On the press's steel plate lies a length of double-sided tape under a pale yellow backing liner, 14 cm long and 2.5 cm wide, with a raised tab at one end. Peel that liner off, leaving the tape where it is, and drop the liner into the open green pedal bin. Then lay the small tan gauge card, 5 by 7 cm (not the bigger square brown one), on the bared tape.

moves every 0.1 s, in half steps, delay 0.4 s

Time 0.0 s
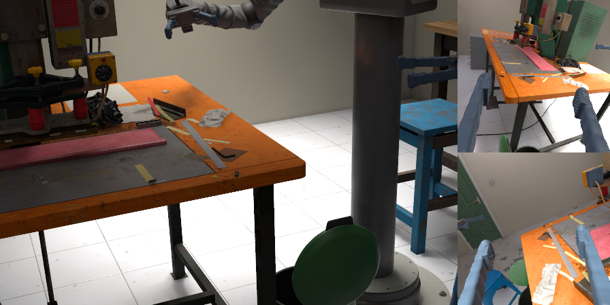C520 R469580735522507403404518480124e514592856 L594592625400507506506495600124e706593690

hold
Le513482490
Le532454478
Le547428467
Le549414458
Le545410454
Le537410453
Le529410454
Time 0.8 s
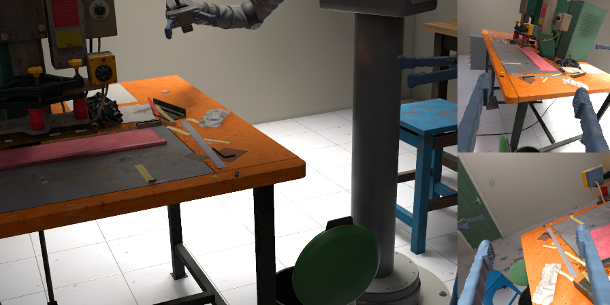C520 R469580735522507403404518480124e514592856 L594592625400507507506495600124e707590689

Le522414453
R501502496500500500460 L496502499500500500460e515422455
R504510480502498501460 L480506499500498497460
R505522457505496504460 L459512496500494494460
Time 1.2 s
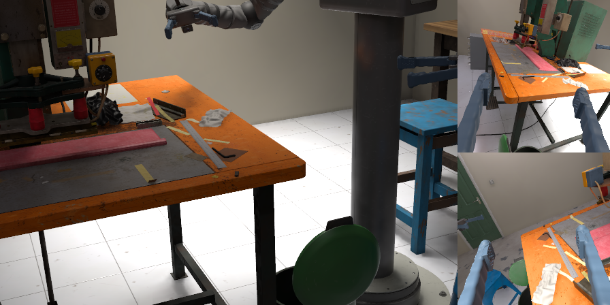C520 R469580735522507403404518480124e514592856 L594592625400507507506495600124e716572680

R510536430508494506500 L433520493501490490500
R514546407508492509460 L411526490500488487460
R517556388509490511460 L393532487501486483460
R519560379509490511460 L385534486500484482460
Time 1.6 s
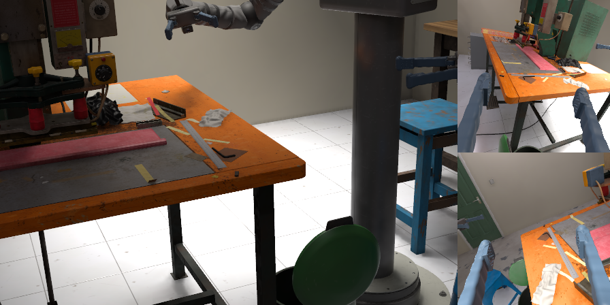C520 R470582732523508403404517479122e513592854 L592593625400508506505495600119e717563673

R518558384509490511500 L390532487500484482500
R516552395509492511500 L401530487500486484500
R514546407511492509500 L411528490500488484500
R513542417509494508500 L420524489500488487500
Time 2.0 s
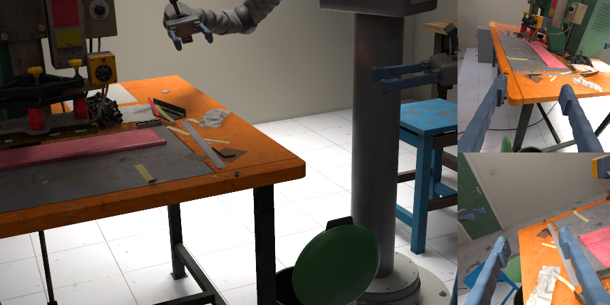C520 R472590716527514405404513474049e506595842 L575598623401516499498494600058e710563662

R511538425508494506500 L427520490500488487500
R510536430506496508500 L433518490500490487500
R510536430506494508500 L434518491499490489500
R511536428508494506500 L433520490499490489500e431488452
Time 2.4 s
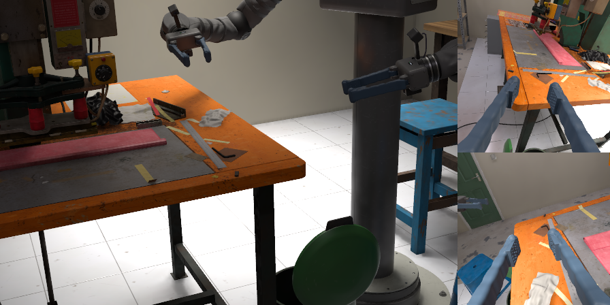C520 R475598699531520407405510470044e501596828 L560603621403524492490494599044e699562650

R511538425508494506500 L431524491500490487500e427500456
R512540421508494506500 L424526490502490486500e420506461
R514548407508494509500 L410530491501490483500
R515554390509492511500 L393534490500488482500
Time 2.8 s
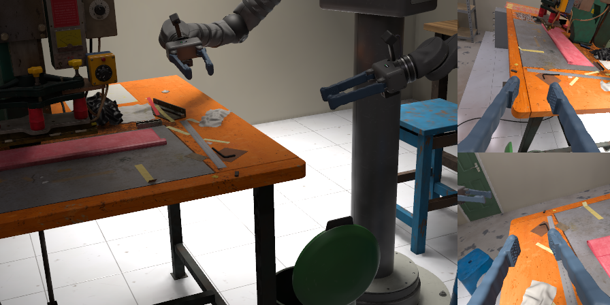C520 R476603689533524409406507467044e499597820 L550605620405529487485495599044e691559643

R517562378511490512500e501484367 L381536488500486482500
R518562374512490513500 L378536488500484482500
R519560382511490512500 L387532490500484482500
R517552394511492512500 L401528492501486483500
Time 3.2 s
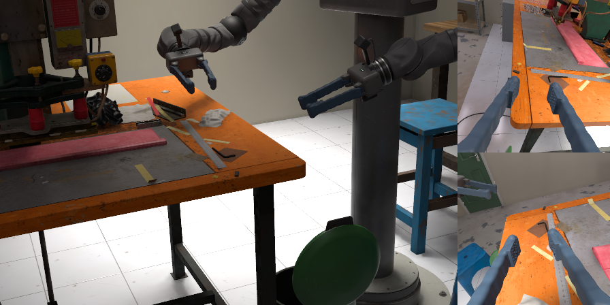C520 R479612673536529412407505463044e497596802 L534610618409537481477496597044e673562634

R513544414509494508500 L421522493499488486500
R510534433508496506500 L440518493499492489500
R507522458 L461510496
hold
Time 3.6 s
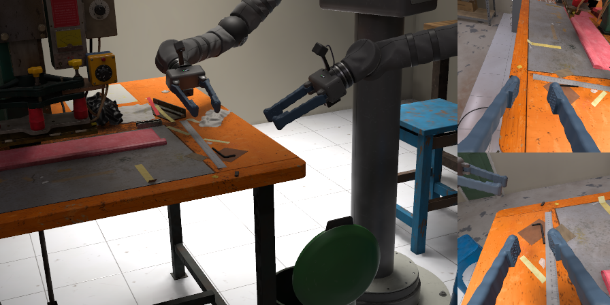C520 R481622653540537416409502458044e498591779 L515616616415546473469498595044e652566631

hold
R500502500502500501500
R500500500
hold
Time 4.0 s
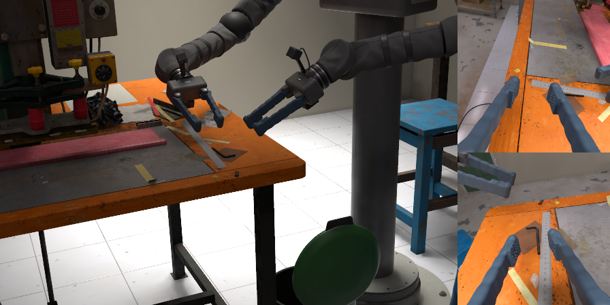C520 R483626645541540418410501456044e500587768 L508618615419550470466500594044e642567631

R501506496499500502472
R503520487497502503500
R508532478497504503500
R512538474499504504500
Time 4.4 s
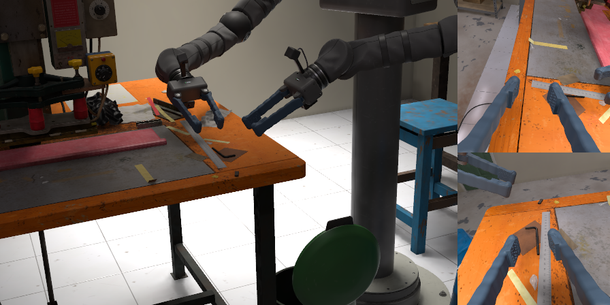C520 R483626644541541418410500456044e500587768 L507618615419550470466500594044e642567631

R510538477499504504500
R508532481499504504500
R505526488
R505518491
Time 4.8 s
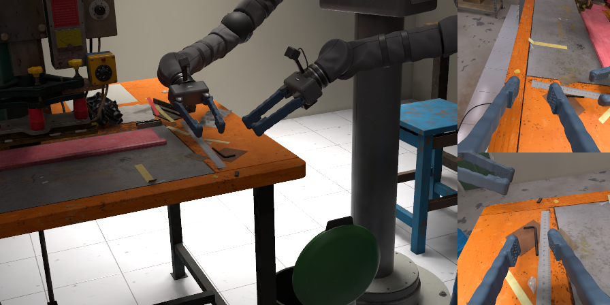C520 R484630642539540417410498457028e502587765 L507618615419550470466500594044e642567631

R502516494
R501514496
R501514496
R501512496
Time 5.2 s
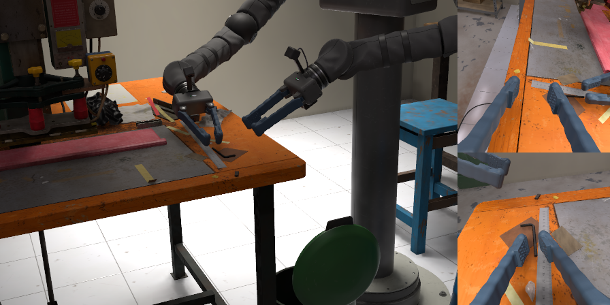C520 R485635639537541416409497458016e505587762 L507618615419550470466500594044e642567631

R501510496
hold
hold
hold
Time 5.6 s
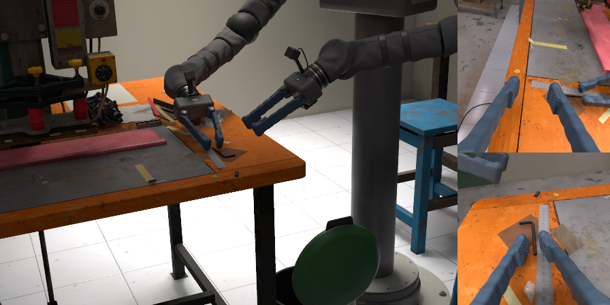C520 R485637638537541416409496458016e506587760 L507618615419550470466500594044e642567631

hold
R500506500500500500484
hold
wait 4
R502504501
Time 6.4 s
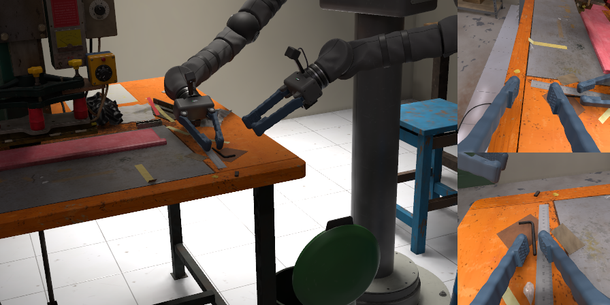C520 R485637638537540416409496458016e506586759 L507618615419550470466500594044e642567631

hold
hold
hold
hold
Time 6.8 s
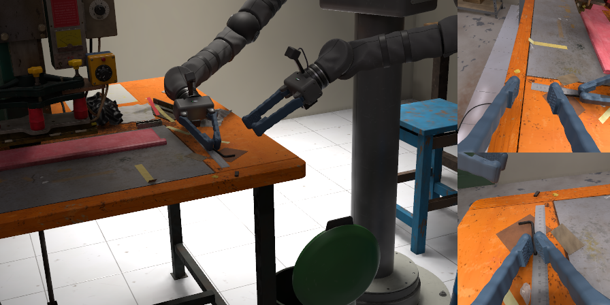C520 R485637638537540416409496458003e506586759 L507618615419550470466500594044e642567631

hold
R502500501
R502492501
R502484501
R500478503
R499472502
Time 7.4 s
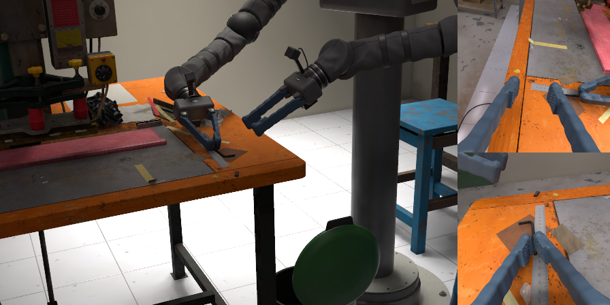C520 R485637638537540416409496458002e506586759 L507618615419550470466500594044e642567631

R500470500
R500480500
R500488500
hold
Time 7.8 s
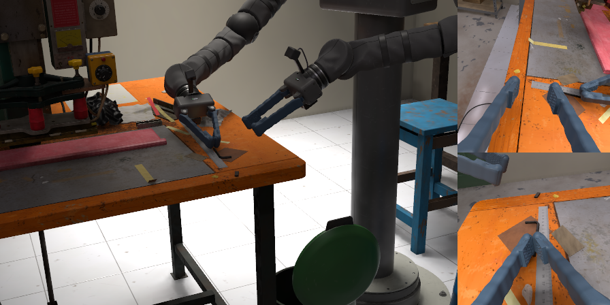C520 R485634638537541416409496458000e505587761 L507618615419550470466500594044e642567631

hold
R500500500
Re492494503
Re481484507
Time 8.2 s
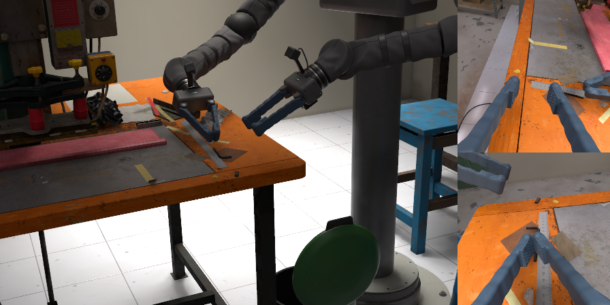C520 R485631638537541416409496458000e504587763 L507618615419550470466500594044e642567631

Re471476509
Re469472508
Re469470508
Re471468504
Re472466502
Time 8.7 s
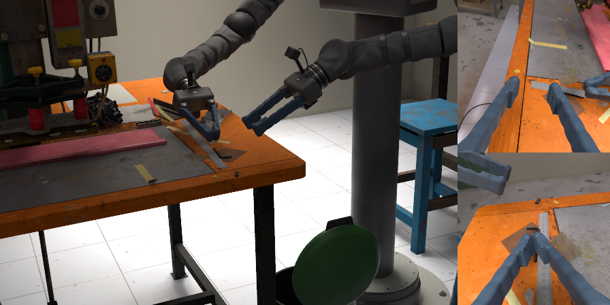C520 R486631638537540416409496458000e502585763 L507618615419550470466500594044e642567631

Re474464499
Re476464498
Re478464495
Re481464494
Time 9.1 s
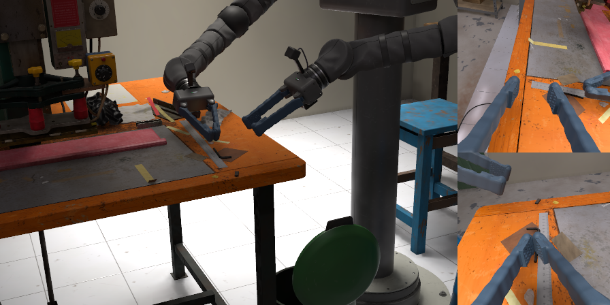C520 R485631638537540416409496458000e497580764 L507618615419550470466500594044e642567631

Re484464491
R499500502500500500540e482464493 L500500500500500500474
R504496514500506500540e469470524 L495504503502500494500
R510488532500512500540 L488506508505502488500
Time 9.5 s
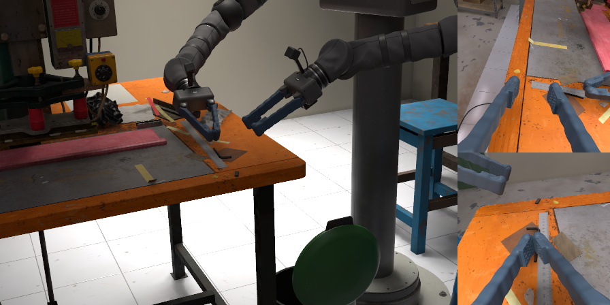C520 R486631638537540416409496458000e493574764 L507618615419550470466500594044e642567631

R522480558500522500540 L477510515507502480500
R532472577500530497534 L472514518509504471500
R546468584498538496500 L465520523510504464500
R559470582497542497500 L461520527511506459500
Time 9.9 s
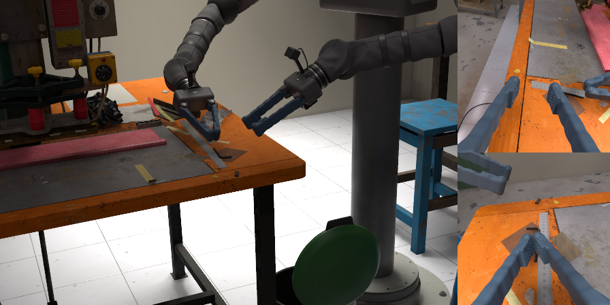C520 R486631639535540416409496460001e489569767 L507619615419551471466500594028e640566630

R575480566497544497500 L460522529514506456500
R585490551497546497500 L460522529515506455500
R592500537497546497500 L458522530513506454500
R597508528497546497500e533572492 L458520530513506454500
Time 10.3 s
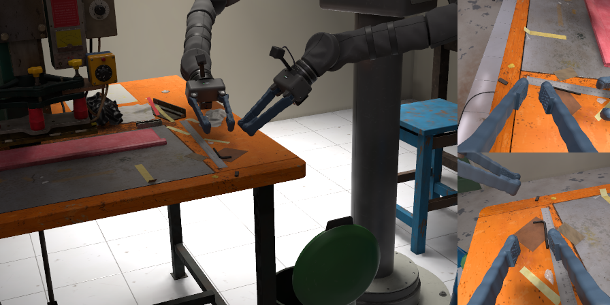C520 R491627651520540411403497477044e479565787 L502621618428565475468501595018e628559629

R600512522498548499500e552596479 L457520532513506454500
R601512518498548499500 L458518530514504456500
R594510517498546499500 L463518531513504461500
R585508517498542499500 L468520528511504465500
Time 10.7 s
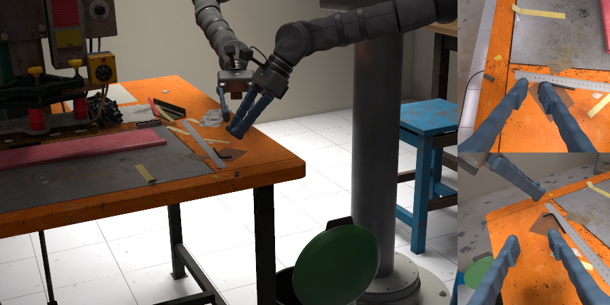C520 R505626659497539408400498502044e480569790 L495625623446582483471501596018e610552632

R569506514498536499500 L476528522509504474500
R553506511499528502500 L485538514504502483500
R533504507499518502500 L494540508502500491500
L497536503
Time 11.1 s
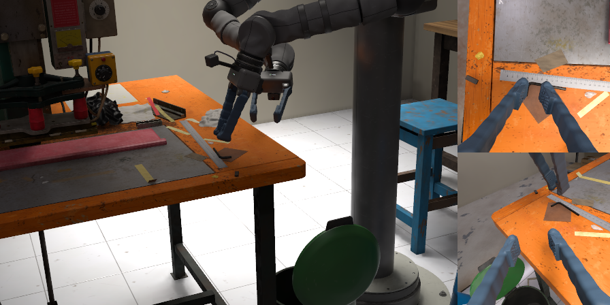C520 R521628662474538411404500528044e492587785 L489628627467594490475501597018e590550642

R507500501 L497526500
L498520499
L500516500
L501516498
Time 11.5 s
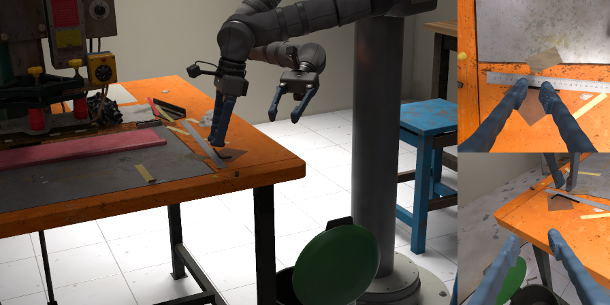C520 R529628664461538416409500542044e502596782 L486634630476597494476500597018e582553649

hold
L500506500
hold
hold
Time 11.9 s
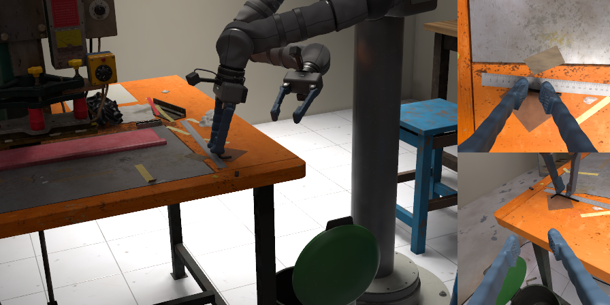C520 R530628664460537416410500543044e502596782 L486637630476597494476500597018e581554650

L506504502501504498500
L512504505501506498500
L518504510500510500500
L522504511500512500500
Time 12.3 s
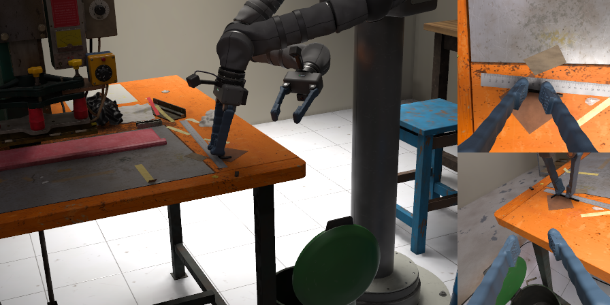C520 R530628664461537416409500543044e502596782 L486638630476597494476500597018e581555651

L528504513500516500500
L534502516500518500500
L541500519500522500500e545494462
L546500523501526498500e551494462
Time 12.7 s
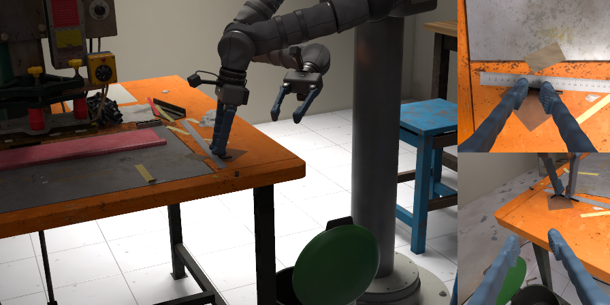C520 R530628664461537416409500543044e502596782 L488638631476597494479501598018e584555648

L550500524501530498500e552494463
L553500527503532500500
L558500528501532498500
L558500528501532498500
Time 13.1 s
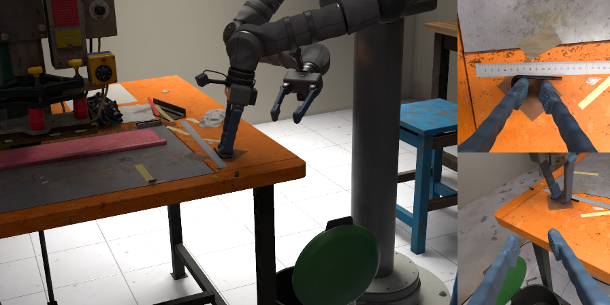C520 R530628664461537416409500542044e502596782 L494639633476597496490501599018e591554642

L558500528500534500500
L556502527500532500500
L556502527501532498500
L552502526501530498500
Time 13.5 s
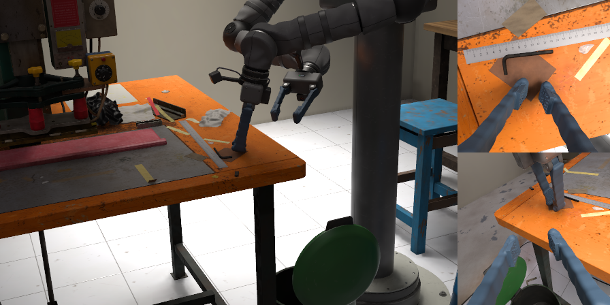C520 R530628664461537416409500542044e502596782 L502639638476597501508501600018e600554637

L547500525503526500500
L541500519503524500500
L534500516501520498500
L527500515501516498500e524514497
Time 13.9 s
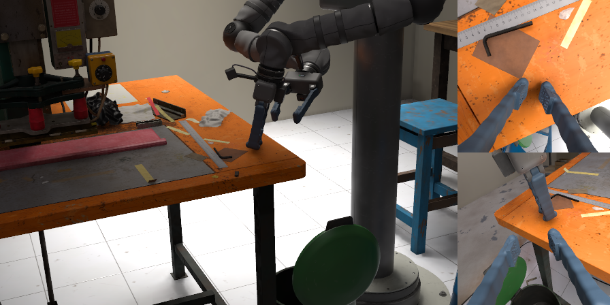C520 R530628664461537416409500542044e502596782 L511639642476597505526501597018e608555633

L521500513500512500500e526540504
L518502510500510500500e528560511
L513502503e521552513
hold
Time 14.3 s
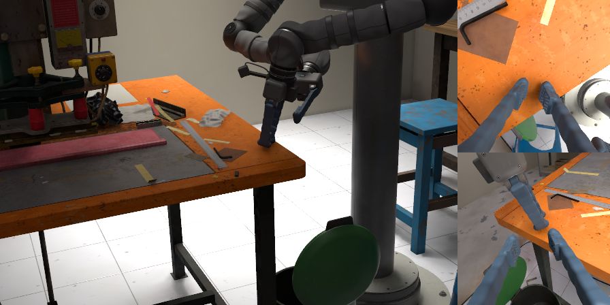C520 R530628664461537416409500542044e502596782 L518639645477597509538500592018e614555631

hold
hold
hold
L487486497e489500504
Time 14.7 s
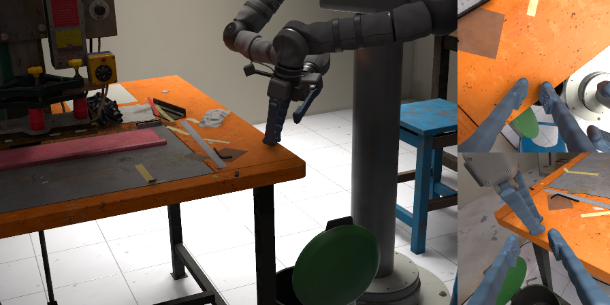C520 R530628664461537416409500542044e502596782 L521639647478597510543500590018e618563633

L474472491500498500500e478500507
L452466480500488500500
L437472472500478500500
L425480468500466500500
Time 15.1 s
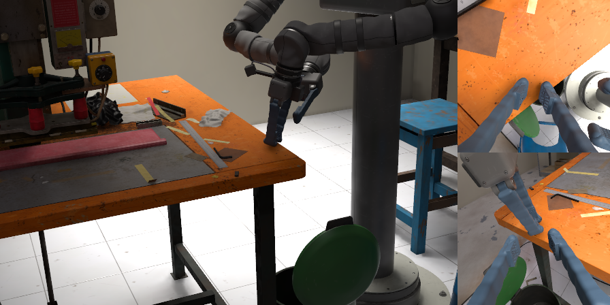C520 R530628664461537416409500543044e502596782 L521639647478597510543500590018e618564633

L421488467500460500500
L419494465500456500500
L422498465499454502500
L421498464499454502500
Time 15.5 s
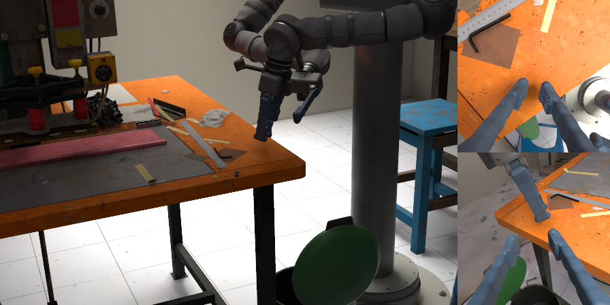C520 R530628664460537416410500543044e502596782 L512634643477597508534500594018e610563635

L422498465497454500500
L424498466497456500500
L428498467497458500500
L438500471499464502500
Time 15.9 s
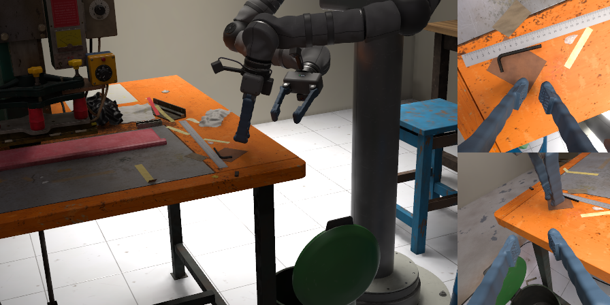C520 R530628664460537416410500543044e502596782 L499633637476597503509499600018e597561641

L449504477499470502500
L465508483499478502500
L477512490497486500500
L487516494
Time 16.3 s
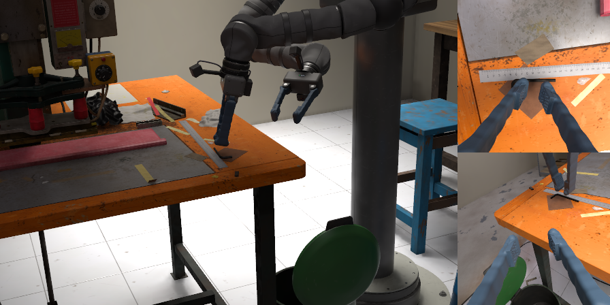C520 R530628664460537416410500543044e502596782 L487633632477597497486499599018e583559650

L493520496
L497522497499498502500
L501522498
L506516502
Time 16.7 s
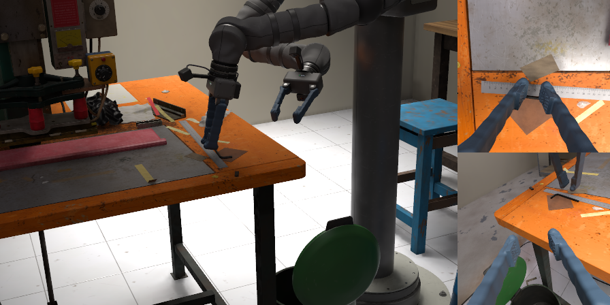C520 R530628664460537416410500543044e502596782 L482634630477597494476500597018e576557657

L510508506
L516502509
L521500510
R502502494500498500500 L525502514501504498500
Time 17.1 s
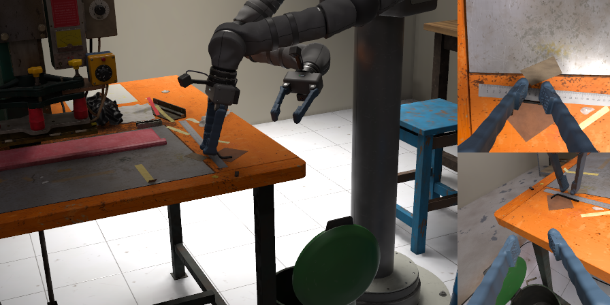C520 R530628664461537416409500543044e502596782 L482638629477597494475500597018e575559658

R505504488500496500500 L528502516501506498500
R506506484 L533504520501512496500
R506506484500496500500 L533506523500516497500e536504470
R505504488500496500500 L539506525500522497500
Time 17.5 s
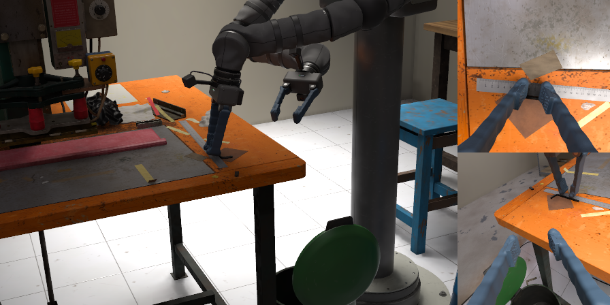C520 R530628663461537416409500542044e502596782 L485638631476597494475500597018e580561654

L542506528501528496500
L545504531501530496500
L548500530501532496500
L552500529501534496500
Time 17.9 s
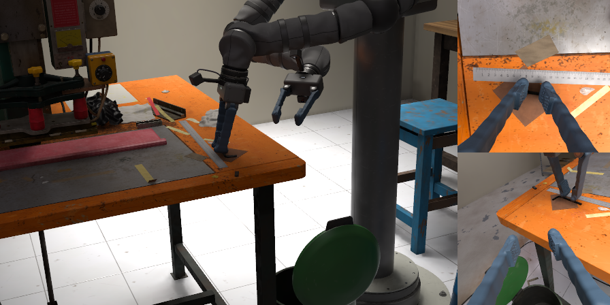C520 R531629661462537415409500541044e502596780 L489638634477597495482501598018e585561650

L555502528501534496500
L553502527503534497500
L554502523501534496500
L555500518500532497500
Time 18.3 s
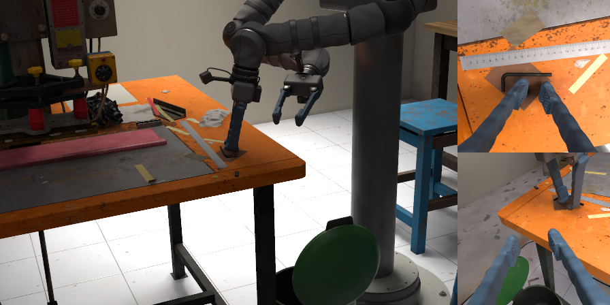C520 R531629661463537415408500540044e502595780 L496638639478598499498501600018e592563645

L555500516500530497500
L552500513500528497500
L546500511501526496500
L543500508501522496500
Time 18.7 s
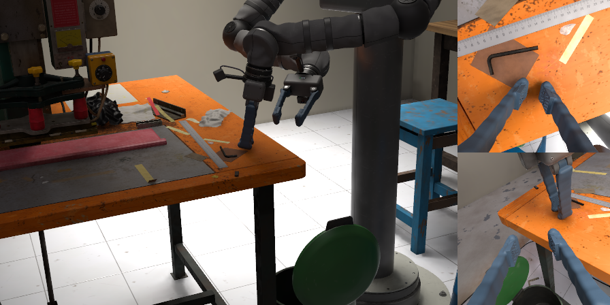C520 R531630661463537415408500540044e502595780 L506639643481598503520501598018e602564639

L539500507500516497500
L534502503500512497500
L527502502
L517502501501506498500
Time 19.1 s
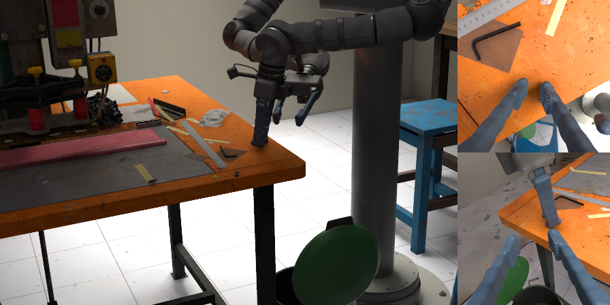C520 R531629661463537415408500540044e502595780 L514639645483598506534501594018e609564636

hold
hold
hold
hold
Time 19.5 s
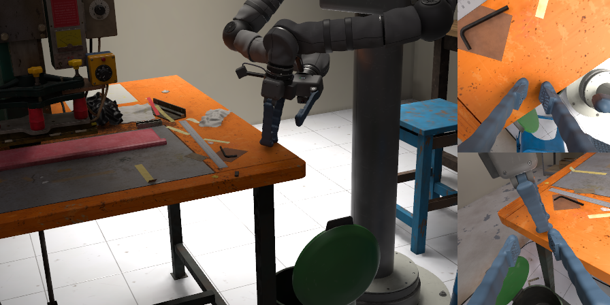C520 R531630661463537415408500540044e502595780 L519639646484599506540500592018e612564635

L487484494
L471470488500496500500
L447464479500486503500
L431470473500474506500
L424482466501464508500
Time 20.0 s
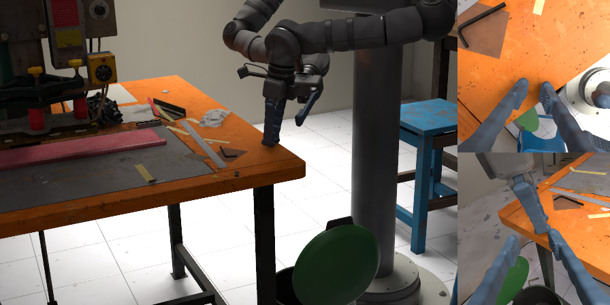C520 R531630661463537415408500540044e502595780 L519639645484599507540500591018e612564635

L419490465501458511500
L419496465500454513500e448492524
L419498465500452513500
L419498465500452513500
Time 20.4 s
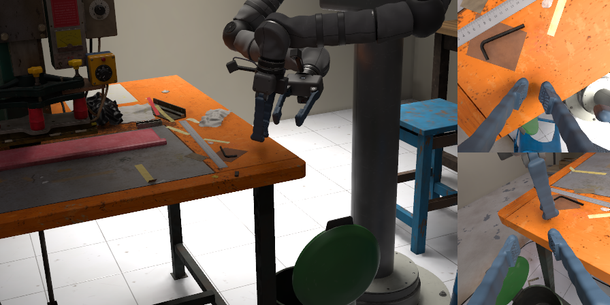C520 R531630661463537415408500540044e502595780 L510634641482598506530500596018e605562637

L424498466500454513500
L431500470499460510500
L444506476498466509500
L462516483499478507500
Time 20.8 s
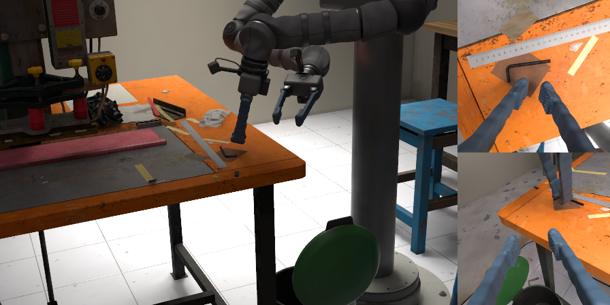C520 R531630661463537415408500540044e502595780 L496633636475597500504501600018e596561642

L479526490499486504500
L490526494
L496522499
L498518499
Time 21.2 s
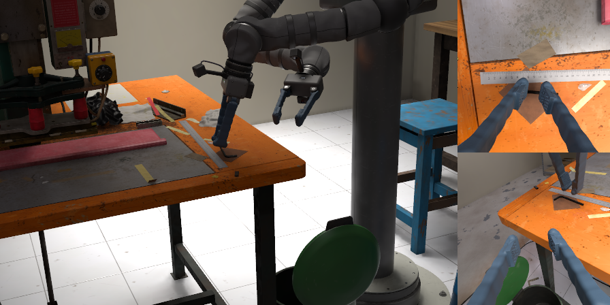C520 R531630661463537415408500540044e502595780 L487634632471595495484500599018e588561647

L500516500
hold
hold
hold
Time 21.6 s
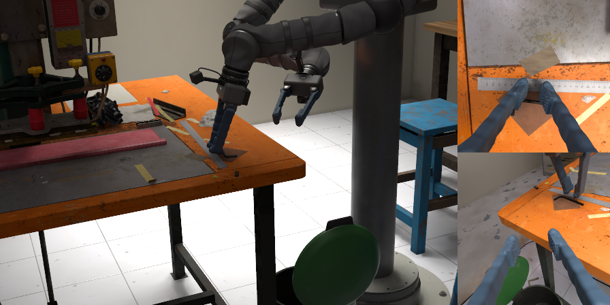C520 R531630661463537415408500540044e502595780 L485638631470595494481500598018e586562649

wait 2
L500500500
L502498501
L506498502
L509498505
L513500506501502498500
L515500507
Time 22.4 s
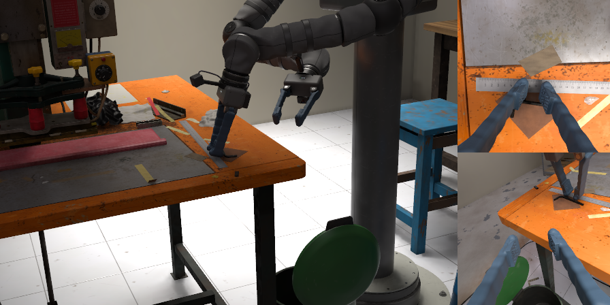C520 R531629661463537415408500540044e502595780 L485639631470595494481500598018e586563649

L518500510500504497500
L520500514500506497500
L523500517500510497500
L527500518501512496500
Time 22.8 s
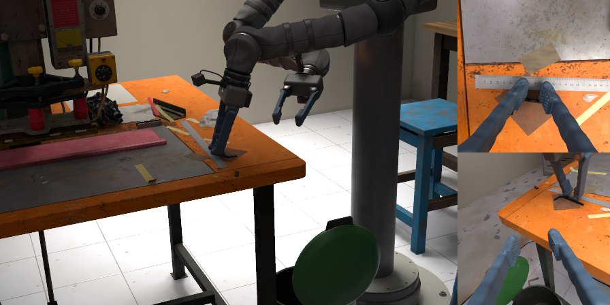C520 R531630661463537415408500540044e502595780 L487639632470595494481500598018e588563648

L530502520501516496500
L533500523501520496500
L537502521501522496500
L539500522501524496500
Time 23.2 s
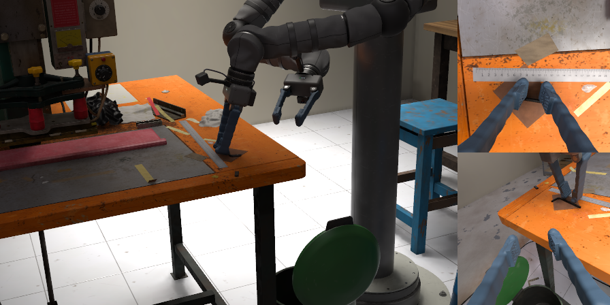C520 R531630661463537415408500540044e502595780 L490639634471596495485501599018e592564646

L537500521501524496500
L534500519501522496500
L530502515501518496500
L524502512501516496500
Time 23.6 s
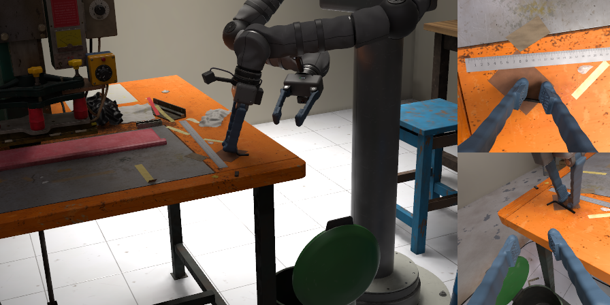C520 R531630661463537415408500540044e502595780 L496639637473596498496501600018e597564643

L519502508501512496500e509494492
L516502506500508497500
hold
hold
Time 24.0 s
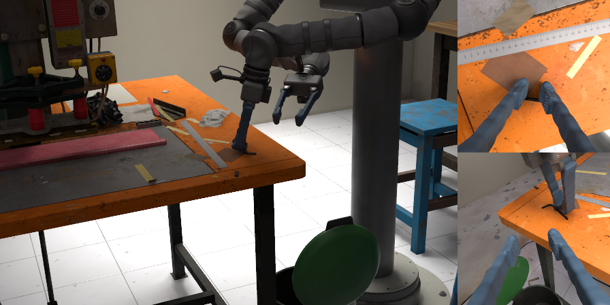C520 R531629661463537415408500540044e502595780 L501638640475597501508501600018e600565640

hold
hold
R502500494500504500500 L500500494
R505498488500508500500 L498502490501498498500
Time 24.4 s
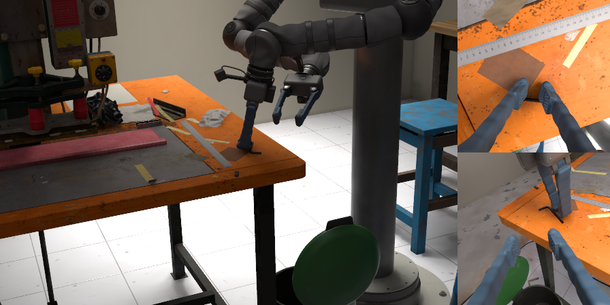C520 R531629661463537415408500540044e502595780 L503639641476597502512501599018e602564640

R507498482500510500500 L499502486500498497500
R508498481500512500500 L503502484500496497500
R508498481500512500500 L513502490498498496500
R510500482500514500500 L524502497498502496500
R509498484500512500500 L533502502500506494500
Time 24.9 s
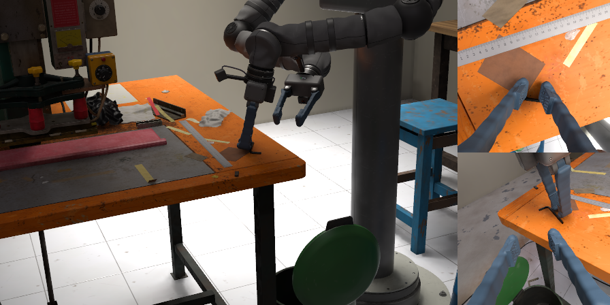C520 R531629660461537416409500542044e504597778 L503639640477597503512500599018e601564640

R509498484500512500500 L537502506500512494500
L540502505500516494500
L540502508500520494500
L542502507500522494500
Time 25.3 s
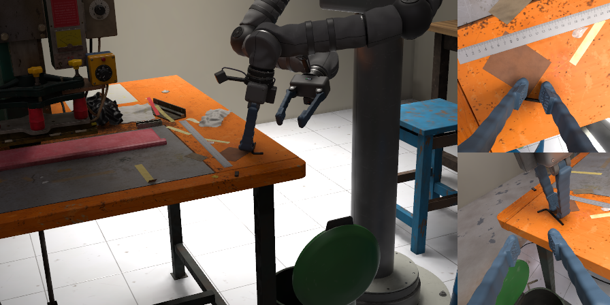C520 R533629657455537419412500548044e510600774 L506639639479598502512501599018e602564639

L542502507500526494500
L540502503500524494500
L536500501500522494500
L531500500498518496500
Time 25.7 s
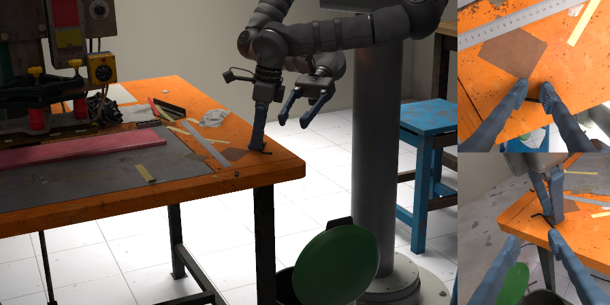C520 R534629655452537421414500552044e513601772 L512639640482598503521501598018e607564637

L527500499500516497500
L520500501500512497500
L513500500500508497500
hold
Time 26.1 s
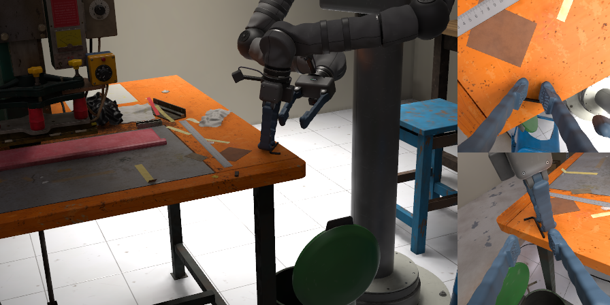C520 R534629655452537421414500552044e513601772 L518640641486599505533500594018e611563635

L504500498500502500500
hold
hold
hold
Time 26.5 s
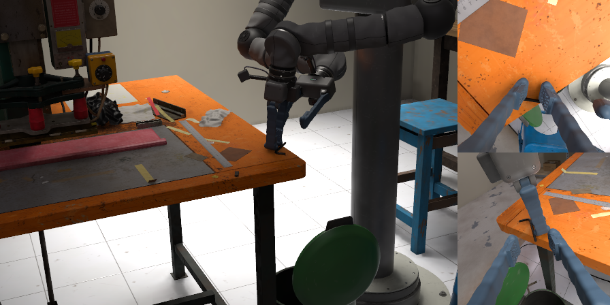C520 R534629655452537421414500552044e513601772 L522640641487599505540500592018e613563634

R500500500500500500472 L503500500
L505500497
L507500495
L508500494
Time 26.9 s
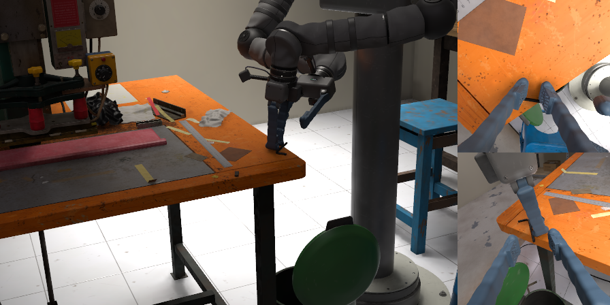C520 R534629655452537421414500552044e513601772 L522640641487599505540500592018e613563634

L510500495
L508498494
L503488497
L496474499
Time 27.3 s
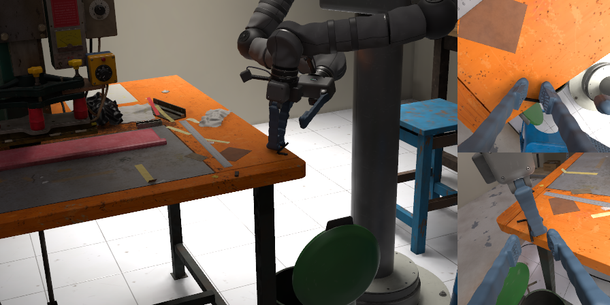C520 R534629655452537421414500552018e513601772 L523639640487599505540500592018e614563634

L488464492499496504500
L483460483499492510500
L477460465501486517500
R500502497 L472458450502482525500
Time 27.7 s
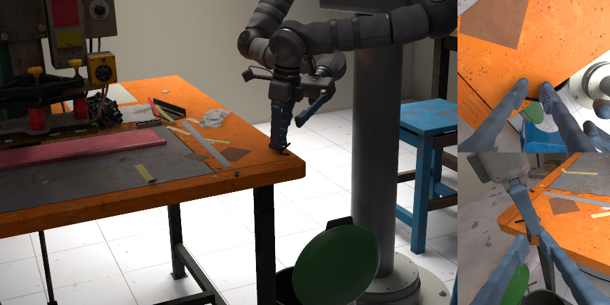C520 R534629655452537421414500552016e513601772 L524638639487599505540500592018e615562633

R498510490 L465460436502476531500
R497518482499500502500 L462466431501474535500
R497524476 L456476431502470538500
R496526473496502502500 L455484435500470540500e537516497
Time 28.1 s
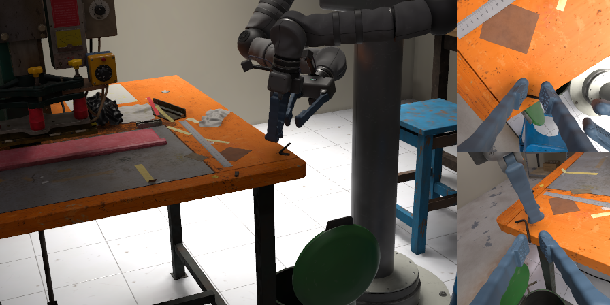C520 R534629655452537421414500552016e513601772 L520631635479598504534503594018e617561632

R496528473 L455490438499470541500
R498530472 L455492438499470541500
R496528473499500502500 L455494438500470540500
R497524476499500502500 L455494438500470540500
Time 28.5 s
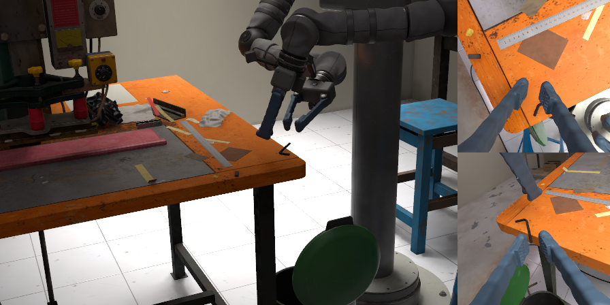C520 R533632651451536420415500552016e515601770 L513627624459591501518507598018e623562631

R497516485 L457494440500470540500
L457492440499470541500
L457492440501470543500
L457494440500470540500
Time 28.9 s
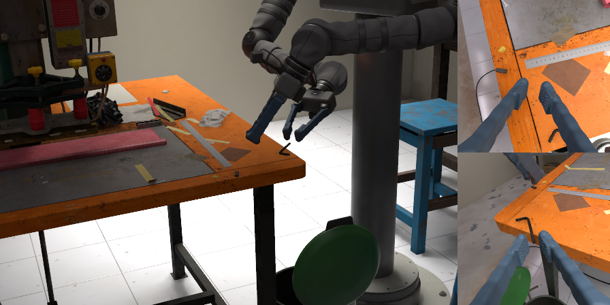C520 R533637647451535420415500553016e517601766 L506626614441580492499509600018e627566632

L460494442500470540500
L463494448500474534500
L471496460499478528500
L479496469500484521500
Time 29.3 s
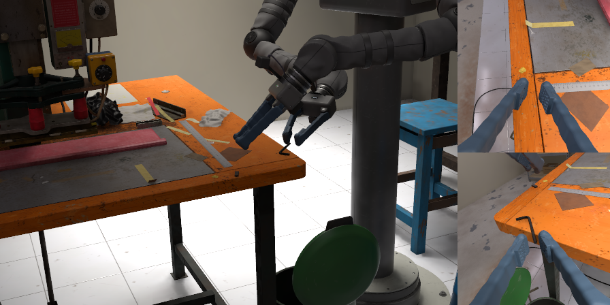C520 R533638646451535420415500553016e518601766 L499624604427565482481506598018e628572634

L487498481500490513500
hold
hold
hold
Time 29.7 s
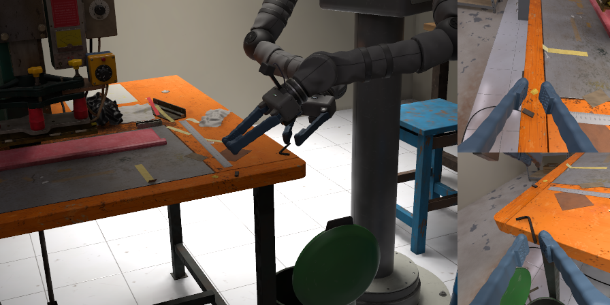C520 R532638646451535420415500553016e518601766 L494623596420552472467501594018e626578638

hold
R500502494501504498500
R498504490501508498500
R496504486503512497500
R495504485503512497500
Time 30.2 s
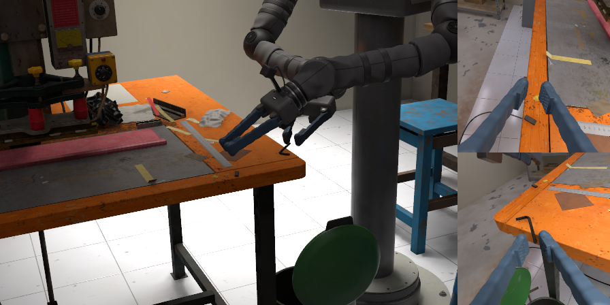C520 R532638646451535420415500553016e518601766 L493623595419550470465500594018e625579639

R493504486503510497500e517496477
R493502486
R492502488
R493500489
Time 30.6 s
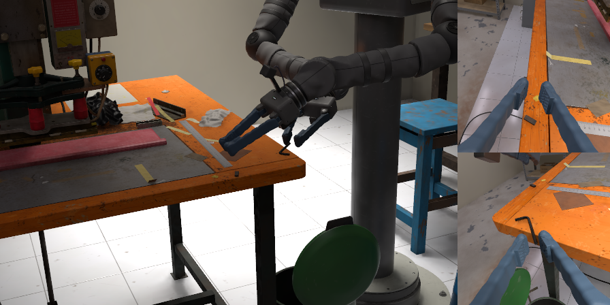C520 R532638644447536423417500556016e521601763 L493623595419550470465500594018e625579639

R497500492
hold
R498500499
hold
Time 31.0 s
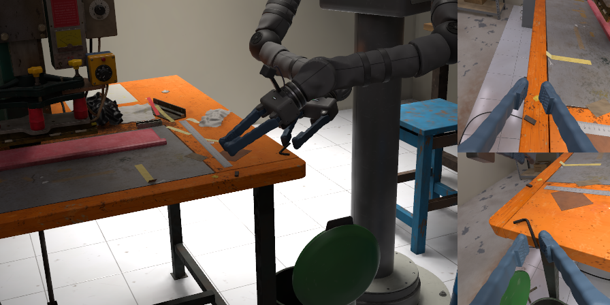C520 R531639642445537425419500559016e522600761 L493623595419550470465500594018e625579639

hold
R500500500502500501484
hold
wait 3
R500500500
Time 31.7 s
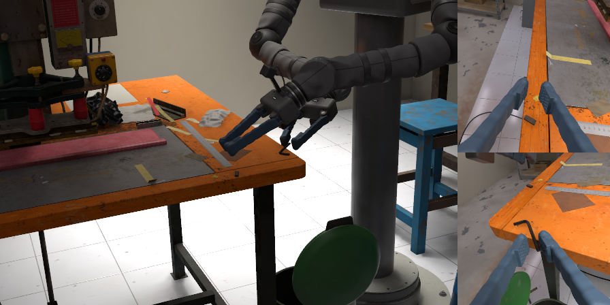C520 R530639642445537425419500559016e522600760 L493623595419550470465500594018e625579639

hold
hold
hold
hold
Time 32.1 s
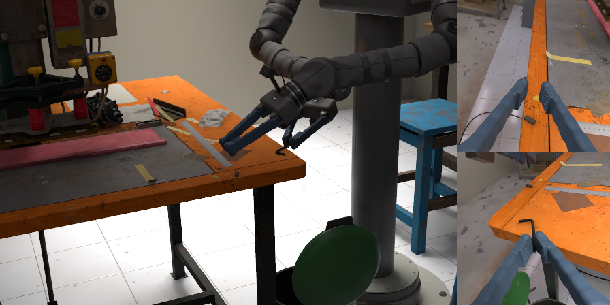C520 R530639642445537425419500559003e522600760 L493623595419550470465500594018e625579639

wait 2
R500496500
R500488500
R497480500
R493474499
R483474499
R469474497
R457478495
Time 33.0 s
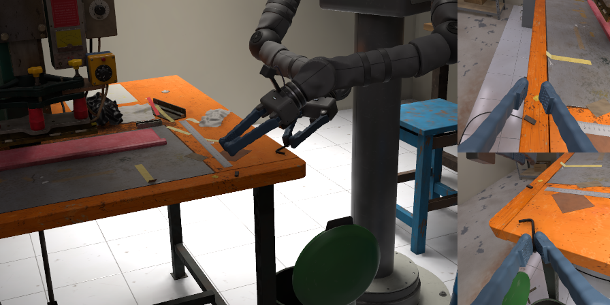C520 R530637642445537425419500559003e522600760 L493623595419550470465500594018e625579639

R453480494
R463486494
hold
hold
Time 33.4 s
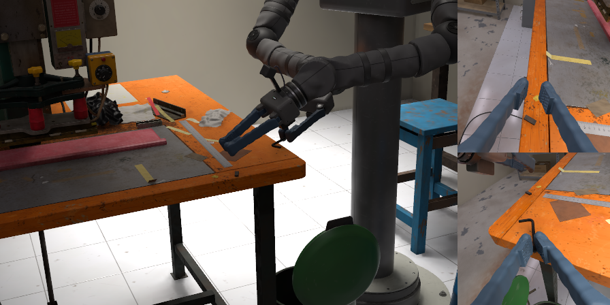C520 R526633641445537425419499559003e519598761 L493623595419550470465500594018e625579639

R496498499
hold
hold
R480496499503500500500 L500500500500500500526
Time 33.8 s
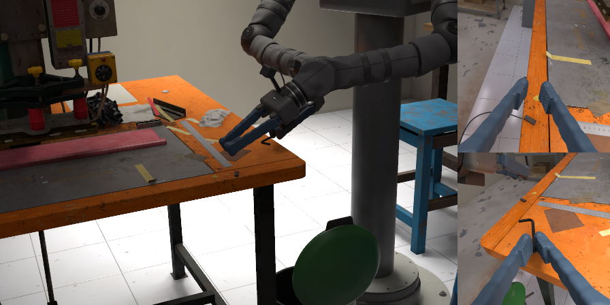C520 R522632641445537425419500559003e516596761 L493623595419550470465500594018e625579639

R459494496504498501500
R427488493507498504500
R404486489510496506500
R385480486515494507500
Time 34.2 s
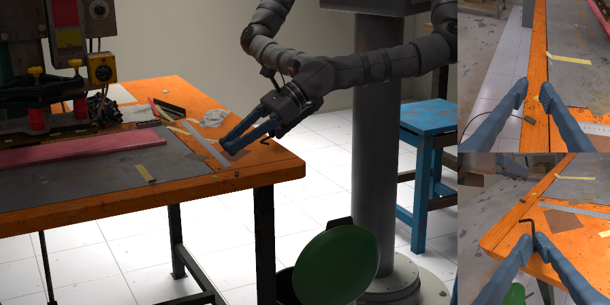C520 R521631640445537425419499559003e515596761 L493623595419550470465500594018e625579639

R373480486516494509500
R367482486516494509500
R366484488516494509500
R364490489516494509500
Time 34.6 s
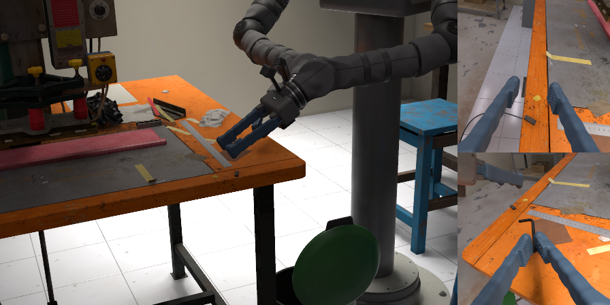C520 R507629639445540426418494557003e508590762 L493623595419550470465500594044e625579639

R363494491516494509500
R363502494515494507500
R363506494515494507500
R366508494515496507500
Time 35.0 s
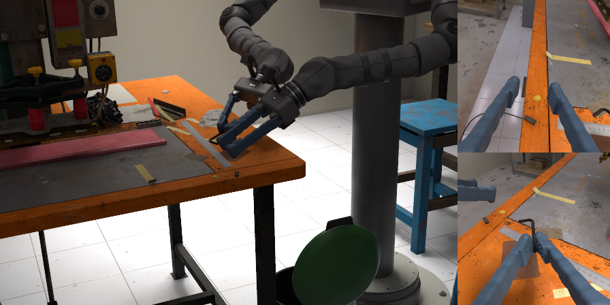C520 R485627637446544428417484553003e498580762 L493623595419550470465500594044e625579639

R370508495515496507500
R389508492513496506500
R407510489510496506500
R429510481507498504500
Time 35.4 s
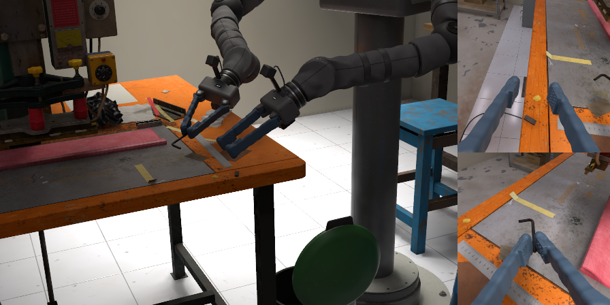C520 R463628635446548431416476549003e494571760 L493623595419550470465500594044e625579639

R446512474
R461514469
R473514467502500501500
R484510476
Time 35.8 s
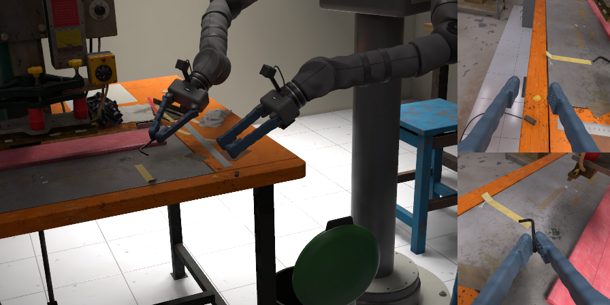C520 R446630634446550433416470545003e495566754 L493623595419550470465500594044e625579639

hold
hold
hold
hold
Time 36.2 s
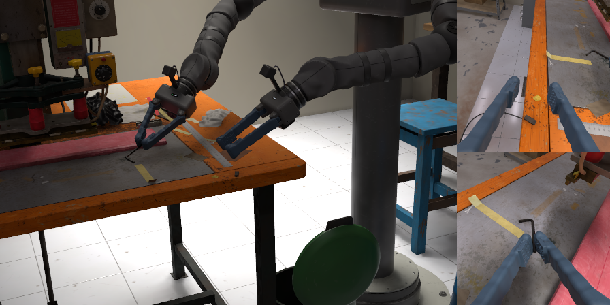C520 R441632628446551433416469545003e505566743 L493623595419550470465500594044e625579639

L500500500
R500502500
R500506500
R502510501
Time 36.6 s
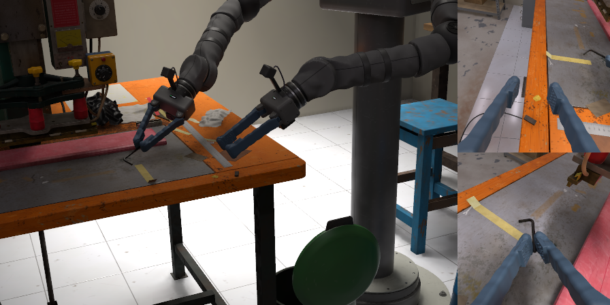C520 R440632628446551433416469545003e507566742 L493623595419550470465500594044e625579639

R502514501
R502514501
R500514500
R503510500
R506508502
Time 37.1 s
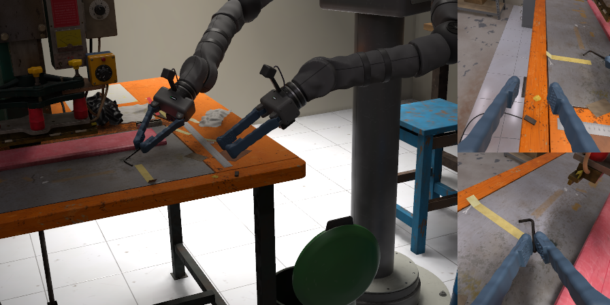C520 R440633628446551433416469545003e508567741 L493623595419550470465500594044e625579639

R510506503
R515504505
R515502505
R516500506
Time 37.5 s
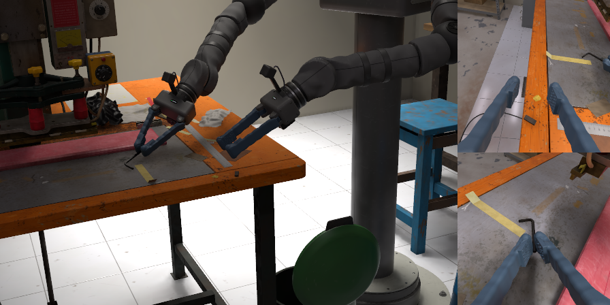C520 R441635628446551433416469545003e510568740 L493623595419550470465500594044e625579639

R518500507
R520500507
R522502508
R523502507
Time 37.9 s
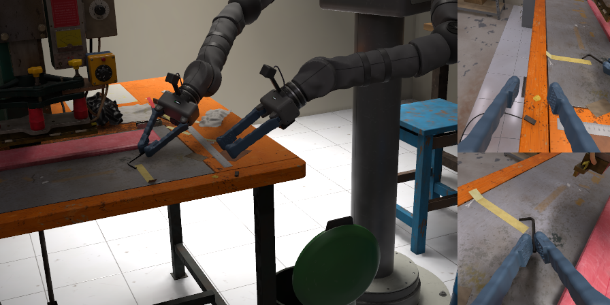C520 R443636629445551433416469545003e507568743 L493623595419550470465500594044e625579639

R523502507
R523502507
R523500507
R519500506
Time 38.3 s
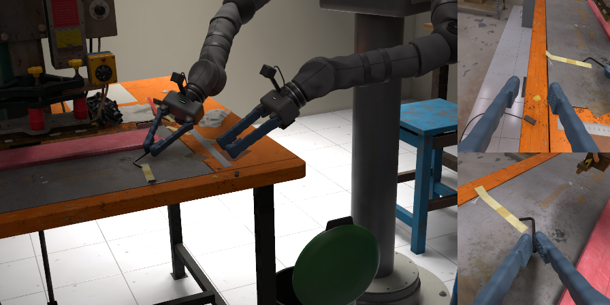C520 R447636630445551433416469545003e503569747 L493623595419550470465500594044e625579639

R515500505e491496508
hold
hold
hold
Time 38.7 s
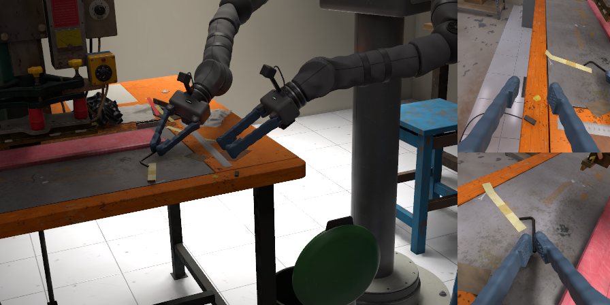C520 R450636631445551433416469545003e501570750 L493623595419550470465500594044e625579639

hold
R504500501 L500500500500500500465
R510500501
R514502502
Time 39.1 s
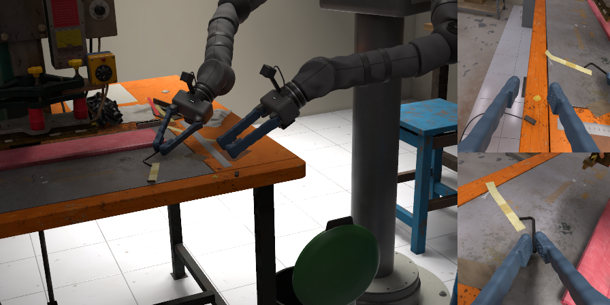C520 R451636632446551433416469545003e500569750 L493623595419550470465500594044e625579639

R517502501
R516502503
R516500503
R510488501
R503474500
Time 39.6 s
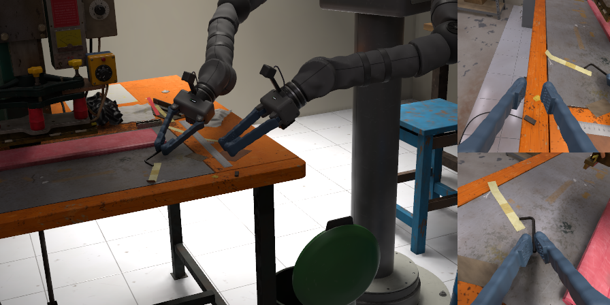C520 R453636632446551433416469545003e500569751 L493623595419550470465500594008e625579639

R495464503498498499500
R490464515495498496500 L497500503
R483468535492494491500 L482504511500502500500
R478472557486490485500 L464508524499504502500
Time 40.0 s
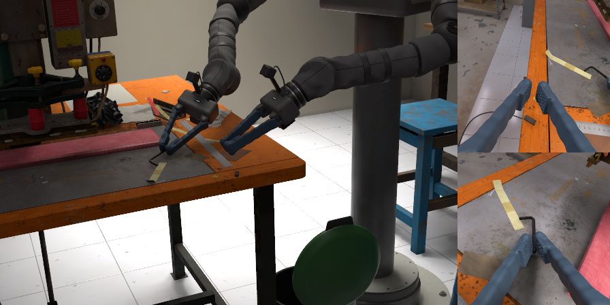C520 R455636632445551433416469545003e498569752 L493623595419550470465500594008e625579639

R470472585481486479500 L442514537499506502500e448496511
R465474602477482475500 L427518545499508502500e434488512
R466474608477480475500 L420520550500508500500e424478512
R468476602478480476500 L416520552500510500500e417470514
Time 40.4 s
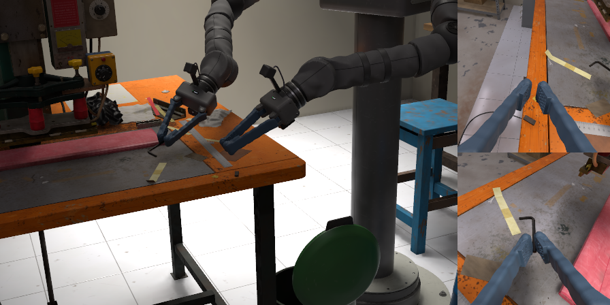C520 R453630635448550431415473544003e491566760 L492624596419550470466500594008e623580640

R475478581481484479500 L416520552500510500500e413464515
R481484563486488485500 L415520554499510502500e408458521
R490492536 L418520553499510502500e404454526
R494496519495496496500 L422518552500508500500e400450533
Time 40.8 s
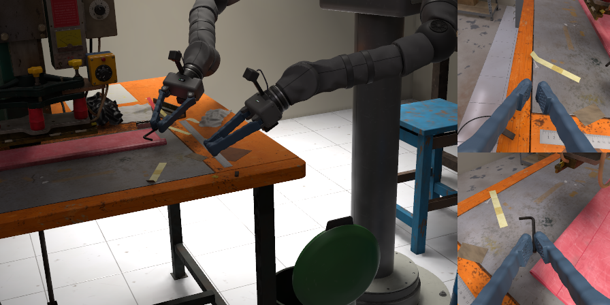C520 R448626651461547421408489539003e480564783 L480627603417550474470500595008e611577642

L434514541500506500500e409450536
R499500502 L448510530500506500500
L467504517
hold
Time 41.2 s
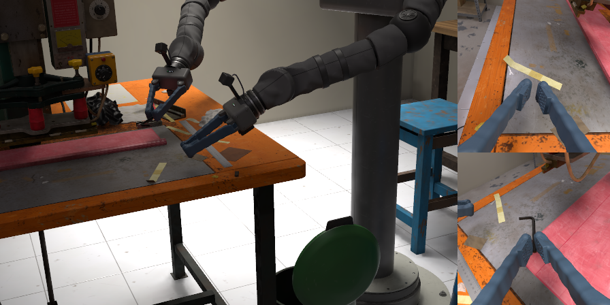C520 R445623661470544416406499533003e477563792 L466630612415549479476500597008e596570646

hold
hold
hold
hold
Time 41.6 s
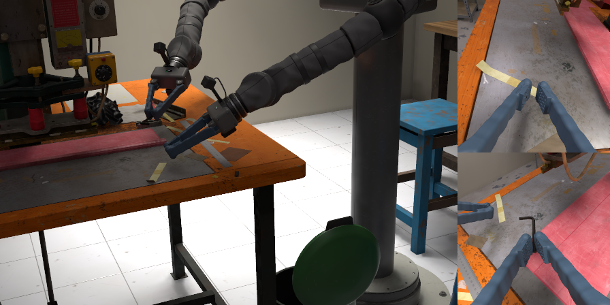C520 R445623661471544415405500533003e477563793 L458632617415548481479500598008e587564650

L490508499499496502500
L481516497499494502500
L477526499500492503500
L476520498500492503500
L481518497
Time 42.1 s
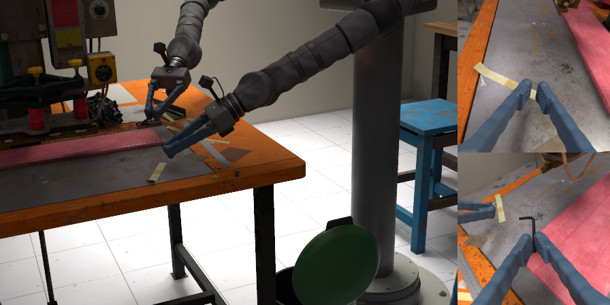C520 R445623661471544415405500533003e477563793 L457632617415549481479500598008e585564651

L487512497499496502500
L493512496
L496512499
L500516503500496500500
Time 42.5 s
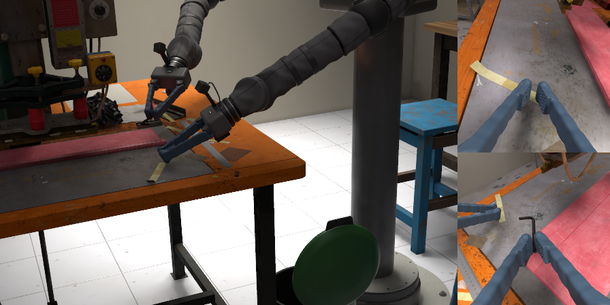C520 R445623661471544415406500533003e477563793 L454635617415547478475500597008e578565659

L499512507501494498500e514522499
L500514518501494498500e525534492
L500512521501492498500e532546493
L505510510501490498500e534556500
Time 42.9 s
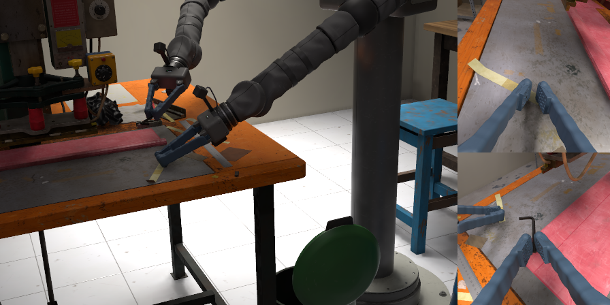C520 R445623661471544415406500533003e477563793 L453637617415547477474500596008e574566664

L509510505501486498500e533562510
L514508496501480498500e531564519
L518508497500476497500e526564528
L520508496500470497500
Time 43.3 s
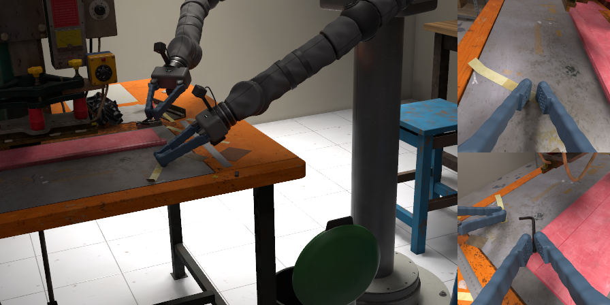C520 R445623661471544415405500533003e477563793 L452637619416547474470500595008e578572663

L521508497500468497500
L521508500501466498500
L519508503501466498500
L517508504503466497500
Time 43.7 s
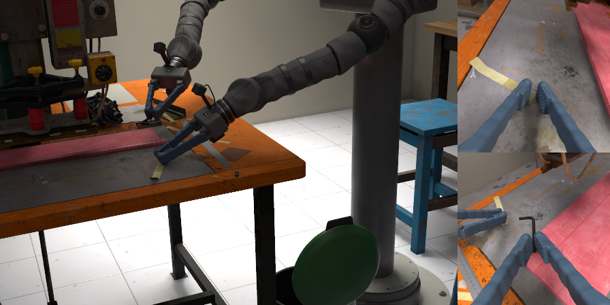C520 R445623661471544415405500533003e477563793 L453637620419547465461500592008e582582667

L518506507503466497500
L518506507501466496500
L516506506500470497500
L515506505500472497500
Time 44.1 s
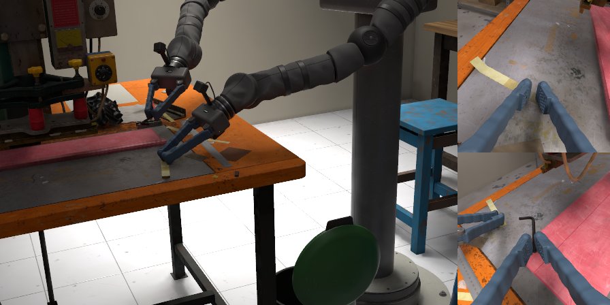C520 R445623661471544415405500533003e477563793 L456637621426548452445500584008e582587674

L513506503501478498500
L513506503501482498500
L510506503501484498500
L510506501501488498500
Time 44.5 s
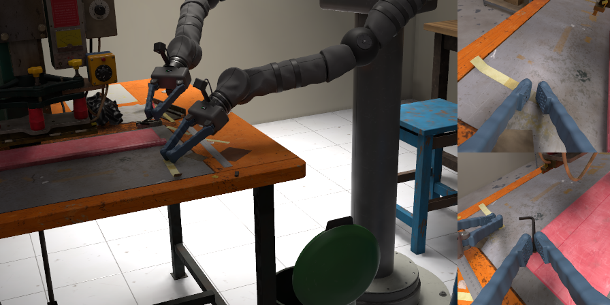C520 R445623661471544415406500533003e477563793 L458637622436549440432500573008e578587680

L506500500
L507492498
L509482502
L510470506500498500500
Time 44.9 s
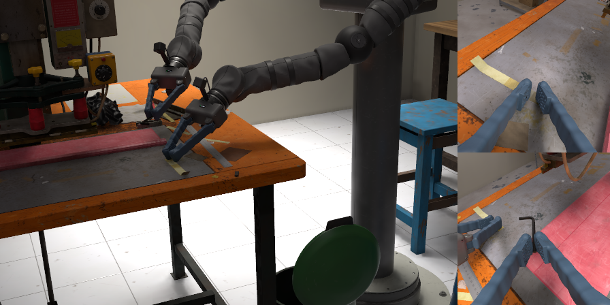C520 R445623661471544415406500533003e477563793 L459637623442549435425500566008e576587684

L514464512
L514466515
L512476510
hold
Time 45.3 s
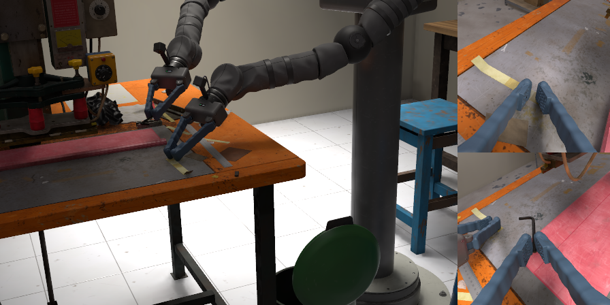C520 R445623661471544415405500533003e477563793 L460636624444550434423500564008e577588684

L503494500
hold
hold
L508496491500506500536
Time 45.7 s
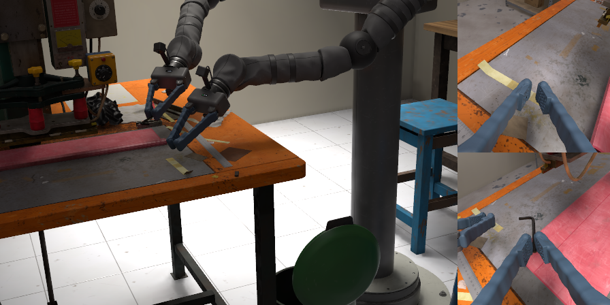C520 R445623661471544415405500533003e477563793 L462631626444550434423500564008e580592684

L518492479501514498500
L534490463501524498500
R503500500 L544486451501532498500
R515502495500494500500 L553486438501540498500
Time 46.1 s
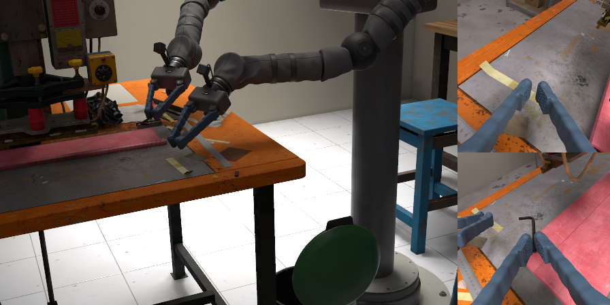C520 R445623661471544415406500533003e477563793 L462630626444550433423500564008e581592683

R532506488503486500500 L558488432503542497500
R552510476504476501500 L557492430503542497500
R570512470506468500500 L552494436501538498500
R585514465508460499500 L543496447501532498500e563468423
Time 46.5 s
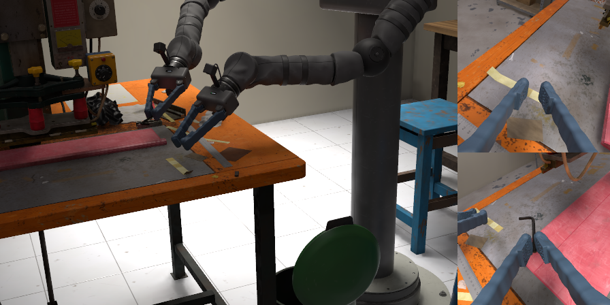C520 R445623661471544415405500533003e477563793 L467629620437551442432500574042e592596673

R592516463508456499500 L532498459501524498500
R595516463508454499500 L521498476
R595516463508454499500 L510500488
R596516461508454499500
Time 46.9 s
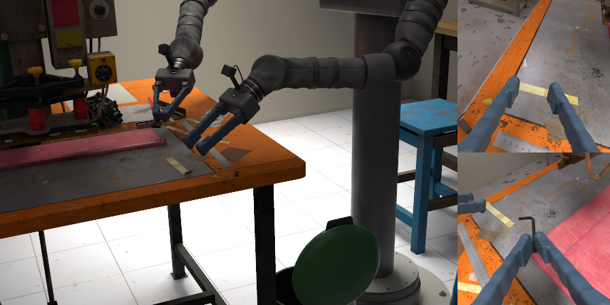C520 R454625657482545413402499519003e477559788 L476628609426552457450501587044e606593657

R595516463508454499500
R588516465507458501500
R577518468507464501500
R559522468504474501500
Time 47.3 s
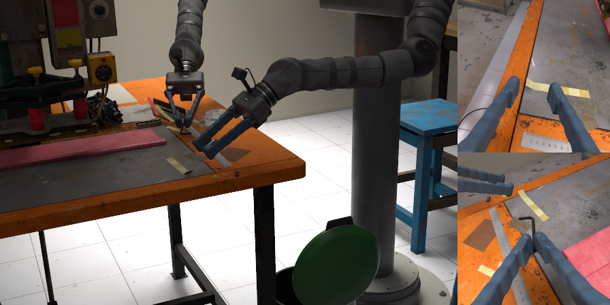C520 R469627651505549413400499494003e478551777 L480627605423553464457501590044e610590653

R543528468503484500500
R526530472
R517528477
R509522484
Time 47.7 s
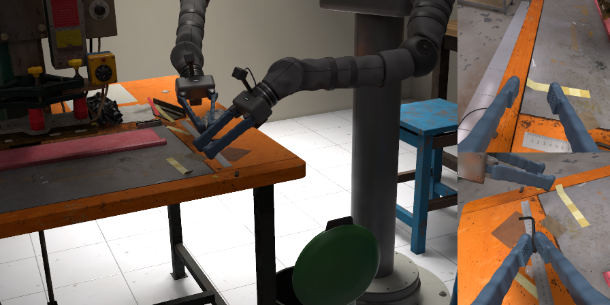C520 R483630645524553419404500471003e482549765 L480627605423553464457501590044e610590653

R506518490
R501516496
R501514498
hold
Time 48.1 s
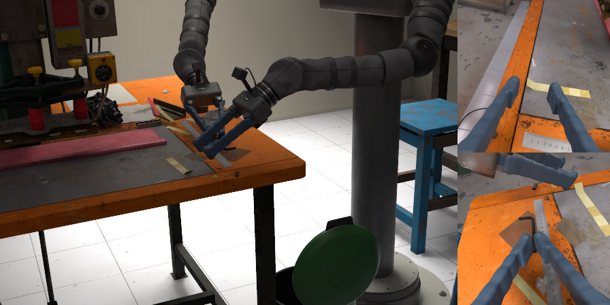C520 R488635641529553420406500466003e487554759 L480627605423553464457501590044e610590653

hold
hold
R500500500500500500510 L488514495500500503500
R500498500500500500509 L478526492499502504500
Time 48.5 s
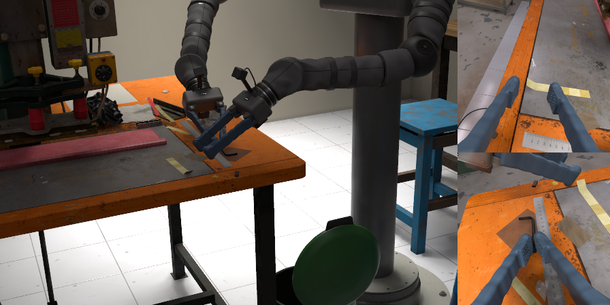C520 R488637640528553420406500467003e488556759 L480627605423553464457500590044e610590653

L471536488
L469536487498500506500
L471532488e461480506
R500498500 L472526489
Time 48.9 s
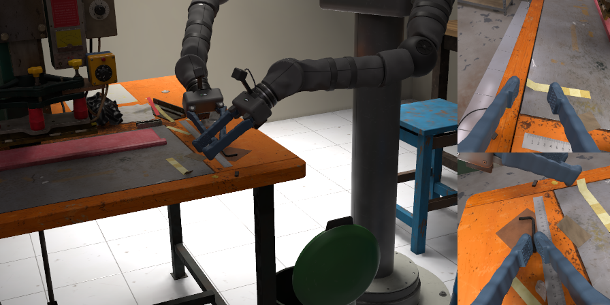C520 R488637640528553420406500467003e488556759 L478629604423552464458500591044e608590653

R499490504 L475520489
R496480507 L479516490
R489472509500502500500 L485510493e476478498
R482470511500508500500 Le488484495
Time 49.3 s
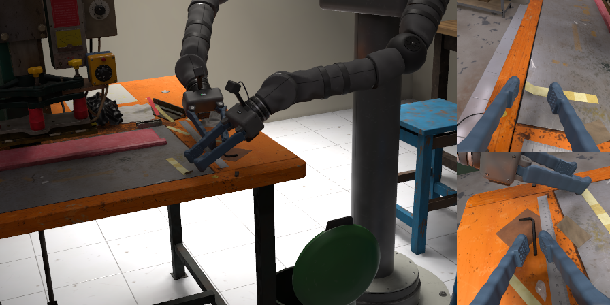C520 R488637640528553420406500467015e488555759 L473634602421550464458500591044e602587654

R467474514497516500500
R454478516496524499500
R439480519493532499500
R432482521493538499500
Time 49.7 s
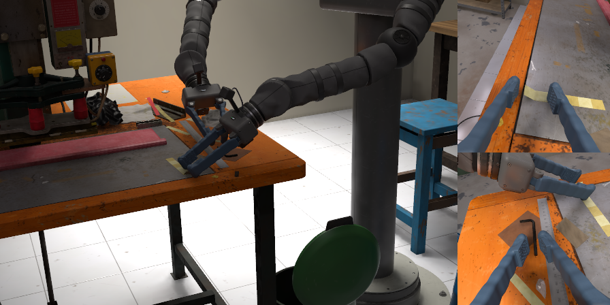C520 R487633641527553420405500468015e485552761 L470636601421550463458500591044e597584655

R432482521491538498500
R436484519493536499500
R447486515493528499500
R461490512496522499500
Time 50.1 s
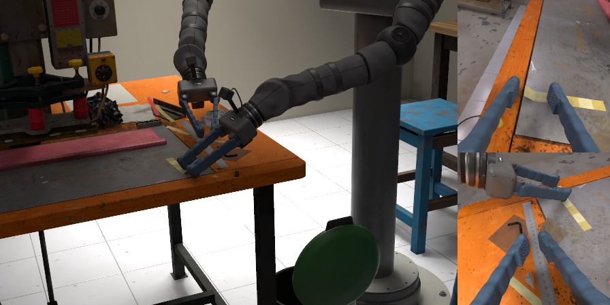C520 R478630644514551415401500484015e481552769 L470636601421550463458500591044e597583654

R475494508
hold
hold
hold
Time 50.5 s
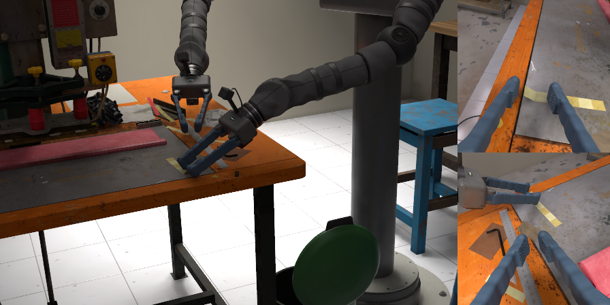C520 R469628647499548412400500501015e479556777 L470636601421550463458500591044e597583654

hold
R500500500500500500540 L500500500500502500460
R500500500500500500540 L500500500500502500460
R500500500500500500540 L501500498500500500460
R500500500500500500540
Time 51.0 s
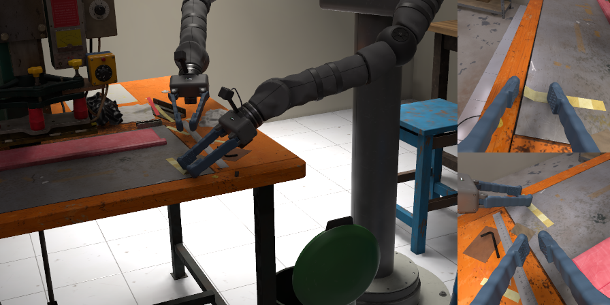C520 R468627647497547412400500504015e479557777 L470636601421550463458500591044e597583654

R500500500500500500540 L500500500500500500467
R500500500500500500540
R500500500500500500529
hold
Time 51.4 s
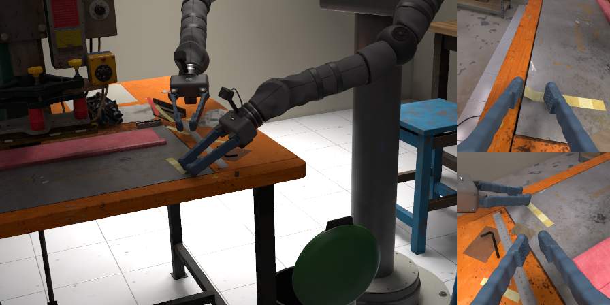C520 R468627647497547412400500504016e479557778 L470636601421550464458500591021e597583654

hold
hold
hold
hold
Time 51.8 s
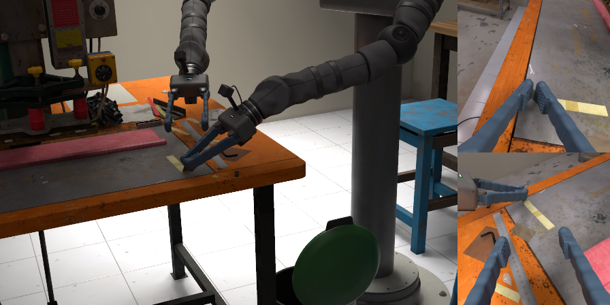C520 R468627647497547412400500504078e479557778 L470634601420549464458499591003e597583654

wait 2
L507512498
L506504500
L506496500
L504488501
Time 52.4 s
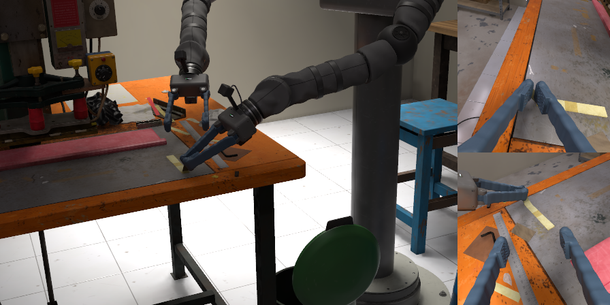C520 R468627647497547412400500504078e479557778 L470634601420549464458498591002e597583654

R494502495500504503500 L499486502495500496500
R484502491500512506500 L490486499494502498500
R472504484501520508500 L479486500491504498500
R459504478501530511500e520544488 L472490499491504498500
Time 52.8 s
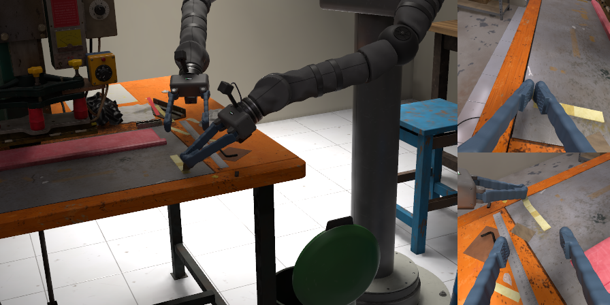C520 R468627647497547412400500504078e479557778 L470632602421549464458499591000e598583653

R447504473501538514500e528556479 L467494501491506498500
R438506471501542517500e537562469 L467496501490506499500
R432506468500546518500e545562457 L467498501490506499500e457470513
R432506468500548518500 L466498503488506498500e453466515
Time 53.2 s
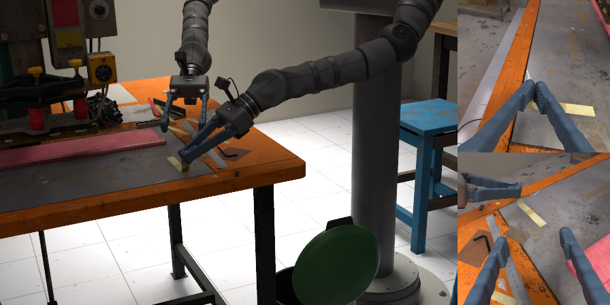C520 R464627645487547413401496513078e480560776 L467630602421549464460503592000e596581653

R434504470500546518500 L467502501490504497500e450462518
R440504472500544518500 L470502501491504498500
R449504477500538516500 L476502498493504499500
R462502483500530513500 L480502496
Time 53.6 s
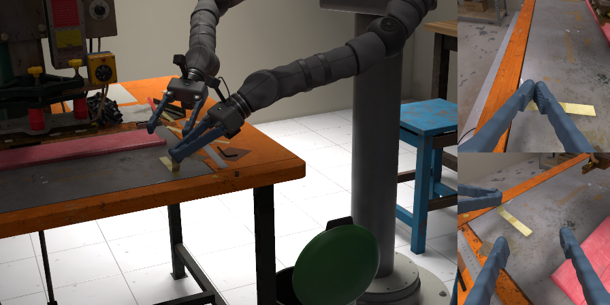C520 R454628640462545419408487536078e487569770 L462630602420548464463509593000e589576655

R474500488501522508500 L485508505498502499500e458470527
L489512509500502497500e462472526
R495500496500506503500 L494508500498500499500e468474522
L501504490497498500500e476480516
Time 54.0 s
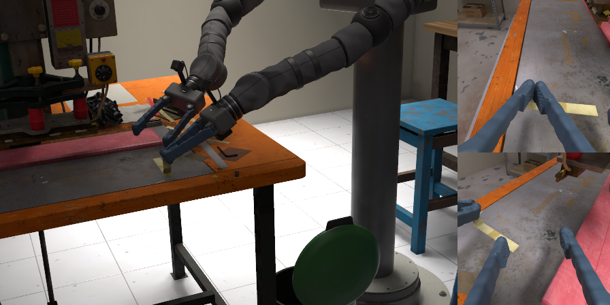C520 R445629636442541430419479555078e496574759 L457631602419547464466513593000e581571660

L502502488e485488511
Le492492506
hold
hold
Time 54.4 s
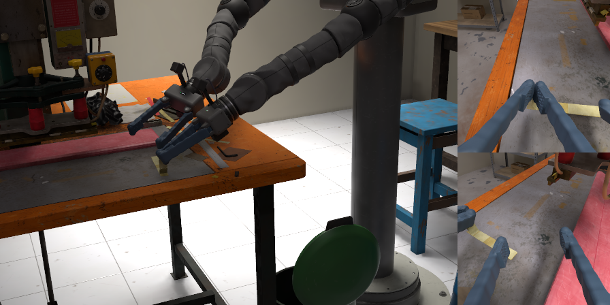C520 R443629635437540433422477559078e499575756 L456631602419546463466514593000e575567663

hold
hold
R497504492 L501500498
R493508481 L503498497
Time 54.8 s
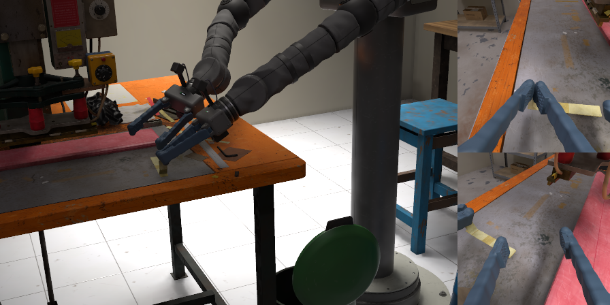C520 R443629635437540433423477559078e499575756 L456631602419546463465514593000e574566664

R491512471 L505498494e501490493
R491514471 L505498491e498486493
R492514475 Le497488497
R495514485
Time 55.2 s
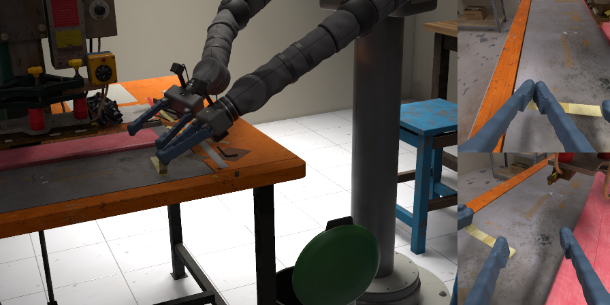C520 R443629634437540433423477559078e500574754 L456631601420546463465514593000e575566663

R497514492
R498516496
R500518497
R501518498
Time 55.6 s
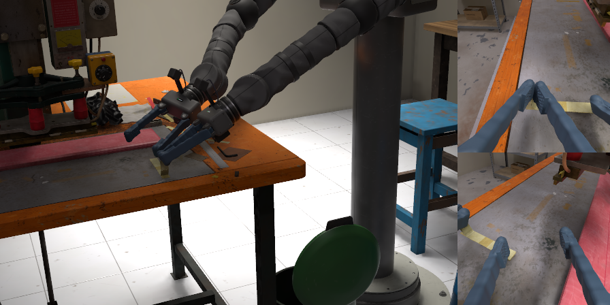C520 R441632629437540433422477559078e507573746 L457631600419546463465514593000e574565663

R500518500
R502520501 L500500500
R500520503
R500520503
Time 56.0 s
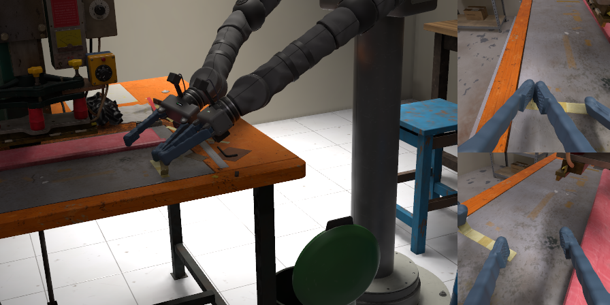C520 R441634629437540433422477559078e512574742 L457630600420546463465514593000e574565663

hold
hold
hold
hold
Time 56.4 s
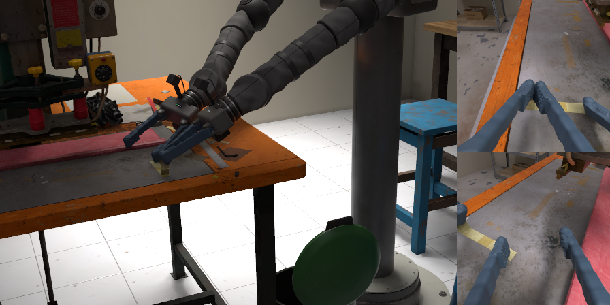C520 R441635629438539432422479559078e513573741 L457630601419546463465514593000e574565663

hold
L498506506501502498500
L496500505e516506485
L497494503e522508477
L497486500e528510474
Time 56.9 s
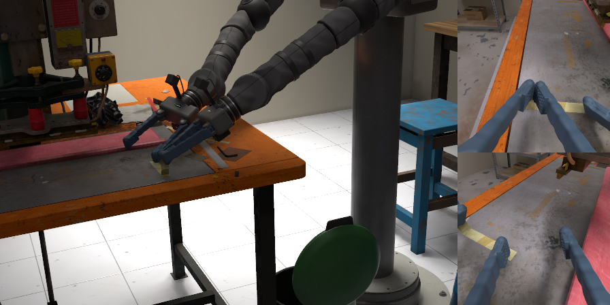C520 R441635628439540431421480558078e514573741 L457630600419546463465514593000e574564663

L497484500e526506472
L497482500e524504475
L497484500e520500480
L497486503e516500482
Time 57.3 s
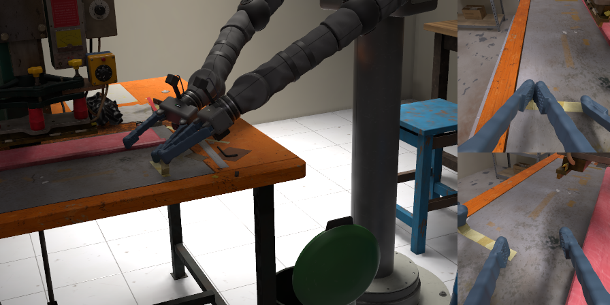C520 R441635628439540431421480558078e514573741 L457630601420547464467514593000e577565660

L497488503
L496488505499502502500
L496488505
L497488503
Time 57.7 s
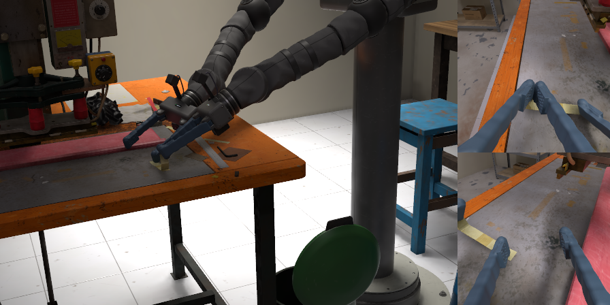C520 R441635628439539431421480559078e514573741 L457626602420547464466514593000e580566657

L497488503
L497488503
L496488505502502501500
L496490505
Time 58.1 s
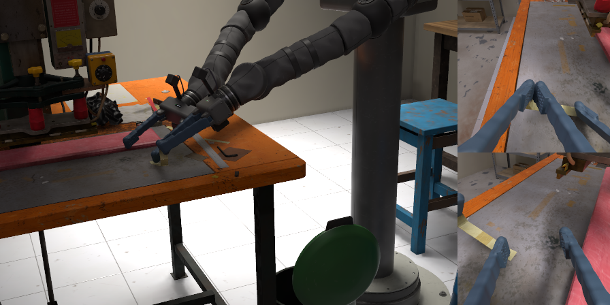C520 R441635628439539431422480559078e514573741 L456624602419546464467515593000e582565655

L497492503
hold
hold
hold
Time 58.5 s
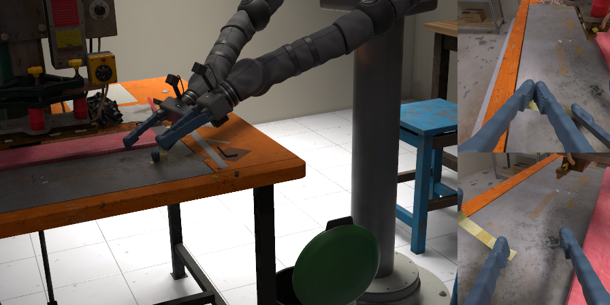C520 R441635628439539432422480559078e514573740 L456622603419546464467515593000e583565653

hold
L498504499
Le494484498
hold
Le491472495
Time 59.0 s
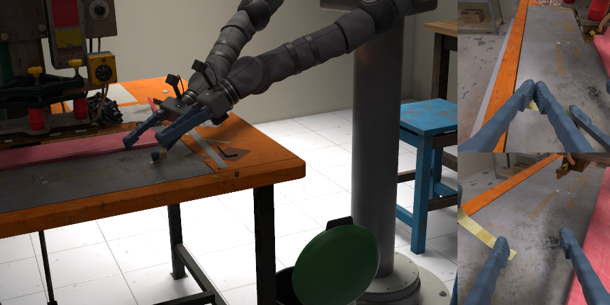C520 R441635628439539432422480559078e514573740 L456621603419546465468514594000e584565653

hold
L498504499501500498500e490472497
L500512497e488484505
L501524493503500500500
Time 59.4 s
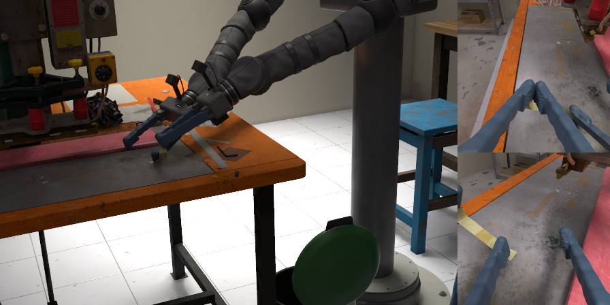C520 R441635628439539432422480559078e514573740 L456621603418546465467514593000e583562652

R502506504 L503534490504500501500
R503490505 L503540490
R504476511504502501500 L505544491506498500500
R507462519503502497500 L505536491
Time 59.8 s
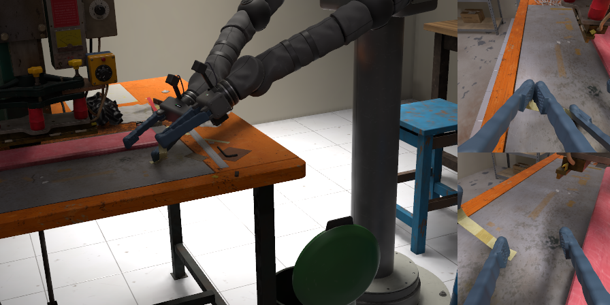C520 R441635628439539432422480559078e514573740 L456622603419546465468514594000e581560653

R512456539499502489500 L504526495503496500500
R521460565498500480500 L503512500502494501500
R528466584496500473500 L503512515503492500500
R530470591498500469500 L505508515502490501500e537540482
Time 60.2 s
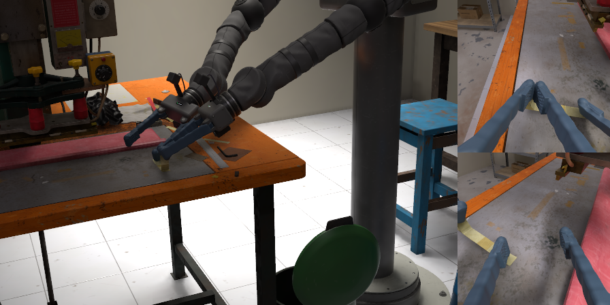C520 R441632630438540433422479559078e507574746 L457630602419547466467511594000e577562659

R531476584498500472500 L508506515502486501500e544552485
R525480569498500475500 L514506512503480503500e544562495
R518488550500500482500 L518508513503474503500
R511492528499500489500 L521510518503468503500
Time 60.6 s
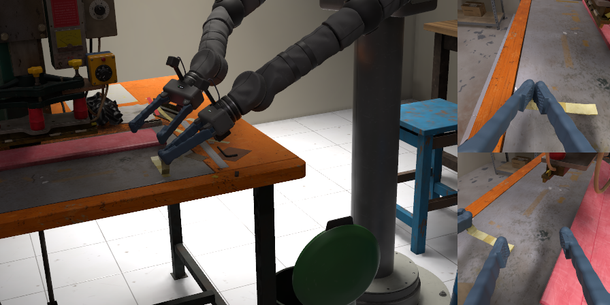C520 R445626641443547433421490560078e492574765 L457631603420547464464510593000e578565658

L523512522503464503500
R500500503 L525514526503462503500
L525518529505462504500
L524520531505462504500
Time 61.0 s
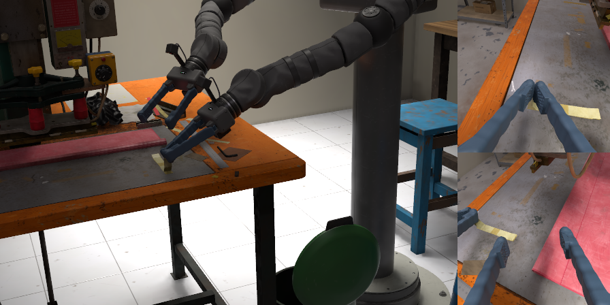C520 R448623651448553433420499561078e486572776 L459631606424547455453507588000e585574658

L522522529503464503500
L521522528503466503500
L518524526503470500500
L516522521503476500500
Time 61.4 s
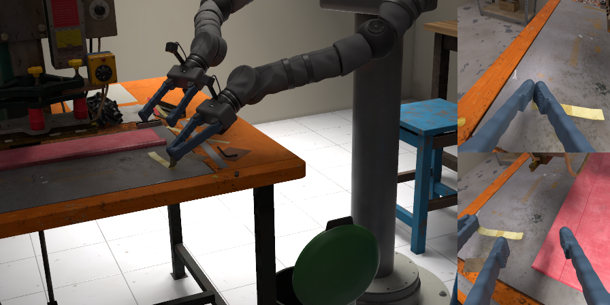C520 R449623651449553432420500560078e485572777 L462632611433546442436503577000e586582663

L514520517503480500500
L512518513501484498500
L509516508
L506514505
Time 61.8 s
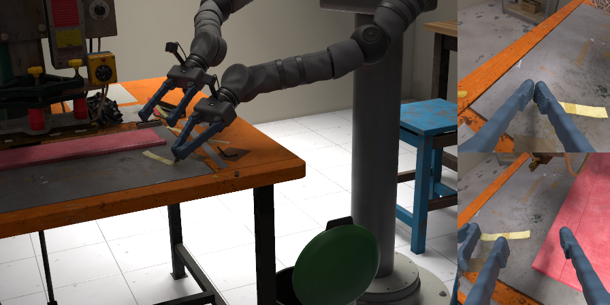C520 R449623651449553432420500560078e485572777 L465633615443546432424500565001e583585670

hold
hold
hold
R500500500500500500466 L502506501500500497540
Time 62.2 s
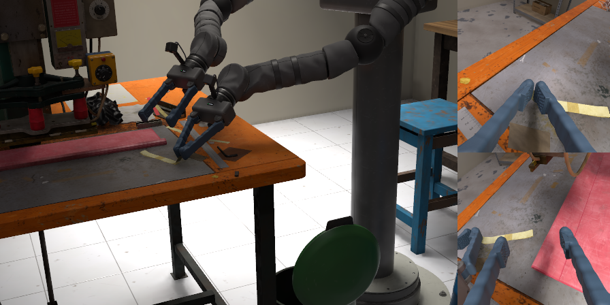C520 R449623651449553432420500560078e485572777 L465634617447546429420499559002e581585673

L500502503500500497540
L500500503500500497540
L502502501500500497540
L501494498500500500540
L501494498500500500534
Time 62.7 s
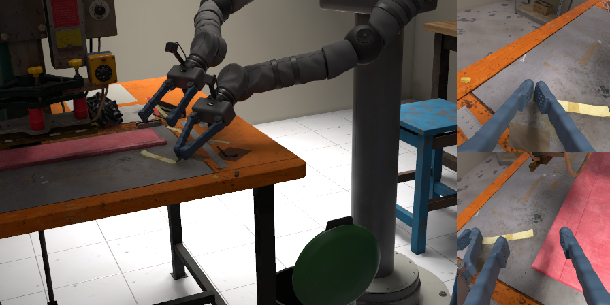C520 R449623651449553432420500560078e485572777 L465634617447546429419499559001e581585673

L501486498
L501474498
L503462497
L505456491498504499500
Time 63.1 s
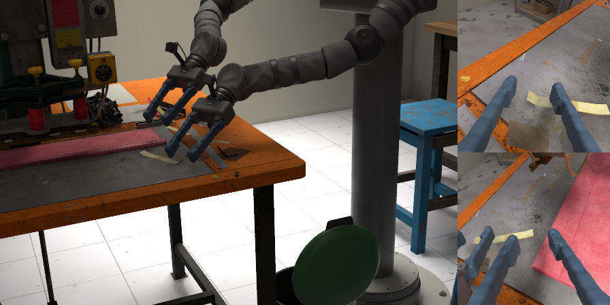C520 R449623651449553432420500560044e485572777 L466634617448547429419500559066e581586673

L511466483497512495500
R501500498 L519478474495520493500
R512502486 L528492464495530490500
R523504473 L535498459493536489500
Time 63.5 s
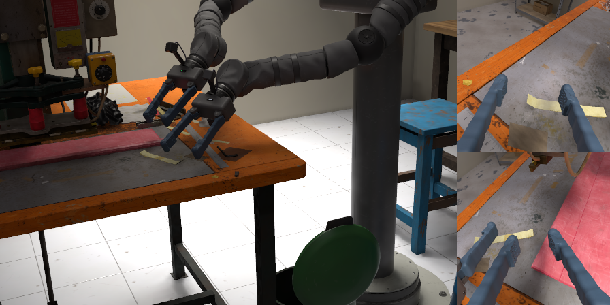C520 R449623651449553432420500560044e485572777 L466630617448547429420500559080e583586671

R538504459 L539502454492540488500
R546504450501500498500 L540502453490542487500
R550504445 L542502451490542487500
R552504442 L542502451492542488500
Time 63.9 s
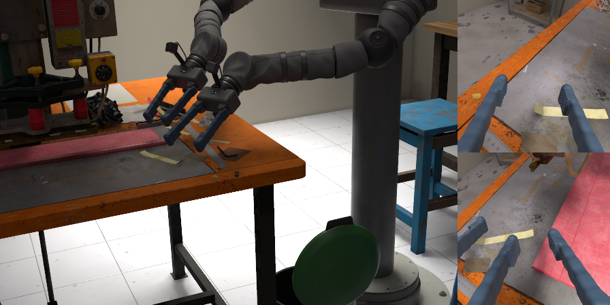C520 R449623650449553432420500560044e486572775 L469626613442547434427505568080e592586661

R552506442502498501500 L538502456493538489500
R552506442 L535502459493534489500
R551506444501498498500 L527500468495526490500
R551504446 L521500476497520495500
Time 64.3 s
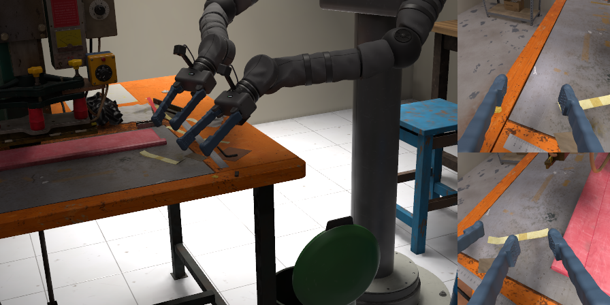C520 R457624642449554433420500560044e491574767 L476627605431549446445514583080e604582649

R543504453 L513502485498512496500
R535504462 L506500492
R522502477
R512500489
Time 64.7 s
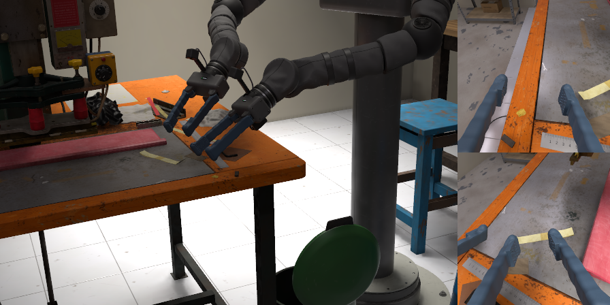C520 R464625634450554432420500560044e496574760 L480627599426551456461520590080e609576642

R504500495
hold
hold
hold
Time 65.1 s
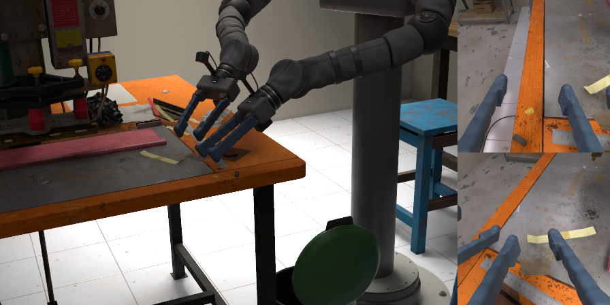C520 R470625627450554432420500559044e501574753 L482627598424552460466521592080e611573640

R492514491502498501500
R483528483503498500500
R477540475
R477542472501498498500
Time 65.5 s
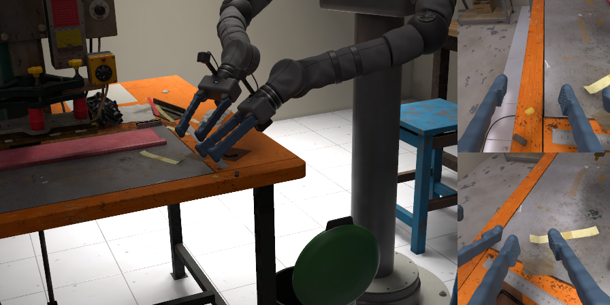C520 R471625626450554432420500559044e501574752 L482627598424552460466521592080e611573640

R478538476501498498500
R481530479
R486526483
R489524485
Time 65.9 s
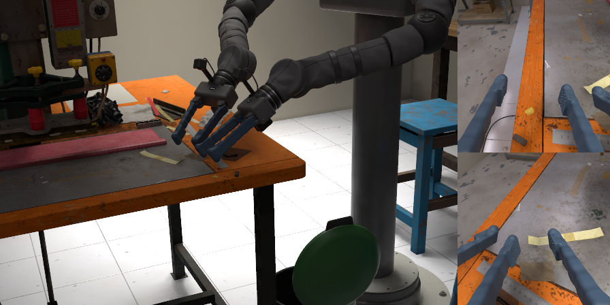C520 R468630623451555433419500559044e504573749 L482627598425552460466521592080e611573640

R492516491
hold
hold
hold
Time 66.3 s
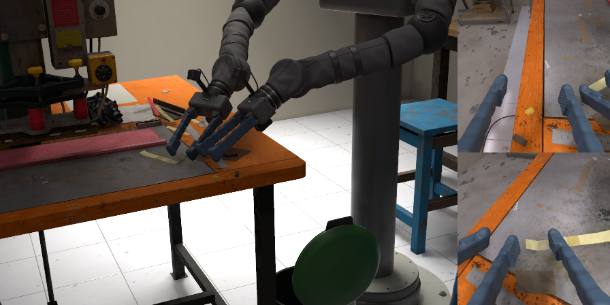C520 R465636620452556432419500558044e512572741 L482627598425552460466521592080e611573640

hold
R500500500500500500460
R500500500500500500460
R500500500500500500460
hold
R500500500500500500474
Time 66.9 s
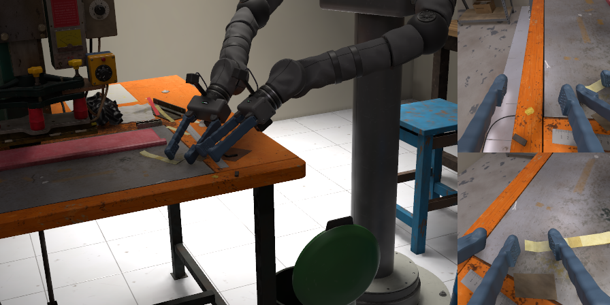C520 R464636619452556432419500558044e514572740 L482627598424552460466521592080e611573640

R500504500
hold
hold
hold
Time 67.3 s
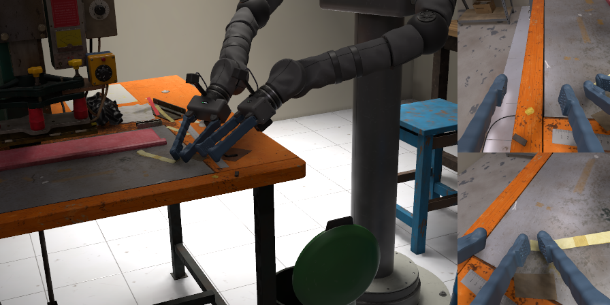C520 R464635619452556432419500558005e513571740 L482627598424552460466521592080e611573640

hold
R502510501
R502502501
R500492503
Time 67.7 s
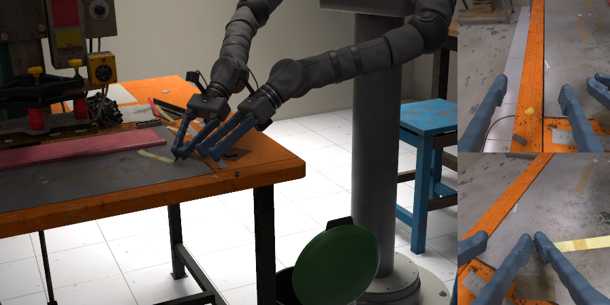C520 R464635619451556433419499558003e513571739 L482627598424552460466521592080e611573640

R499486504497500495500
R496484505495500490500
R492488506490500484500
R489494507485500477500
R488500508479500472500
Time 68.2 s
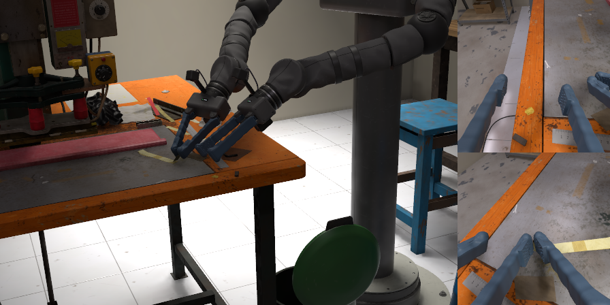C520 R464634619451556433419499558001e511571741 L482627598424552460466521592080e611573640

R484504510475500465500
R482506511473500461500
R480506514474500459500 L499502502
R480508514474500459500 L487506512
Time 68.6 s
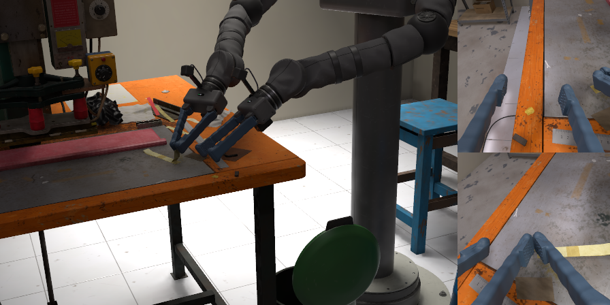C520 R463632620455556430419507558000e508571743 L482627598424552460466521592080e611573640

R481510513473500461500 L474512525
R487510510478500468500 L468514531
R487510510482502474500e485460490 L468514531
R489508507487502481500e491446477 L475512526
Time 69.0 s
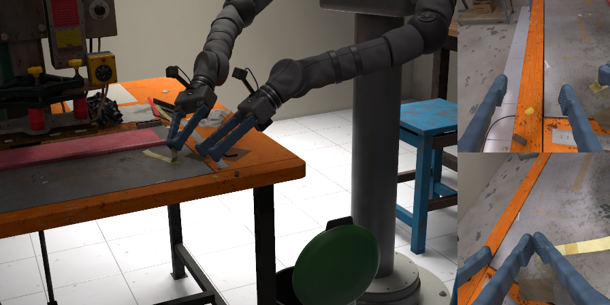C520 R461631621468552421424535554000e502571750 L482627598424552460466521592080e611574640

R485504508490502484500e498440469 L475510526
R482500508490502487500 L474510528
R485498508492500488500 L471510531
R489498507495500490500 L478508523
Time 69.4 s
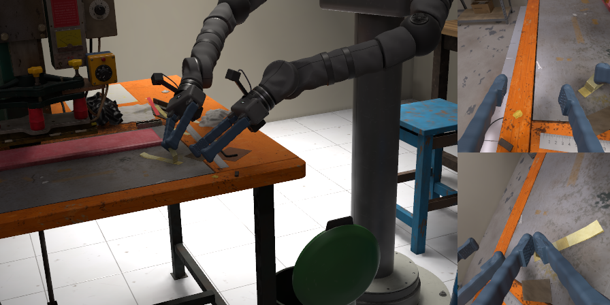C520 R459632622477546415432555548000e499566750 L477629602424552460466521592080e606575643

hold
L496502505
R498500499498500499500
hold
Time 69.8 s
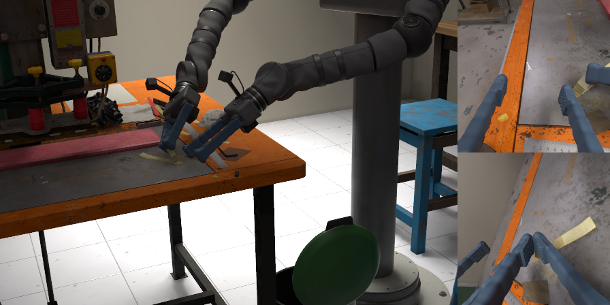C520 R456632624480543412437563545000e499561746 L473631607425552460466521592080e602577646

R500500500
hold
hold
hold
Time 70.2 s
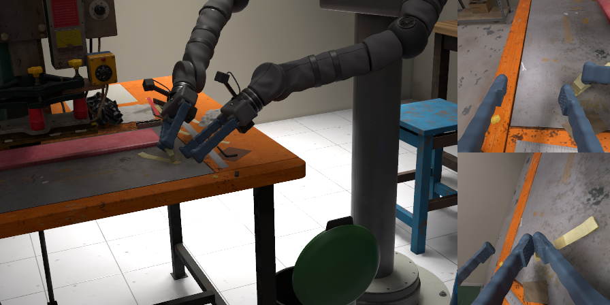C520 R456632624481543412438564545000e500560746 L472631608425552460466521592080e601577647

L489502504
L477506509
L468508512
L469510515
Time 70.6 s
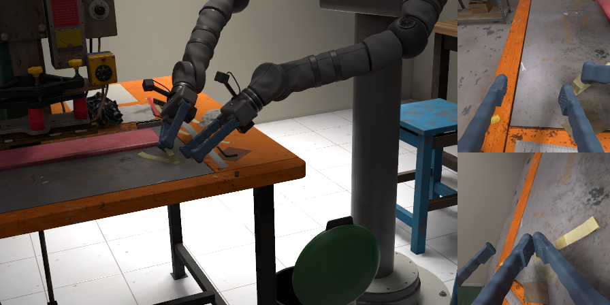C520 R456632624481543412438564545000e500560746 L472631608424552460466521592080e601577647

L475510510
L482512508
L488512505
L495512503
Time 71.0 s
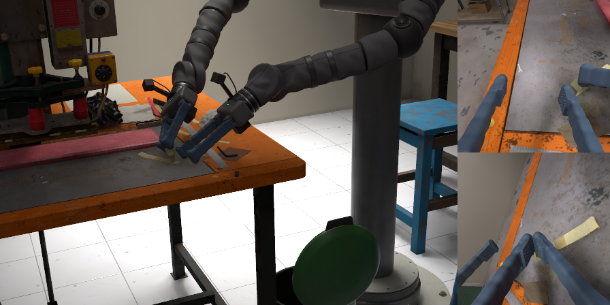C520 R456632624481543412438564545000e500560746 L468632609424552460466521592080e597577650

L497512503
L497510503
L497510503
hold
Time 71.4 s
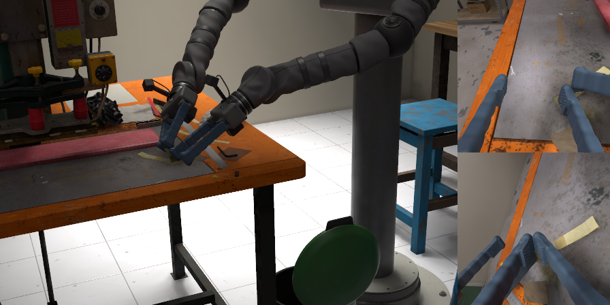C520 R456632624481543412438564545000e500560746 L465634611424552460466521592080e594577652

hold
hold
R503500497 L499506502
R501500496501502498500 L498508499
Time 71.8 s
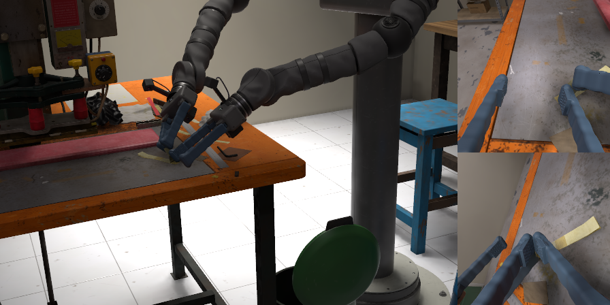C520 R456632624481543412438564545000e500560746 L465634611424552460466521592080e593577652

R500498494500506497500 L500508494499498502500
R495496493498508496500 L498508490
R491494492497510495500 L499508486499496502500
R488492490495510496500 L497508482497496500500
R487490491495512496500e507522504 L500508479496494502500
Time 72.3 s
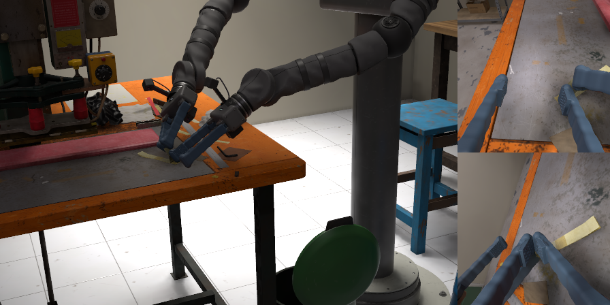C520 R456632624480543412439565545000e500560746 L465635610424551460466520592080e593577652

R487490491497512495500e506528508 L501508477
R488492492497514495500e509536511 L501508477496494502500
R487494494497512495500e515542510 L501508477496494502500
R487496494494512495500e521548510 L500508476496494502500
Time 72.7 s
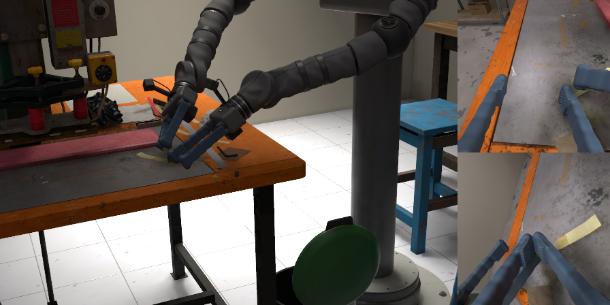C520 R455631622476542412443567548000e501562746 L465635608423550459464520591080e592578653

R483496499494512495500e523548507 L501508474496494502500
R482498500495512496500e524542502 L501508474494494500500
R482498500497512495500e524532500 L501506477494494500500
R484498500497512495500e521522497 L501506477494494500500
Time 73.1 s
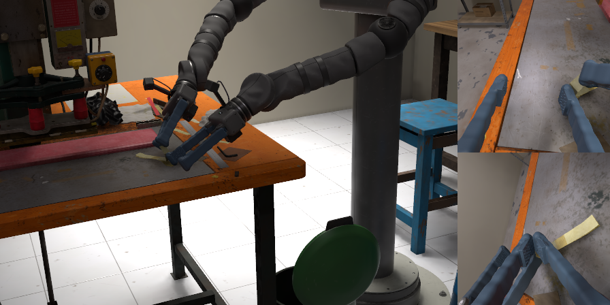C520 R453629621472541413448570550000e502569747 L464635606423548457461519590080e591578655

R487500500497510497500e517516496 L501508477
R491500498497508497500 L498508480
R494500498498506499500 L499508483
L497508485496494499500
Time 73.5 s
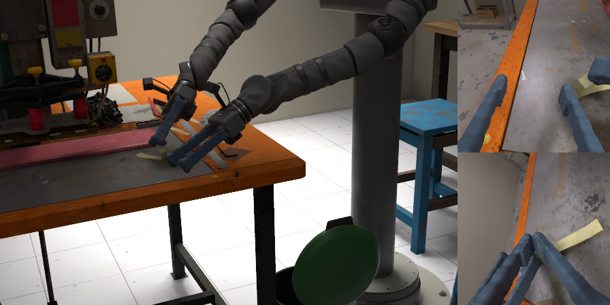C520 R451628621467540414454572552000e506574748 L465635603423546455460520589080e590578656

hold
hold
L499506492
hold
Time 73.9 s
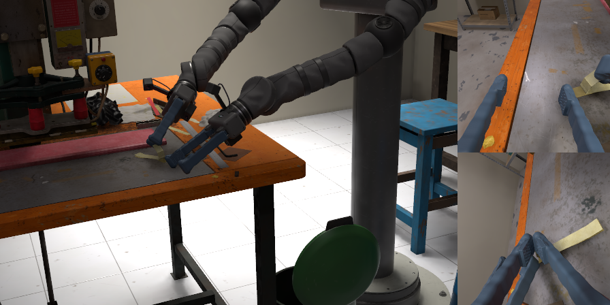C520 R450628621465540415456573552000e508576747 L465635602424546455459519589080e589578656

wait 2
L502500494502496504460
L504490495509496508460
L507476498518494513460
L509462502525494516500
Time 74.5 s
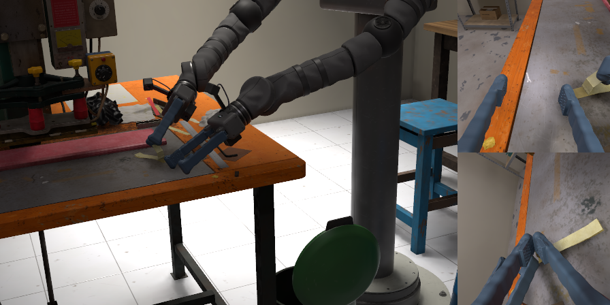C520 R450628621464540415456573553000e508576747 L464635601424546454458520589080e589578656

R500498503497500497500 L510458506533494520500
R500496503492502494500 L510458506537494524460
R499494507486502488500 L507466514539494525500
R499492507480502483500 L502476520539492525500
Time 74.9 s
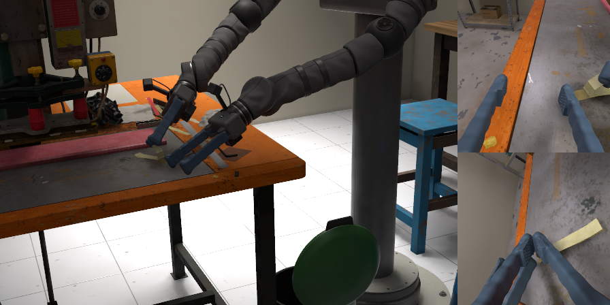C520 R450628621464540415456573553000e508576747 L465633601423545454456514589080e591578655

R499490510476504479500 L496488526539492525500
R498486512471504475500 L494494529539492525500
R498484514468504473500 L494496529539494525500
R497484516469504471500 L495498530539494525500
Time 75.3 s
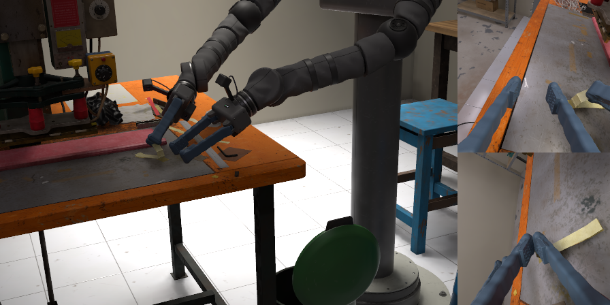C520 R449627622465537414460577549000e506577749 L467626602419543461452488587040e598579650

R497486516471504473500 L495498530539494525500
R497486513474504475500 L495498530539492525500
R498490509479502482500 L494500532539492525500
R499492507485502487500 L492498530539492525500
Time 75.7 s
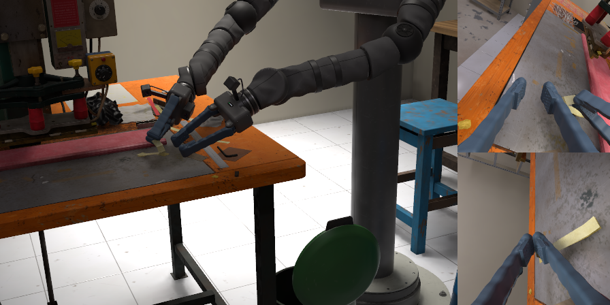C520 R449625623467527410473589537000e503577753 L466625607415540467452463579024e600582651

L492500530539492525500
L494498529537494524500
L494498529536494523500
R500498500498500499500 L496498523531494519500
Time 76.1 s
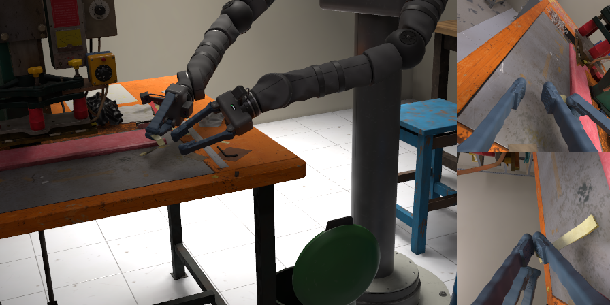C520 R449623625469518407485596524000e501577755 L465625612411534471455440566024e602587654

L496500520525494516500
L497498513518496513500
L498500509512498508500
hold
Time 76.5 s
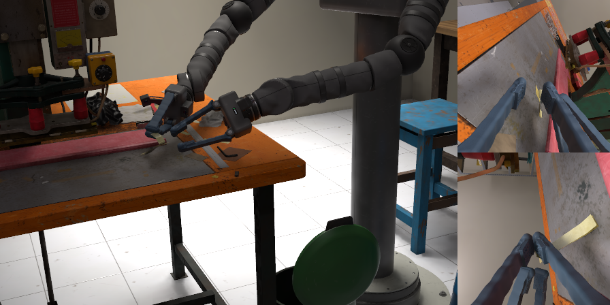C520 R449623626469517407488597522000e501578756 L464625617408528474462422550024e603591657

hold
hold
L494502498
L488504495
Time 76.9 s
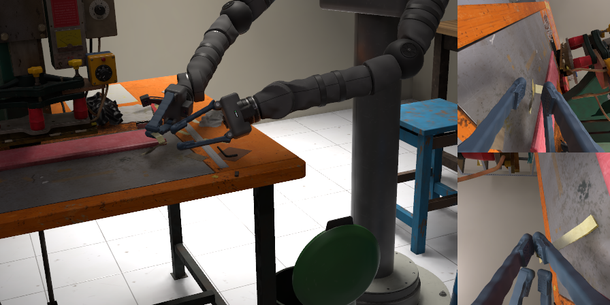C520 R449623626469517406488597521000e501578756 L463624619406524475467415540024e603593659

L481504494
L480504493
L479506490
L479504490
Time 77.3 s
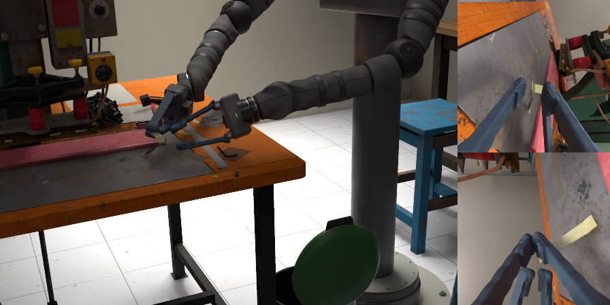C520 R449623626469517406488597521000e501578756 L463625619406524475467414540024e603592659

L481504492
L481502492
hold
hold
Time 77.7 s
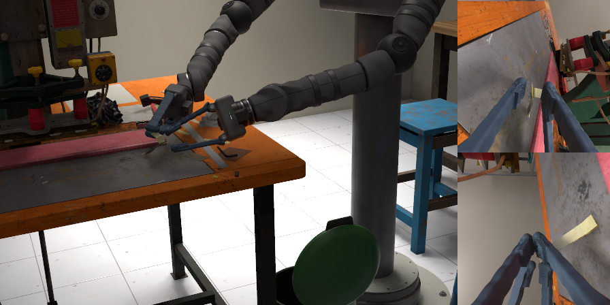C520 R449623626469517406488597521000e501578756 L459626617406524475467414540024e597588659

hold
hold
L498500499500500500476
L497500497
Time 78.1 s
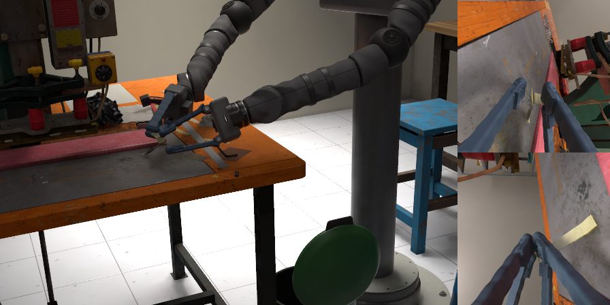C520 R449623626469517406488597521000e501578756 L457626616406524475467414540024e593585659

hold
hold
L500502500
hold
hold
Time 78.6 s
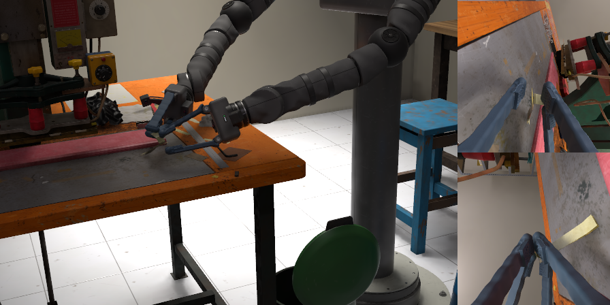C520 R449623626469517406488597521000e501578756 L457626616406524475467414540024e593584658

hold
R500500500502500501500 L501500498
R497502500 L501500496
R496502502503500503500 L505498491
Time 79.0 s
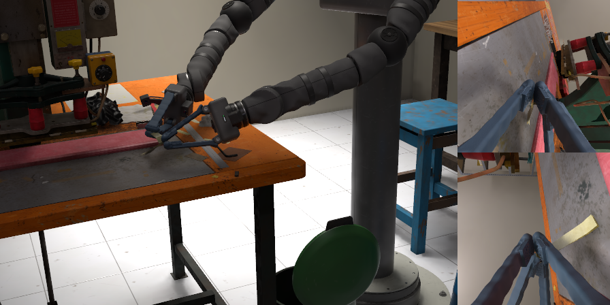C520 R449623626469517406488597521000e501578756 L456626616406524475467414540000e592584659

R493500502503498505500 L506498487
R493500502505498507500 L507498485
R489502504506498508500 L507498482
R488504505508498506500 L508498481
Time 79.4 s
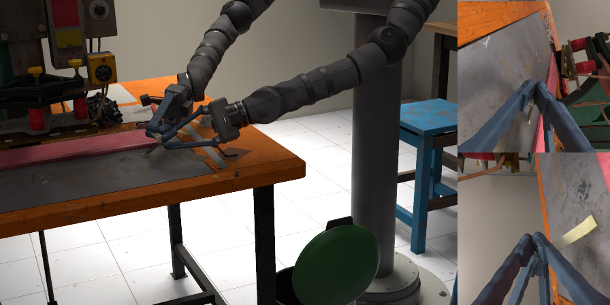C520 R449623626469517407488597522000e501578756 L456626616406524475467414540000e592584658

R489504504508498506500 L510498479
R493502502508498506500 L507498482
R493502502508498506500 L507498482
R493502502508498506500 L507496482
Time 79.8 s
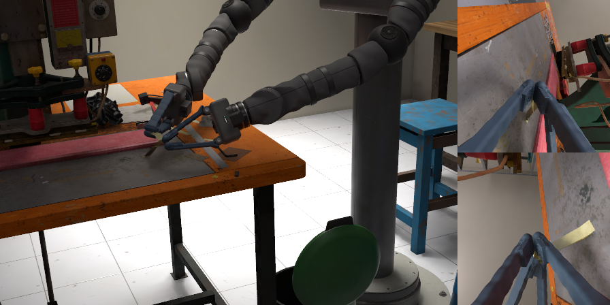C520 R447623626469518407484596524000e500576755 L457626613406524475467414540000e593582657

R490502502508498506500 L507496482
R490502502508498506500 L507498482
R490502502508498506500 L507498482
R492502503506498508500 L507498482
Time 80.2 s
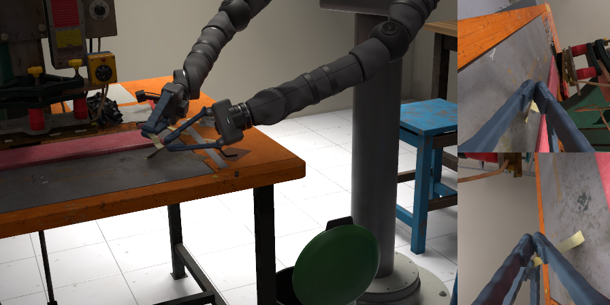C520 R446623626469521407480594528000e500575755 L459626610406524475467414540000e593580655

R492500503505498507500 L507498482
R493502502506498505500 L506498484
R493502502506498505500 L506498484
R493500502 L505498485
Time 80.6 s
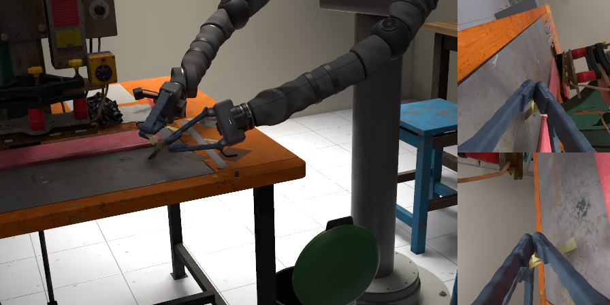C520 R445624627469523408477592531000e499573754 L460625608406524475467414540000e593579654

R493500502505500504500 L503498487
R494500500505500504500 L503498490
R496502502505500504500 L505500491
hold
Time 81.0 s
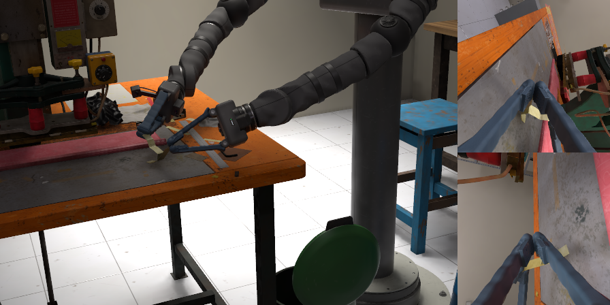C520 R443624627470525408473590534000e499572754 L461625605406524475467414540000e593577652

R497500500 L501500496
hold
hold
hold
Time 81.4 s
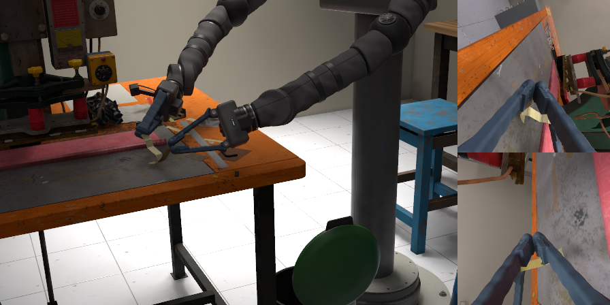C520 R442624627469527409471589536000e498571754 L462625603406524475467414540000e593575652

hold
R498496512503498503500 L496498502498498499500
R498488524506498505500 L493498502498498496500
R496480536510498506500 L487498502497496492500
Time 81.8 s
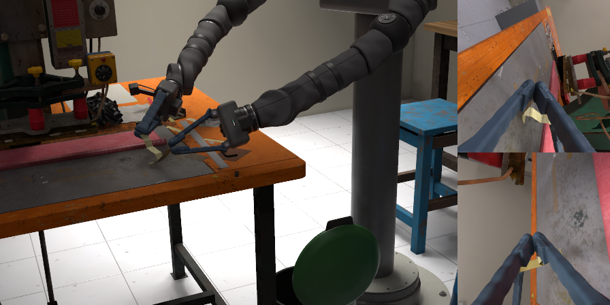C520 R442624627469527409471588536000e499571753 L462625603406524475467414540000e592575652

R493470542512496508500 L486496501496494489500
R489466546512496510500e473532577 L484496500496494489500
R490466549512496510500e479528571 L484496500496494489500
R490466549512496510500 L484494500496494489500
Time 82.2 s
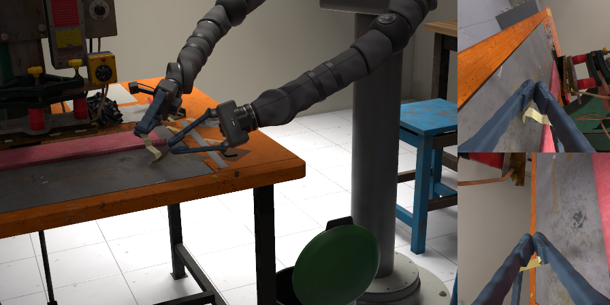C520 R442623630469529409469587538000e495573759 L461624603407525474466415540000e592575652

R487466549512496510500 L483496501496492489500
R488466548512498508500 L483496501496494489500
R491470548512498508500 L485498503496494489500
R491470548513498509500 L487500500498494490500e477496517
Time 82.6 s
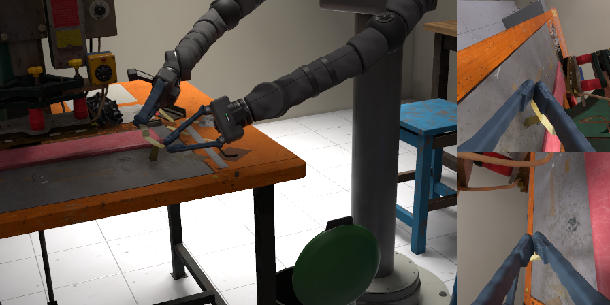C520 R440618637469534411464582544000e491578771 L459624603409530471460418541000e589574653

R491472548513498509500 L490504499498494490500e479498519
R491472545512498508500 L497510495498494490500e481498516
R493476539510498506500 L501514493e484496513
R496484526507498504500 L502516491498498496500e487496510
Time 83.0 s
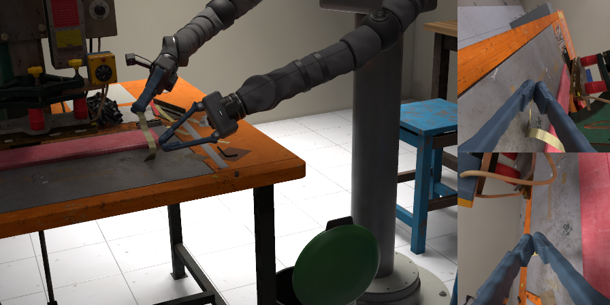C520 R439613645468538413460577549000e487577780 L456623603412535467453422541000e586573656

L505518491
R499496504 L505518494500500497500
L505518494500498497500
L505518494500498497500
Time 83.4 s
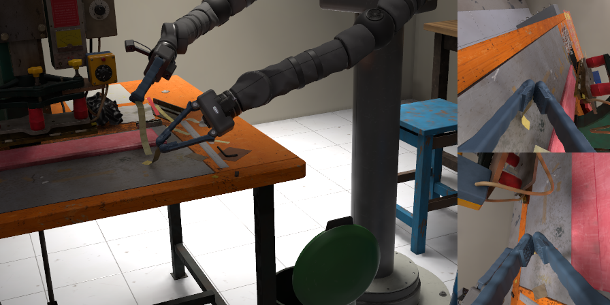C520 R437609652467543416456572554000e484575786 L455625603415539465448425541000e583573658

L505518494500498497500
L505518494498498496500
L504516493
L502512494
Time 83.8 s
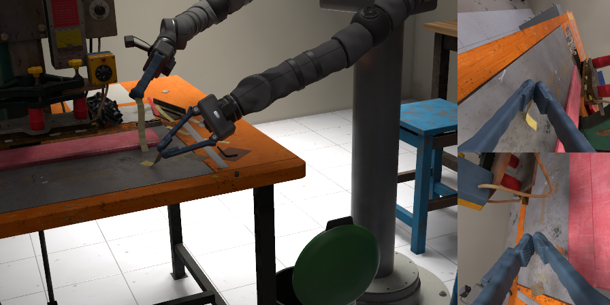C520 R437608653467543416455571554000e483574787 L456628602416540464447425541000e582572659

L501506496
hold
hold
hold
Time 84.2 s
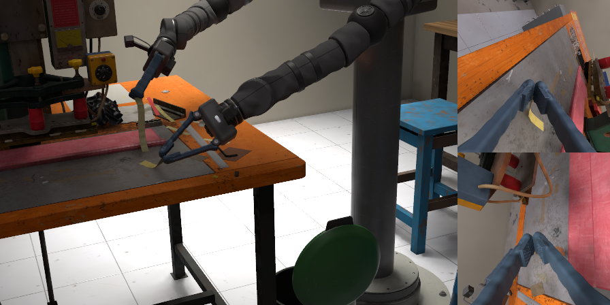C520 R437608653467543416455571554000e483574787 L457630601417541463446427541000e579571661

R500500500502500501500
hold
hold
hold
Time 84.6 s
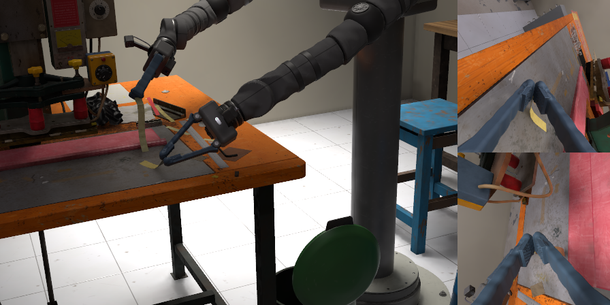C520 R437608653467543416455571554000e483574787 L457631600417542463445427541000e579570661

R507486504503496505500 L498498499498502499500
R518470507508492509500 L496496499494502498500
R530452515514486517500 L494492498490504497500
R543442521522480524500 L493490499488506495500
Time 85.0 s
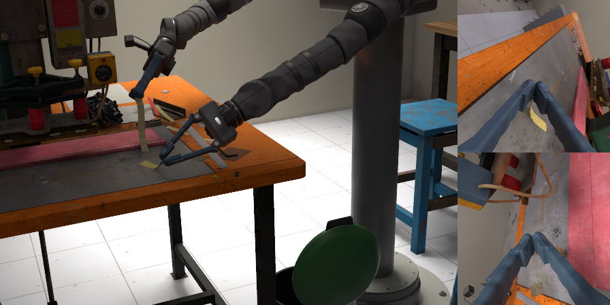C520 R437608653467544416455570555000e483574787 L457631600417542463445427541000e579570661

R552446534526476528500 L493490499487506494500
R562456545528474529500e475458545 L493490496487506494500e482484511
R567474560529474530500 L493490496487506494500e477484517
R573488568528472532500 L494488495485506495500e477488520
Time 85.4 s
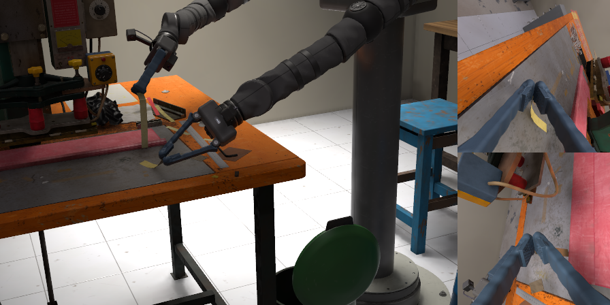C520 R440603654468546417448565556000e481570790 L457630600417541463445429544000e577569662

R575494575528472532500 L495488493488506495500e479496524
R578498578528472532500 L494488498490506497500e482502527
R578500578529472530500 L494490498e486504522
R577502576529474530500 L496492499496502499500e491504516
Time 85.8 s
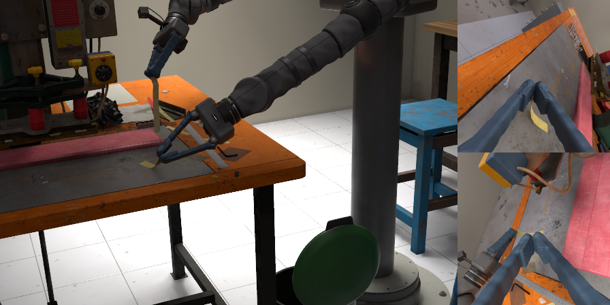C520 R450596662471553420431545556000e477564798 L456629600417541463444434551000e575567664

R572502572528476529500 Le496502507
R565502566525478526500
R552500553522480521500
R539500541517486517500
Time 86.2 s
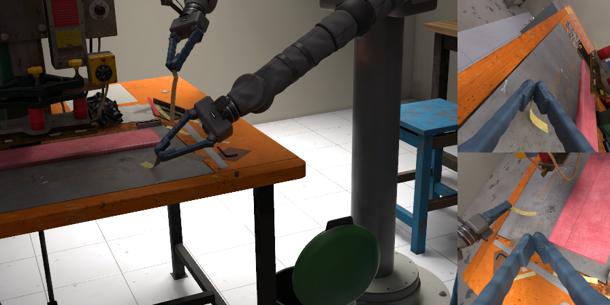C520 R463595674472560425416523549000e475559807 L455627599417541463445438556000e573567667

R525500524
R512502513505496504500
hold
hold
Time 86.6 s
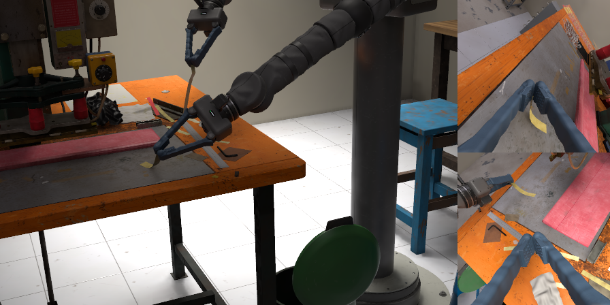C520 R473595684472565430409504540000e474556812 L455627599417540463445439557000e572567667

hold
L500500500500500500520
hold
hold
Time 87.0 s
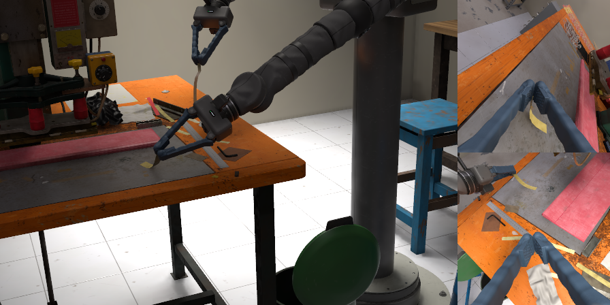C520 R475595687472567431408500538000e474555813 L455627599417541463445439557000e572567667

hold
hold
hold
L501502498
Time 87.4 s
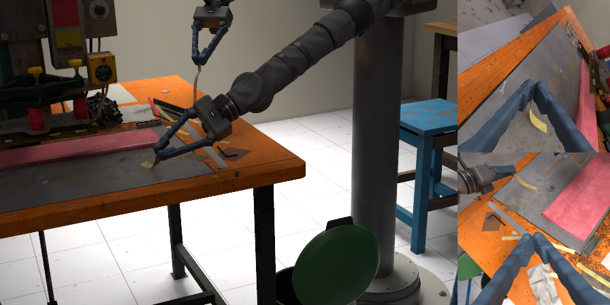C520 R475595687472567431408500538000e474555813 L455627599417541463445439557020e572567667

L506504492
L513504488e511492478
L518508482501500498500e522490461
L520502480e532488451
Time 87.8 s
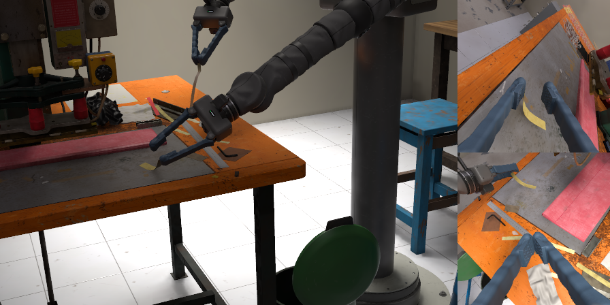C520 R475595687472567431408500538000e474555813 L455627599417541463445439557026e572567667

L521496478500500500500e541494446
L524492478e548502447
L526488475e555512447
L532486475498500499500e563518448
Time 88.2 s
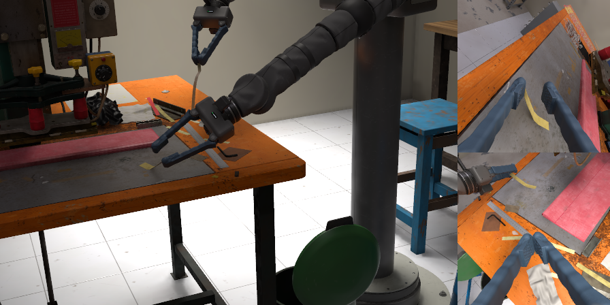C520 R475595687472567431407500538000e474555813 L457628597417541463444439556026e575566663

L541480477498502493500e575524446
R504500498502500501500 L554472477498502487500
R521502494503498500500 L574458479495502478500
R544504488506496500500 L593452480493502468500
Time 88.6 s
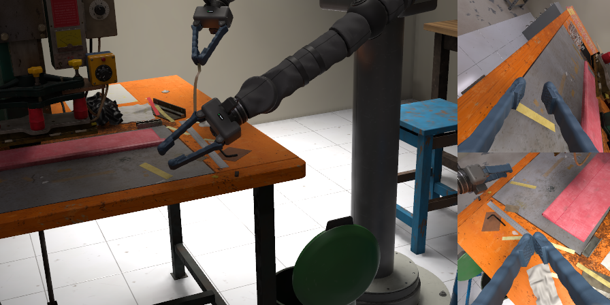C520 R475595687472567431407500538000e474555813 L461627594417541463444439556026e583567655

R572506480510494498500 L606460480491502461500
R597508475513492498500 L613474481491502455500
R617508471515490497500 L615490485493502452500
R628510470517488496500 L615498485492504451500
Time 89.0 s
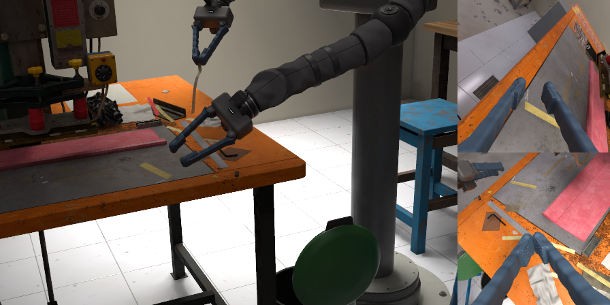C520 R477596686472567431407500537000e474555811 L470623590421548462439445558026e599569644

R634510467517488496500 L614500487493504449500
R635512468518488494500 L612502485492502451500
R636512467520486496500 L605502485493502452500
R634512467520486496500 L595502487494502458500
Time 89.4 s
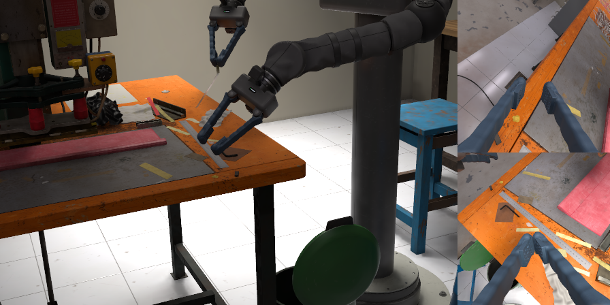C520 R490597683476571434406499534000e474556803 L486618587432561460430462561026e610565636

R634518467518486497500 L579502488496502465500
R631528467517488496500 L559502493496500473500
R622546465517488496500e554518396 L535500496499500483500
R608568463517488496500
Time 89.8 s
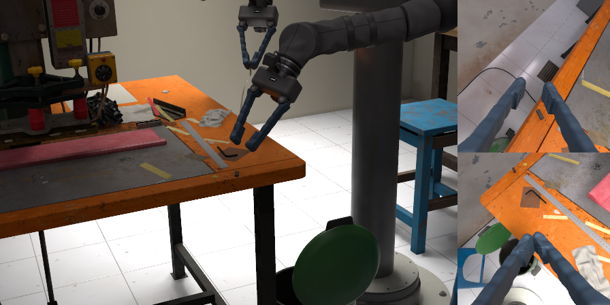C520 R514599677483579441403498526000e478554780 L506618584452576457424488563026e619557630

R585592465514490496500
R563612467511492496500
R537624472508492497500
R521632473507494498500
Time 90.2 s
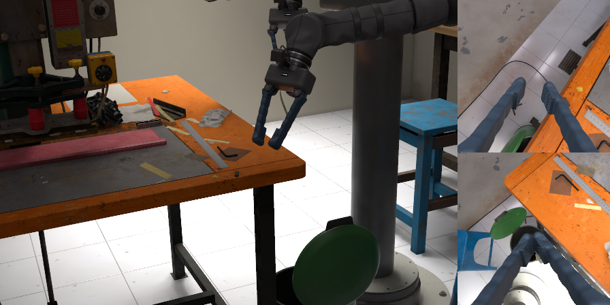C520 R535604671488585448402498519000e486556762 L515618583463581455423500564026e621555629

R508636475504494498500
R504638477504496498500
R501638477504496498500
R501638477504496498500
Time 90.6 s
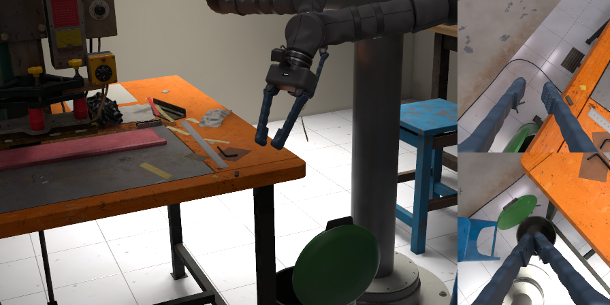C520 R545622665492589454401499514000e494566756 L516618583463582456423500564026e621555629

R501638477504496498500
R500638476504494498500
R500638476504494498500
R498636477504496498500
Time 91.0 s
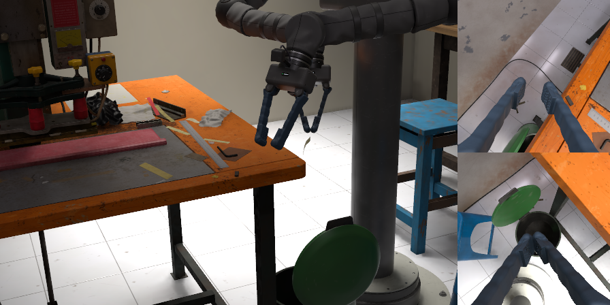C520 R546644661494590457401499512000e501576755 L516618583463582456423500564026e621555629

R500626479503496500500
R500614482503496500500
R499590486
R498568490503498500500
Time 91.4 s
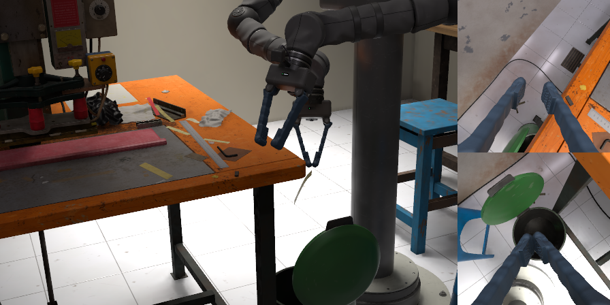C520 R547667657496592460400500509000e511585752 L516618583463582456423500564026e621555629

R498540493
R498520496500500500500
hold
hold
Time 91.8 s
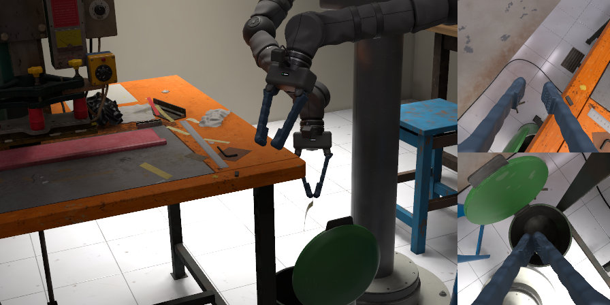C520 R547683654497593462400500507000e519589749 L516618583463582456423500564026e621555629

hold
R499500502500500500540 L500500500500500500486
R499500502500500500540
R499500502500500500540
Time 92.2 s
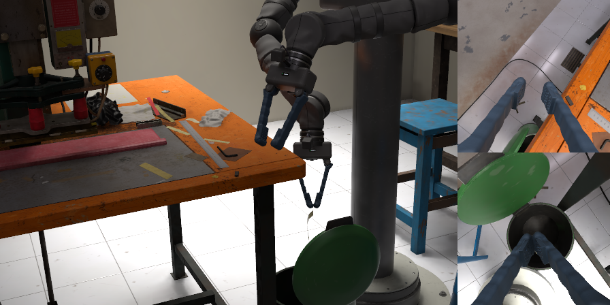C520 R547688654498593463400500507000e523591748 L516618583463582456423500564026e621555629

R500500500500500500540
R500500500500500500540
R500500500500500500530
hold
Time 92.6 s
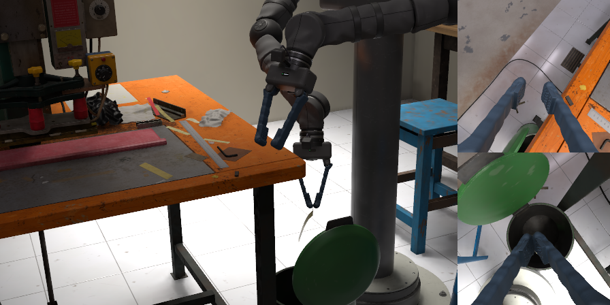C520 R547689654498593462400500507000e523591748 L516618583463582456423500564025e621555629

hold
hold
hold
hold
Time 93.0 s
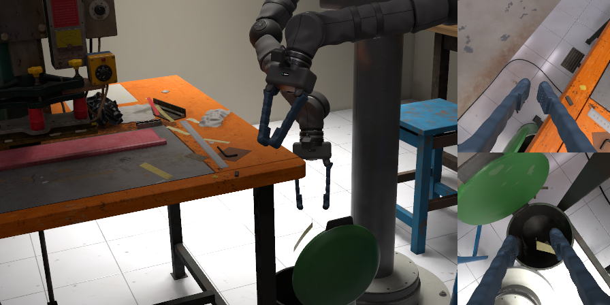C520 R547689654498593462400500507050e523591748 L516618583463582456423500564012e621555629

hold
R500496500
R500478503
R500454506
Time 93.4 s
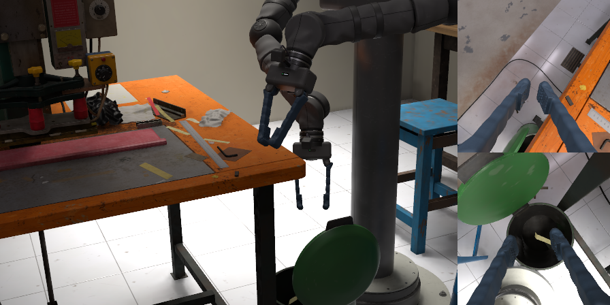C520 R547689654498593462400500507050e523591748 L516618583463582456423500564012e621555629

R501424508
R501398511
R501378514
R501366517
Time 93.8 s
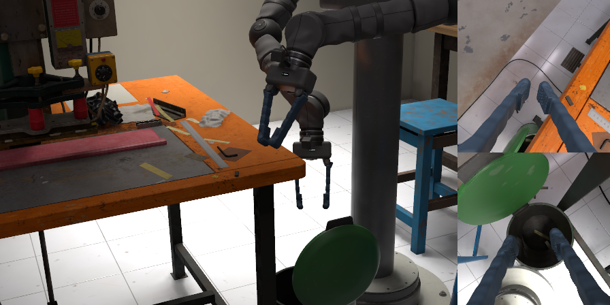C520 R547687654498593462400500507050e520590749 L516618583463582456423500564012e621555629

R501360517
R501358517
R501358517
R500358518
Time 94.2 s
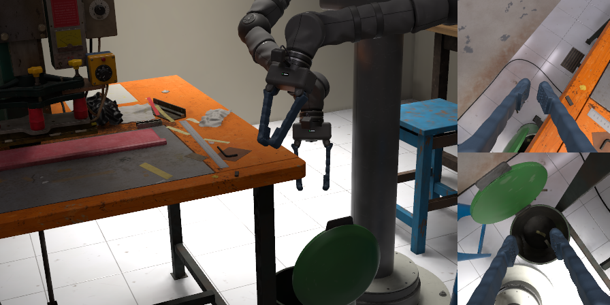C520 R547670656498592462400500507050e510583751 L516618583463582456423500564012e621555629

R495360525e455430501
R486362532503504500500e452428507
R471374546503508500500
R454386560503512500500
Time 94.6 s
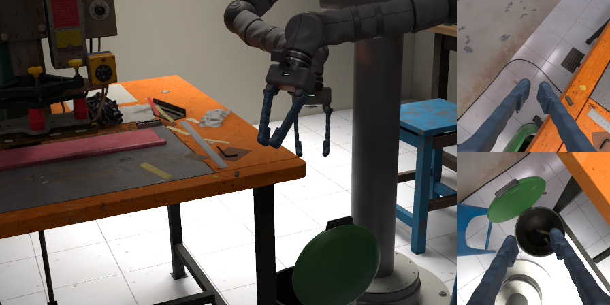C520 R547647659497592462400500507050e501573752 L516618583463582456423500564012e621555629

R435410576503514500500
R419432589502518501500 L499500502
R408456598500520500500 L490502512499506502500
R403470601501522498500 L477506527498514506500
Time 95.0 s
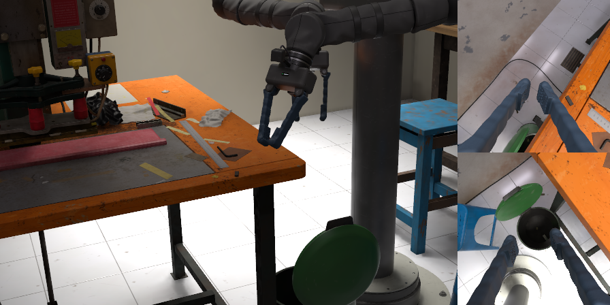C520 R544625664497592462400500509050e492561755 L516618583463582456423500564012e621555629

R399480603501524498500 L460510547496522507500
R399482603503524500500 L447512562494530510500
R399484603503524500500 L435512576492536512500
R399486603503524500500e469482626 L430514585493540515500
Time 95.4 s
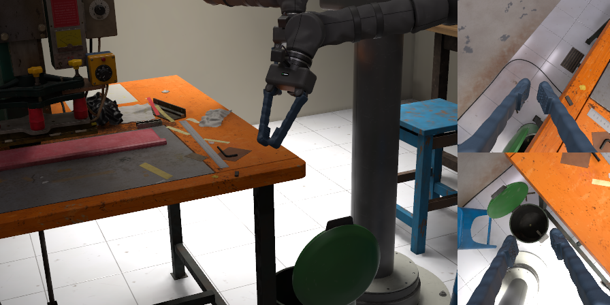C520 R531614679493592462402500519050e481554770 L515618584462581456424500565012e621555629

R400486601502524501500 L426514590493542515500
R399486603502524501500 L426516592493542515500
R400484601502524501500 L425514591493544515500
R400484601500524500500 L426514590493544515500
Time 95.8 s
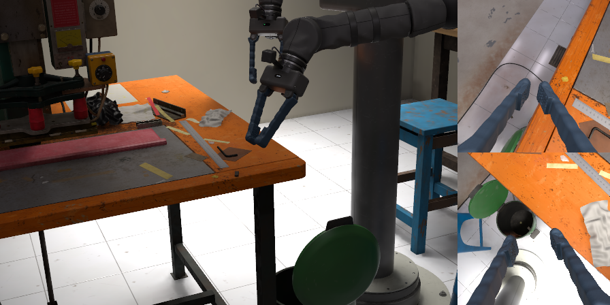C520 R515611695488593464405500532050e474550790 L506620594451578461436499577012e620558630

R405486595500522500500 L428514591493544515500
R416488586501520498500 L429514589493542515500
R432490571503516500500 L434514583493538515500
R450492552502512501500 L440512573494534513500
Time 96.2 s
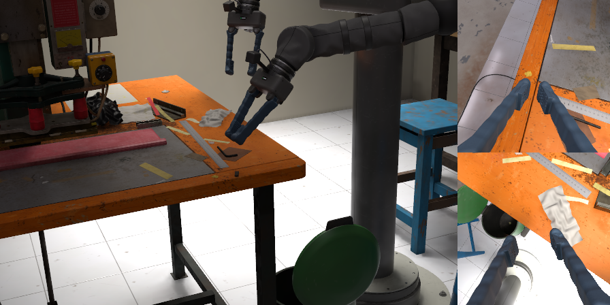C520 R498609712483593466410500545050e472547812 L494623609437572471457498590012e617562632

R470496532 L452510559495528512500
L464506545498522509500
L479504527
hold
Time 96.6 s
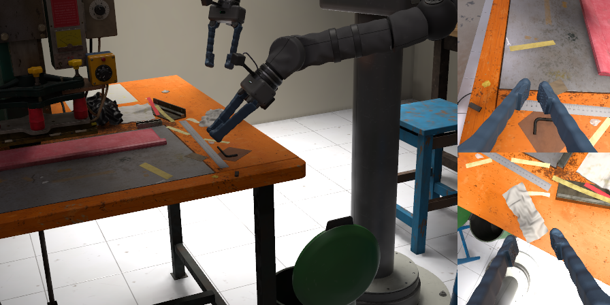C520 R485607726480593468416500554050e474544827 L483625623426565484479499598012e612565635

hold
L499500502
hold
hold
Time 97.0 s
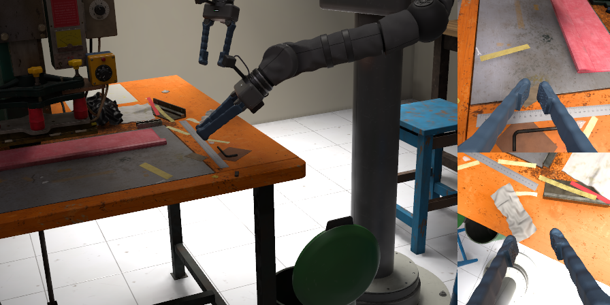C520 R482606729479593469417500556050e474543830 L477626630422562492490500599012e609565637

L490514499
L482530500
L473544501
L474544499
L480538502
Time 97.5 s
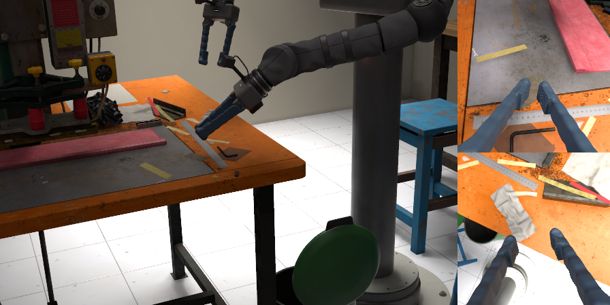C520 R482606729479593469417500556050e474543829 L476626630422562492490500600012e608565637

L487530500
L493524499
L496520499
L497518500
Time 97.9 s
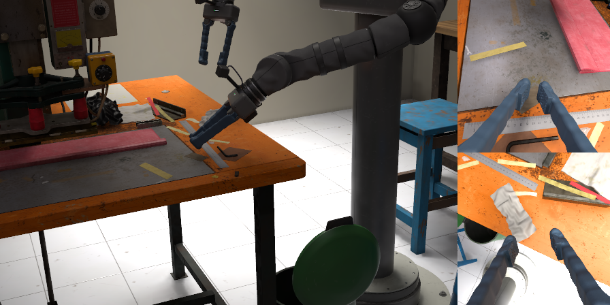C520 R482606729479593469417500556050e474543829 L472633630422562493491500600012e603568640

L500516500
L500512494500498500500
L499508492500496500500
L499508486498490499500
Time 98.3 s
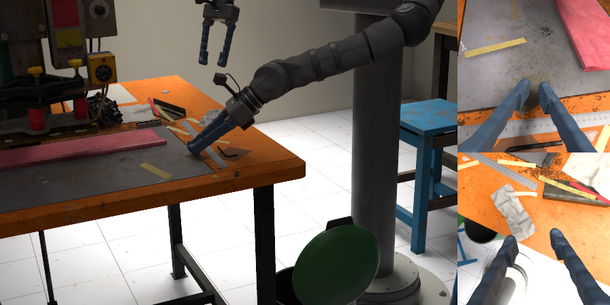C520 R482606729479593469417500556050e474543829 L471637631422562493490500600012e601569642

L496508480498486499500
L496508473498482499500
L493508468500478500500
L493508462500472500500
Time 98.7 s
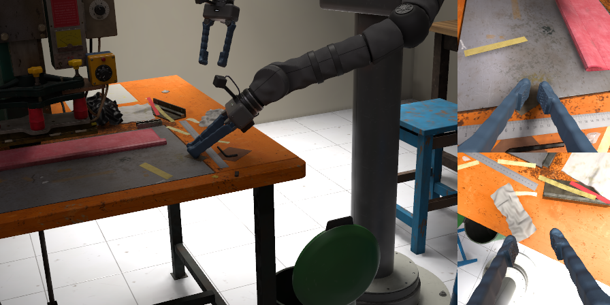C520 R482606729479593469417500556050e474543829 L471637630422561491489500599012e601570643

L494508458500468500500
L498508456498464499500
L501508453498460499500
L503508450498456499500
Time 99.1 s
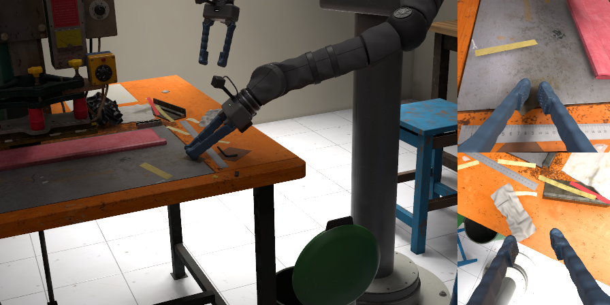C520 R482606729479593469417500556050e474543829 L470637626423561482478500597012e599573645

L504508449500452500500
L506508447500450500500
L509508450498450499500
L512508452498450499500
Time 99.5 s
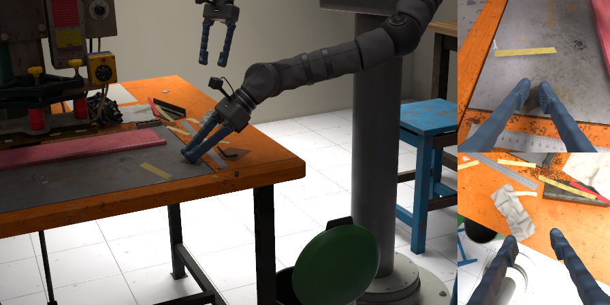C520 R482606729479593469417500556050e474543829 L469637619428562467458500591012e596577650

L516508456498452499500
L520508462498456499500
L520508464498462499500
L519508469498466499500
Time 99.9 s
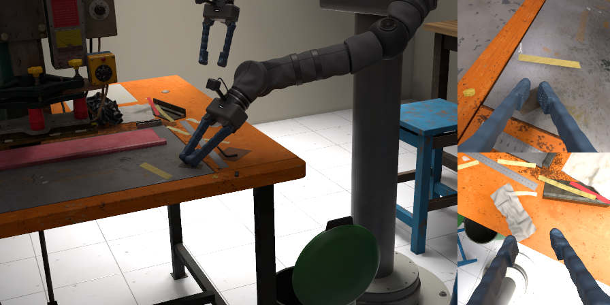C520 R482606729479593469417500556050e474543829 L470637611439562450436500577012e590579656

L516508472500470500500
L515508476498474499500
L513508479498478499500
L511508483498482499500
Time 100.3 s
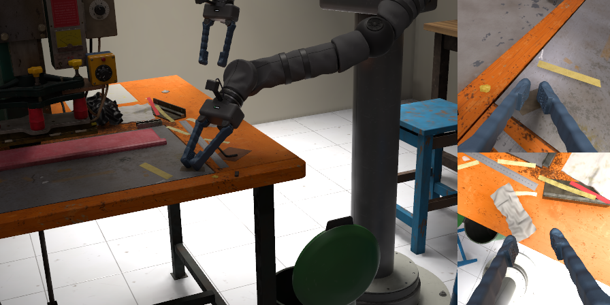C520 R482606729479593469417500556050e474543829 L472637606452562438421500561012e583578662

L512508486500486500500
hold
hold
hold
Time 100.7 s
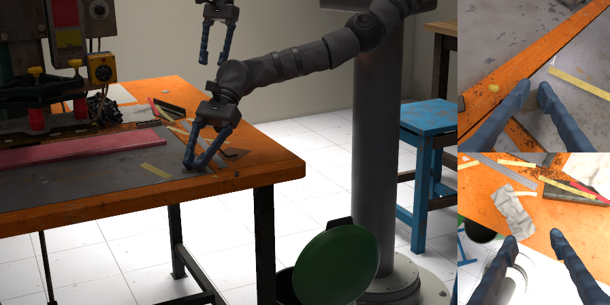C520 R482606729479593469417500556050e474543829 L473637604460561432414500551012e578576667

hold
L503496497498498499496
L503486500498500499500
L500480503500504500500
L496480505500512500500
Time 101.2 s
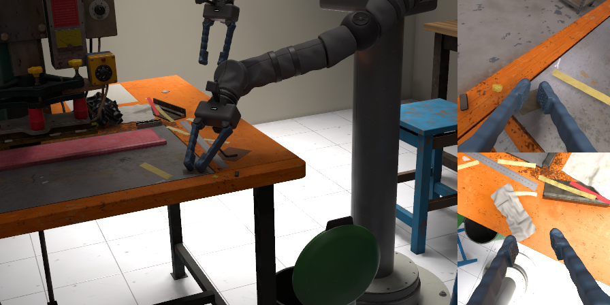C520 R482606729479593469417500556050e474543829 L474637603462561431412499548012e577576668

L496486505500522500500
L497494503500530500500
L500498503500538500500
L499500504500544500500
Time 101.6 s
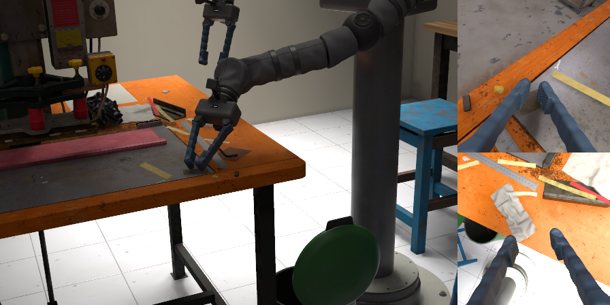C520 R482606729479593469417500556050e474543829 L474635603461561431413500550005e579576665

L498500506500546500500
L499500507500548500500
L499500507500550500500
L500498506500550500500
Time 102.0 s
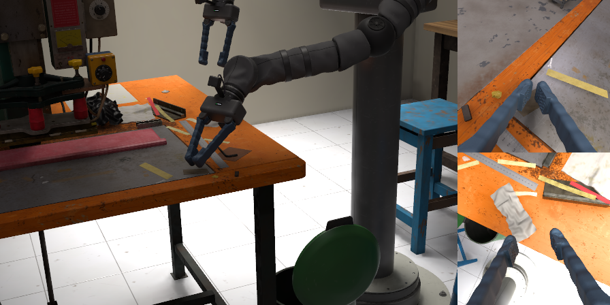C520 R482606729479593469417500556050e474543830 L474635604449561440424500565006e588578658

L500498506502548501500
L500500506502546501500
L502500504502542501500
L502498501500536500500
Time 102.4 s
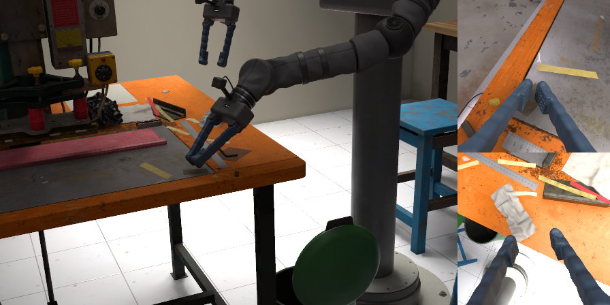C520 R482606729479593469417500556050e474543830 L474635605435562456445501583006e596577650

L502502501500526500500
L502506501500516500500
L502512501
L502516501500504500500
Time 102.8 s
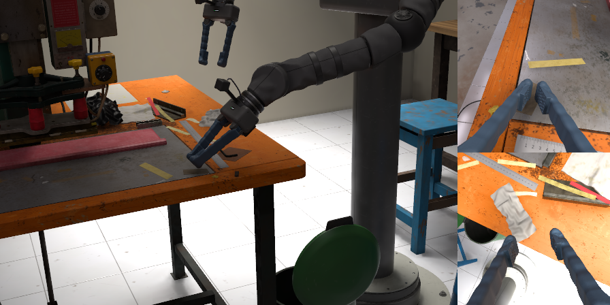C520 R482606729479593469417500556050e474543829 L474635606426561473466500594006e599571644

L500518500
L500516500
L504512498
L511508496500498500500
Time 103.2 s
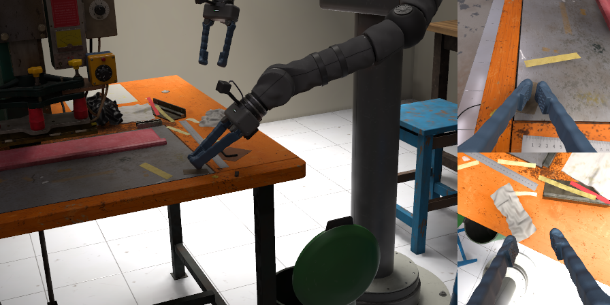C520 R482606729479593469417500556050e474543829 L474636606424561478473500596006e599570644

L519508493501496498500
L528508492500494497500
L532508490500494497500
L533508492500494497500
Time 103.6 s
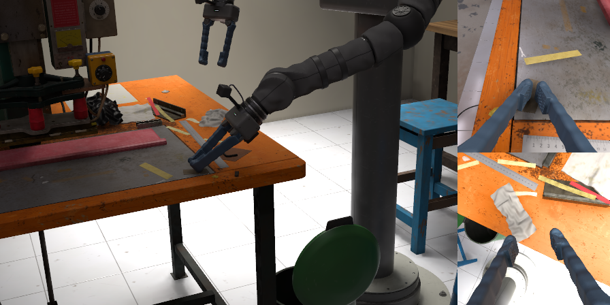C520 R482606729479593469417500556050e474543829 L474637606424561479473500596005e599571644

L533508492501494498500
L532508493500494500500
L529508493500494500500
L524508494
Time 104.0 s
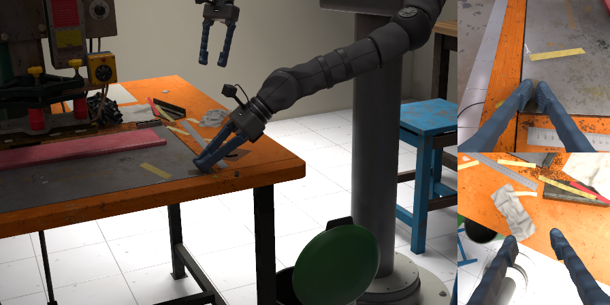C520 R482606729479593469417500556050e474543829 L478637605425561476470500595005e603572642

L517508496500496497500
hold
hold
hold
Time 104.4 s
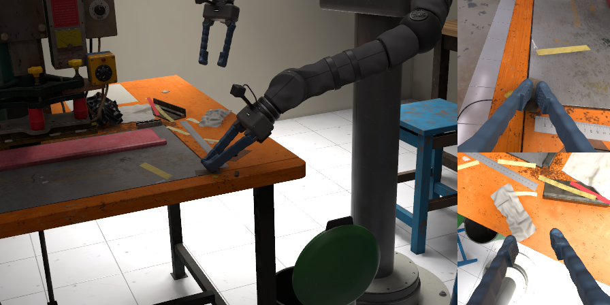C520 R482606729479593469417500556050e474543829 L482637604425561474467500595004e608573641

hold
L507506501501498498500
L510508501501494498500
L516508503501490498500
L520508504498486499500
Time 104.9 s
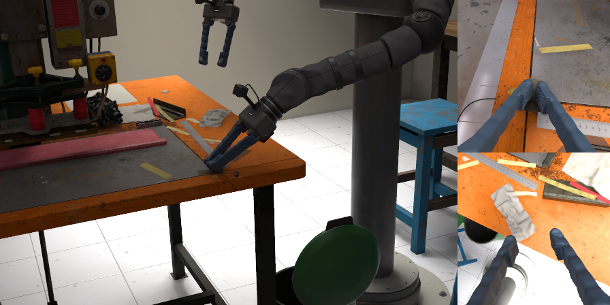C520 R482606729479593469417500556050e474543829 L483638603425561473467500594004e609573641

L526510506498482499500
L529508506498480499500
L533508504501476498500
L536508504501474498500
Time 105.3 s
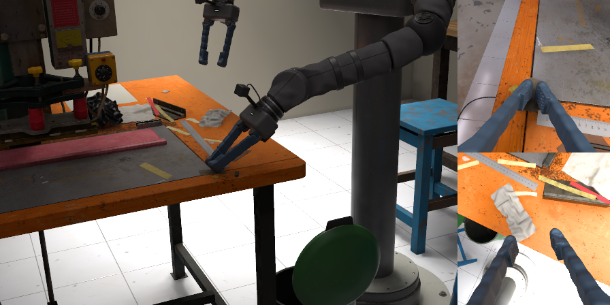C520 R482606729479593469417500556050e474543829 L485638604427561470463500593004e611575641

L540508505501476498500
L543508508500478500500
L546508511500478500500
L546508513500480500500
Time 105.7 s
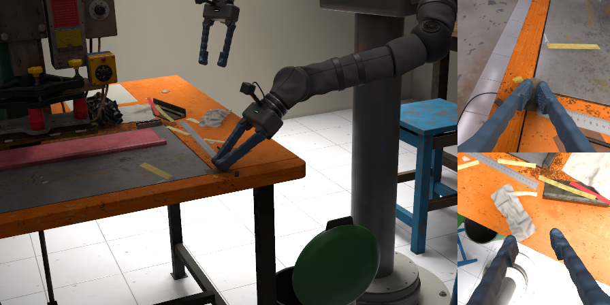C520 R482606729479593469417500556050e474543829 L489637605431561462452500588005e615580642

L548508517498482499500
L551508520498486499500
L557508525500488500500
L563508530499488502500
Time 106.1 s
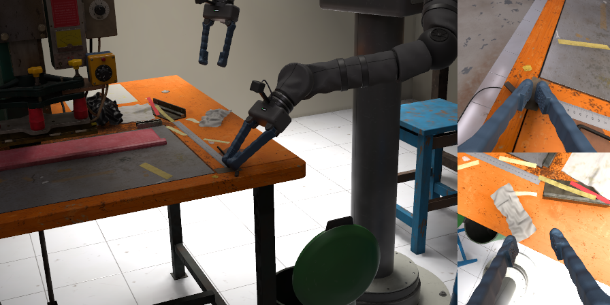C520 R482606729479593469417500556050e474543829 L495637606435561454442500581005e620585644

L568508537499490502500
L571508543
L573508547499496502500
L573508550497496503500e571524516
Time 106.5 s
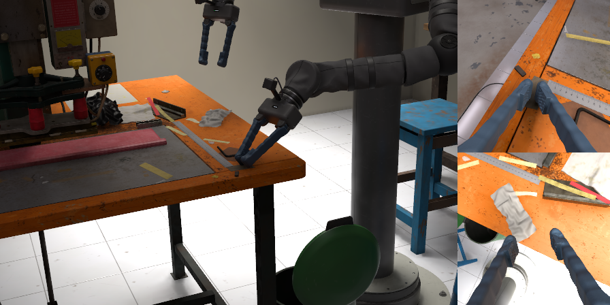C520 R482606729479593469417500556050e474543829 L502637609438560450437500578005e625588645

L572508548e569522517
L566508546499498502500
L560508538499498502500
L548508533
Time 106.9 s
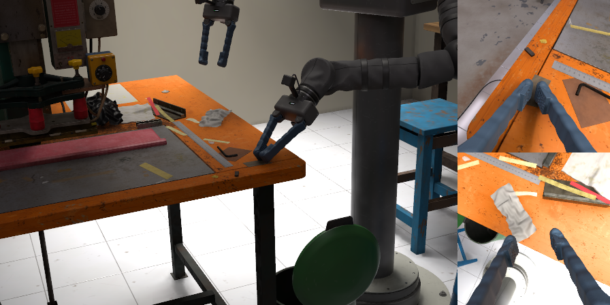C520 R482606729479593469417500556050e474543830 L515637617439558446434500575005e638592646

L539508525
L530508520500498500500
L521508513
hold
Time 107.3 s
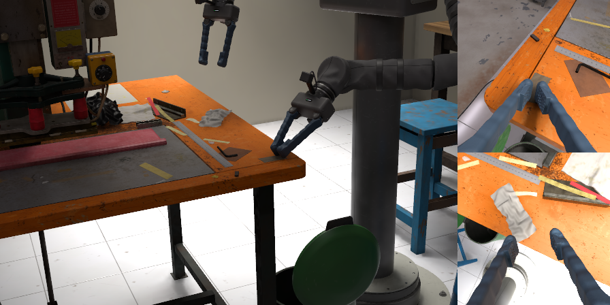C520 R482606729479593469417500556050e474543830 L524637624438556445433500575005e647594649

hold
hold
hold
L502498501
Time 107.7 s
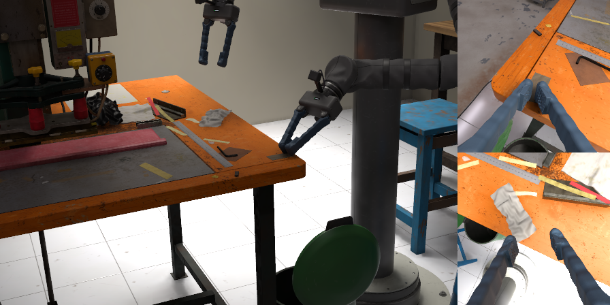C520 R482606729479593469417500556050e474543829 L528637626438555444433500574005e650595649

L502488501
L498482499500504500500
L491478495499510502500
L485484493497518503500
L478492492496526505500
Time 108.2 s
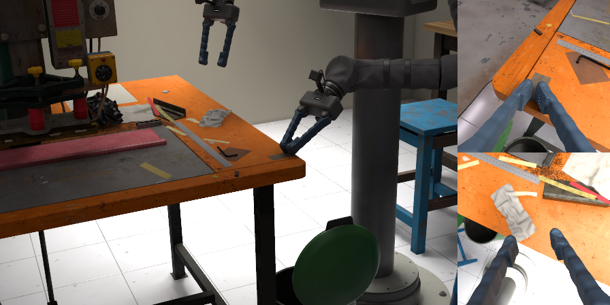C520 R482606729479593469417500556050e474543829 L528637626439556444433500574005e650595649

L472496489496532505500
L469498490496536507500
L472496489496534507500
L480500493498528506500
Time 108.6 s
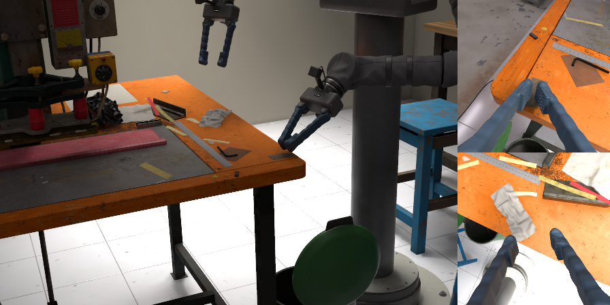C520 R482606729479593469417500556050e474543829 L526634625433554449439500579006e652591646

L487504494497520503500
L491510498499514502500
L495512496
L498516499
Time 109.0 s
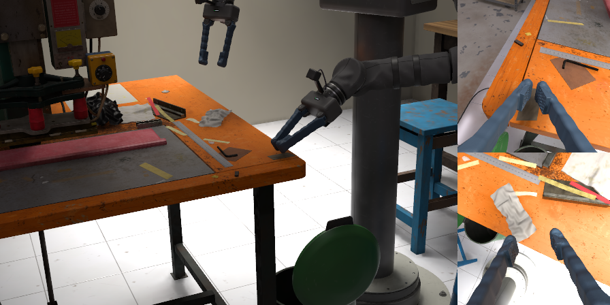C520 R482606729479593469417500556050e474543829 L521634624423551461455500589006e653585642

L500516500
L502516501
L506512502
L512508505
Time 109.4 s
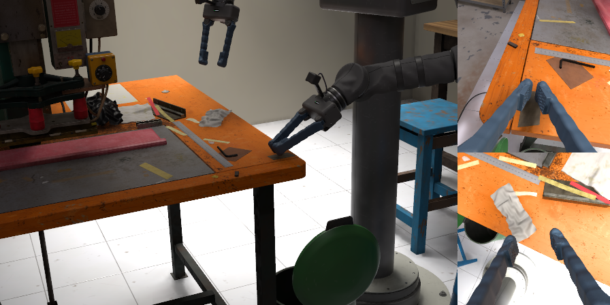C520 R482606729479593469417500556050e474543829 L520636623421550465460500592006e653584641

L519508508
L526508509
L529508512
L531508513501498498500
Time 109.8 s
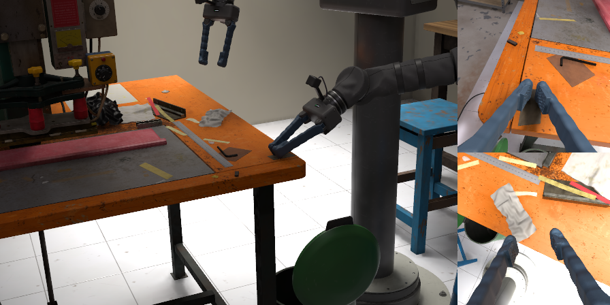C520 R482606729479593469417500556050e474543829 L521637623420550465460500592005e654585641

L528508511
L523508510
L516504506
L510500503
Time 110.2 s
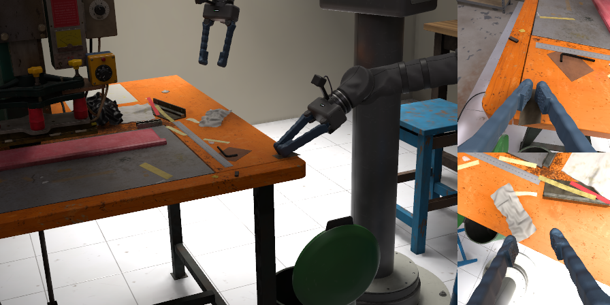C520 R482606729479593469417500556050e474543829 L524637625420549465460500592005e657584642

L506494502
L503488503
L500482500
L500478500
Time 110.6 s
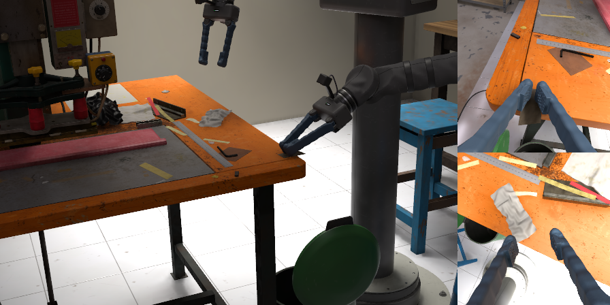C520 R482606729479593469417500556050e474543829 L527637626421550465460500591005e660584642

hold
L500490500
hold
hold
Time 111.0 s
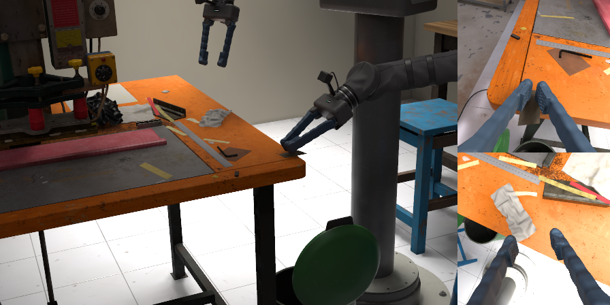C520 R482606729479593469417500556050e474543829 L528635626421550465460500591006e660583641

hold
L515496507498502506540
L531494513495504512540
L543492518493504515540
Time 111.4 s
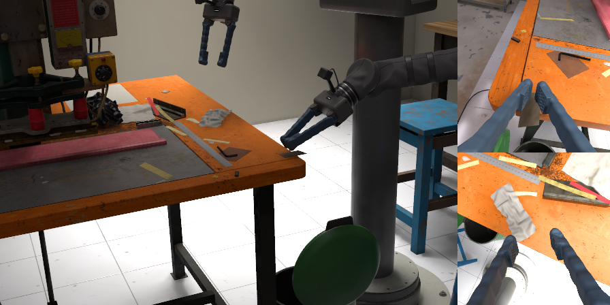C520 R482606729479593469417500556050e474543829 L528634626421550465460500591006e660582641

L540494515493504515535
L526494512495504512500
hold
hold
hold
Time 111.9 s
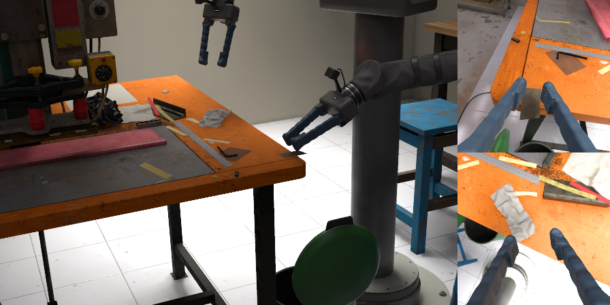C520 R482606729479593469417500556050e474543829 L532633628418545465461500592046e668583644

hold
hold
hold
L500512500
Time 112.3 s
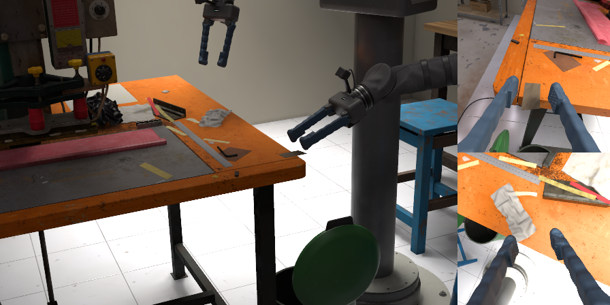C520 R482606729479593469417500556050e474543829 L535632629415541466462500593047e670583645

L502524501
L502530501
L500528500
L500524500
L497520500
L498514499
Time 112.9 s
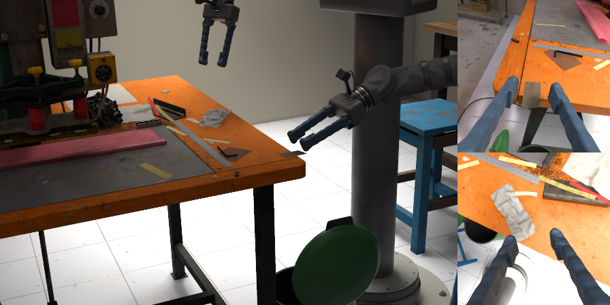C520 R482606729479593469417500556050e474543829 L535634629415541466462500593047e670585646

hold
hold
hold
L500500500500500500480
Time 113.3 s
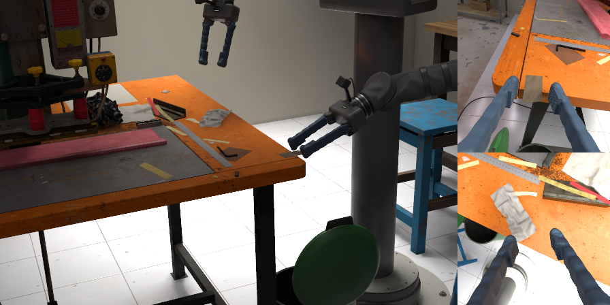C520 R482606729479593469417500556050e474543829 L535638629415541466462500593047e669587647

hold
hold
hold
hold
hold
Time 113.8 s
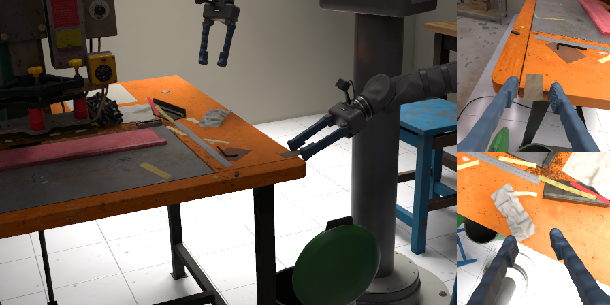C520 R482606729479593469417500556050e474543829 L535639629415541466462500593047e669587648

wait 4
L500498500
L500486500
L499472502
L491458498
L480452496
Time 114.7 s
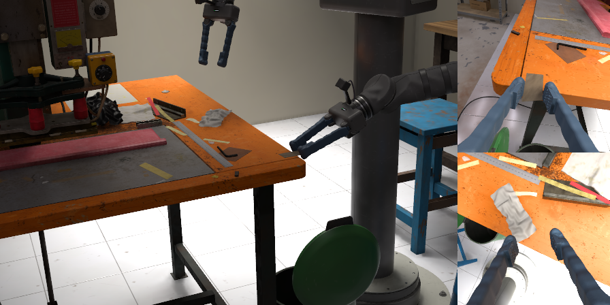C520 R482606729479593469417500556050e474543829 L535639629415541466462500593029e669587648

L454458489501498498500
L428468483503496497500
L406478478501496496500
L394484473501496496500
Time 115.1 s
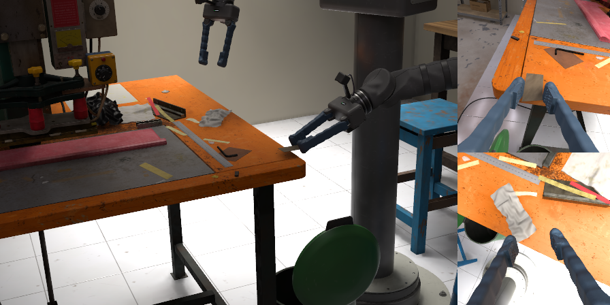C520 R482606729479593469417500556050e474543829 L533633629415541466462500593029e669584645

L387486472501496496500
L386486471502496494500
L384490472502496494500
L384494472502496494500
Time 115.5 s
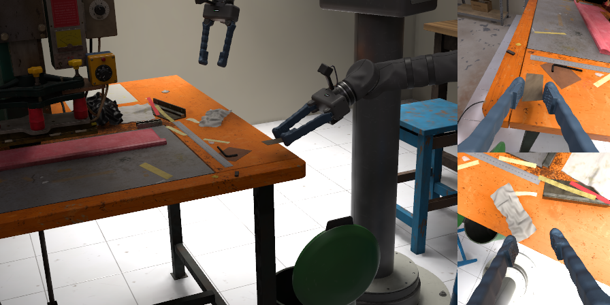C520 R482606729479593469417500556050e474543829 L520629626417542464461500592029e656585642

L384500472502494494500e377496511
L384504472504494493500e374492518
L386508471504492493500
L386510471505492491500
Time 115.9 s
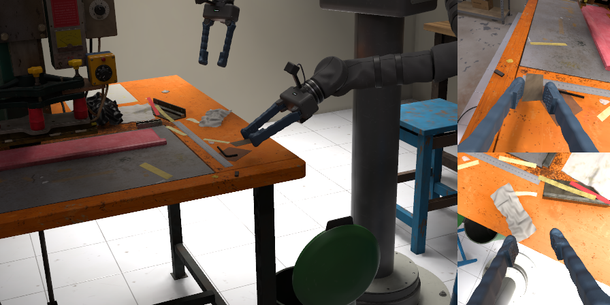C520 R482606729479593469417500556050e474543829 L501627621419545463458500591029e636585641

L387512472505492491500
L387510472505492491500
L389512473504492493500
L395510476504492493500
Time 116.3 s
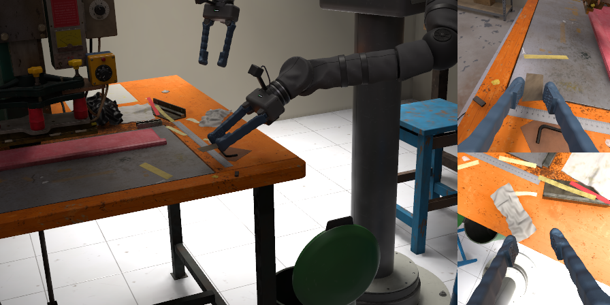C520 R482606729479593469417500556050e474543829 L482628616422549461455500589029e615583644

L413510478502494494500
L435504484502494494500
L462502489
L481500494
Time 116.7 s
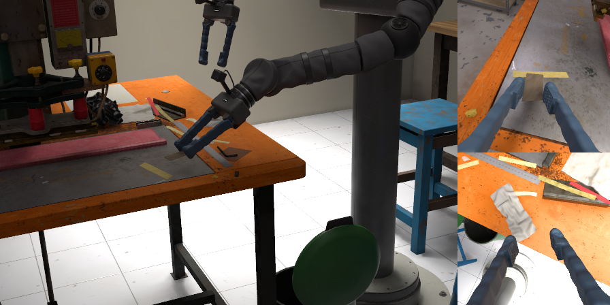C520 R482606729479593469417500556050e474543829 L463631611426554459452500588029e592576653

hold
hold
hold
hold
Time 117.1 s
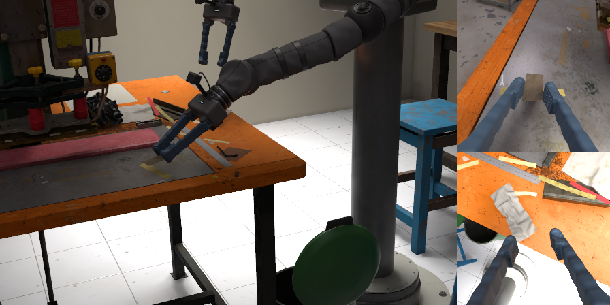C520 R482606729479593469417500556050e474543829 L455631609428556458450500586029e577569662

L500508500
L500514500
L500522500
L501524498
L500524500
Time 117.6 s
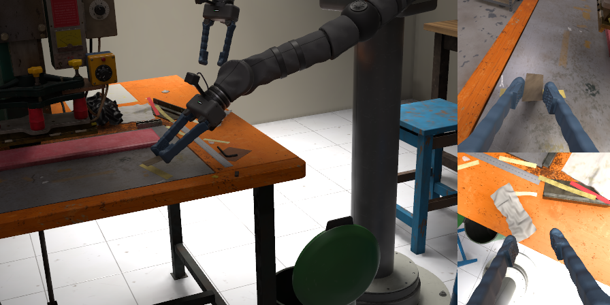C520 R482606729479593469417500556050e474543829 L455631609429556458449500586029e576569663

L501522498
hold
hold
hold
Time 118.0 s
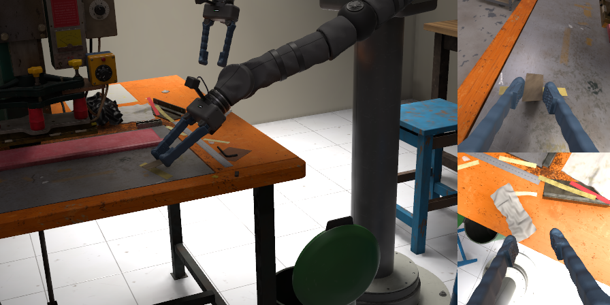C520 R482606729479593469417500556050e474543829 L455634609429556458449500586029e574569667

hold
hold
L500502500500500500519
L500504500
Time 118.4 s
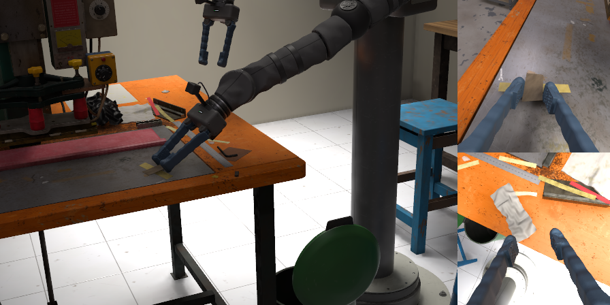C520 R482606729479593469417500556050e474543829 L455637609428556458449500586029e572569670

hold
hold
R498500499
L501500498
L500492500
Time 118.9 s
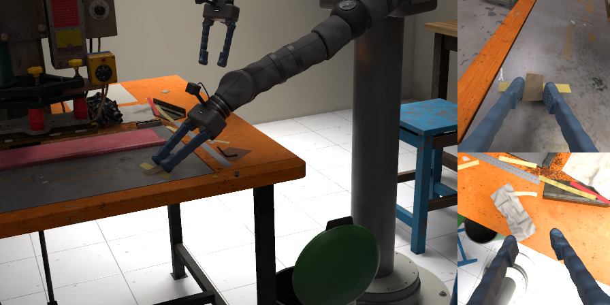C520 R482606729479593469417500556050e474543829 L455637609428556458450500586043e571569671

L502478501
L504466501
L511458499500500497500
L520450498501498496500
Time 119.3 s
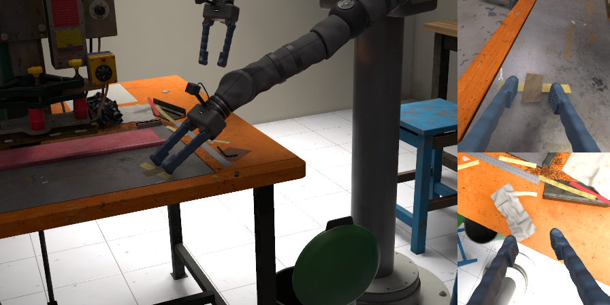C520 R482606729479593469417500556050e474543829 L455637609429556458449500586048e571569670

L529440496504498493500
L544428495508496488500
L555416494510496485500
L565406495513494482500
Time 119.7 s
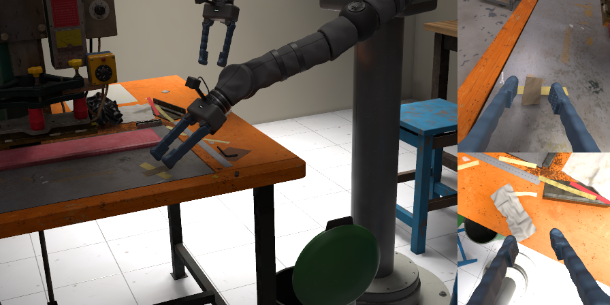C520 R482606729479593469417500556050e474543830 L456632609429557458449500586048e579569661

L568402495514494480500
L564408496513496482500
L556418496511496483500
L545436496509496487500
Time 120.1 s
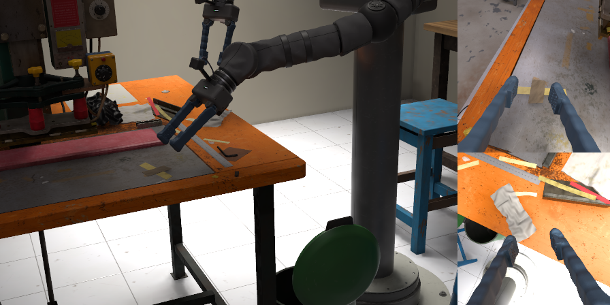C520 R482606729479593469417500556050e474543830 L463620608434562458447500585048e588566649

L533452499508498488500
L518472500
hold
hold
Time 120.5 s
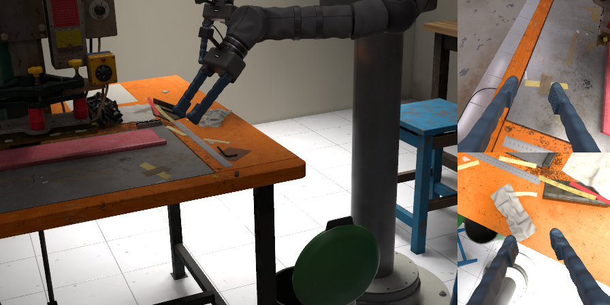C520 R482606729479593469417500556050e474543830 L473605607441571461444500583048e595559642

L501498498
hold
hold
hold
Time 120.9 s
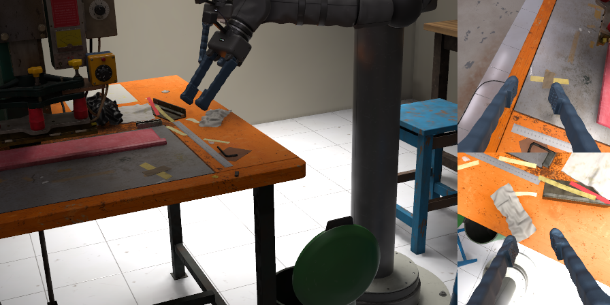C520 R482606729479593469417500556050e474543829 L476600607445574462444500583048e595557640

hold
hold
hold
hold
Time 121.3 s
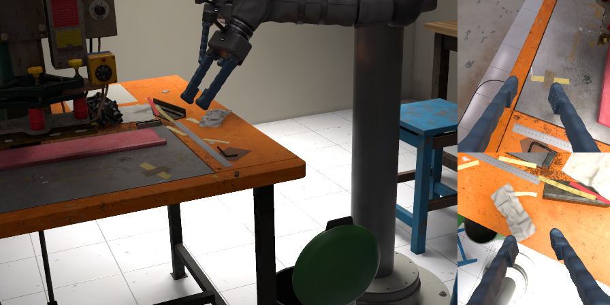C520 R482606729479593469417500556050e474543829 L476600607445574462444500583048e595557640

hold
hold
hold
hold
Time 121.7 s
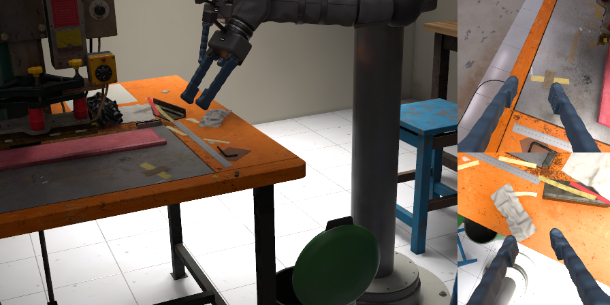C520 R482606729479593469417500556050e474543829 L476600607445574462444500583048e595557640

done
